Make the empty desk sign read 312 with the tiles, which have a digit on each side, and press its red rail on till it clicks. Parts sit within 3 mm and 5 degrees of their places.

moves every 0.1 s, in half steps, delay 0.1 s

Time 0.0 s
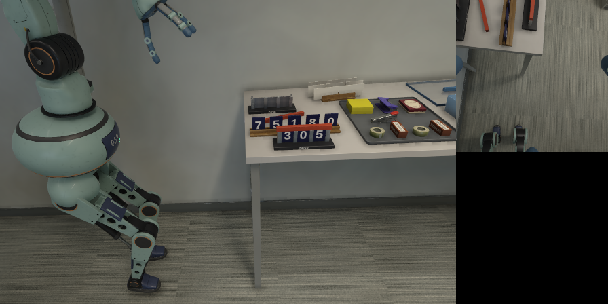C534 R463542450554584491461516409142t500418647i571541647m429541647e350457473

hold
B504500500
B514500500
B528499500
B542499500
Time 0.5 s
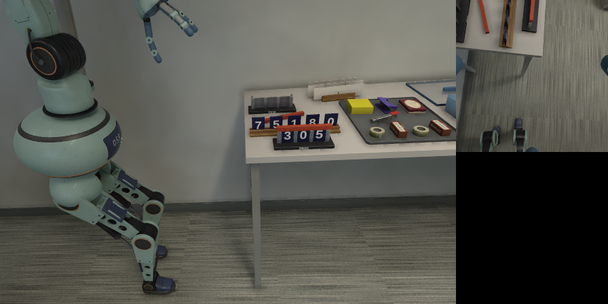C534 R466541451554584491461516409142t500418647i571541647m429541647e352457473

B553499500
B558499500
B560499500
B558499501
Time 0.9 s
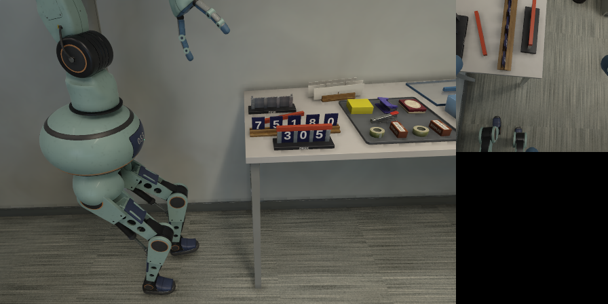C534 R490542451554584491461516409142t500418647i571541647m429541647e374457473

B555499501
B547499500
B535499500
B521500500
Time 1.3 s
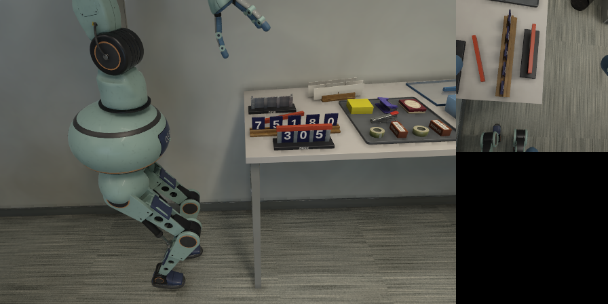C534 R515542451553584491461515409142t500418647i571541647m429541647e401457473

hold
hold
hold
hold
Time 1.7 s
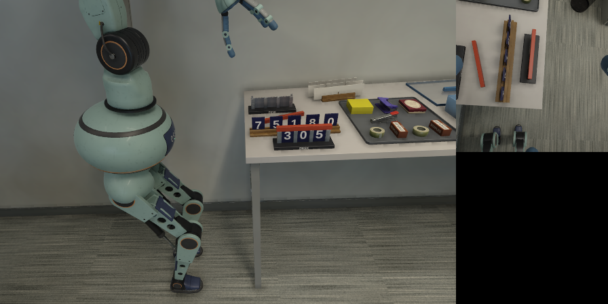C534 R516542451554584491461516409142t500418647i571541647m429541647e403457473

hold
hold
hold
R500502500500498500500t500501500i499500500m501500500
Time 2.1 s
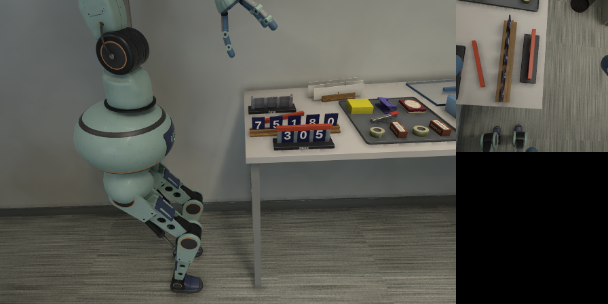C534 R516542451554584491461516409142t500418647i571541647m429541647e403457473

R509510507495490503500t500512500i490494500m510494500
R522522515491478507500
R538540528484460512500t500510499i491495499m509495499
R549558541477442517500t500501501i496498501m504498501
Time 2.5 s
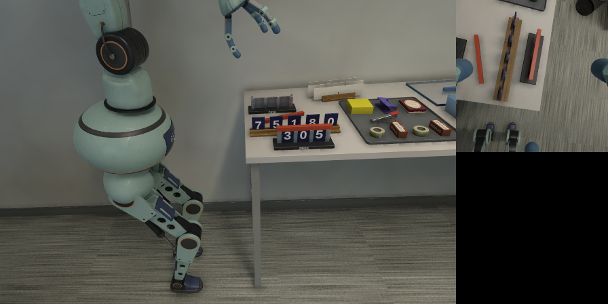C534 R519545454552585494472510404126t500429647i561535647m439535647e406456472

R553572552475432517500t500515502i478488502m522488502
R552578560475428517500t500499500i499499500m501499500
R546580561478430515500t500499498
R538576558482436514500t500495498
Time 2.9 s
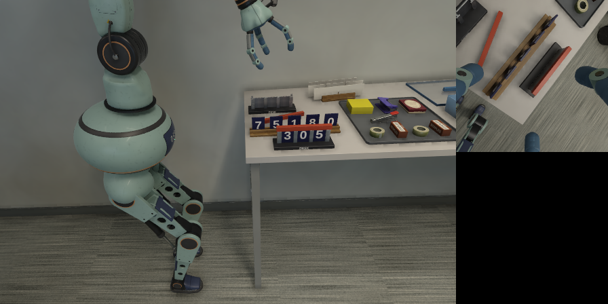C534 R530561466541591500523490403106t500435648i551530648m449530648e428456468

R526558544486452510500
R514536528493468505500
R504518515498484502500
hold
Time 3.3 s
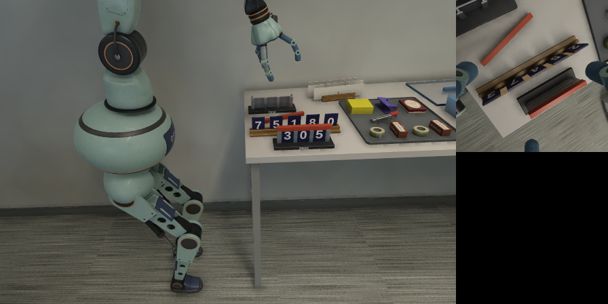C534 R534573474534594504553484417118t500433647i558533647m442533647e444460468

hold
hold
R502502498t500509500i496498500m504498500
R504506499500502500500t500515500i490495500m510495500
R507512497502506500500t500513500i490495500m510495500
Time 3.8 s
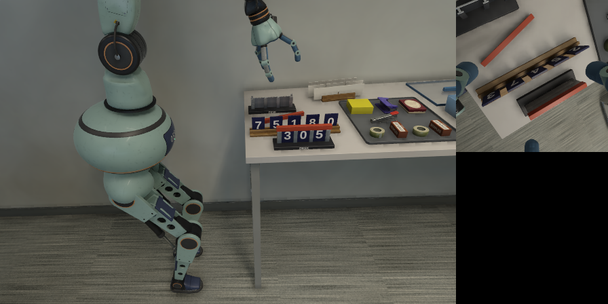C534 R535573474535594504553484417112t500438647i556532647m444532647e445460468

R507516495502506500500t500506500i490494500m510494500
R509518493502508500500t500502500i490494500m510494500
R511520494502510500500t500502500i490494500m510494500
R511520494502510500500t500505500i490494500m510494500
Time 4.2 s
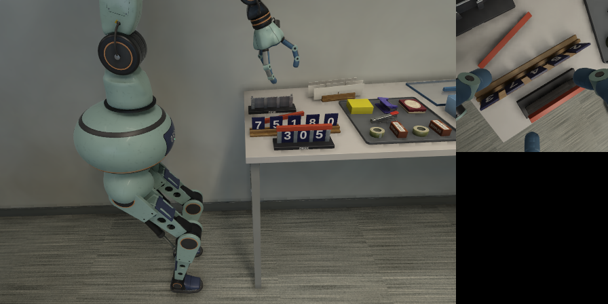C534 R536576473534594504549485414089t500447647i545526647m455526647e448461468

R509520493502510500500t500507500i490494500m510494500
R509520493502510500500t500511500i489494500m511494500
R511518494504512501500t500512500i489494500m511494500
R511520494504512501500t500512500i489494500m511494500
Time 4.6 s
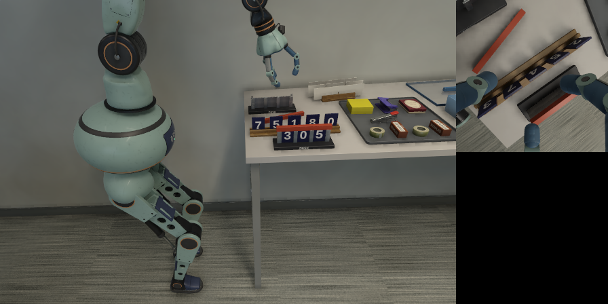C534 R538581472534594503543487410066t500455647i533519647m467519647e453463468

R511520494502512500500t500512500i495497500m505497500
R509520493502512500500t500512500i495497500m505497500
R509518493504512501500t500505499i493496498m507496498
R509520493504514501500t500515494i477487489m523487489
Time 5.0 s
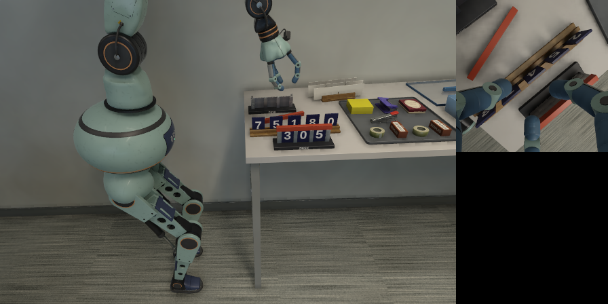C534 R541586470534594502533490406039t500472647i523514647m477514647e458465468

R511522494504514501500t500505499i494496498m506496498
R511520494504512501500t500513495i487492493m513492493
R509518493502512500500t500495503i512507505m488507505
R509518493502514500500
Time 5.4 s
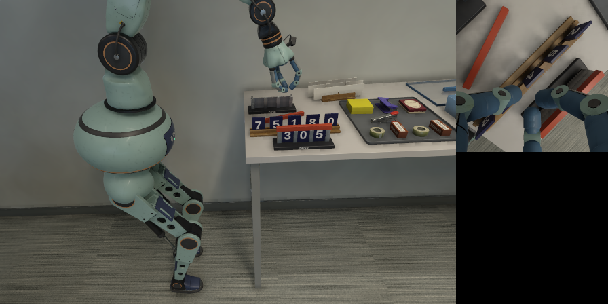C534 R543590469533594502525493403014t500481644i511506642m489506642e462467468

R509520493504514501500
R511522494504512501500
R511520494504512501500i502501501m498501501
R509520493504512501500
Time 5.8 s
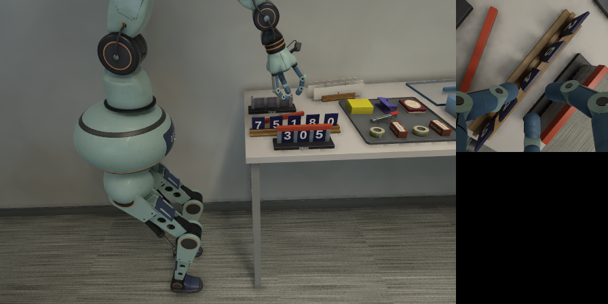C534 R545594467533594501515495401033t500475646i521512646m479512646e466469468

R509520495502512500500
R509522495502512502500
R509520495502510502500
R507520495502510500500
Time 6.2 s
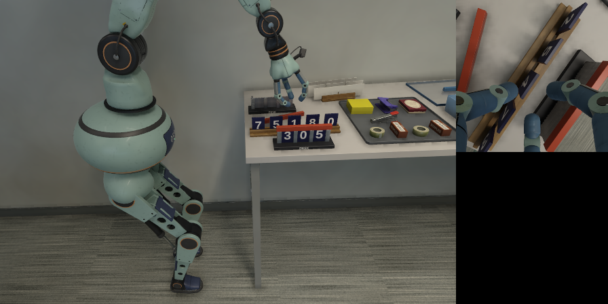C534 R547598466532595500506498400035t500475646i522513647m478513647e471472467

R507522495502510500500
R507522495502508500500
R505520497502506500500
R502514498502504500500
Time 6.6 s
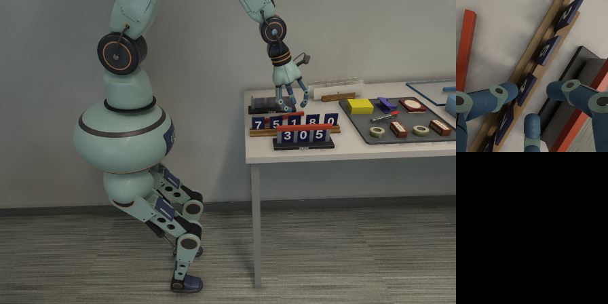C534 R549604465531595499499499400035t500475646i522513647m478513647e475476467

R500510500502504500500
R500504500500502500500
hold
hold
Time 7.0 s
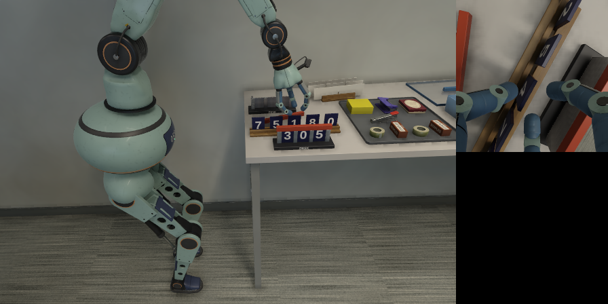C534 R549605465531595499497500400035t500475646i522513647m478513647e476477467

R499520496t500504500i495497500m504497500
R497540493
R499540496t500504500m505497500
R498528500t500504500i495497500m505497500
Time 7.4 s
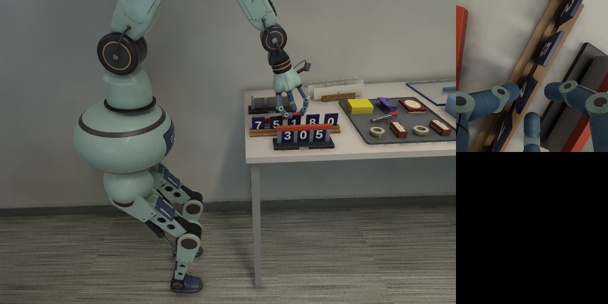C534 R549610464531595499497500400028t500478646i519511647m481511647e479479466

R498516502t500504500i495497500m505498500
Rt500504500i495497500m505497500
R502500500t500504501i495497500m505497500
Rt500504501i495497500m505497500
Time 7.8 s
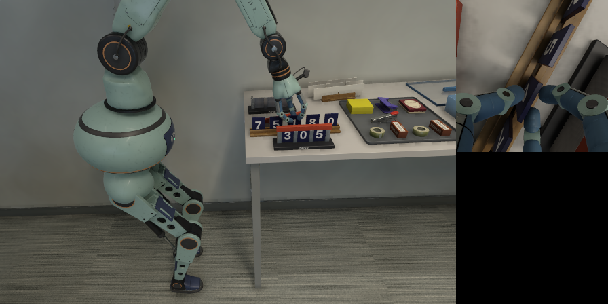C534 R548614464531595499497500400016t500483646i513508647m487508647e481481466

Rt500505500i495497500m505497500
R500496502t500506499i495497499m505497499
R500484502t500501499i495497499m506497499
R500466502t500502499i498499499m504497499
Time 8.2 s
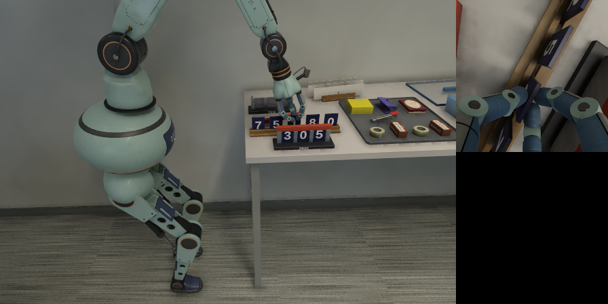C534 R549613464531595499497500400007t500487647i509505647m491505647e481481467

R497436506500500498500t500508496i493495495m507495495
R494416515503500496500t500514493i487491491m513492491
R486420544505498495500t500518491i482488487m517489487
R477442576505498495500t500516491
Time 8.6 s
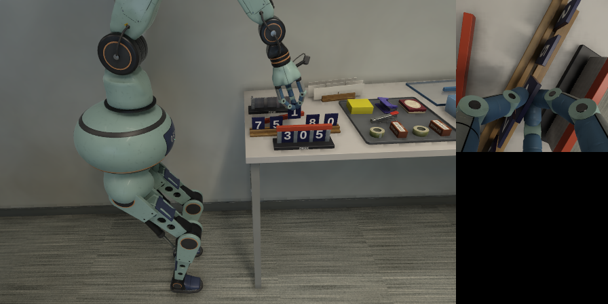C534 R548601466533595500497501400002t500488647i506504646m494504646e472474467

R474468595507498497500m517489487
R473486603508498499500
R471498605506498503500t500515492
R471500605501498504500
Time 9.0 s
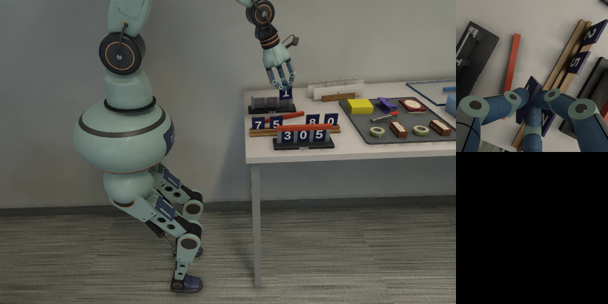C534 R542592485535594504498505400001t500489646i506504646m494504646e463468473

R474508599499500506500
R474514593497500506500
R483520562497500504500
R491524531i483491488
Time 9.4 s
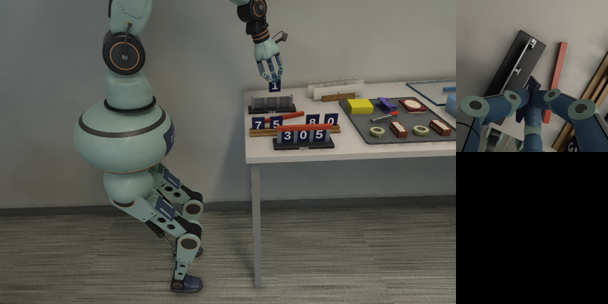C534 R536594507531595504499504400000t500491645i505502645m495502645e463469481

R497518510m517492489
Rt500502502i498500502m502500502
R500500500
Rt500504501i498500501
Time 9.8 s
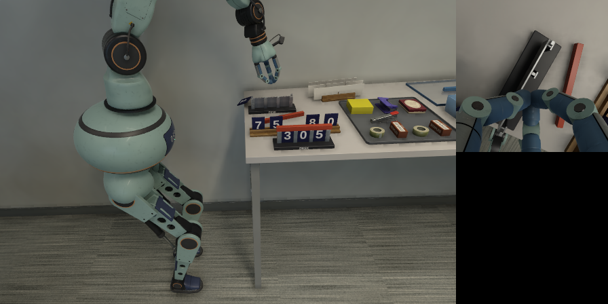C534 R535597511531595503499504400000t500491647i506503647m494503647e465471483

Rt500506497i493496496m507496496
Rt500510494i487493492m513493492
Rt500505497i494496496m506496496
Rt500506497i493496496m507496496
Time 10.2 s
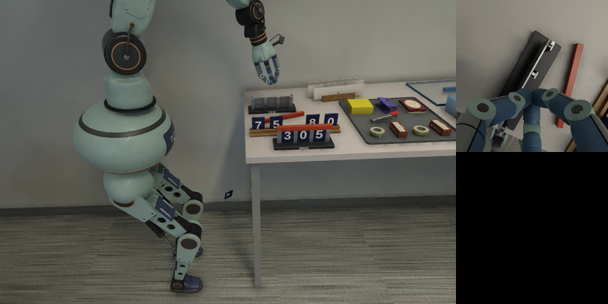C534 R535597511531595503499504400000t500492647i506503648m494503648e465471483

Ri494496496
Rm507496496
Rm506496496
Rt500505497
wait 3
Rt500505498i495497497
Rt500496502i503502501m497502501
Rt500473507i524514507m475514507
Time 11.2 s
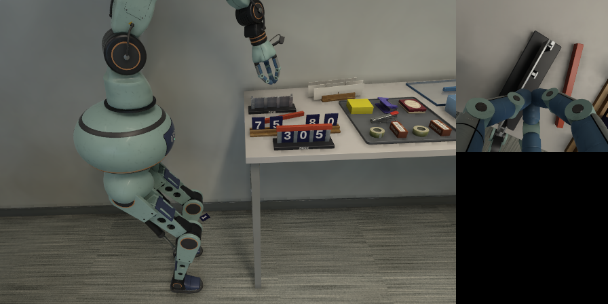C534 R535597511531595504499504400000t500492647i506503647m494503647e465471483

Rt500446505i546527505m457524506
Rt500436498i553530501m445532500
Ri545526493
Rt500476494m474516493
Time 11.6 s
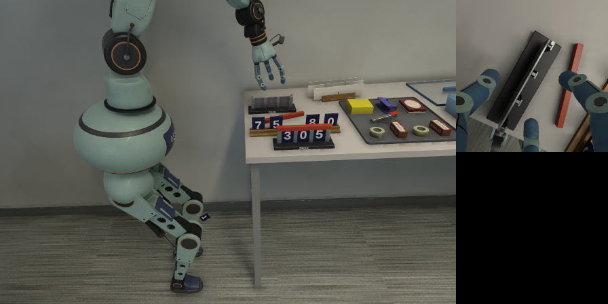C534 R535597511531595504499504400090t500442654i545525654m456524655e465471483

Rt500489496m487508494
hold
Rt500503499i498499499m501500498
R494498487500502500500t500513500i490495499m509495499
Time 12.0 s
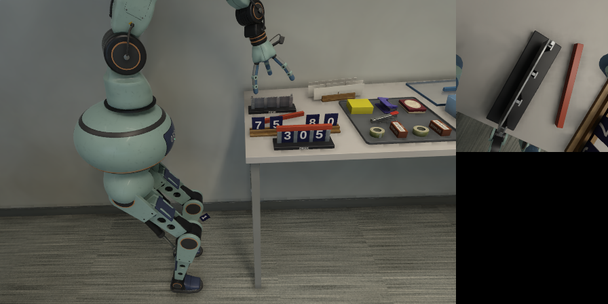C534 R535597511531595504499504400142t500417647i571540647m430540647e465471483

R486498468502506500500t500513500m510495500
R477494438508514499500t500512499i491495499m509495499
R466490410512522498500i490495500m510495500
R458490395512530498500t500505500i489494500m510494500
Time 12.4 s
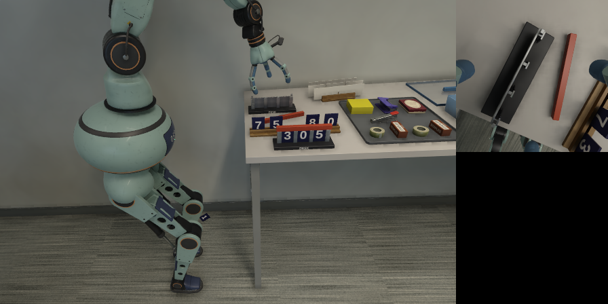C534 R531596501532595505491508401119t500433647i559534646m442534647e460467477

R457490391510536499500t500505500i489494500m510494500
R459488391508538501500t500506500i490494500m510494500
R461488391503540505500t500508500i490494500m510494500
R459488391501540506500t500508500i490494498m510494499
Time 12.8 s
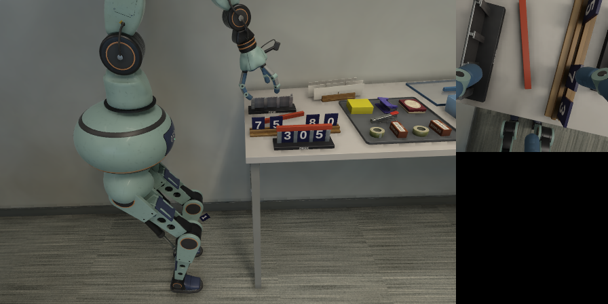C534 R523593477533594503465516408095t500439646i546527647m454527647e451462469

R459488391499538504500t500509500i490494495m510494495
R461488393497534504500t500509500i496498499m504498499
R464490398498530502500t500509500i497498497m504498497
R471494421500522502500t500511495
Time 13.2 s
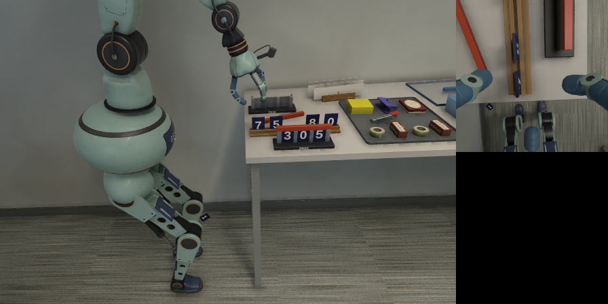C534 R515591457531595496444515419074t500449647i536521643m464521644e446460466

R481494449500512502500t500502500i493496497m507496497
R492498473t500502498i500500499m500500499
Rt500505499i496498499m503498499
Rt500512497i492495497m508495497
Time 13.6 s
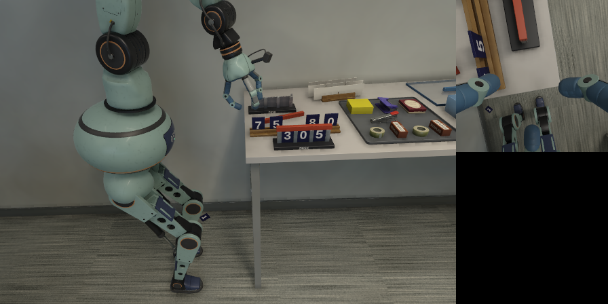C534 R511590445530595493435515425064t500456645i533519641m467519642e443459464

R500500500t500502498i502501501m498501500
hold
B499501504
B499502512
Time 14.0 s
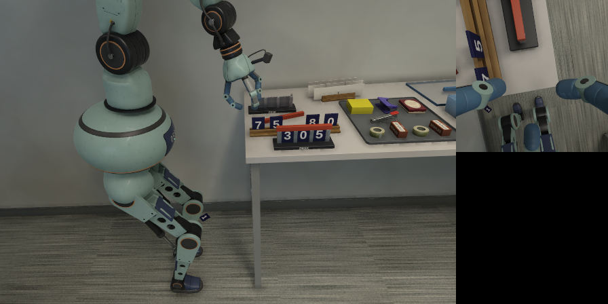C534 R511590444530595493435514425059t500462642i532518642m468518641e443459464

B499503522
B499504531
B499505540
B498506548
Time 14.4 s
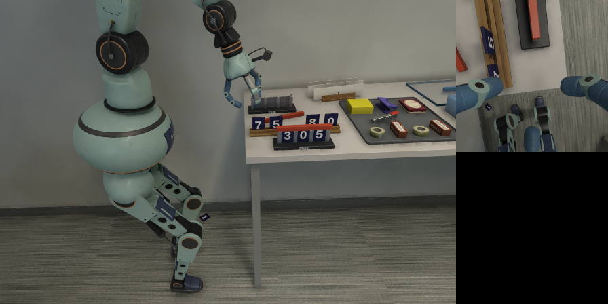C534 R511590451530595494440514422064t500460642i534520642m466520642e443459467

B498507555
B498508562
B497509568
B497510573
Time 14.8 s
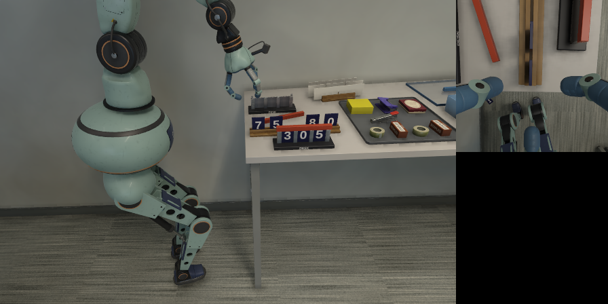C534 R512590471531595500456514411064t500460642i535520642m466520642e441459475

B497510576
B497511578
B497511581
B496511580
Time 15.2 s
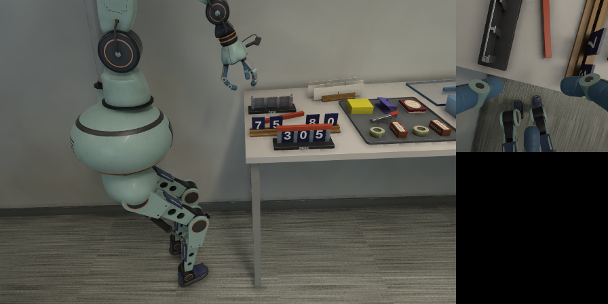C534 R508590493530595506475514404064t500460642i535520642m466520642e438459481

B496510581
B497510578
B497510574
B497510570
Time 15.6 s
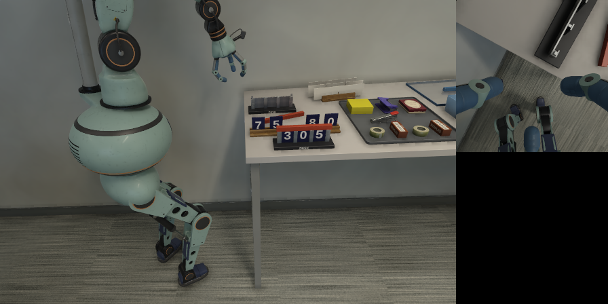C534 R497590517528595513499514401064t500460642i535520642m466520642e433459489

B497509565
B498508561
B498507553
B498506546
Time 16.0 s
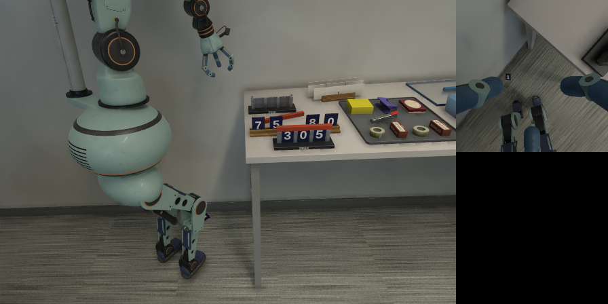C534 R484590535524595519518514403064t500460642i535520642m466520642e427459494

B499505538
B499503528
B499502518
B500501509
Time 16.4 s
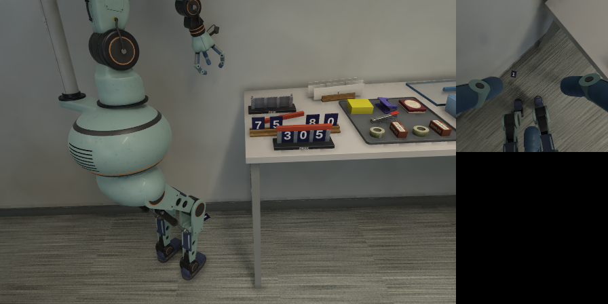C534 R475590544522595521530514406064t500460642i535520642m466520642e423459497

hold
hold
hold
hold
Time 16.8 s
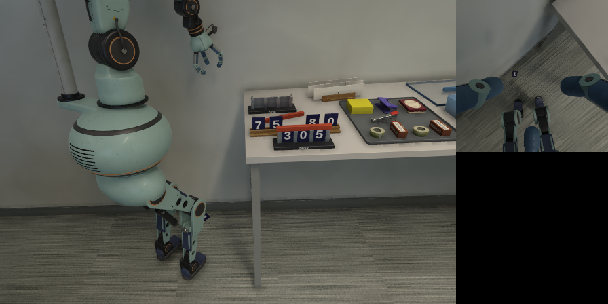C534 R474590545521595522531514406064t500460642i535520642m466520642e423459497

hold
hold
R500504500
R500510498e500510500
R498520498e496522497
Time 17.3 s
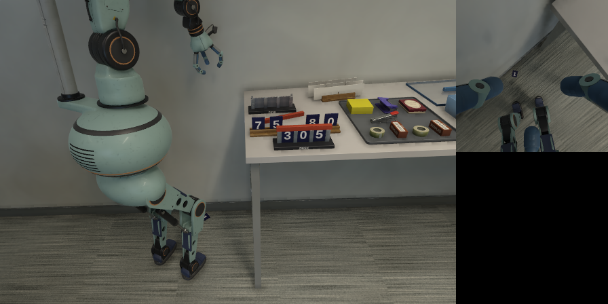C534 R474591545521595522531514406064t500460642i535520642m466520642e423460497

R498528498e495534495
R500534500e495540495
R500542500500500500500e498544500
R500550500e503546505
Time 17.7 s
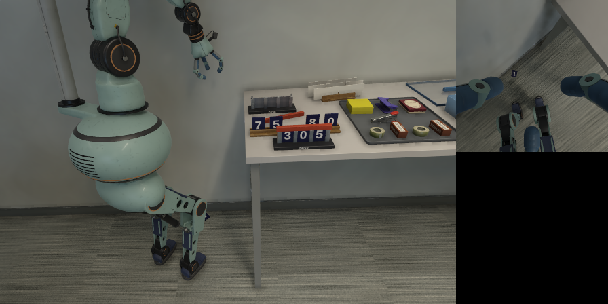C534 R474597544521595522531514406064t500460642i535520642m466520642e422466497

R500548502e503544505
R500544502e502542502
R502540500e500540502
R502542500e502540502
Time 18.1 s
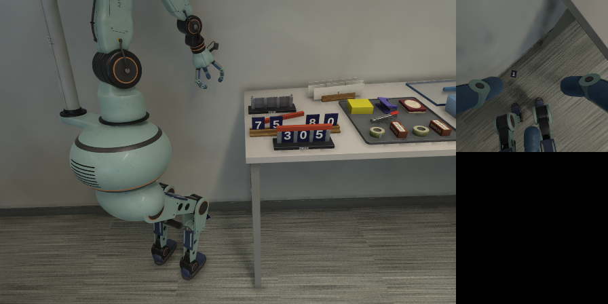C534 R474608545521595522531514406064t500460642i535520642m466520642e423478498

R500540500e500540500
R500540500e500540502
R500538500e500540502
R500538502e500538502
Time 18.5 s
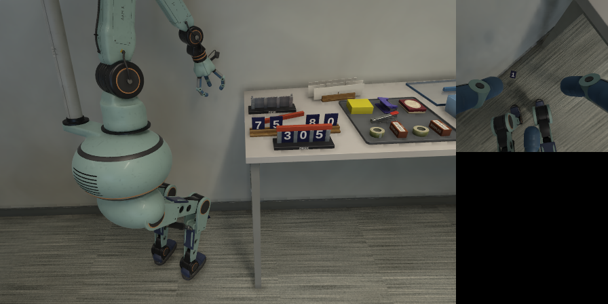C534 R474617545521595521531514406064t500460642i535520642m466520642e423487498

R500538502e500538502
R500542500e501540504
R502540500e500540502
R502542500e500542502
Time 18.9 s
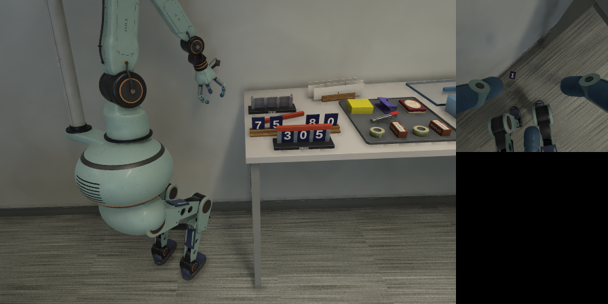C534 R474625545521595522531514406064t500460642i535520642m466520642e423493499

R500540500e496542501
R500540502e496542501
R500542502e498544502
R500542500e496544501
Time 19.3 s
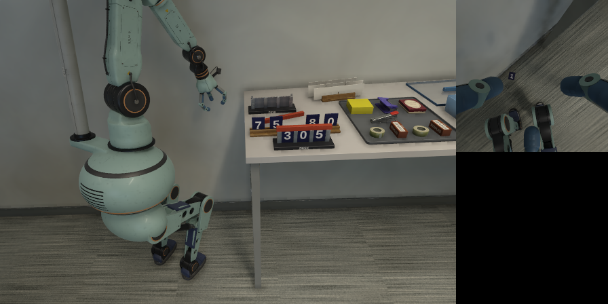C534 R474634545521595522531514406064t500460642i535520642m466520642e423502499

R500540500e496542501
R500542500e497542504
R500538500e496540501
R500538500e496540501
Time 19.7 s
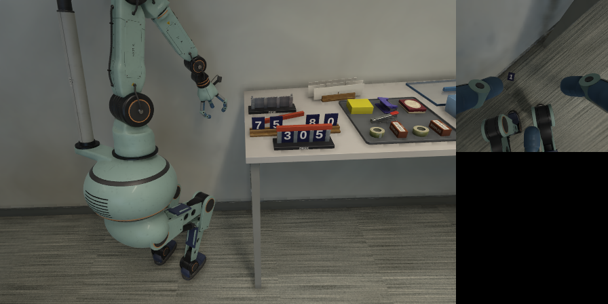C534 R474643545521595522531514406064t500460642i535520642m466520642e422511500

R500536500e496538501
R500536500e496538501
R500530500e492534497
R498524498e494526497
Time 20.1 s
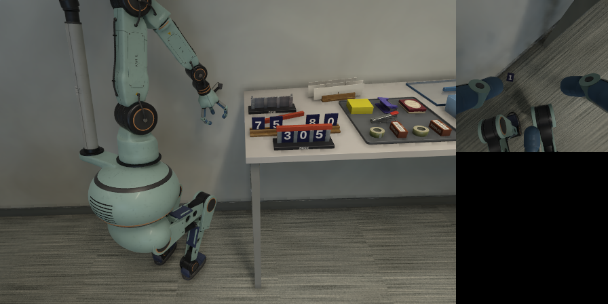C534 R474652545521595522531514406064t500460642i535520642m466520642e421522500

R498514498e498514500
hold
hold
R504512501498496500500
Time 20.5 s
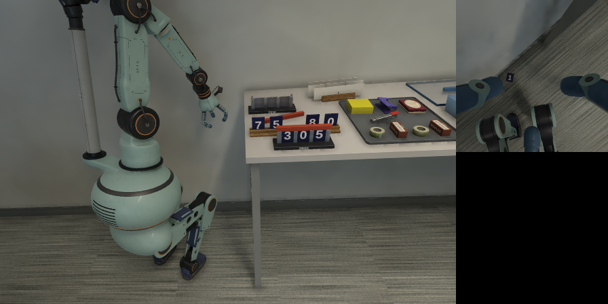C534 R474654545521595522531514406064t500460642i535520642m466520642e420524500

R510528499496492501500
R521552497492482503500
R527574496487472504500
R529594494483464504500
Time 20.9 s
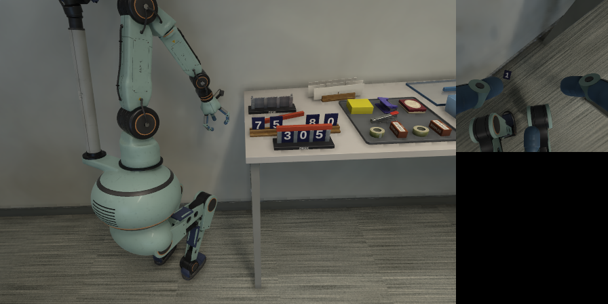C534 R477662544518597519540510409064t500460642i535520642m466520642e431528509

R528606490481454505500
R524612485481444505500
R521614483483438508500
R519612482485430508500
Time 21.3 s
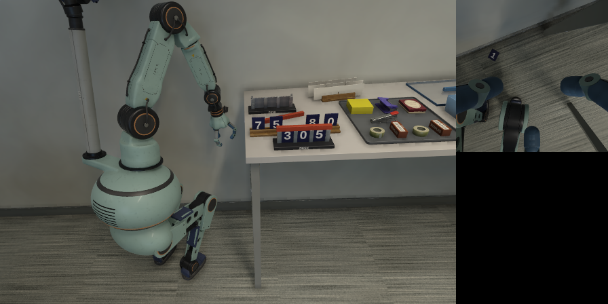C534 R482683542510599511566501425064t500460642i535520642m466520642e447539520

R516610484487424506500
R514612486489420506500
R512612490493420507500
R507612495495422507500
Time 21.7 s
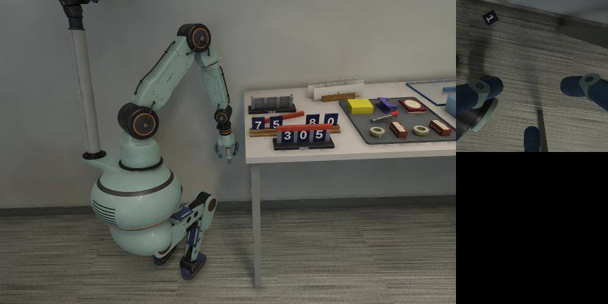C534 R485708538500600502596500471064t500460642i535520642m466520642e465560531

R504614499497422508500
R500614500499422508500
R498612500501424508500
R496612499501426506500
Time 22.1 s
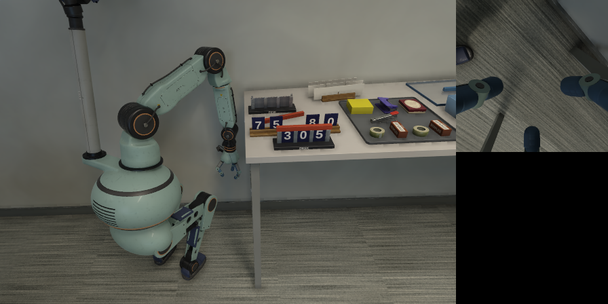C534 R485733536493600497596507528064t500460642i535520642m466520642e476584537

R494614497503428507500
R494614497505432505500
R492614501505436505500
R484610510504442503500
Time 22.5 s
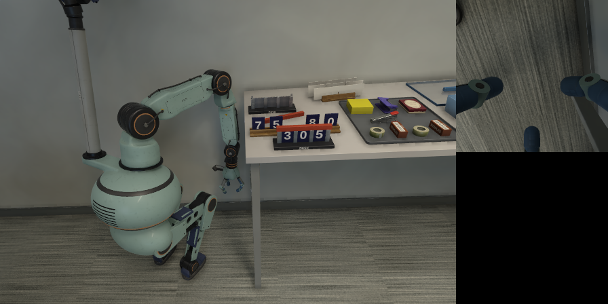C534 R484758535490599494567511574064t500460642i535520642m466520642e480609540

R477610517504444501500
R470606526504450501500
R463606531504456501500
R456602536504462499500
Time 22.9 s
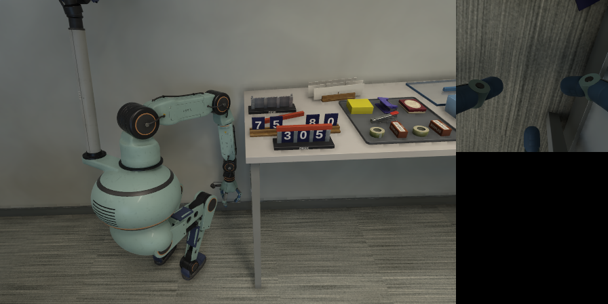C534 R478782538490599492531510595064t500460642i535520642m466520642e475633542

R454596538507466497500
R448594541507470495500
R441586542507474495500
R441574542507480495500
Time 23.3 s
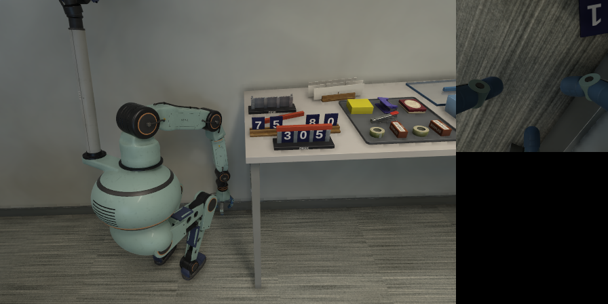C534 R466806547494600494502506600064t500460642i535520642m466520642e459659545

R446562537505486497500
R462542527505492497500
R475524517504496499500
R489510508502498498500
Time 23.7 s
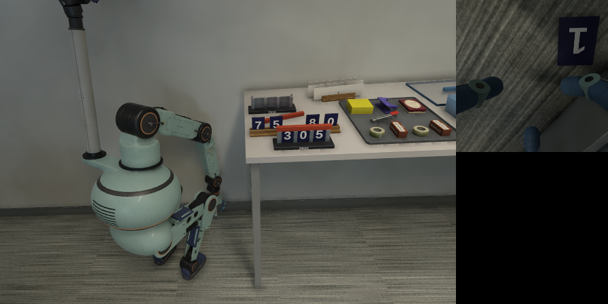C534 R456817552497600497492503600064t500460642i535520642m466520642e450668544

hold
hold
hold
B497500500
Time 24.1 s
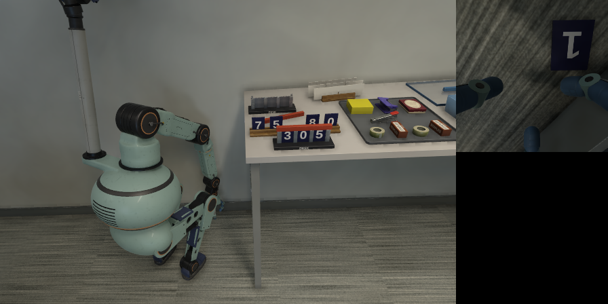C534 R455818554497600498491502600064t500460642i535520642m466520642e449669544

B489500500
B484500500
B487500500
hold
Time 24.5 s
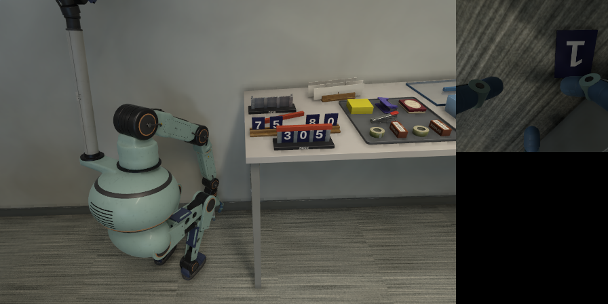C534 R453818550497600498491502600064t500460642i535520642m466520642e447669541

hold
hold
hold
hold
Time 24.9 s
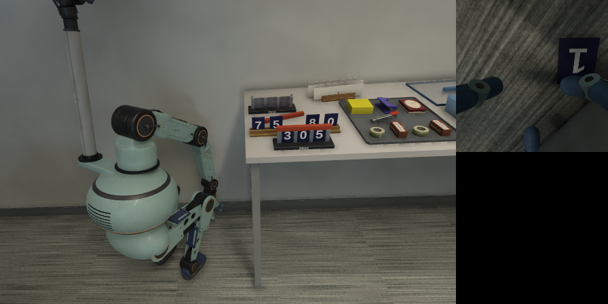C534 R452818549497600498492502600064t500460642i535520642m466520642e446669540

R496502501
R491506505
R482510510500502500500
R476512513502502498500
R470516514503504496500
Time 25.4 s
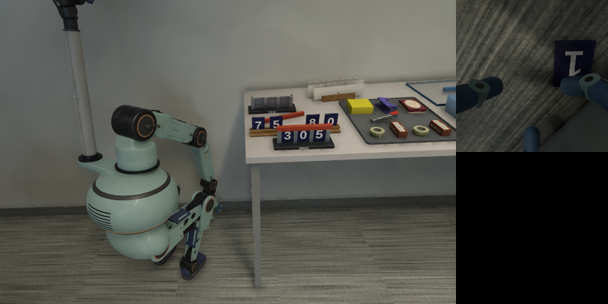C534 R450819551497600498492502600064t500460642i535520642m466520642e443671540

R467516516503506496500
R465514517502506498500
R465514515502504498500
R470514512500502498500
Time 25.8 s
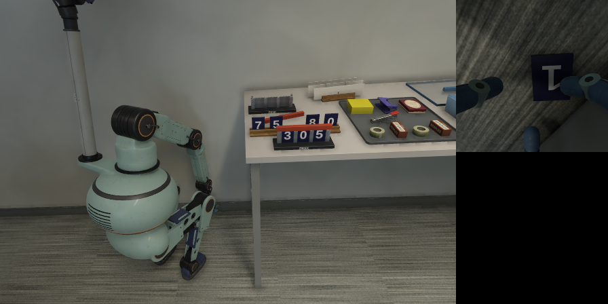C534 R443823554499600500496500600064t500460642i535520642m466520642e437675540

R476514511500502498500
R487516504
R496514501
R498508502
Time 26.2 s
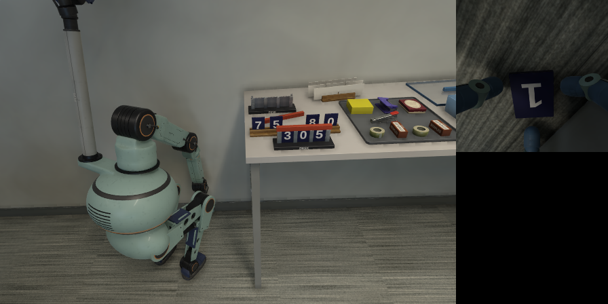C534 R438826556500600500497500600064t500460642i535520642m466520642e433678538

hold
hold
hold
R502506500t500504496i497498494m504498494
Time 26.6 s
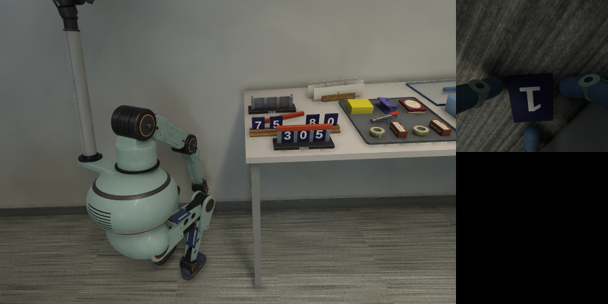C534 R438827556500600500497500600063t500460642i534520642m466520642e433679538

R502512500t500506493
R500514500i496498494m504498494
R500512500i496498495m504498495
R500508500i495497497m504497497
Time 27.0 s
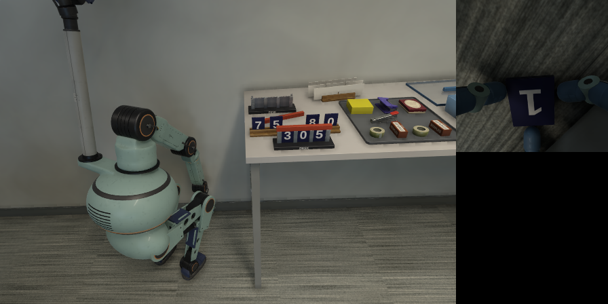C534 R438828555500600499497501600053t500465635i529517635m471517635e432681536

R500508502t500501500i495497498m504497498
Rt500499503m504498499
R500506502t500498505i495497499m502499499
Rt500504502i496498498m504498498
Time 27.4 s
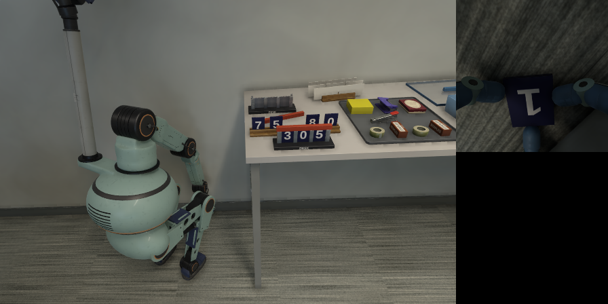C534 R438829555500600499498501600048t500463635i525514633m475515633e431682535

Rt500506501i496497498m504498498
Rt500507499i495497497m506497498
Rt500509497i494496497m506497498
Rm506496498
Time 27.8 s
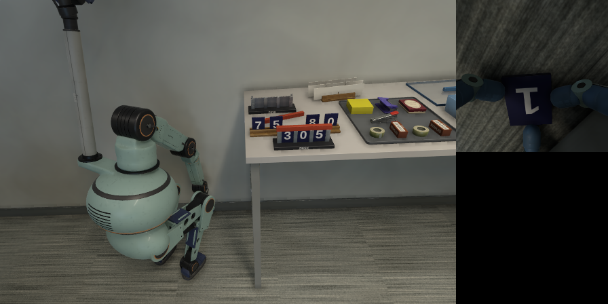C534 R438829555500600498497502600046t500463635i524514632m476514632e431682535

Rt500510497i493495497m507496498
Ri492493496
Rt500511497m507496497
Ri491492495m508496497
hold
Rt500512496i490491494m509496496
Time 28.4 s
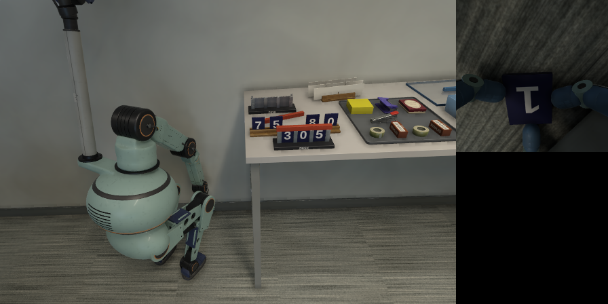C534 R438829556500600499497501600045t500464634i524515632m477513632e431682535

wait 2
R500504500
R500502500
R500500500i490490494
R500496500
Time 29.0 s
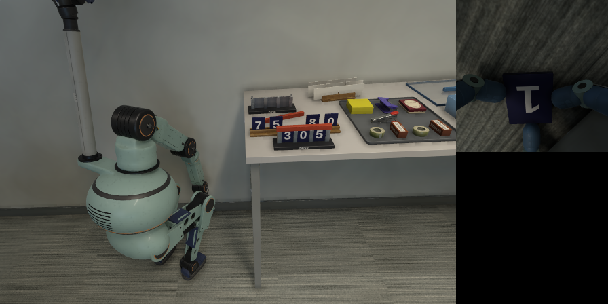C534 R438829556500600500497500600044t500464635i524515633m477512632e431682535

R498492500
R500488500i491488493m505498498
R500484500
R504482499
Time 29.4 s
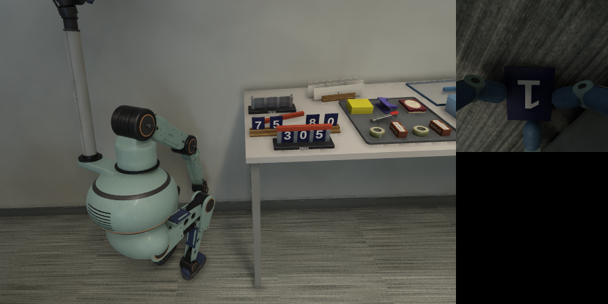C534 R438827556500600500497500600041t500465635i524516633m481511630e432679537

R508480497500500502500
R511480494497500504500i491487493m502500500
R513482494
R508488497
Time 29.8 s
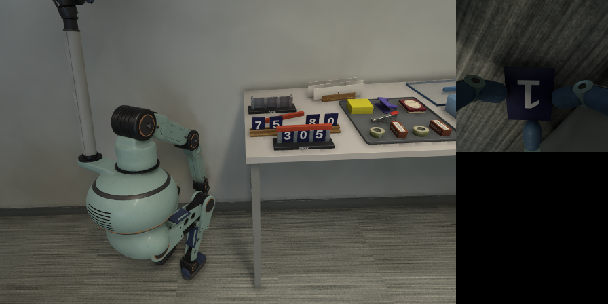C534 R441822555499600499497501600041t500465635i524516633m482511631e437673541

hold
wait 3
Ri492486493m501500500
hold
hold
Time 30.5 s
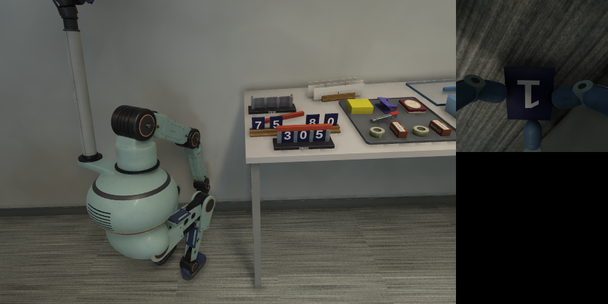C534 R441822554499600499497501600041t500465635i524515633m482512631e437673542

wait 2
Rm499500500
hold
R506498499i491489493m504496496
R515492494498500502500
R530480488498502502500i491488494m502499499
R549466481497504504500
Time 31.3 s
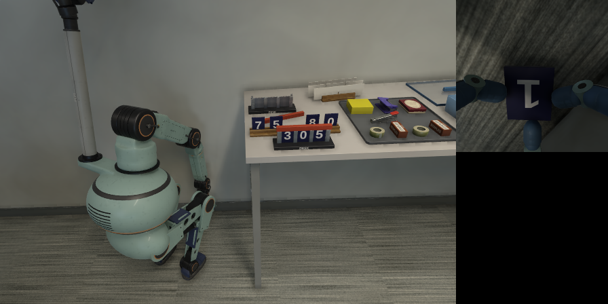C534 R442821554498600498497502600041t500465635i524515633m482511630e438672542

R565450473495508505500
R576432466493512505500
R576418460493514505500
R571408458495518505500
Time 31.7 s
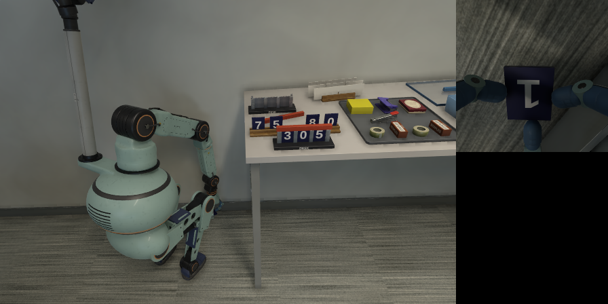C534 R458808548495600495504505600041t500465635i524515633m482511630e455656543

R563402458495520503500
R556398460495520503500
R550394461495522503500
R544392464498524502500
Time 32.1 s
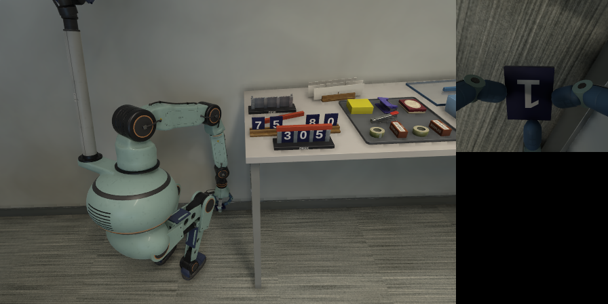C534 R470789540492599493517508598041t500465635i524515633m482511630e467640542

R537388469498526500500
R528384476496528499500
R518384484496530499500
R513382492498534498500
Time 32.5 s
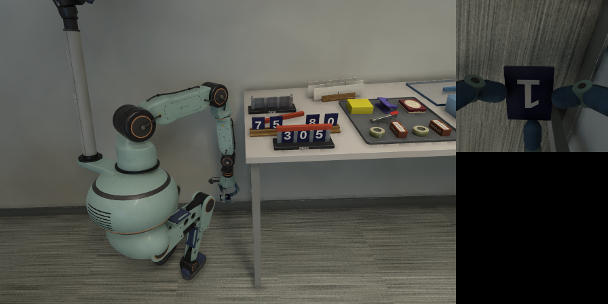C534 R479765534491599494536509593041t500465635i524515633m482511630e475616538

R509380495499538496500
R506380499499538494500
R504380501501540492500
R502380500503540492500
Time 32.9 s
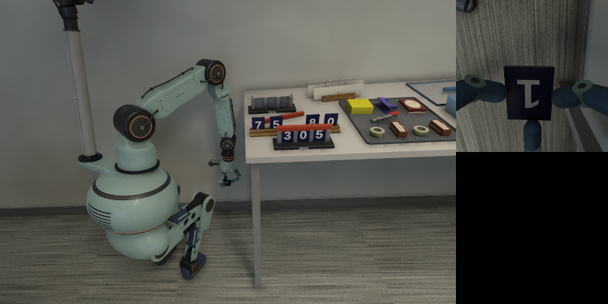C534 R482738533493600496560508580041t500465635i524515633m482511630e473589535

R500380500505538493500i491488493m502500499
R500378502505538491500
R498380502505536491500
R498380502508536489500
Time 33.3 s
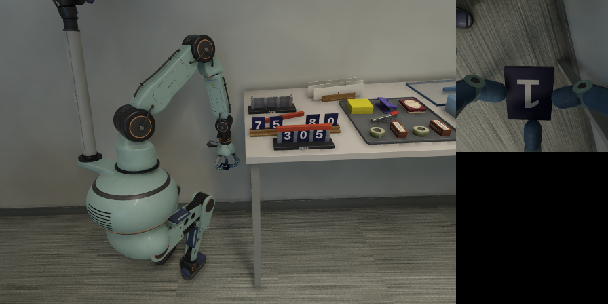C534 R483709534500600502583499556041t500465635i524515633m482512630e461558526

R498378502512536488500
R498378502514536486500
R498380500514536486500
R500382498516534488500
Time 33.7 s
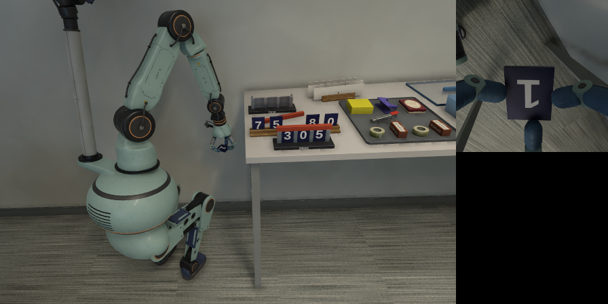C534 R483682535512599510594485531041t500465635i524515633m482512630e442537513

R502380498518532490500
R507380497518532490500
R509380495515532492500
R511380494515534494500
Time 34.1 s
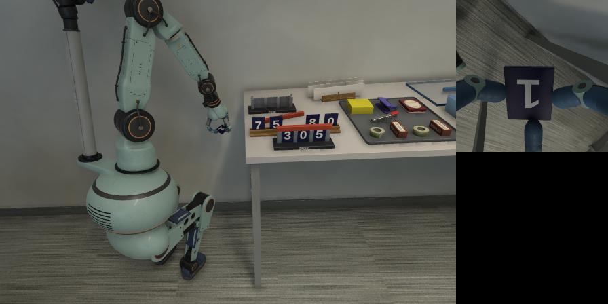C534 R483658535522596518597476508041t500465635i524515633m482512630e426526501

R517382494515534494500
R527384498515534496500
R540388502512534500500
R556394506510534501500
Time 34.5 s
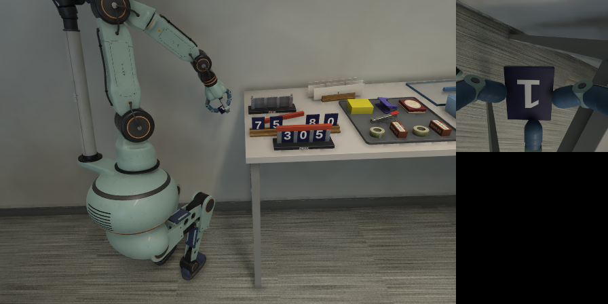C534 R487632534531592523594473481041t500465635i524515633m482512630e406521488

R577412511507536507500
R597442514502540516500
R613468516499542522500
R620488519497540522500
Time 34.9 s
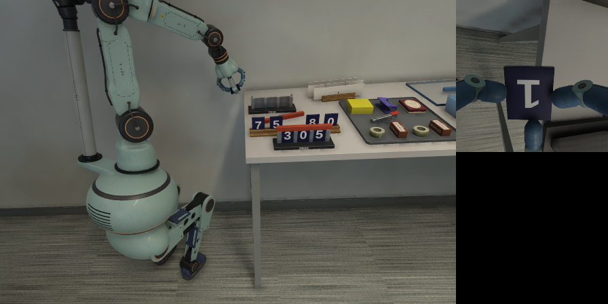C534 R503613536530593519587481455041t500465635i524515633m482512630e410522491

R621504517497538522500
R620514511495536523500m501500500
R605528503494530525500
R581544497494522527500
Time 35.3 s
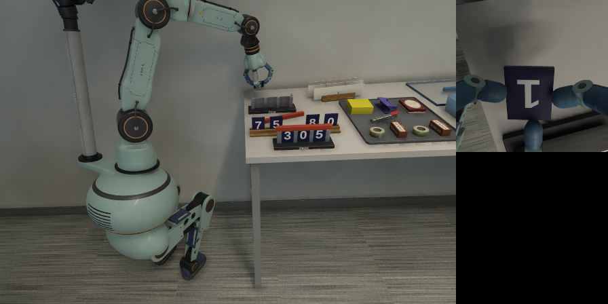C534 R529613539516598508572494431041t500465635i524515633m482512630e440531503

R555546496497514522500
R533536497498508516500
R515518496499504508500
R504506499
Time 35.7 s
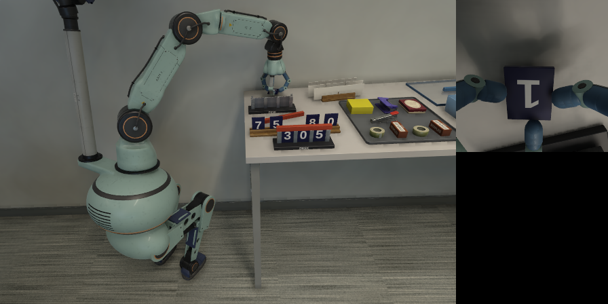C534 R541622538499600504564504423041t500465635i524515633m482512631e461546507

hold
hold
hold
R500510500
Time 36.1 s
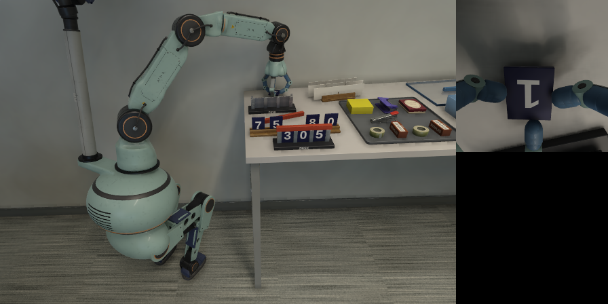C534 R542623538498600504563504423041t500465635i524515633m482512631e462546507

R498522500
R498526502498500502500
R498522502
R500518500500500500500
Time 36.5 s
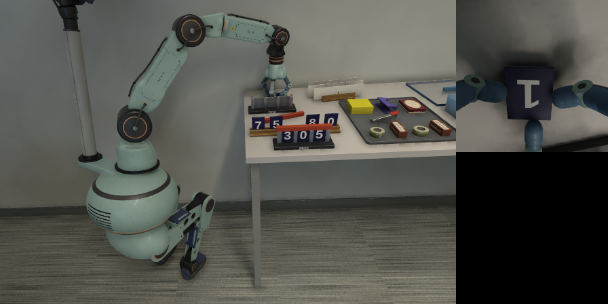C534 R542627538497600503563504423041t500465635i524515633m482512631e462547508

R500512498
Rm501498499
hold
R500506500i491489494m503496497
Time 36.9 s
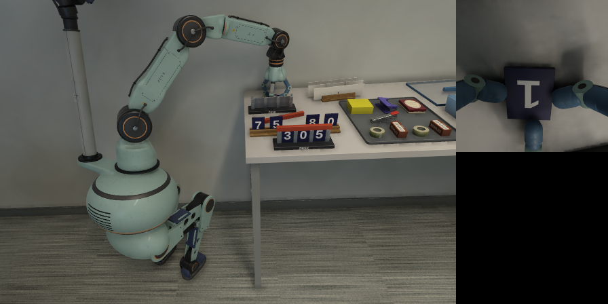C534 R542629538498600503563504423040t500465635i524516633m483511630e463547508

hold
Rt500508497i492492496m502499499
R500504498t500503499i498497499m499501501
R500502498t500498501i501500500m497503502
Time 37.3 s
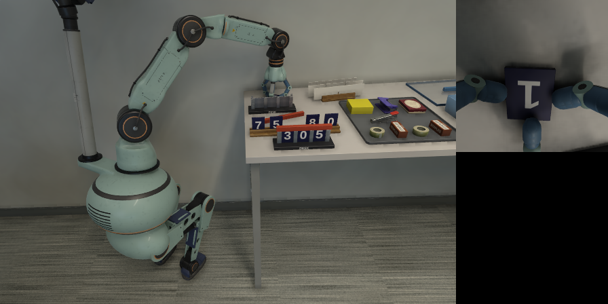C534 R541629538498600504563504423037t500465635i523516633m486508628e463547508

R500500498t500496504i504501500m495503502
Rt500493507i505502502m494504501
R500496500t500489511i511505510m485509512
R500496502t500490509i509504509m485508511
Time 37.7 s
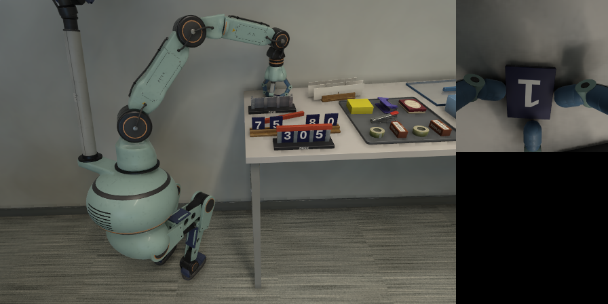C534 R542628538498600503563504423045t500464638i527517634m480512630e463547508

R500496502t500493506i506502506m488506509
R500496502t500495502
R500490502t500500499
R500484500500502500500t500501497
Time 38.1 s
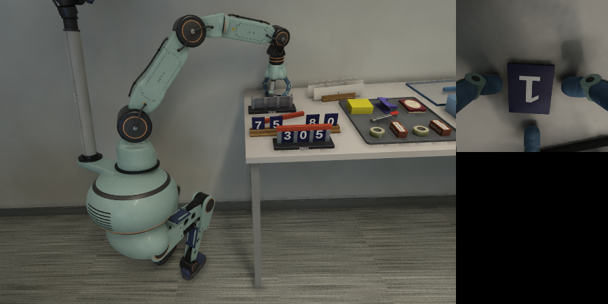C534 R542626538497600503563504423065t500458645i535521642m466519641e462547508

R500482500506510501500
R498482498516522500500t500501498
R498484498530544502500
R498482498540562504500
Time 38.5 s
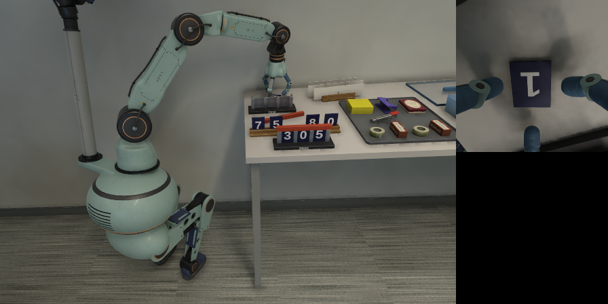C534 R541623538498599512553512416064t500460642i535521642m466519642e461545506

R498484498544570506500
R496484499544572506500
R496486501541574508500
R495486503537570507500
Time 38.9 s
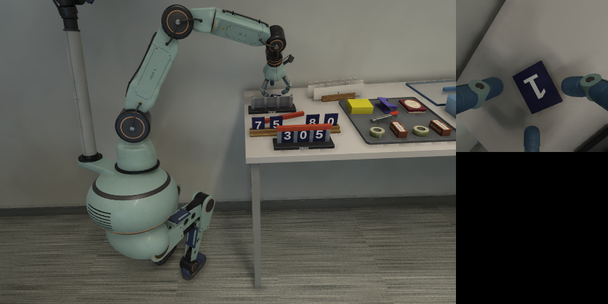C534 R541619539508590542503542409064t500460642i535521642m466519642e455538500

R497488504527554506500
R498490502518536505500
R500496500510518503500
hold
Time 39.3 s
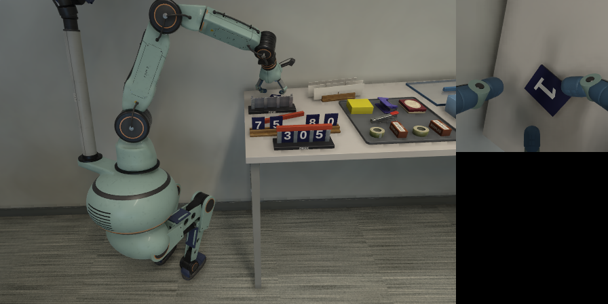C534 R541616539521582553469557424064t500460642i535521642m466519642e447533498

hold
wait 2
R500500502
hold
Re502494500
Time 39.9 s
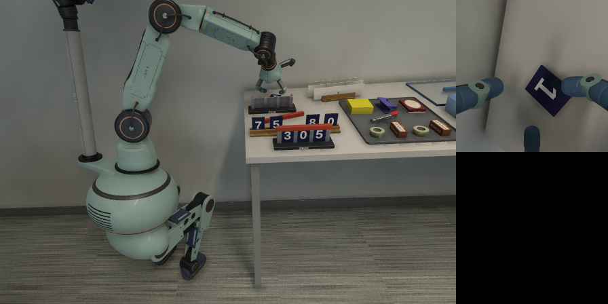C534 R541616540521582553469557424064t500460642i535521642m466519642e447533498

Re504490499
R500502500e504488499
Re506488499
Re506486499
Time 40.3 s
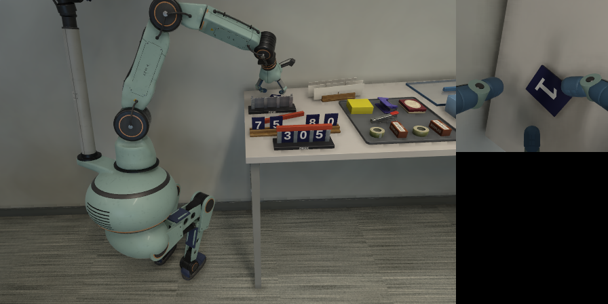C534 R541616540521582553469557424064t500460642i535521642m466519642e448531498

Re508484497
Re510480497
Re513476496
Re513474496
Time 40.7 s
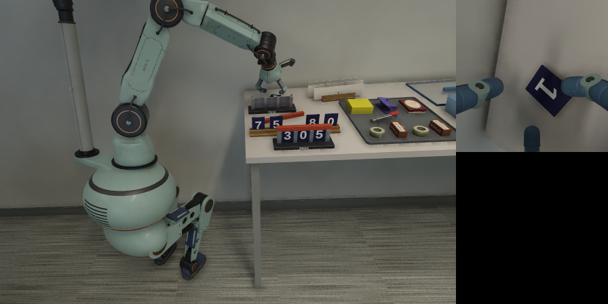C534 R541616540521582553469557424064t500460642i535521642m466519642e450526497

Re515474496
Re517472496
Re519470497
Re519470497
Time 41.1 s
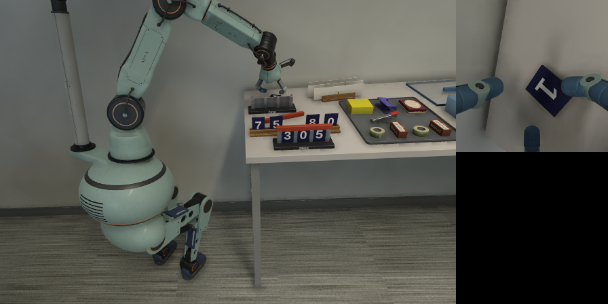C534 R541616540521582553469557424064t500460642i535521642m466519642e452522496

Re519472497
Re519474497
Re518474499
Re518474499
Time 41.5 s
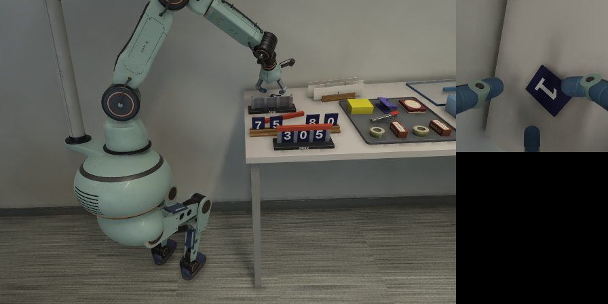C534 R541616539521582553469557424064t500460642i535521642m466519642e457514495

Re520476499
Re518476501
R502500500e518476501
Re520478501
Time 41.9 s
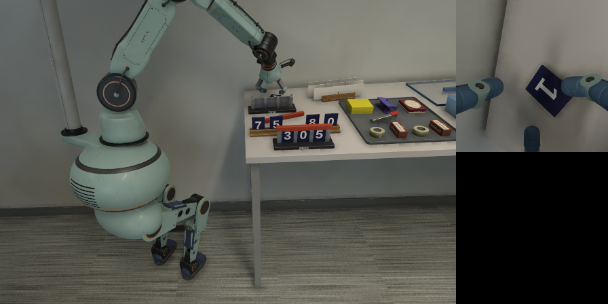C534 R541616540521582553469557424064t500460642i535521642m466519642e460510496

Re518478501
R500500500e518478503
Re518478503
Re520478503
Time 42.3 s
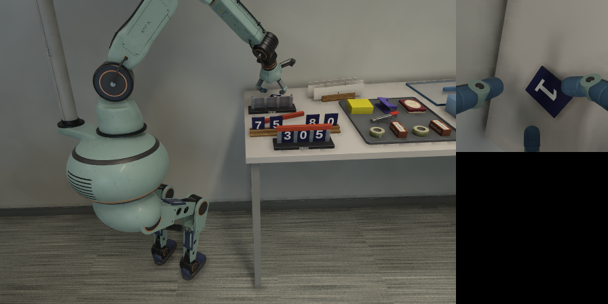C534 R541616540521582553469557424064t500460642i535521642m466519642e466504496

Re520478503
Re520480503
Re520480503
R500498500502500498500e522480503
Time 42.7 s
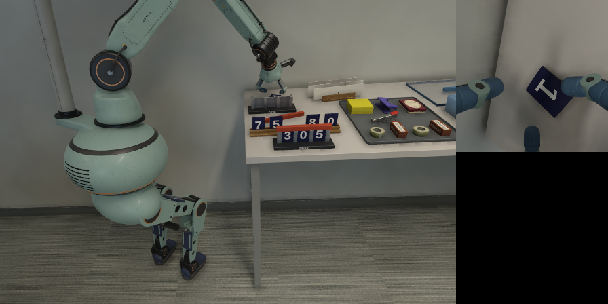C534 R541617539521582553469557424064t500460642i535521642m466519642e470500497

Re520482503
Re516486502
R500500500e512490504
Re510490503
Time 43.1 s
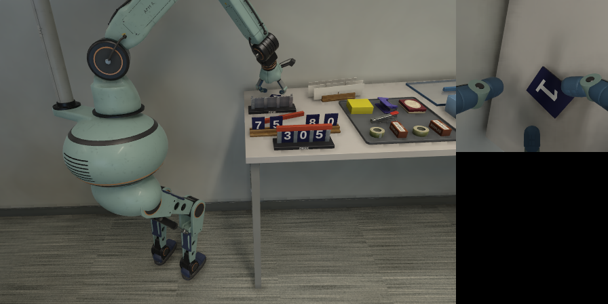C534 R541616539522582553469558424064t500460642i535521642m466519642e473497498

Re510490501
R500498502
Re506494501
hold
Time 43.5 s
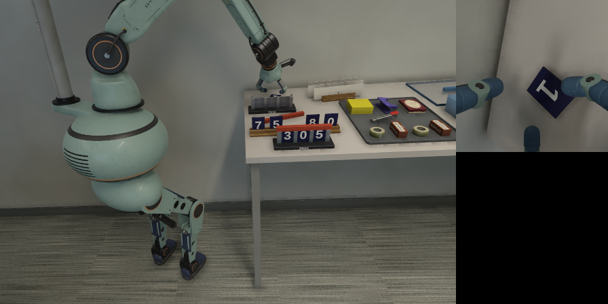C534 R541616540522582553469558424064t500460642i535521642m466519642e475495498

R502496500
hold
hold
hold
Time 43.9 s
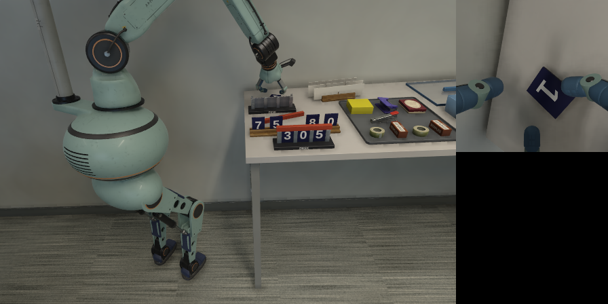C534 R541616540522582553469557424064t500460642i535521642m466519642e476495498

hold
hold
R498500502
R497500504500498500500 B500500498
R497498508 B500499496
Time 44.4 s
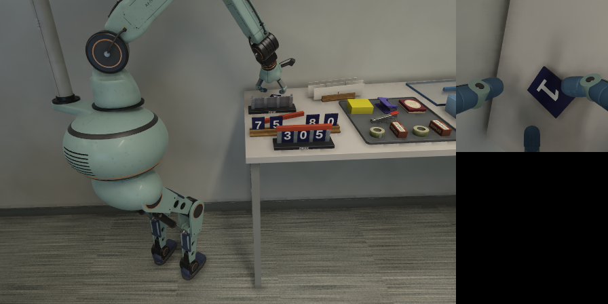C534 R541616540522582553469557424064t500460642i535521642m466519642e476495498

R494498511500498500500 B500499494
R492500513500496500500 B500499493
R490500517 B501499492
R489500519500496500500 B501499490
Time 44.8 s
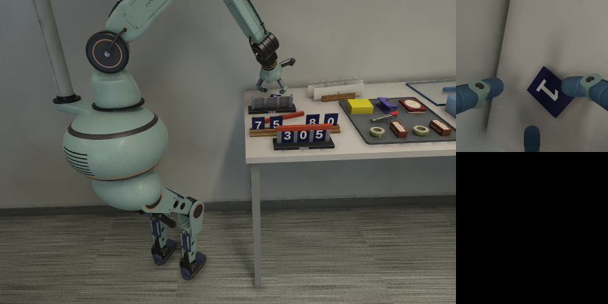C534 R541616540521582553469557424064t500460642i535521642m466519642e476495498

R487500522500496500500 B500498489
R484498524500494500500 B500498487
R484498526500494500500 B501498486
R484500530500494500500 B501498485
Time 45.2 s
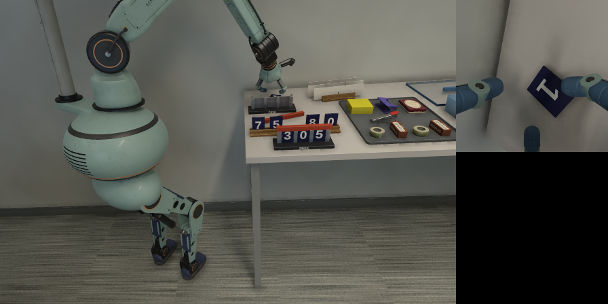C534 R541616539521582553469557424064t500460642i535521642m466519642e476495498

R481500534500494500500 B501498483
R481498532500494500500 B501497482
R479498533500492500500 B500497481
R478500537500492500500 B500497480
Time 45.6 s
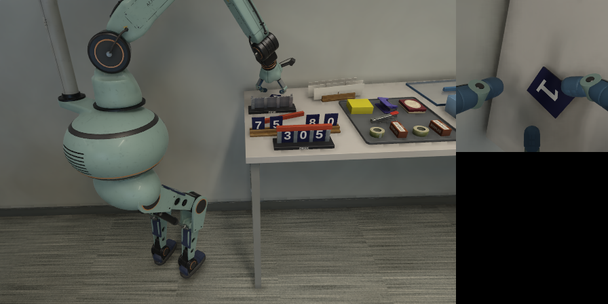C534 R541616540522582553469557424064t500460642i535521642m466519642e477494498

R476500539500492500500 B501497479
R474500541500492500500 B501497479
R474500543500492500500 B501497478
R474500543502490500500 B501497477
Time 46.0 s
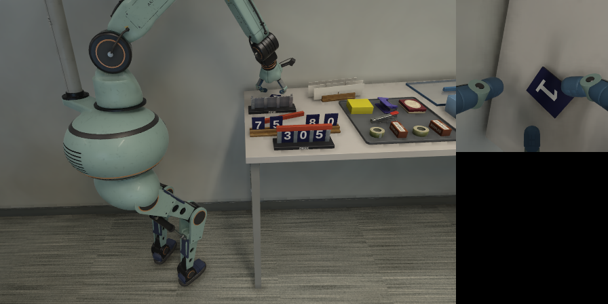C534 R541616539522582553469557424064t500460642i535521642m466519642e477494497

R474500543502490500500 B501496476
R474500543500490500500 B501496476
R473500545500490500500 B501496476
R473500545500492500500 B501497476
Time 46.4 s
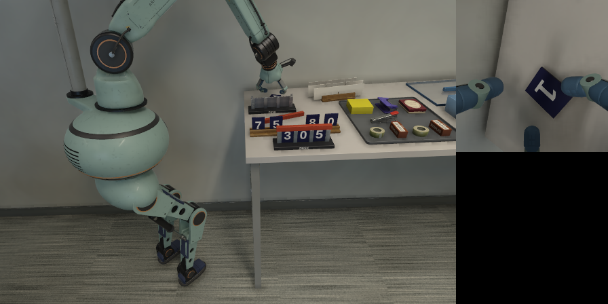C534 R542616539522582553469557424064t500460642i535521642m466519642e478493496

R473498547500490500500 B501497475
R471498546500490500500 B501496475
R471500544500490500500 B501496476
R473500545500490502500 B501496476
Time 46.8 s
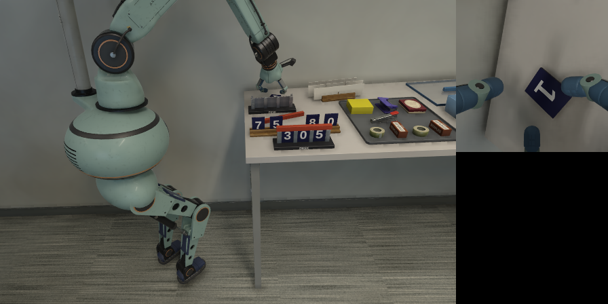C534 R542616539522582553469557424064t500460642i535521642m466519642e479493495

R473500545500492502500 B501497476
R473500545502492500500 B501497477
R474500543502490500500 B501497477
R476500541500490500500 B501497478
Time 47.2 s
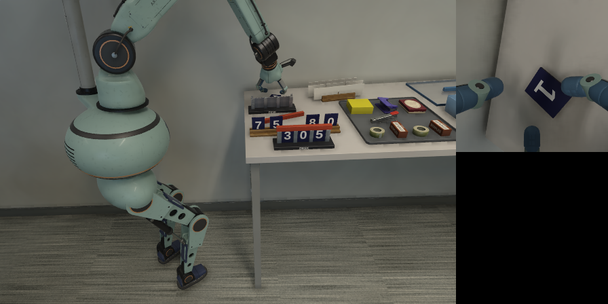C534 R542616538522582553468557424064t500460642i535521642m466519642e480492494

R476500541500492500500 B501497478
R476500539500492500500 B500497479
R478500537500492500500 B500497480
R479500535500492500500 B501497481
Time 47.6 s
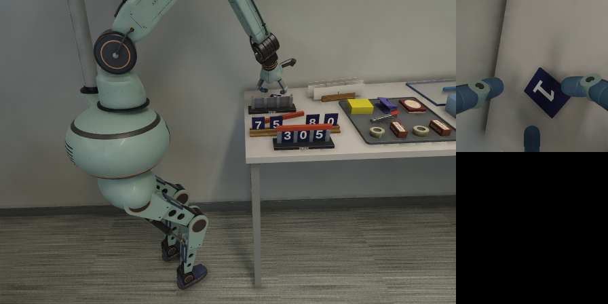C534 R542616538522582553468557424064t500460642i535521642m466519642e481492494

R479500533500492500500 B501497482
R481500532500494500500 B501497483
R484500528500494500500 B501498484
R484500526500494500500 B501498485
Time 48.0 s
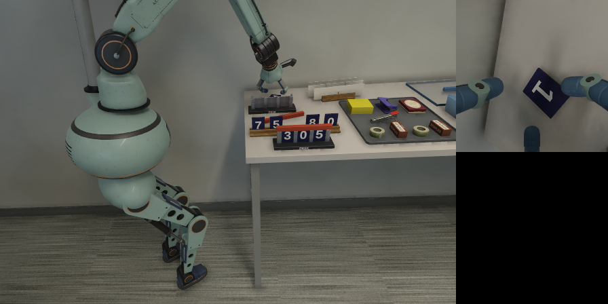C534 R542616538522582552468557424064t500460642i535521642m466519642e481492493

R486500524500496500500 B500498487
R489498521502496500500 B500498489
R489498519502496500500 B500499490
R490500517500496500500 B501499491
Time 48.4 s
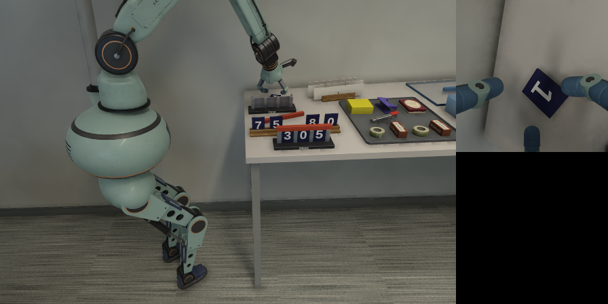C534 R542616537522582553468557425064t500460642i535521642m466519642e482492492

R492500515 B501499493
R495500509500498500500 B500499494
R497500506 B500499496
R497500504 B500500498
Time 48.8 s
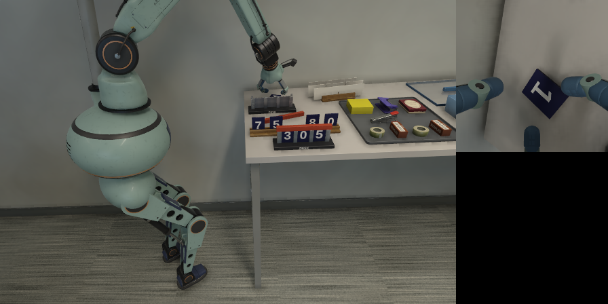C534 R542616537522582553468557425064t500460642i535521642m466519642e482491492

hold
hold
hold
R500504502
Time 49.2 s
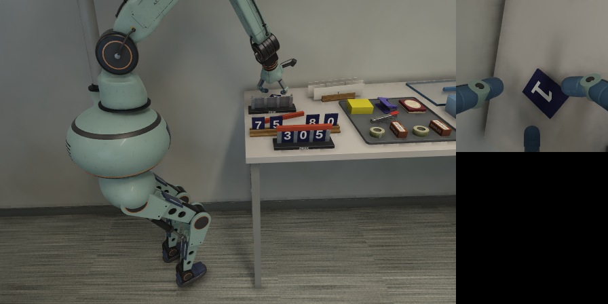C534 R542616538523582553468557425064t500460642i535521642m466519642e482492492

R499520510
R495536518500502500500
R496540514
R499530506
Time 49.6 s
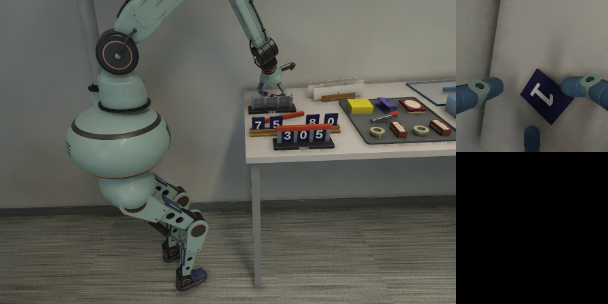C534 R542622540523582552467557425064t500460642i535521642m466519642e484496494

R500520500
R500510500
Rm499501500
hold
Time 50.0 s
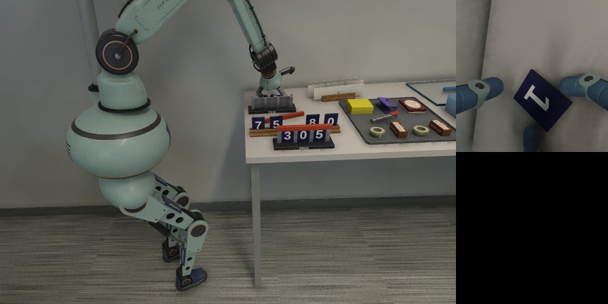C534 R542624540523582552467557425062t500460641i534519641m466518641e485497495

Rm499502501
hold
Rt500502499i496499495m504499495
R500508502t500505494i495499494m504499494
R502510500t500505494i496499494
R502508500i496498495m504498495
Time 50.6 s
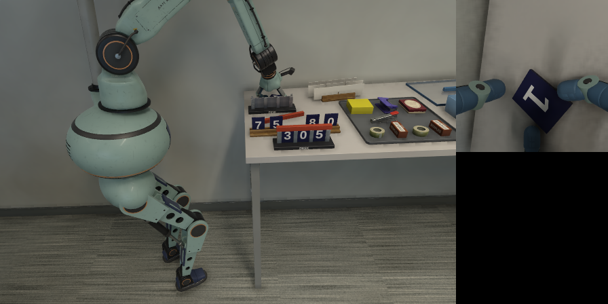C534 R542626540523582552467557425053t500465637i530517636m470517636e486498495

R500506500t500501498i496498497m504498497
R500506500t500501499i496498498m504498498
R500504500t500502498i500501500m500501500
R500504500t500503497
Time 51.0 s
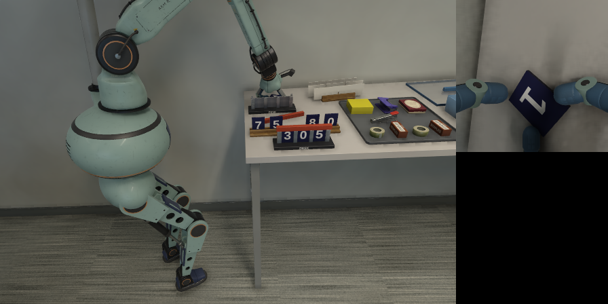C534 R542627540523582552467557425049t500466635i528515633m472515633e486499495

Rt500504498
Rt500504499
hold
Rt500502500
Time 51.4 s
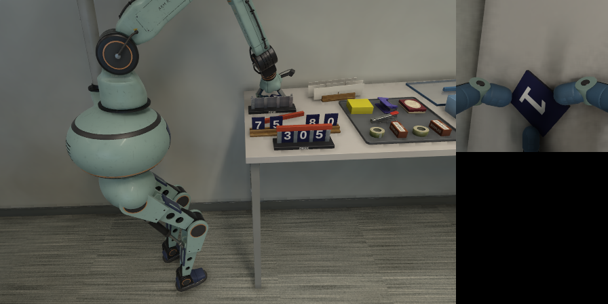C534 R542627540523582552467557425045t500472632i528515633m472515633e487499495

Rt500503500
Rt500506500
hold
Rt500504500
Rt500502500
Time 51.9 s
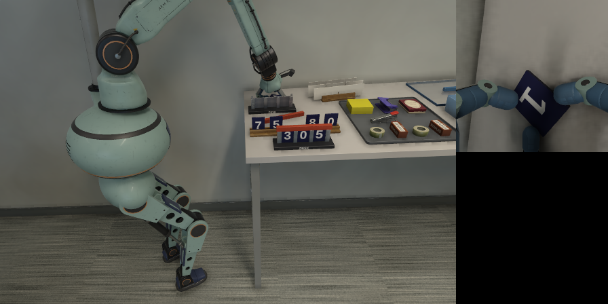C534 R542627540523582552467557425042t500477632i528515633m472515633e487499495

Rt500502501
hold
Rt500501500
Rt500502500
hold
Rt500497500i499501500m500501500
R500502500t500498499i496499499m504499499
Rt500501497i492497497m507497497
R500498500t500506496i488495495m511495495
Rt500505497
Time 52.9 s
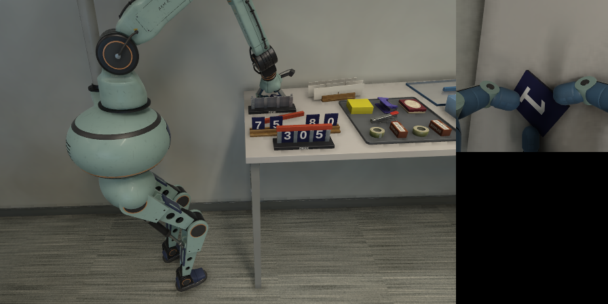C534 R542627540523582552467557425039t500480631i528514633m472514633e486499495

R500494502
R500492500i489497495
R500490500
R500488500
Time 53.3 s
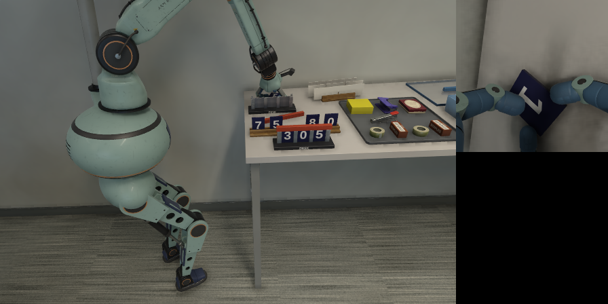C534 R542626540523582552467557425035t500484629i527512632m472512633e486498495

R500486500
R500482500
R500480500
R500480500
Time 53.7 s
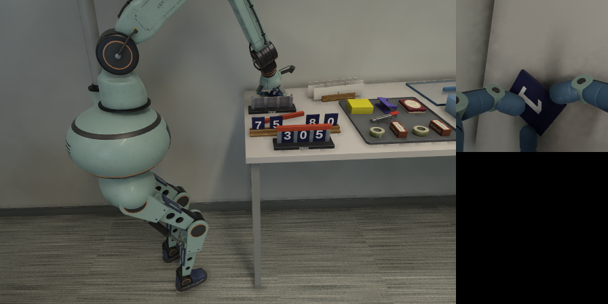C534 R542623540523582552467557425035t500484629i527511632m472512632e485496494

hold
hold
R500500500
hold
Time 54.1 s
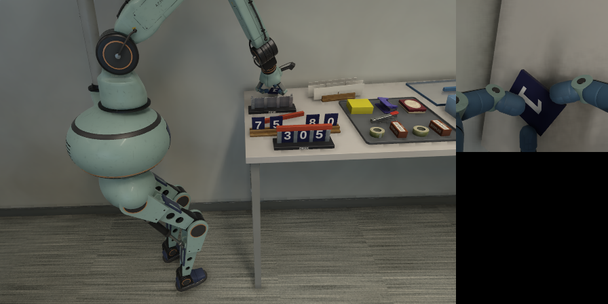C534 R542620540523582552467557425035t500484629i527511632m472512632e483494494

hold
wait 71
R500484500
R500468500499494496500
R500458498496472483500
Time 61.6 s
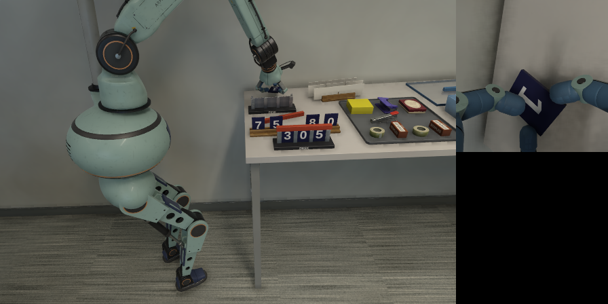C534 R542618540523582553468557425035t500484629i527511632m472512632e483493494

R500454498494452473500
R500454498493442465500
R500456498494438461500
R499460496494436461500
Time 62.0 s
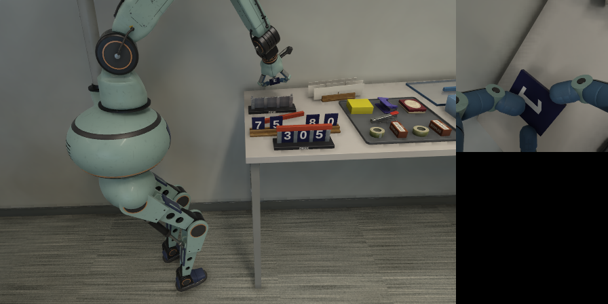C534 R542608540521579557509556418035t500484629i527511632m472512632e479488491

R499464492494438459500
R498468486496440457500
R496472483496440457500
R495476477496440455500
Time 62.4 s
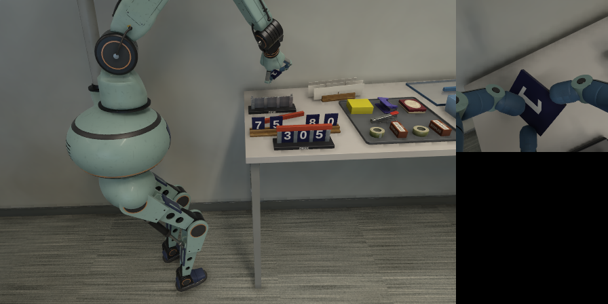C534 R541599538517575563566539436035t500484629i527511632m472512632e477484487

R494482475496440455500
R494486471499442453500
R492490471499442451500
R492496469499444451500
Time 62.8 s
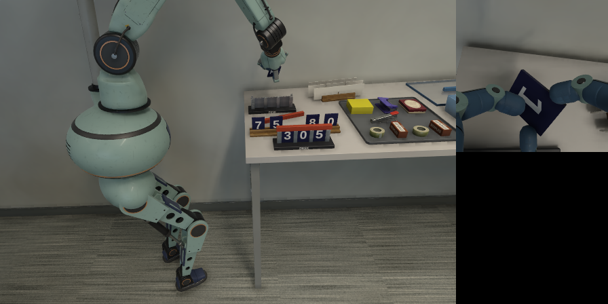C534 R540596532514571569596508472035t500484629i527511632m472512632e477483482

R492498469499444449500
R493500467501446450500
R493500467501448450500
R493502467502448446500
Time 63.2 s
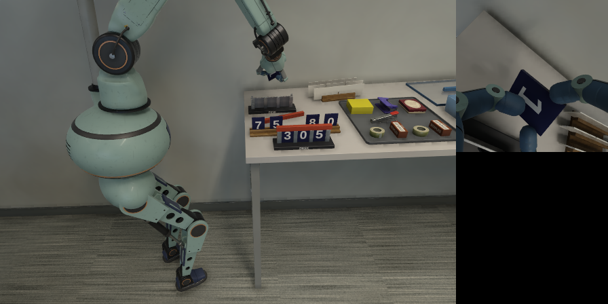C534 R538595526511567574597476507035t500484629i527511632m472512632e478484479

R493502467502448444500
R493502467502450446500
R491502464504450444500
R491506462504450442500
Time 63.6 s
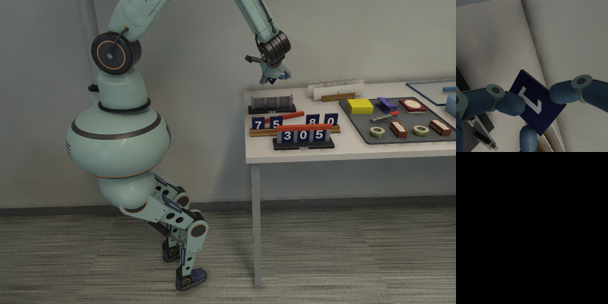C534 R537596518508561579569440540035t500484629i527511632m472512632e480486474

R491512462504454442500
R491520464504458444500
R492528469505460448500
R497528481503472462500
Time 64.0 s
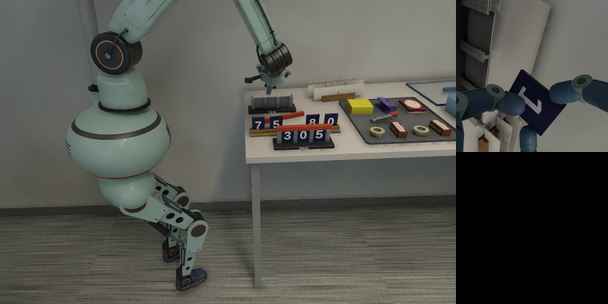C534 R535599510506555583522418553035t500484629i527511632m472512632e484490468

R499524492501484478500
R498514498501494490500
hold
R500500500500500500500
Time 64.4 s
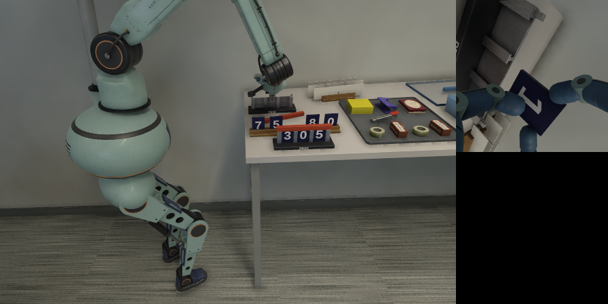C534 R534603508505553585504415553035t500484629i527511632m472512632e488494465

hold
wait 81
R502502502
R502506502
R503512505502502498500
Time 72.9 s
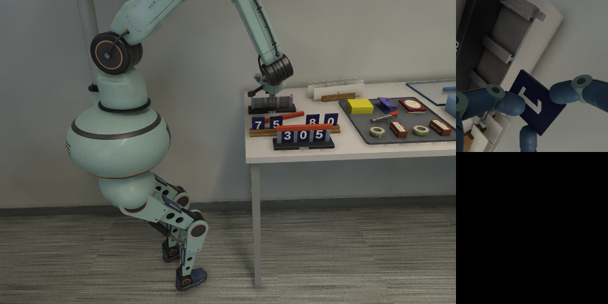C534 R534603509505553585504415553035t500484629i527511632m472512632e488495465

R505514505
R503512505500502498500
R504510503500502498500
R502510500
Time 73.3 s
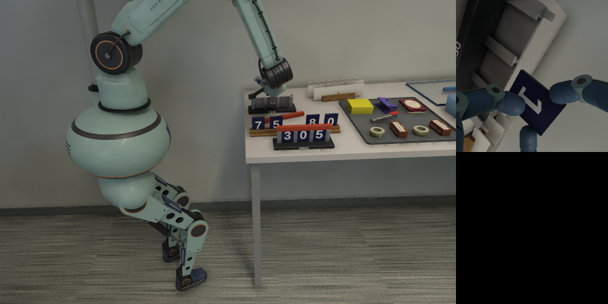C534 R535606510507552585503415552035t500484629i527511632m472512632e490497466

R500512500
R500512500
R500514500
R500524500
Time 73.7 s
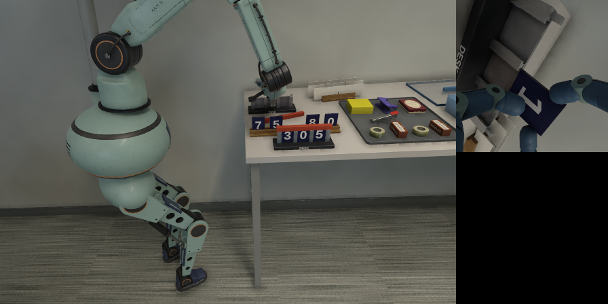C534 R535608510507552585503415552035t500484629i527511632m472512632e491498466

R500536500
R502540500
R500538500
R500524500
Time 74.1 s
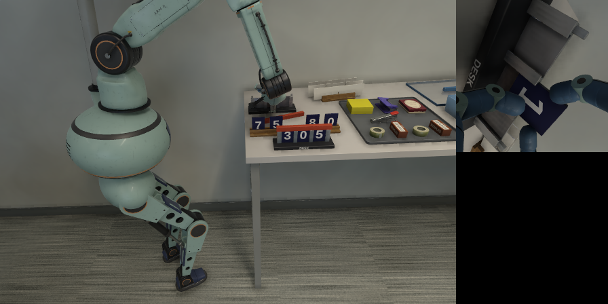C534 R535615510507552585503414552035t500484629i528511632m472512632e494504465

R502508502
hold
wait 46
R502502502t500496503i491498498m508499498
Rt500487508i498502504m501503504
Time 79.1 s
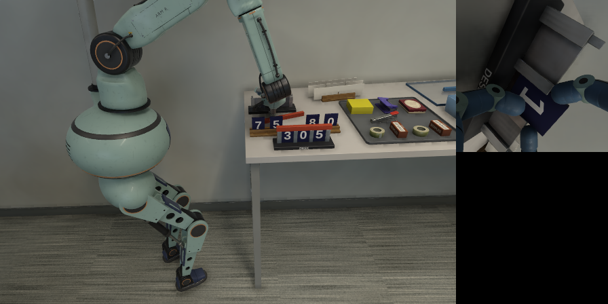C534 R535617509507552585503414552036t500484629i528512632m472512632e495506465

R502500502t500481510i504506508m496506507
R501494496t500484506i505506507m494507507
R500482488498500500500i505507505m494506505
R497460477484500502500i503504502m497502501
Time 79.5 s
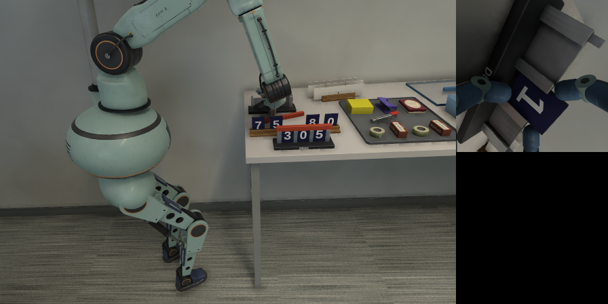C534 R535617509507552585503415552053t500467638i531516638m469517638e495505465

R496440473467500503500i501501500
R495436477455500504500m501499499
R496440483451498505500i499499499
R500454488463500505500t500499501
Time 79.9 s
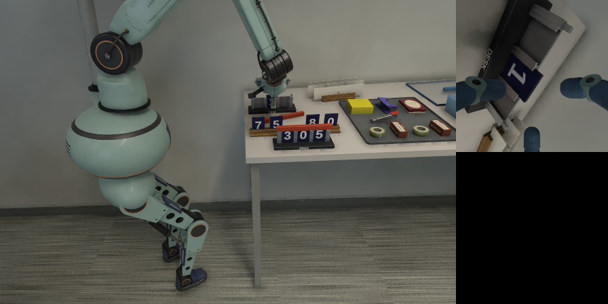C534 R535606504506569572505427568060t500464638i533519640m467519639e484490467

R501466492475500503500
R501482494t500499501
hold
hold
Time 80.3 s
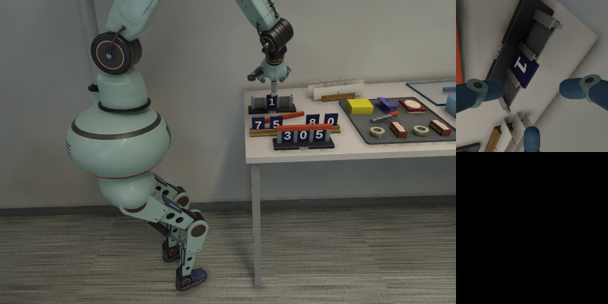C534 R535599501504582558506442581060t500462639i533519639m467519639e476481471

hold
hold
hold
hold
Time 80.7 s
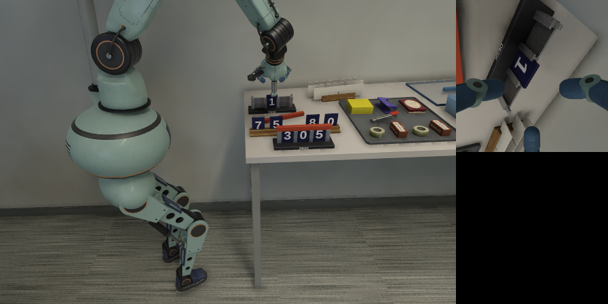C534 R535599501504582558506442581060t500462640i533519639m467519639e476481471

hold
hold
Rt500494504i505503504m495503504
Rt500480508i517510508m483510508
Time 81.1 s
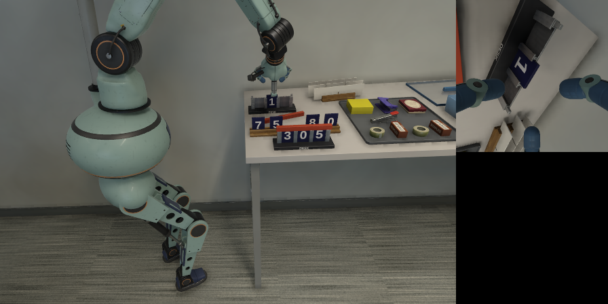C534 R535599501504581558506442581062t500461640i534520640m466519640e476481471

Rt500468508i527516508m473516508
Rt500467503i527516504m472516504
Ri523513500m477513500
Rt500487498
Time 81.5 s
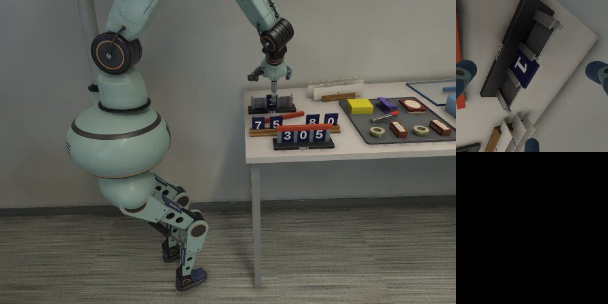C534 R535599501504581558506442581128t500427648i561536648m438536648e476481471

Rt500493499
hold
Rt500499500
Rt500506501i495497500m505497500
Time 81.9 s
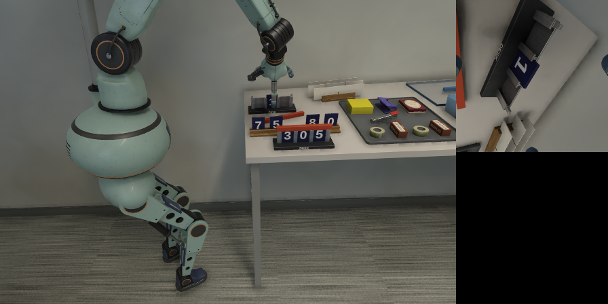C534 R535599501504581558506442581142t500417647i571541647m429541647e476481471

R504500499498500500500t500513500i489494500m511494500
R509500493496500499500
R514500488492502497500t500509499i492495499m508495499
R518500484488502496500t500506499i492495499m508495499
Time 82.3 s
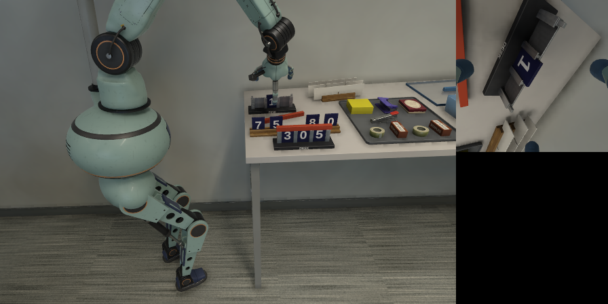C534 R536599500505583556506444582125t500430647i561535647m439535647e476481471

R518500484485502494500t500505500i491495500m509495500
R520500485481502493500t500506500i490494500m510495500
R518500486481504493500t500507500i490494500m510494500
R516500488481504491500t500508500i490494500m510494500
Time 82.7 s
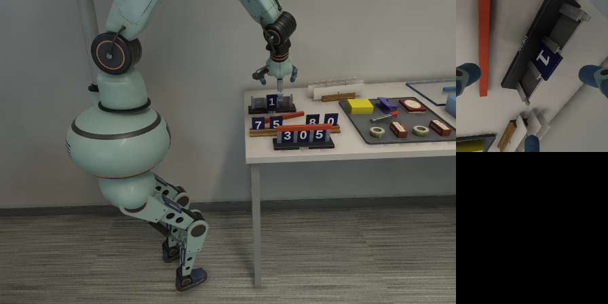C534 R541599496510589544505455589100t500438647i549528647m451528647e474480473

R514500488481502489500t500508500i490494500m510494500
R516500488481502489500t500508500i490494500m510494500
R516500488481504491500t500508500i490494500m510494500
R514500490483504492500t500508500i489494500m511494500
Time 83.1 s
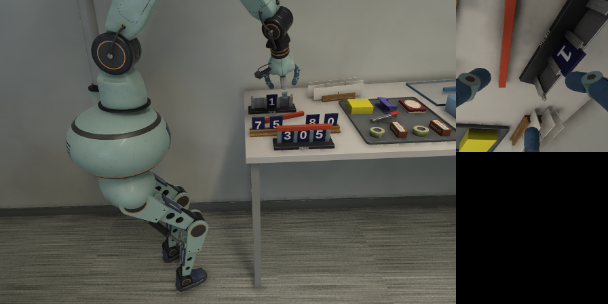C534 R544599493518593531504468595075t500448647i537521647m463521647e472478475

R514500490483504490500t500511500i489494500m511494500
R514502488481504489500t500512500i489494500m511494500
R514502486481504489500t500512500i495497500m505497500
R516502484482504487500t500512500i495497500m505497500
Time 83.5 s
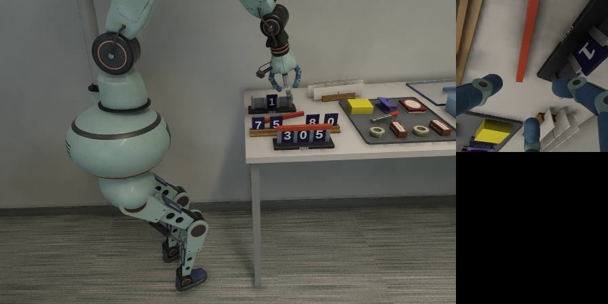C534 R547599491525595520504478598051t500460647i526515647m474515647e471477477

R518500484484502488500t500512500i496498500m504498500
R520500485486502488500t500501500i496498499m504498499
R523502481487504490500t500504499i491495497m509495497
R523502481489504490500i497498499m503498499
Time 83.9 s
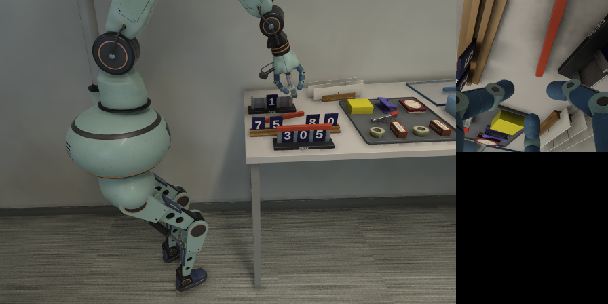C534 R552599487534594509505489599038t500470647i522513646m478513646e471477478

R523502479493502493500t500508498i494496497m506496497
R523502479494500497500t500503500i504502501m496502501
R523502479496500499500t500501500i499499500m501499500
R523500479t500499501i505503502m495503502
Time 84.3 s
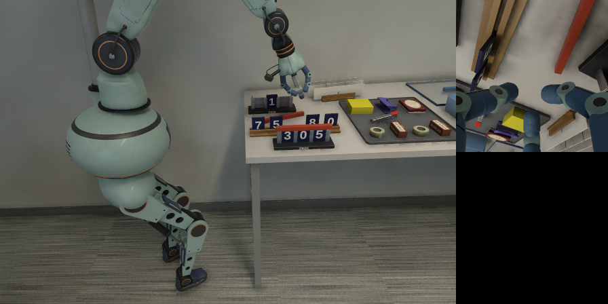C534 R557600482537593503506494600028t500476645i518510645m482510645e473479478

R521500479
R523500479t500500501
R523500479501500504500
R525500479501500508500
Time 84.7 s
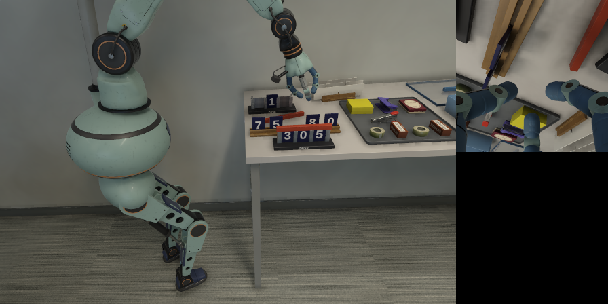C534 R562600478537593503506494600034t500475646i521512646m479512646e475481476

R525502479502500512500
R525500479504500515500
R523500479502498514500
R523502479502498516500
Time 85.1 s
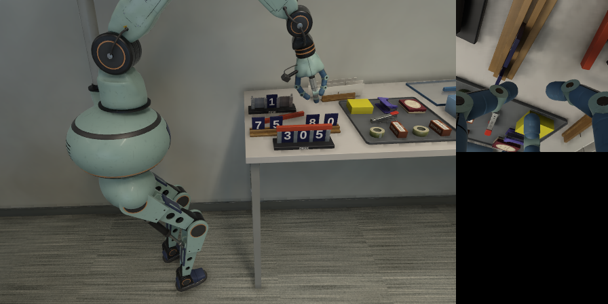C534 R567600473528596505506493600034t500475647i522512646m478512646e480485473

R525502479501500518500
R527504480499500518500
R527504478497500518500
R525504479497500518500
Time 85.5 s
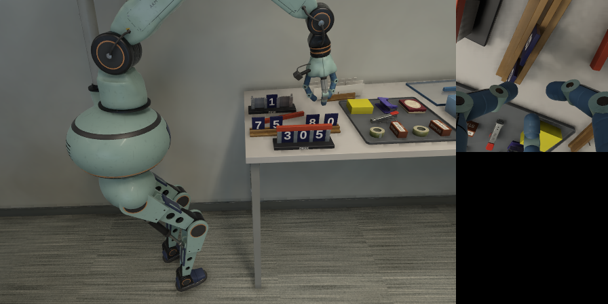C534 R573601468512599505506494600034t500475647i522512646m478512646e489496470

R523506479496500516500
R523510481494500513500
R523512483494500511500
R518516486495500507500
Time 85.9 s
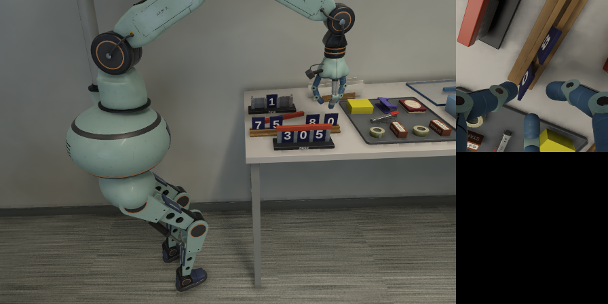C534 R577603465503600502506498600034t500475647i522512646m478512646e495505469

R511514492
R505510497498500502500
R502504500498500500500
hold
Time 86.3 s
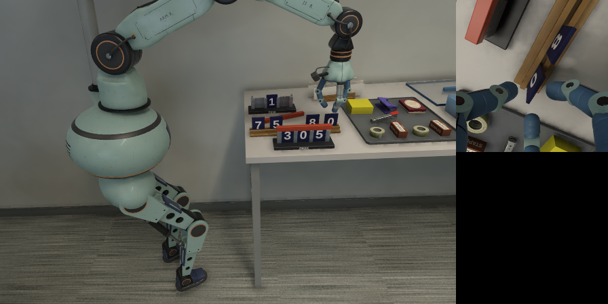C534 R579605463500600500506500600034t500475647i522512646m478512646e498511468

hold
hold
R503514510500496500500t500505500i496498500m504498500
R505526519500494500500
R504528515t500505500i496498500m504498500
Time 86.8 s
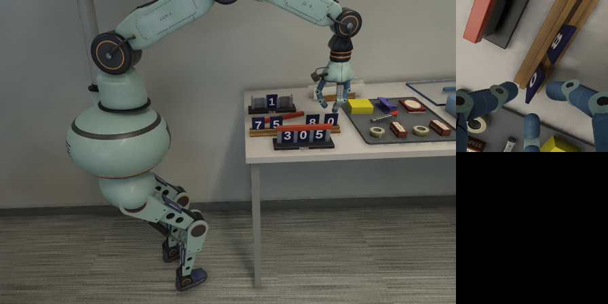C534 R580607465500600500504500600030t500477647i520512646m480512646e499513469

R501522504t500505500i496498500m504498500
R498522500t500505500i496498500m504498500
R500522498t500505500i496498500m504498500
R500516498t500505500i496498500m504498500
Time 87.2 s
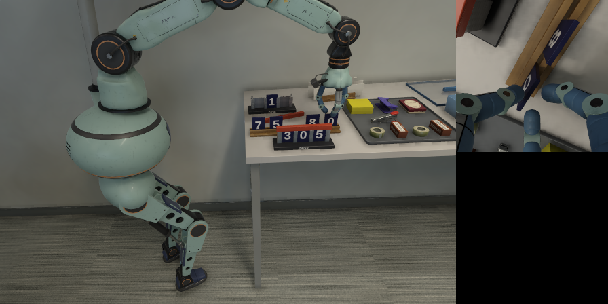C534 R580612466500600500504500600019t500484647i516509646m484509646e500516469

Rt500505500i496497500m504497500
Rt500505500i496497500m504497500
Rt500505500i496497500m504497500
Rt500500499i500499500m505497500
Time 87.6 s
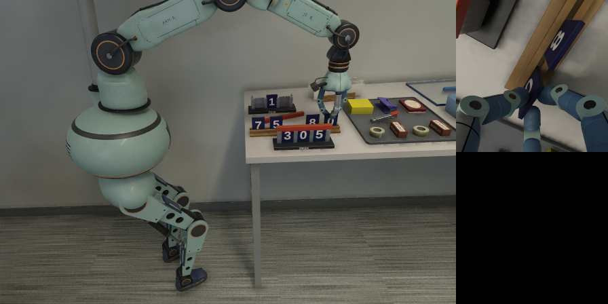C534 R580614466500600500504500600010t500488647i512507647m488507647e500516469

R500496498i500500499m505497499
R500482498t500500499m506496499
R500464500500504498500t500506498i495497498m504497498
R497446504501528492500t500513495i488493494m509493494
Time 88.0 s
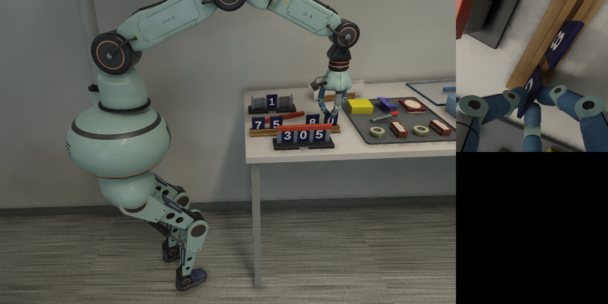C534 R580612465500600500504500600008t500487647i511507646m492506647e500515469

R493436505502554484500t500517491i482489489m515490488
R488438512506566475500t500517490i484489489m515488487
R480450523510570469500t500516491i487489491
R475464531514570470500t500515492i488489491m514488489
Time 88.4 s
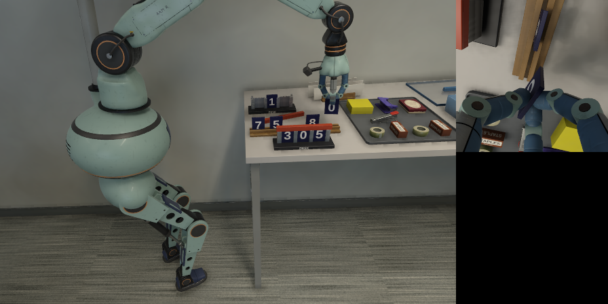C534 R579598467515599500542493590002t500490646i506506645m494505646e489496471

R473474536518570472500
R472482538524570475500
R470488538527572480500
R470494538530572490500i489488491m513487489
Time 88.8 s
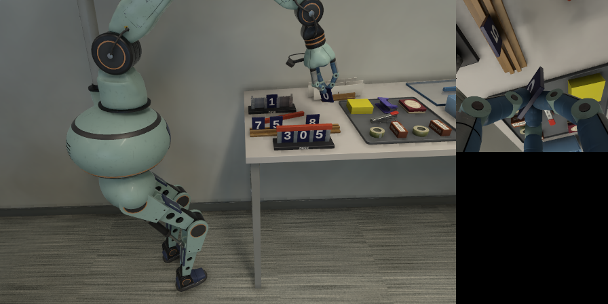C534 R573593475535594502578470554002t500490646i506506645m494505646e478484475

R472498540533572497500
R474500541532572501500
R472502538532572503500
R472500538534570505500t500516491i489487491m512486489
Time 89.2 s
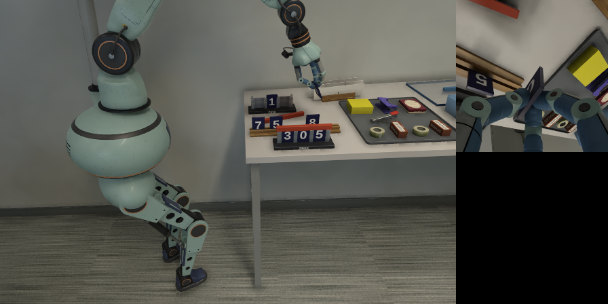C534 R568592483539592503592461505002t500490647i506505645m494505645e475480478

R474500539533572507500
R474500539531574512500
R474500539528572518500
R474498539525570524500
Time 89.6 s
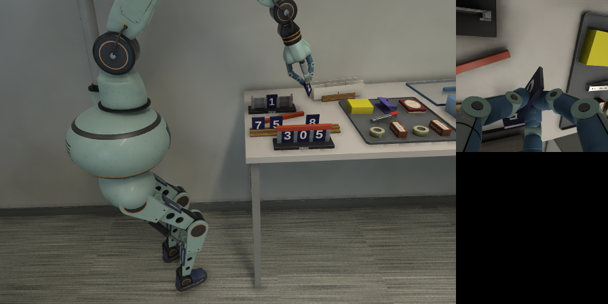C534 R562592491535593505581472448001t500490647i506505645m494505645e472479481

R474498541520570527500i490487492m512486490
R474500543516572533500
R471504544511572534500
R471508546506570531500
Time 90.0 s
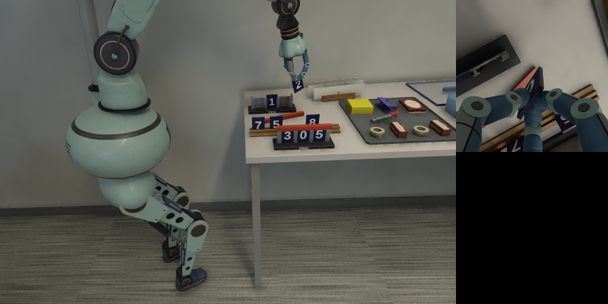C534 R555592500519598505546496411001t500489647i506505645m494505646e473480484

R471514544503564525500
R479520533502548516500i491487491m511486490
R488522516501528506500
R495514507502514502500
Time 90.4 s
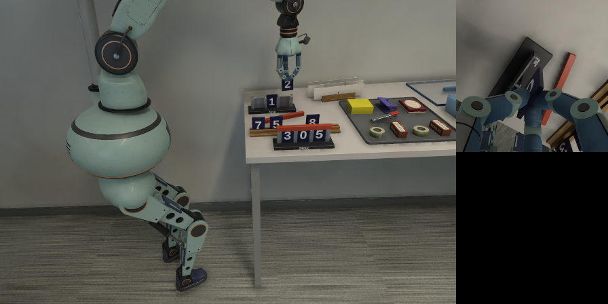C534 R549596509501600504499504400001t500489647i506505645m494504646e477485489

Ri492487492m510486490
R500500500500500500500
hold
R500502500
R498508500502496502500
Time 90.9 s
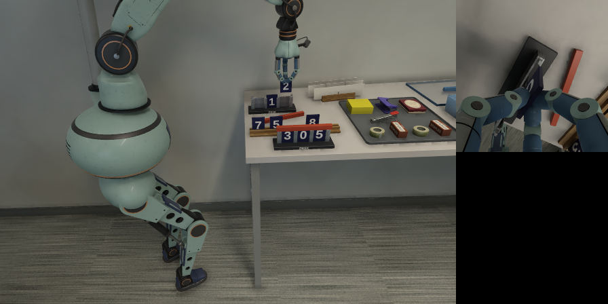C534 R548597510501600504496504400001t500489647i506505645m494504646e478486489

R494514499506492503500t499518490i493486493m509486491
R496518499504494503500
R498520500
R500518500
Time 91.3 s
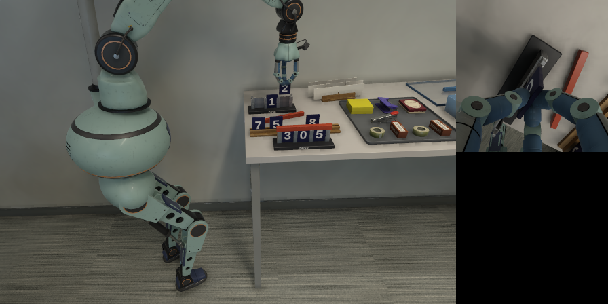C534 R547600510499600506499506400001t500489647i506504645m494504646e479487489

R500514500
R500518500
R500524500
R502530500t499518490i494486493
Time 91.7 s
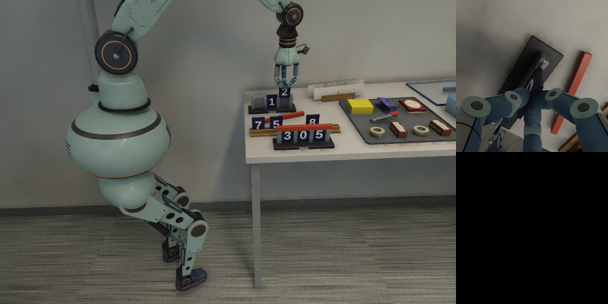C534 R547604510499600506499506400001t500489647i506504645m494504646e481489489

R502534500
R500532502
R500526502
R500514500
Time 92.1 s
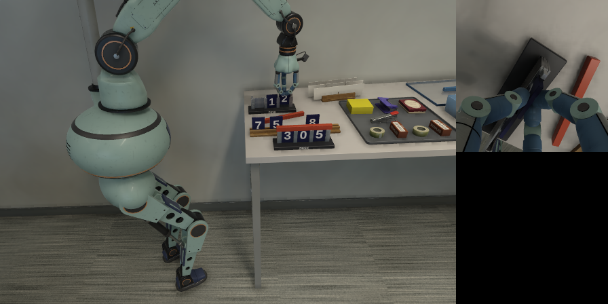C534 R547611510499600506499506400002t500489647i506504645m494504646e483493490

hold
hold
R500502500t499514493i494493495m507489494
Rt500505497i498496498m502496498
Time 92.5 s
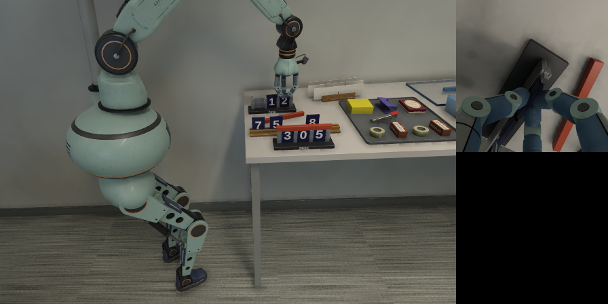C534 R547612510499600506499506400002t500489647i506504645m494504646e484493490

Rt500499500i501500500m499500500
R500496500t500497500i503501500m497501500
R498480500t500495500i505502500m496502500
R495464493500500498500t500486499i515508501m485508500
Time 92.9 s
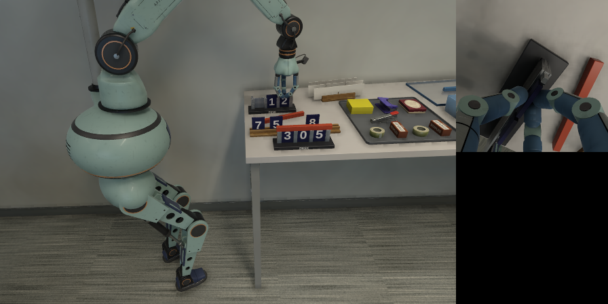C534 R547611510499600506499506400008t500485647i509506645m491506646e483492490

R475454466500500486500t500488499i514507501
R453452437500502472500t500493499i510505501m490505500
R436466414501502464500t500499500
R427486403499502467500
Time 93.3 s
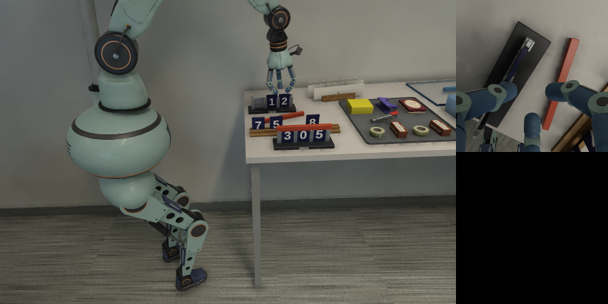C534 R541602500514599506499507400034t500474646i521512646m479512646e474481486

R428498399493502491500
R432502397492502515500
R437506402493502531500
R442512409493502537500
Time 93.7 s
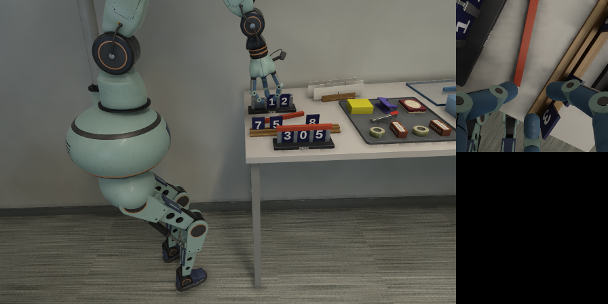C534 R526601478517599503498503400034t500475647i522513646m479512646e462471477

R460520438494502527500
R477524464496502516500
R490516486
R499506496500500502500
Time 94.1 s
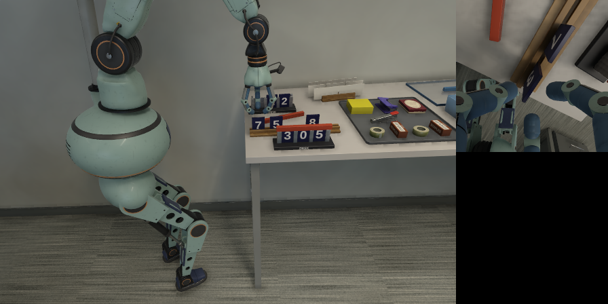C534 R518605466500600500497500400034t500475646i522513646m479512646e465472472

R500500500
hold
R500504500t500505500i497498500m503498500
R499520496
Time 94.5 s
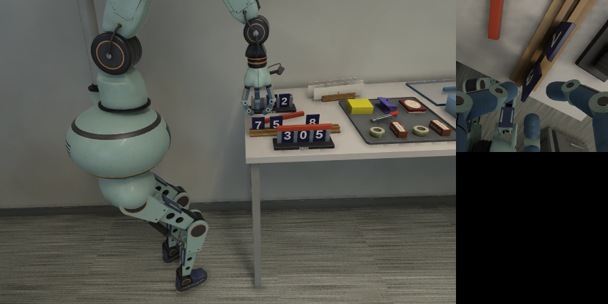C534 R518606466500600500497500400033t500476647i521512646m479512646e466473472

R499538494500502500500t500505500i497498500
R499538496t500505500i496498500m503498500
R500528500t500505500m503498500
R500514502t500505500i496498500m503498500
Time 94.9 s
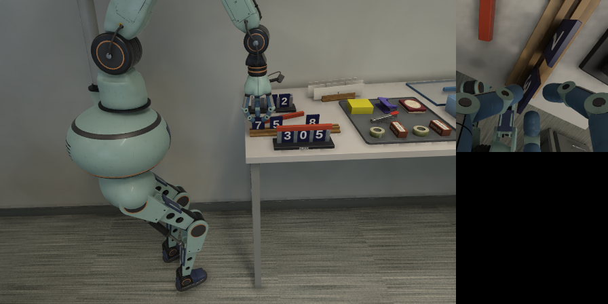C534 R518613465500600500496500400022t500483647i517510646m483510646e471477472

R500506502t500505500i496498500m503498500
Rt500505500i496498500m503498500
Rt500505500i496498500m504498500
Rt500505500i496498500
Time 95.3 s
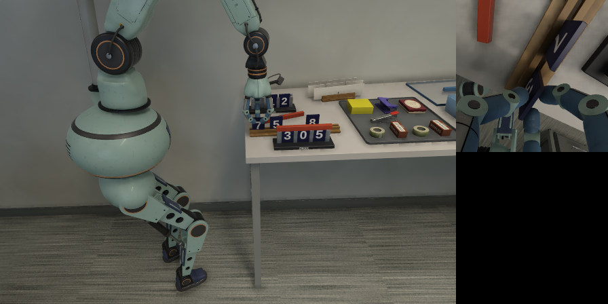C534 R518614465500600500496500400013t500488647i513508646m486508646e471477472

R500496500t500500499i496497500m504498500
R500480500t500499499i501500500m504497500
R500462502500494500500m504497500
R499446504499468494500m504497500
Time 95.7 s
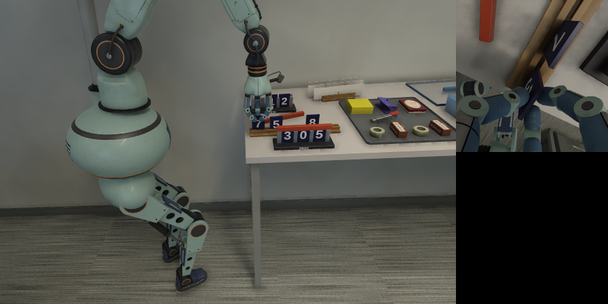C534 R518611465500600500496500400010t500487647i511507647m489507647e470476472

R499440506498440488500t500506497i492495496m506497496
R498442516495424481500t500512495i485491492m512493492
R498452526491422477500t500516492i481488488m516490488
R501462535489420476500t500515492i487490491m512489490
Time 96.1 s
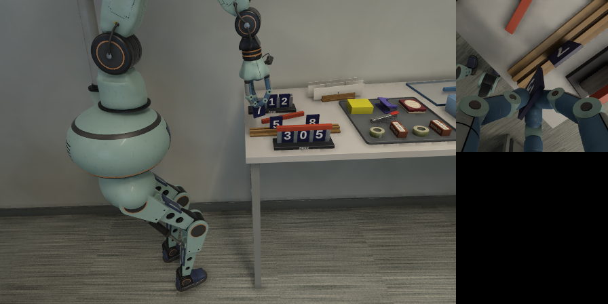C534 R518597469514599499547493412002t500490646i506506644m494506645e455466474

R502474541487420478500i488490492
R504484543485420480500i489490492m512489491
R504490545484418482500t500515492
R504494545482418487500
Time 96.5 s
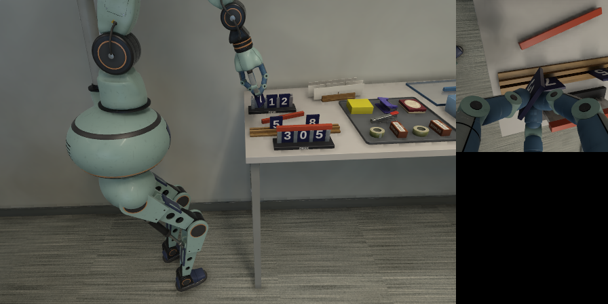C534 R519593477528596501582476449002t500490646i506506644m494505645e449464476

R506496545479418491500i490489493m511488491
R505498547479418495500
R506500545478420497500
R506500545477420503500
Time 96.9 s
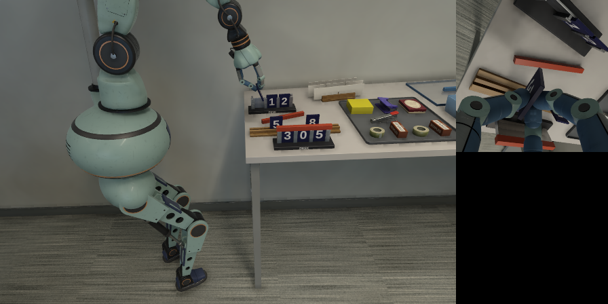C534 R520593487532594505594467510002t500490646i506505645m494505645e447463478

R508498546475418508500t500515492i490488492m510487491
R507500548476418513500
R507500548477422519500
R509500550479422521500
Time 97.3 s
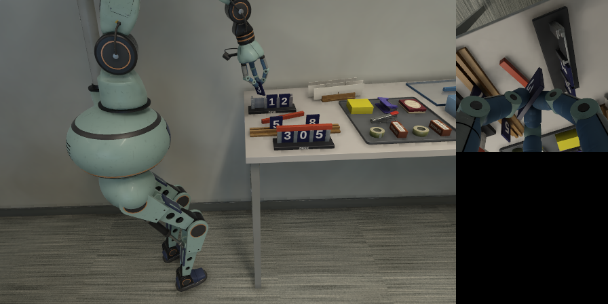C534 R521593497522597505571480567002t500489646i506505645m494505645e450465481

R509502552482422524500t500515491i492488492m510487491
R508510554484424524500
R509516552487430520500
R507522537492448513500i492489493m509487492
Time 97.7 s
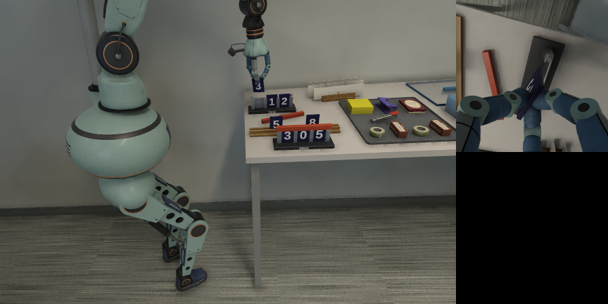C534 R522594508504600499524500597002t500489646i506504644m494504645e458470487

R503524521499470506500
R499514506502486500500
Rt499516491i493489494m508486492
R500500500
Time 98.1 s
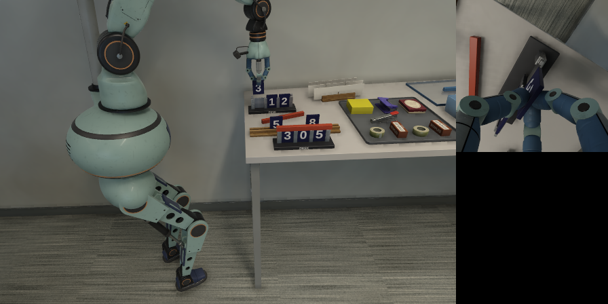C534 R522598512500600497503503600002t500489646i506504644m494504645e463474491

hold
hold
hold
R502504500498498502500t499517490i494489494m507486492
R504510503497494504500
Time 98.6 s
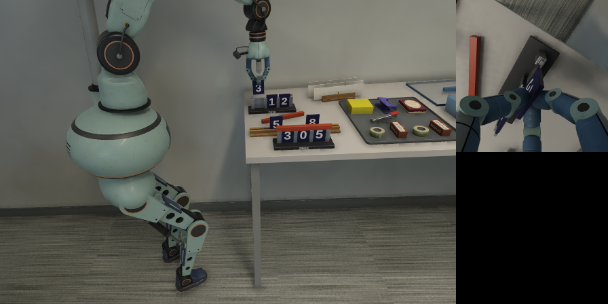C534 R522598512501600497503503600002t500489646i506504645m493504645e463474491

R504516503
R502520502t499517490i495488494
R500518500
R500514500
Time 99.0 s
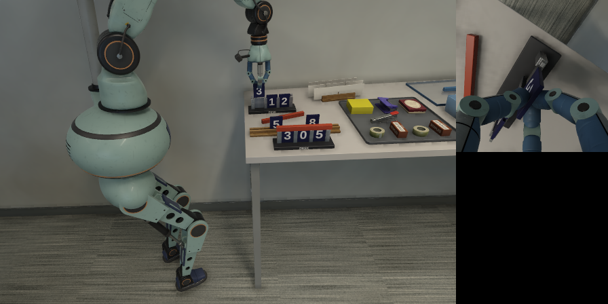C534 R523602513499600496500504600002t500489646i506504645m493504645e466477492

R500516500
R500522500
R500530500t499517490i496488495m507487492
R500536500
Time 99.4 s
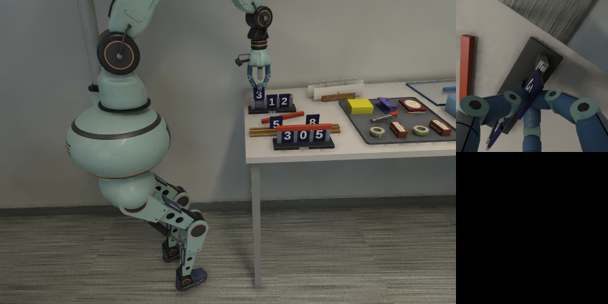C534 R523606513499600496500504600002t500489646i506504645m493504645e468478493

R500532500
R500524500
R500512500
hold
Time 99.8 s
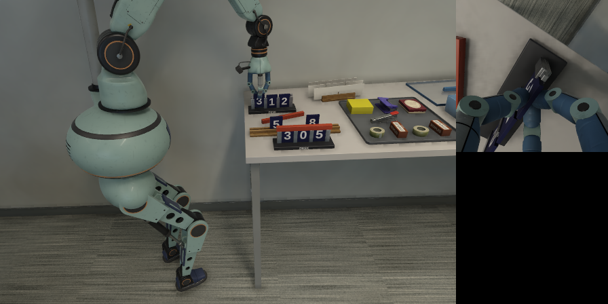C534 R523612513499600496500504600002t500489646i506504645m494504645e472482494

Rt499518490i497487495
hold
Rt499514492i497491496m506490494
R500502500t500505498i499497499m502497499
Rt500499500i501501500m499501500
Rt500497500i503502500m497502500
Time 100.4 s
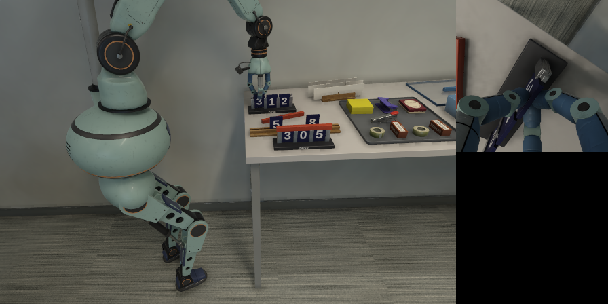C534 R523612513499600496501504600003t500488647i507504645m493504645e472482494

R500498500t500495499i505502500m495502500
R500484500t500483499i518509501m482509501
R503468494500498498500t500482499i520511501m480511501
R510454469503492490500t500487500i515509501m485509501
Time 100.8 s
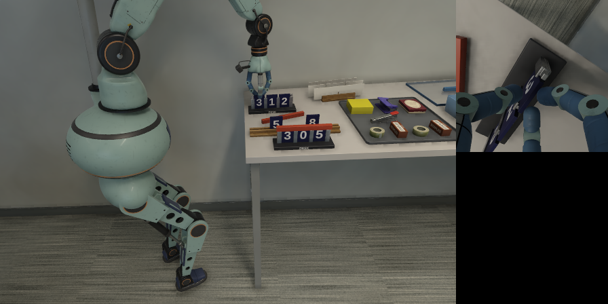C534 R523609512500600497500503600033t500473646i520512646m480511646e470480493

R521452440507484483500
R528472417506480485500t500499501
R533500408503476490500
R531536422497478506500
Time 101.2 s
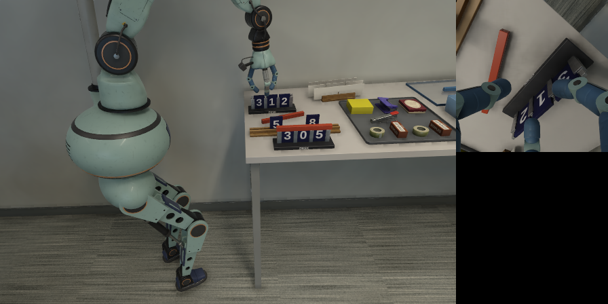C534 R528602499510600501488500599048t500468646i527516646m473516646e466475486

R525562441495480518500
R514560470496486516500m500500501
R506542489497492508500
R500520498
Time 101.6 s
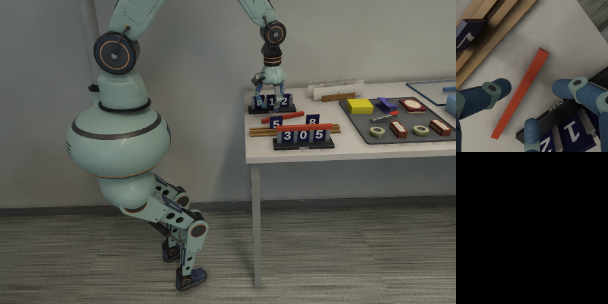C534 R533614488500600500476500597048t500468647i527516646m472516646e476482482

R498506500500500500500
hold
hold
R527512510500498500500t500505500i497498501m505497500
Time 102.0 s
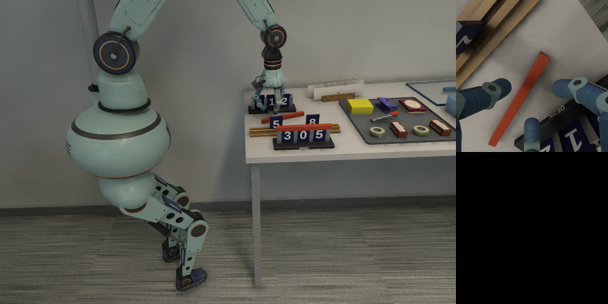C534 R532615488500600500475500597048t500468647i527516646m473516647e478484482

R552524520500496500500
R550534517t500505500i497498501m505497500
R538536514t500505500i495497500m505497500
R519532507t500505500i495497500m505497500
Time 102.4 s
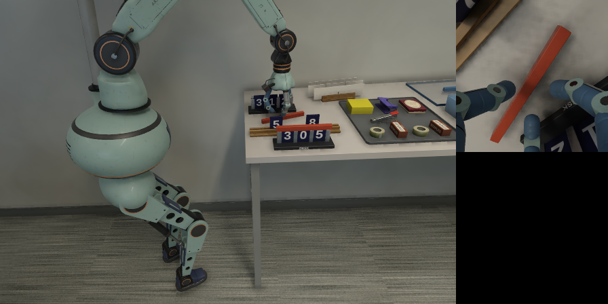C534 R541621491499600500473500596038t500473647i524514647m477513647e484491484

R506528503t500505500i495497500m505497500
R500516500t500505500i495497500m505497500
R500506498t500505500i495497500m505497500
Rt500505500i495497500m505497500
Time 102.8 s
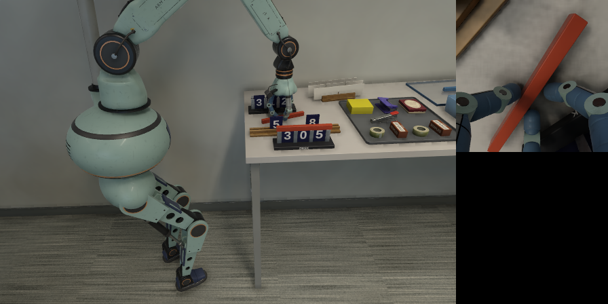C534 R543625492500600500473500596025t500479647i519511647m483510647e487496485

Rt500505500i495497500m505497500
Rt500501500i495497500m506497500
R500500498i494496499m501499499
Rt500500499i494496499
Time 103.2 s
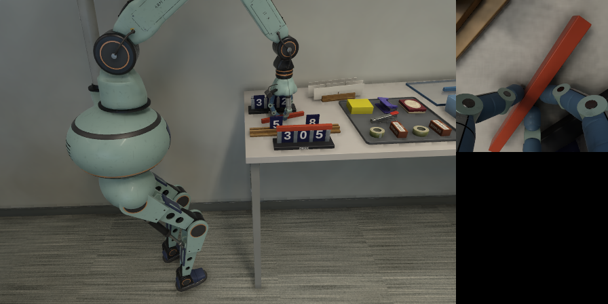C534 R543625492500600500473500596017t500482647i514509648m487508648e487496484

R500498500i494496499
R500482500i494496499
R500460500500502498500i496497499
R497428504501508490500t500507497i494495495m506496497
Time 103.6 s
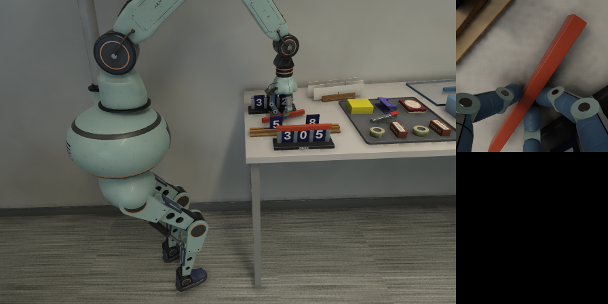C534 R543621491501600500474500597015t500480647i509506648m487508647e485493484

R492402511504516484500t500512495i489492492m512493494
R483400536506524485500t500515493i485489489m516491491
R473416563508530489500t500515493m511492493
R468462584503530505500i489489491
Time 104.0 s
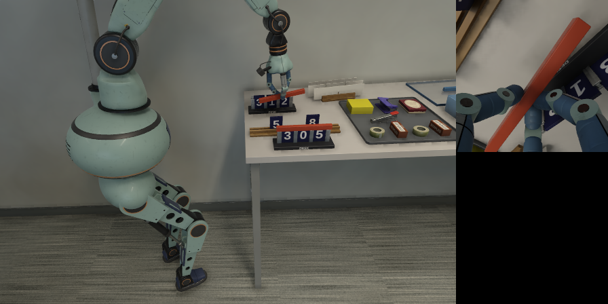C534 R541603497511599503488499599008t500482647i506506645m493506644e474481484

R469504590499526518500m508492494
R480528566497516518500i490488492
R490532531
R495522507
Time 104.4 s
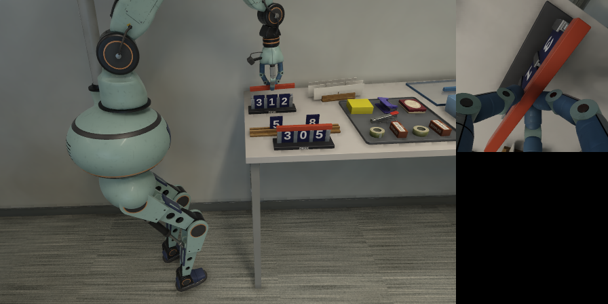C534 R535604513502600501503499600008t500482647i505506645m493506644e473482492

hold
Ri491487492m507491494
hold
R500502500
R500510502492496503500
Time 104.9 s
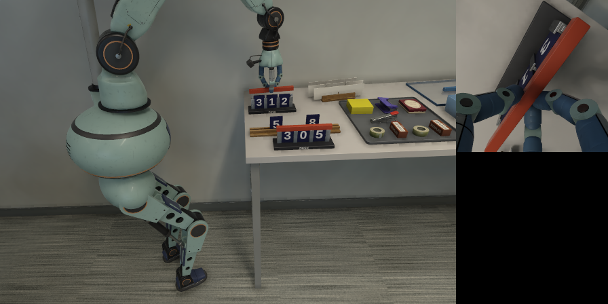C534 R534606513502600501503499600008t500482647i506506645m493505644e473482492

R499520504485494506500i492486492m506491495
R501518504489494505500
R500512502
R499504496
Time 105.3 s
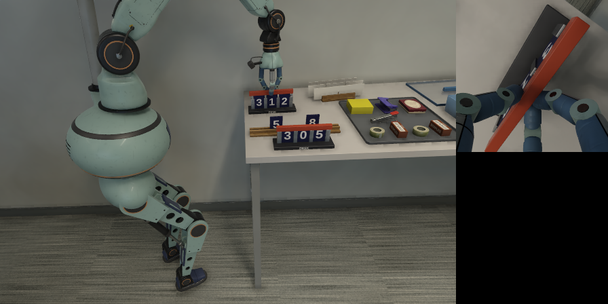C534 R534609514499600494499506600008t500482647i506505645m493505644e476486495

R499504494
R500506498501500496500i493486493m505491496
R501504504501500494500
R506504503
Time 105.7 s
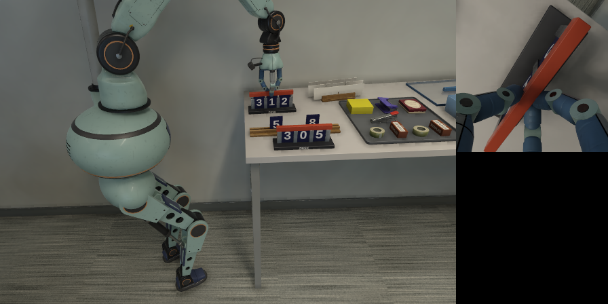C534 R534610513500600494499506600008t500482647i506505645m492505644e475486494

R512504500
R510504497
R507504497500500502500
R504506499499500506500
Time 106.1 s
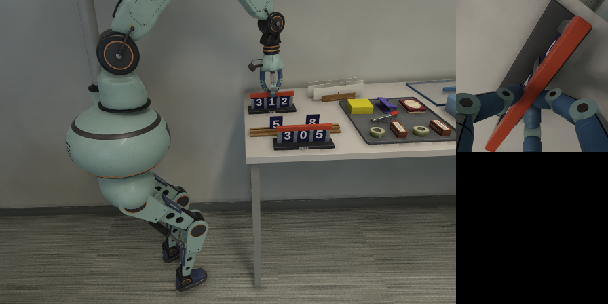C534 R535611513501600494500506600008t500481647i506505646m493505645e476487495

R504508501501500508500
R504506501t500516492m503491496
hold
hold
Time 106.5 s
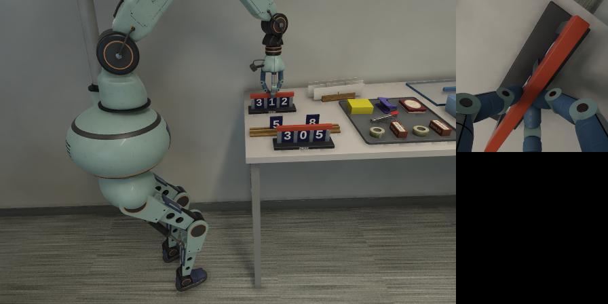C534 R535612513497600495500505600008t500481647i506505646m493505644e478488495

R502510498t500527484i483480484m513485488
R502516498t500536474i471475469m525479475
R502524498t500538472i470474466m527478472
R502530500t500535474m526478473
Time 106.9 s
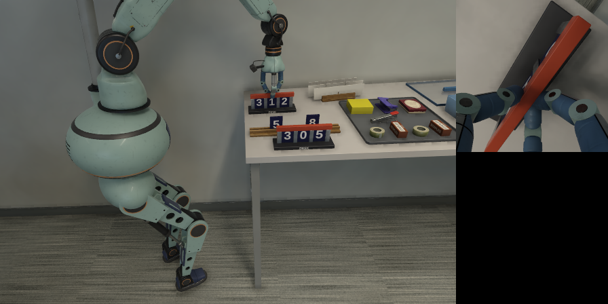C534 R535612513497600495500505600006t500482646i505505645m494505643e478489495

R504532501t500533478i466478463m531480468
R504532501
Ri467478464
R504526501
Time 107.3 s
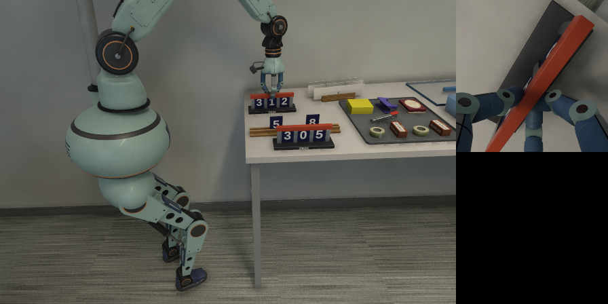C534 R535613513498600495500505600005t500483645i504505644m495505642e479489495

R504512501m530480470
R502500500
R504498501m530480469
hold
R502498500
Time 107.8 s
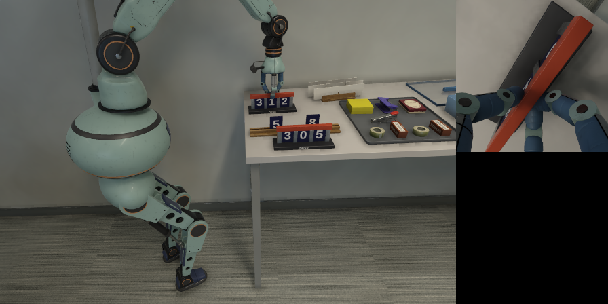C534 R535613513497600495500505600005t500483645i504505644m495505643e479489495

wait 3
R500496500
hold
hold
R500498502t500518491i481487485m518489487
R500500502t500499500i499500500m501500500
R500500500t500498500i502501500m498501500
R500498500t500496500i503502500m497502500
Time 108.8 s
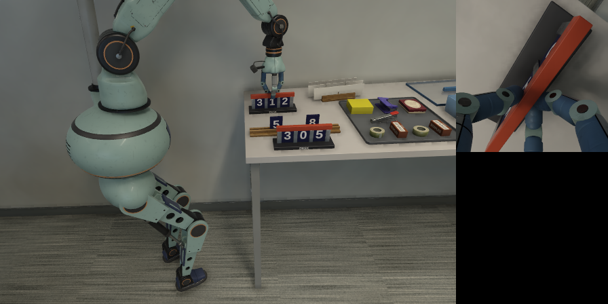C534 R536613513497600495500505600009t500480646i506507646m493506644e479489495

R500484500t500490500i514507500m489506501
R499462496501500496500t500479500i522511501m480510502
R489438476505500480500t500484500i521509501m481509502
R479424450511500465500t500494501i514506501m486506502
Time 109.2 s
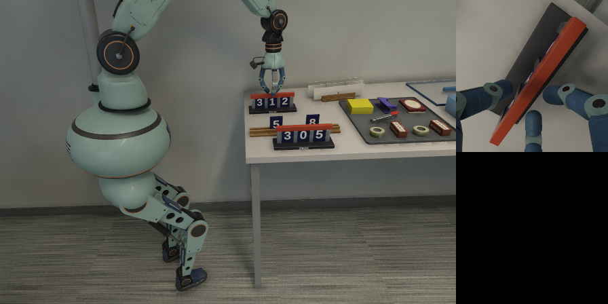C534 R536607512501600495500505600039t500466646i520514646m480513645e476486494

R466436424514498460500
R462458410514498460500i503501500
R470478425510500471500m498501500
R482488455504500484500
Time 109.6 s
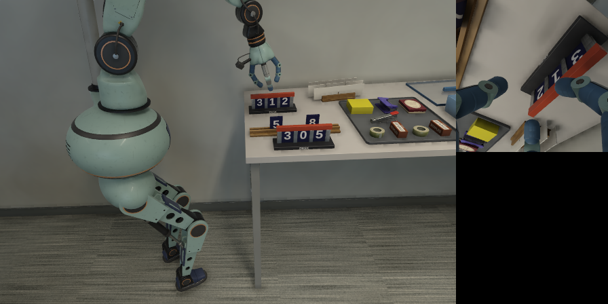C534 R530595496529595506499495600054t500464647i530518647m471517647e458469483

R493496479501500492500
hold
hold
hold
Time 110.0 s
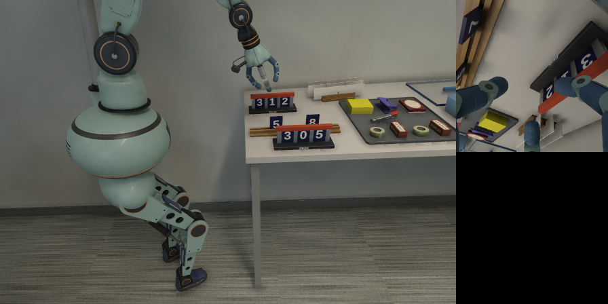C534 R529593492535594507499493600055t500464647i530518646m470518646e453466480

hold
hold
hold
hold
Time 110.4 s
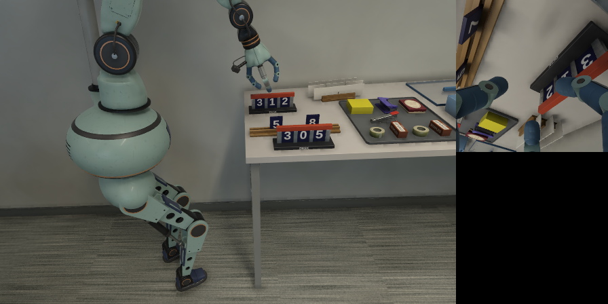C534 R529594492534594507499493600055t500464647i530518646m469518646e453466480

hold
hold
hold
hold
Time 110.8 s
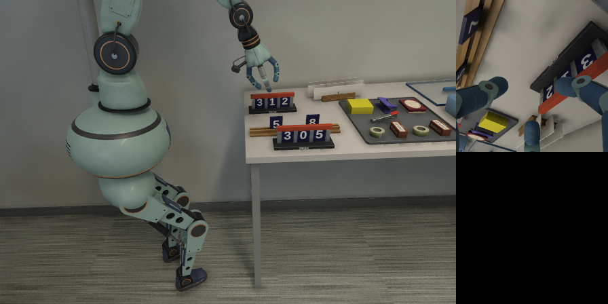C534 R529594492534594507499493600055t500464647i530518646m469518646e453466480

done
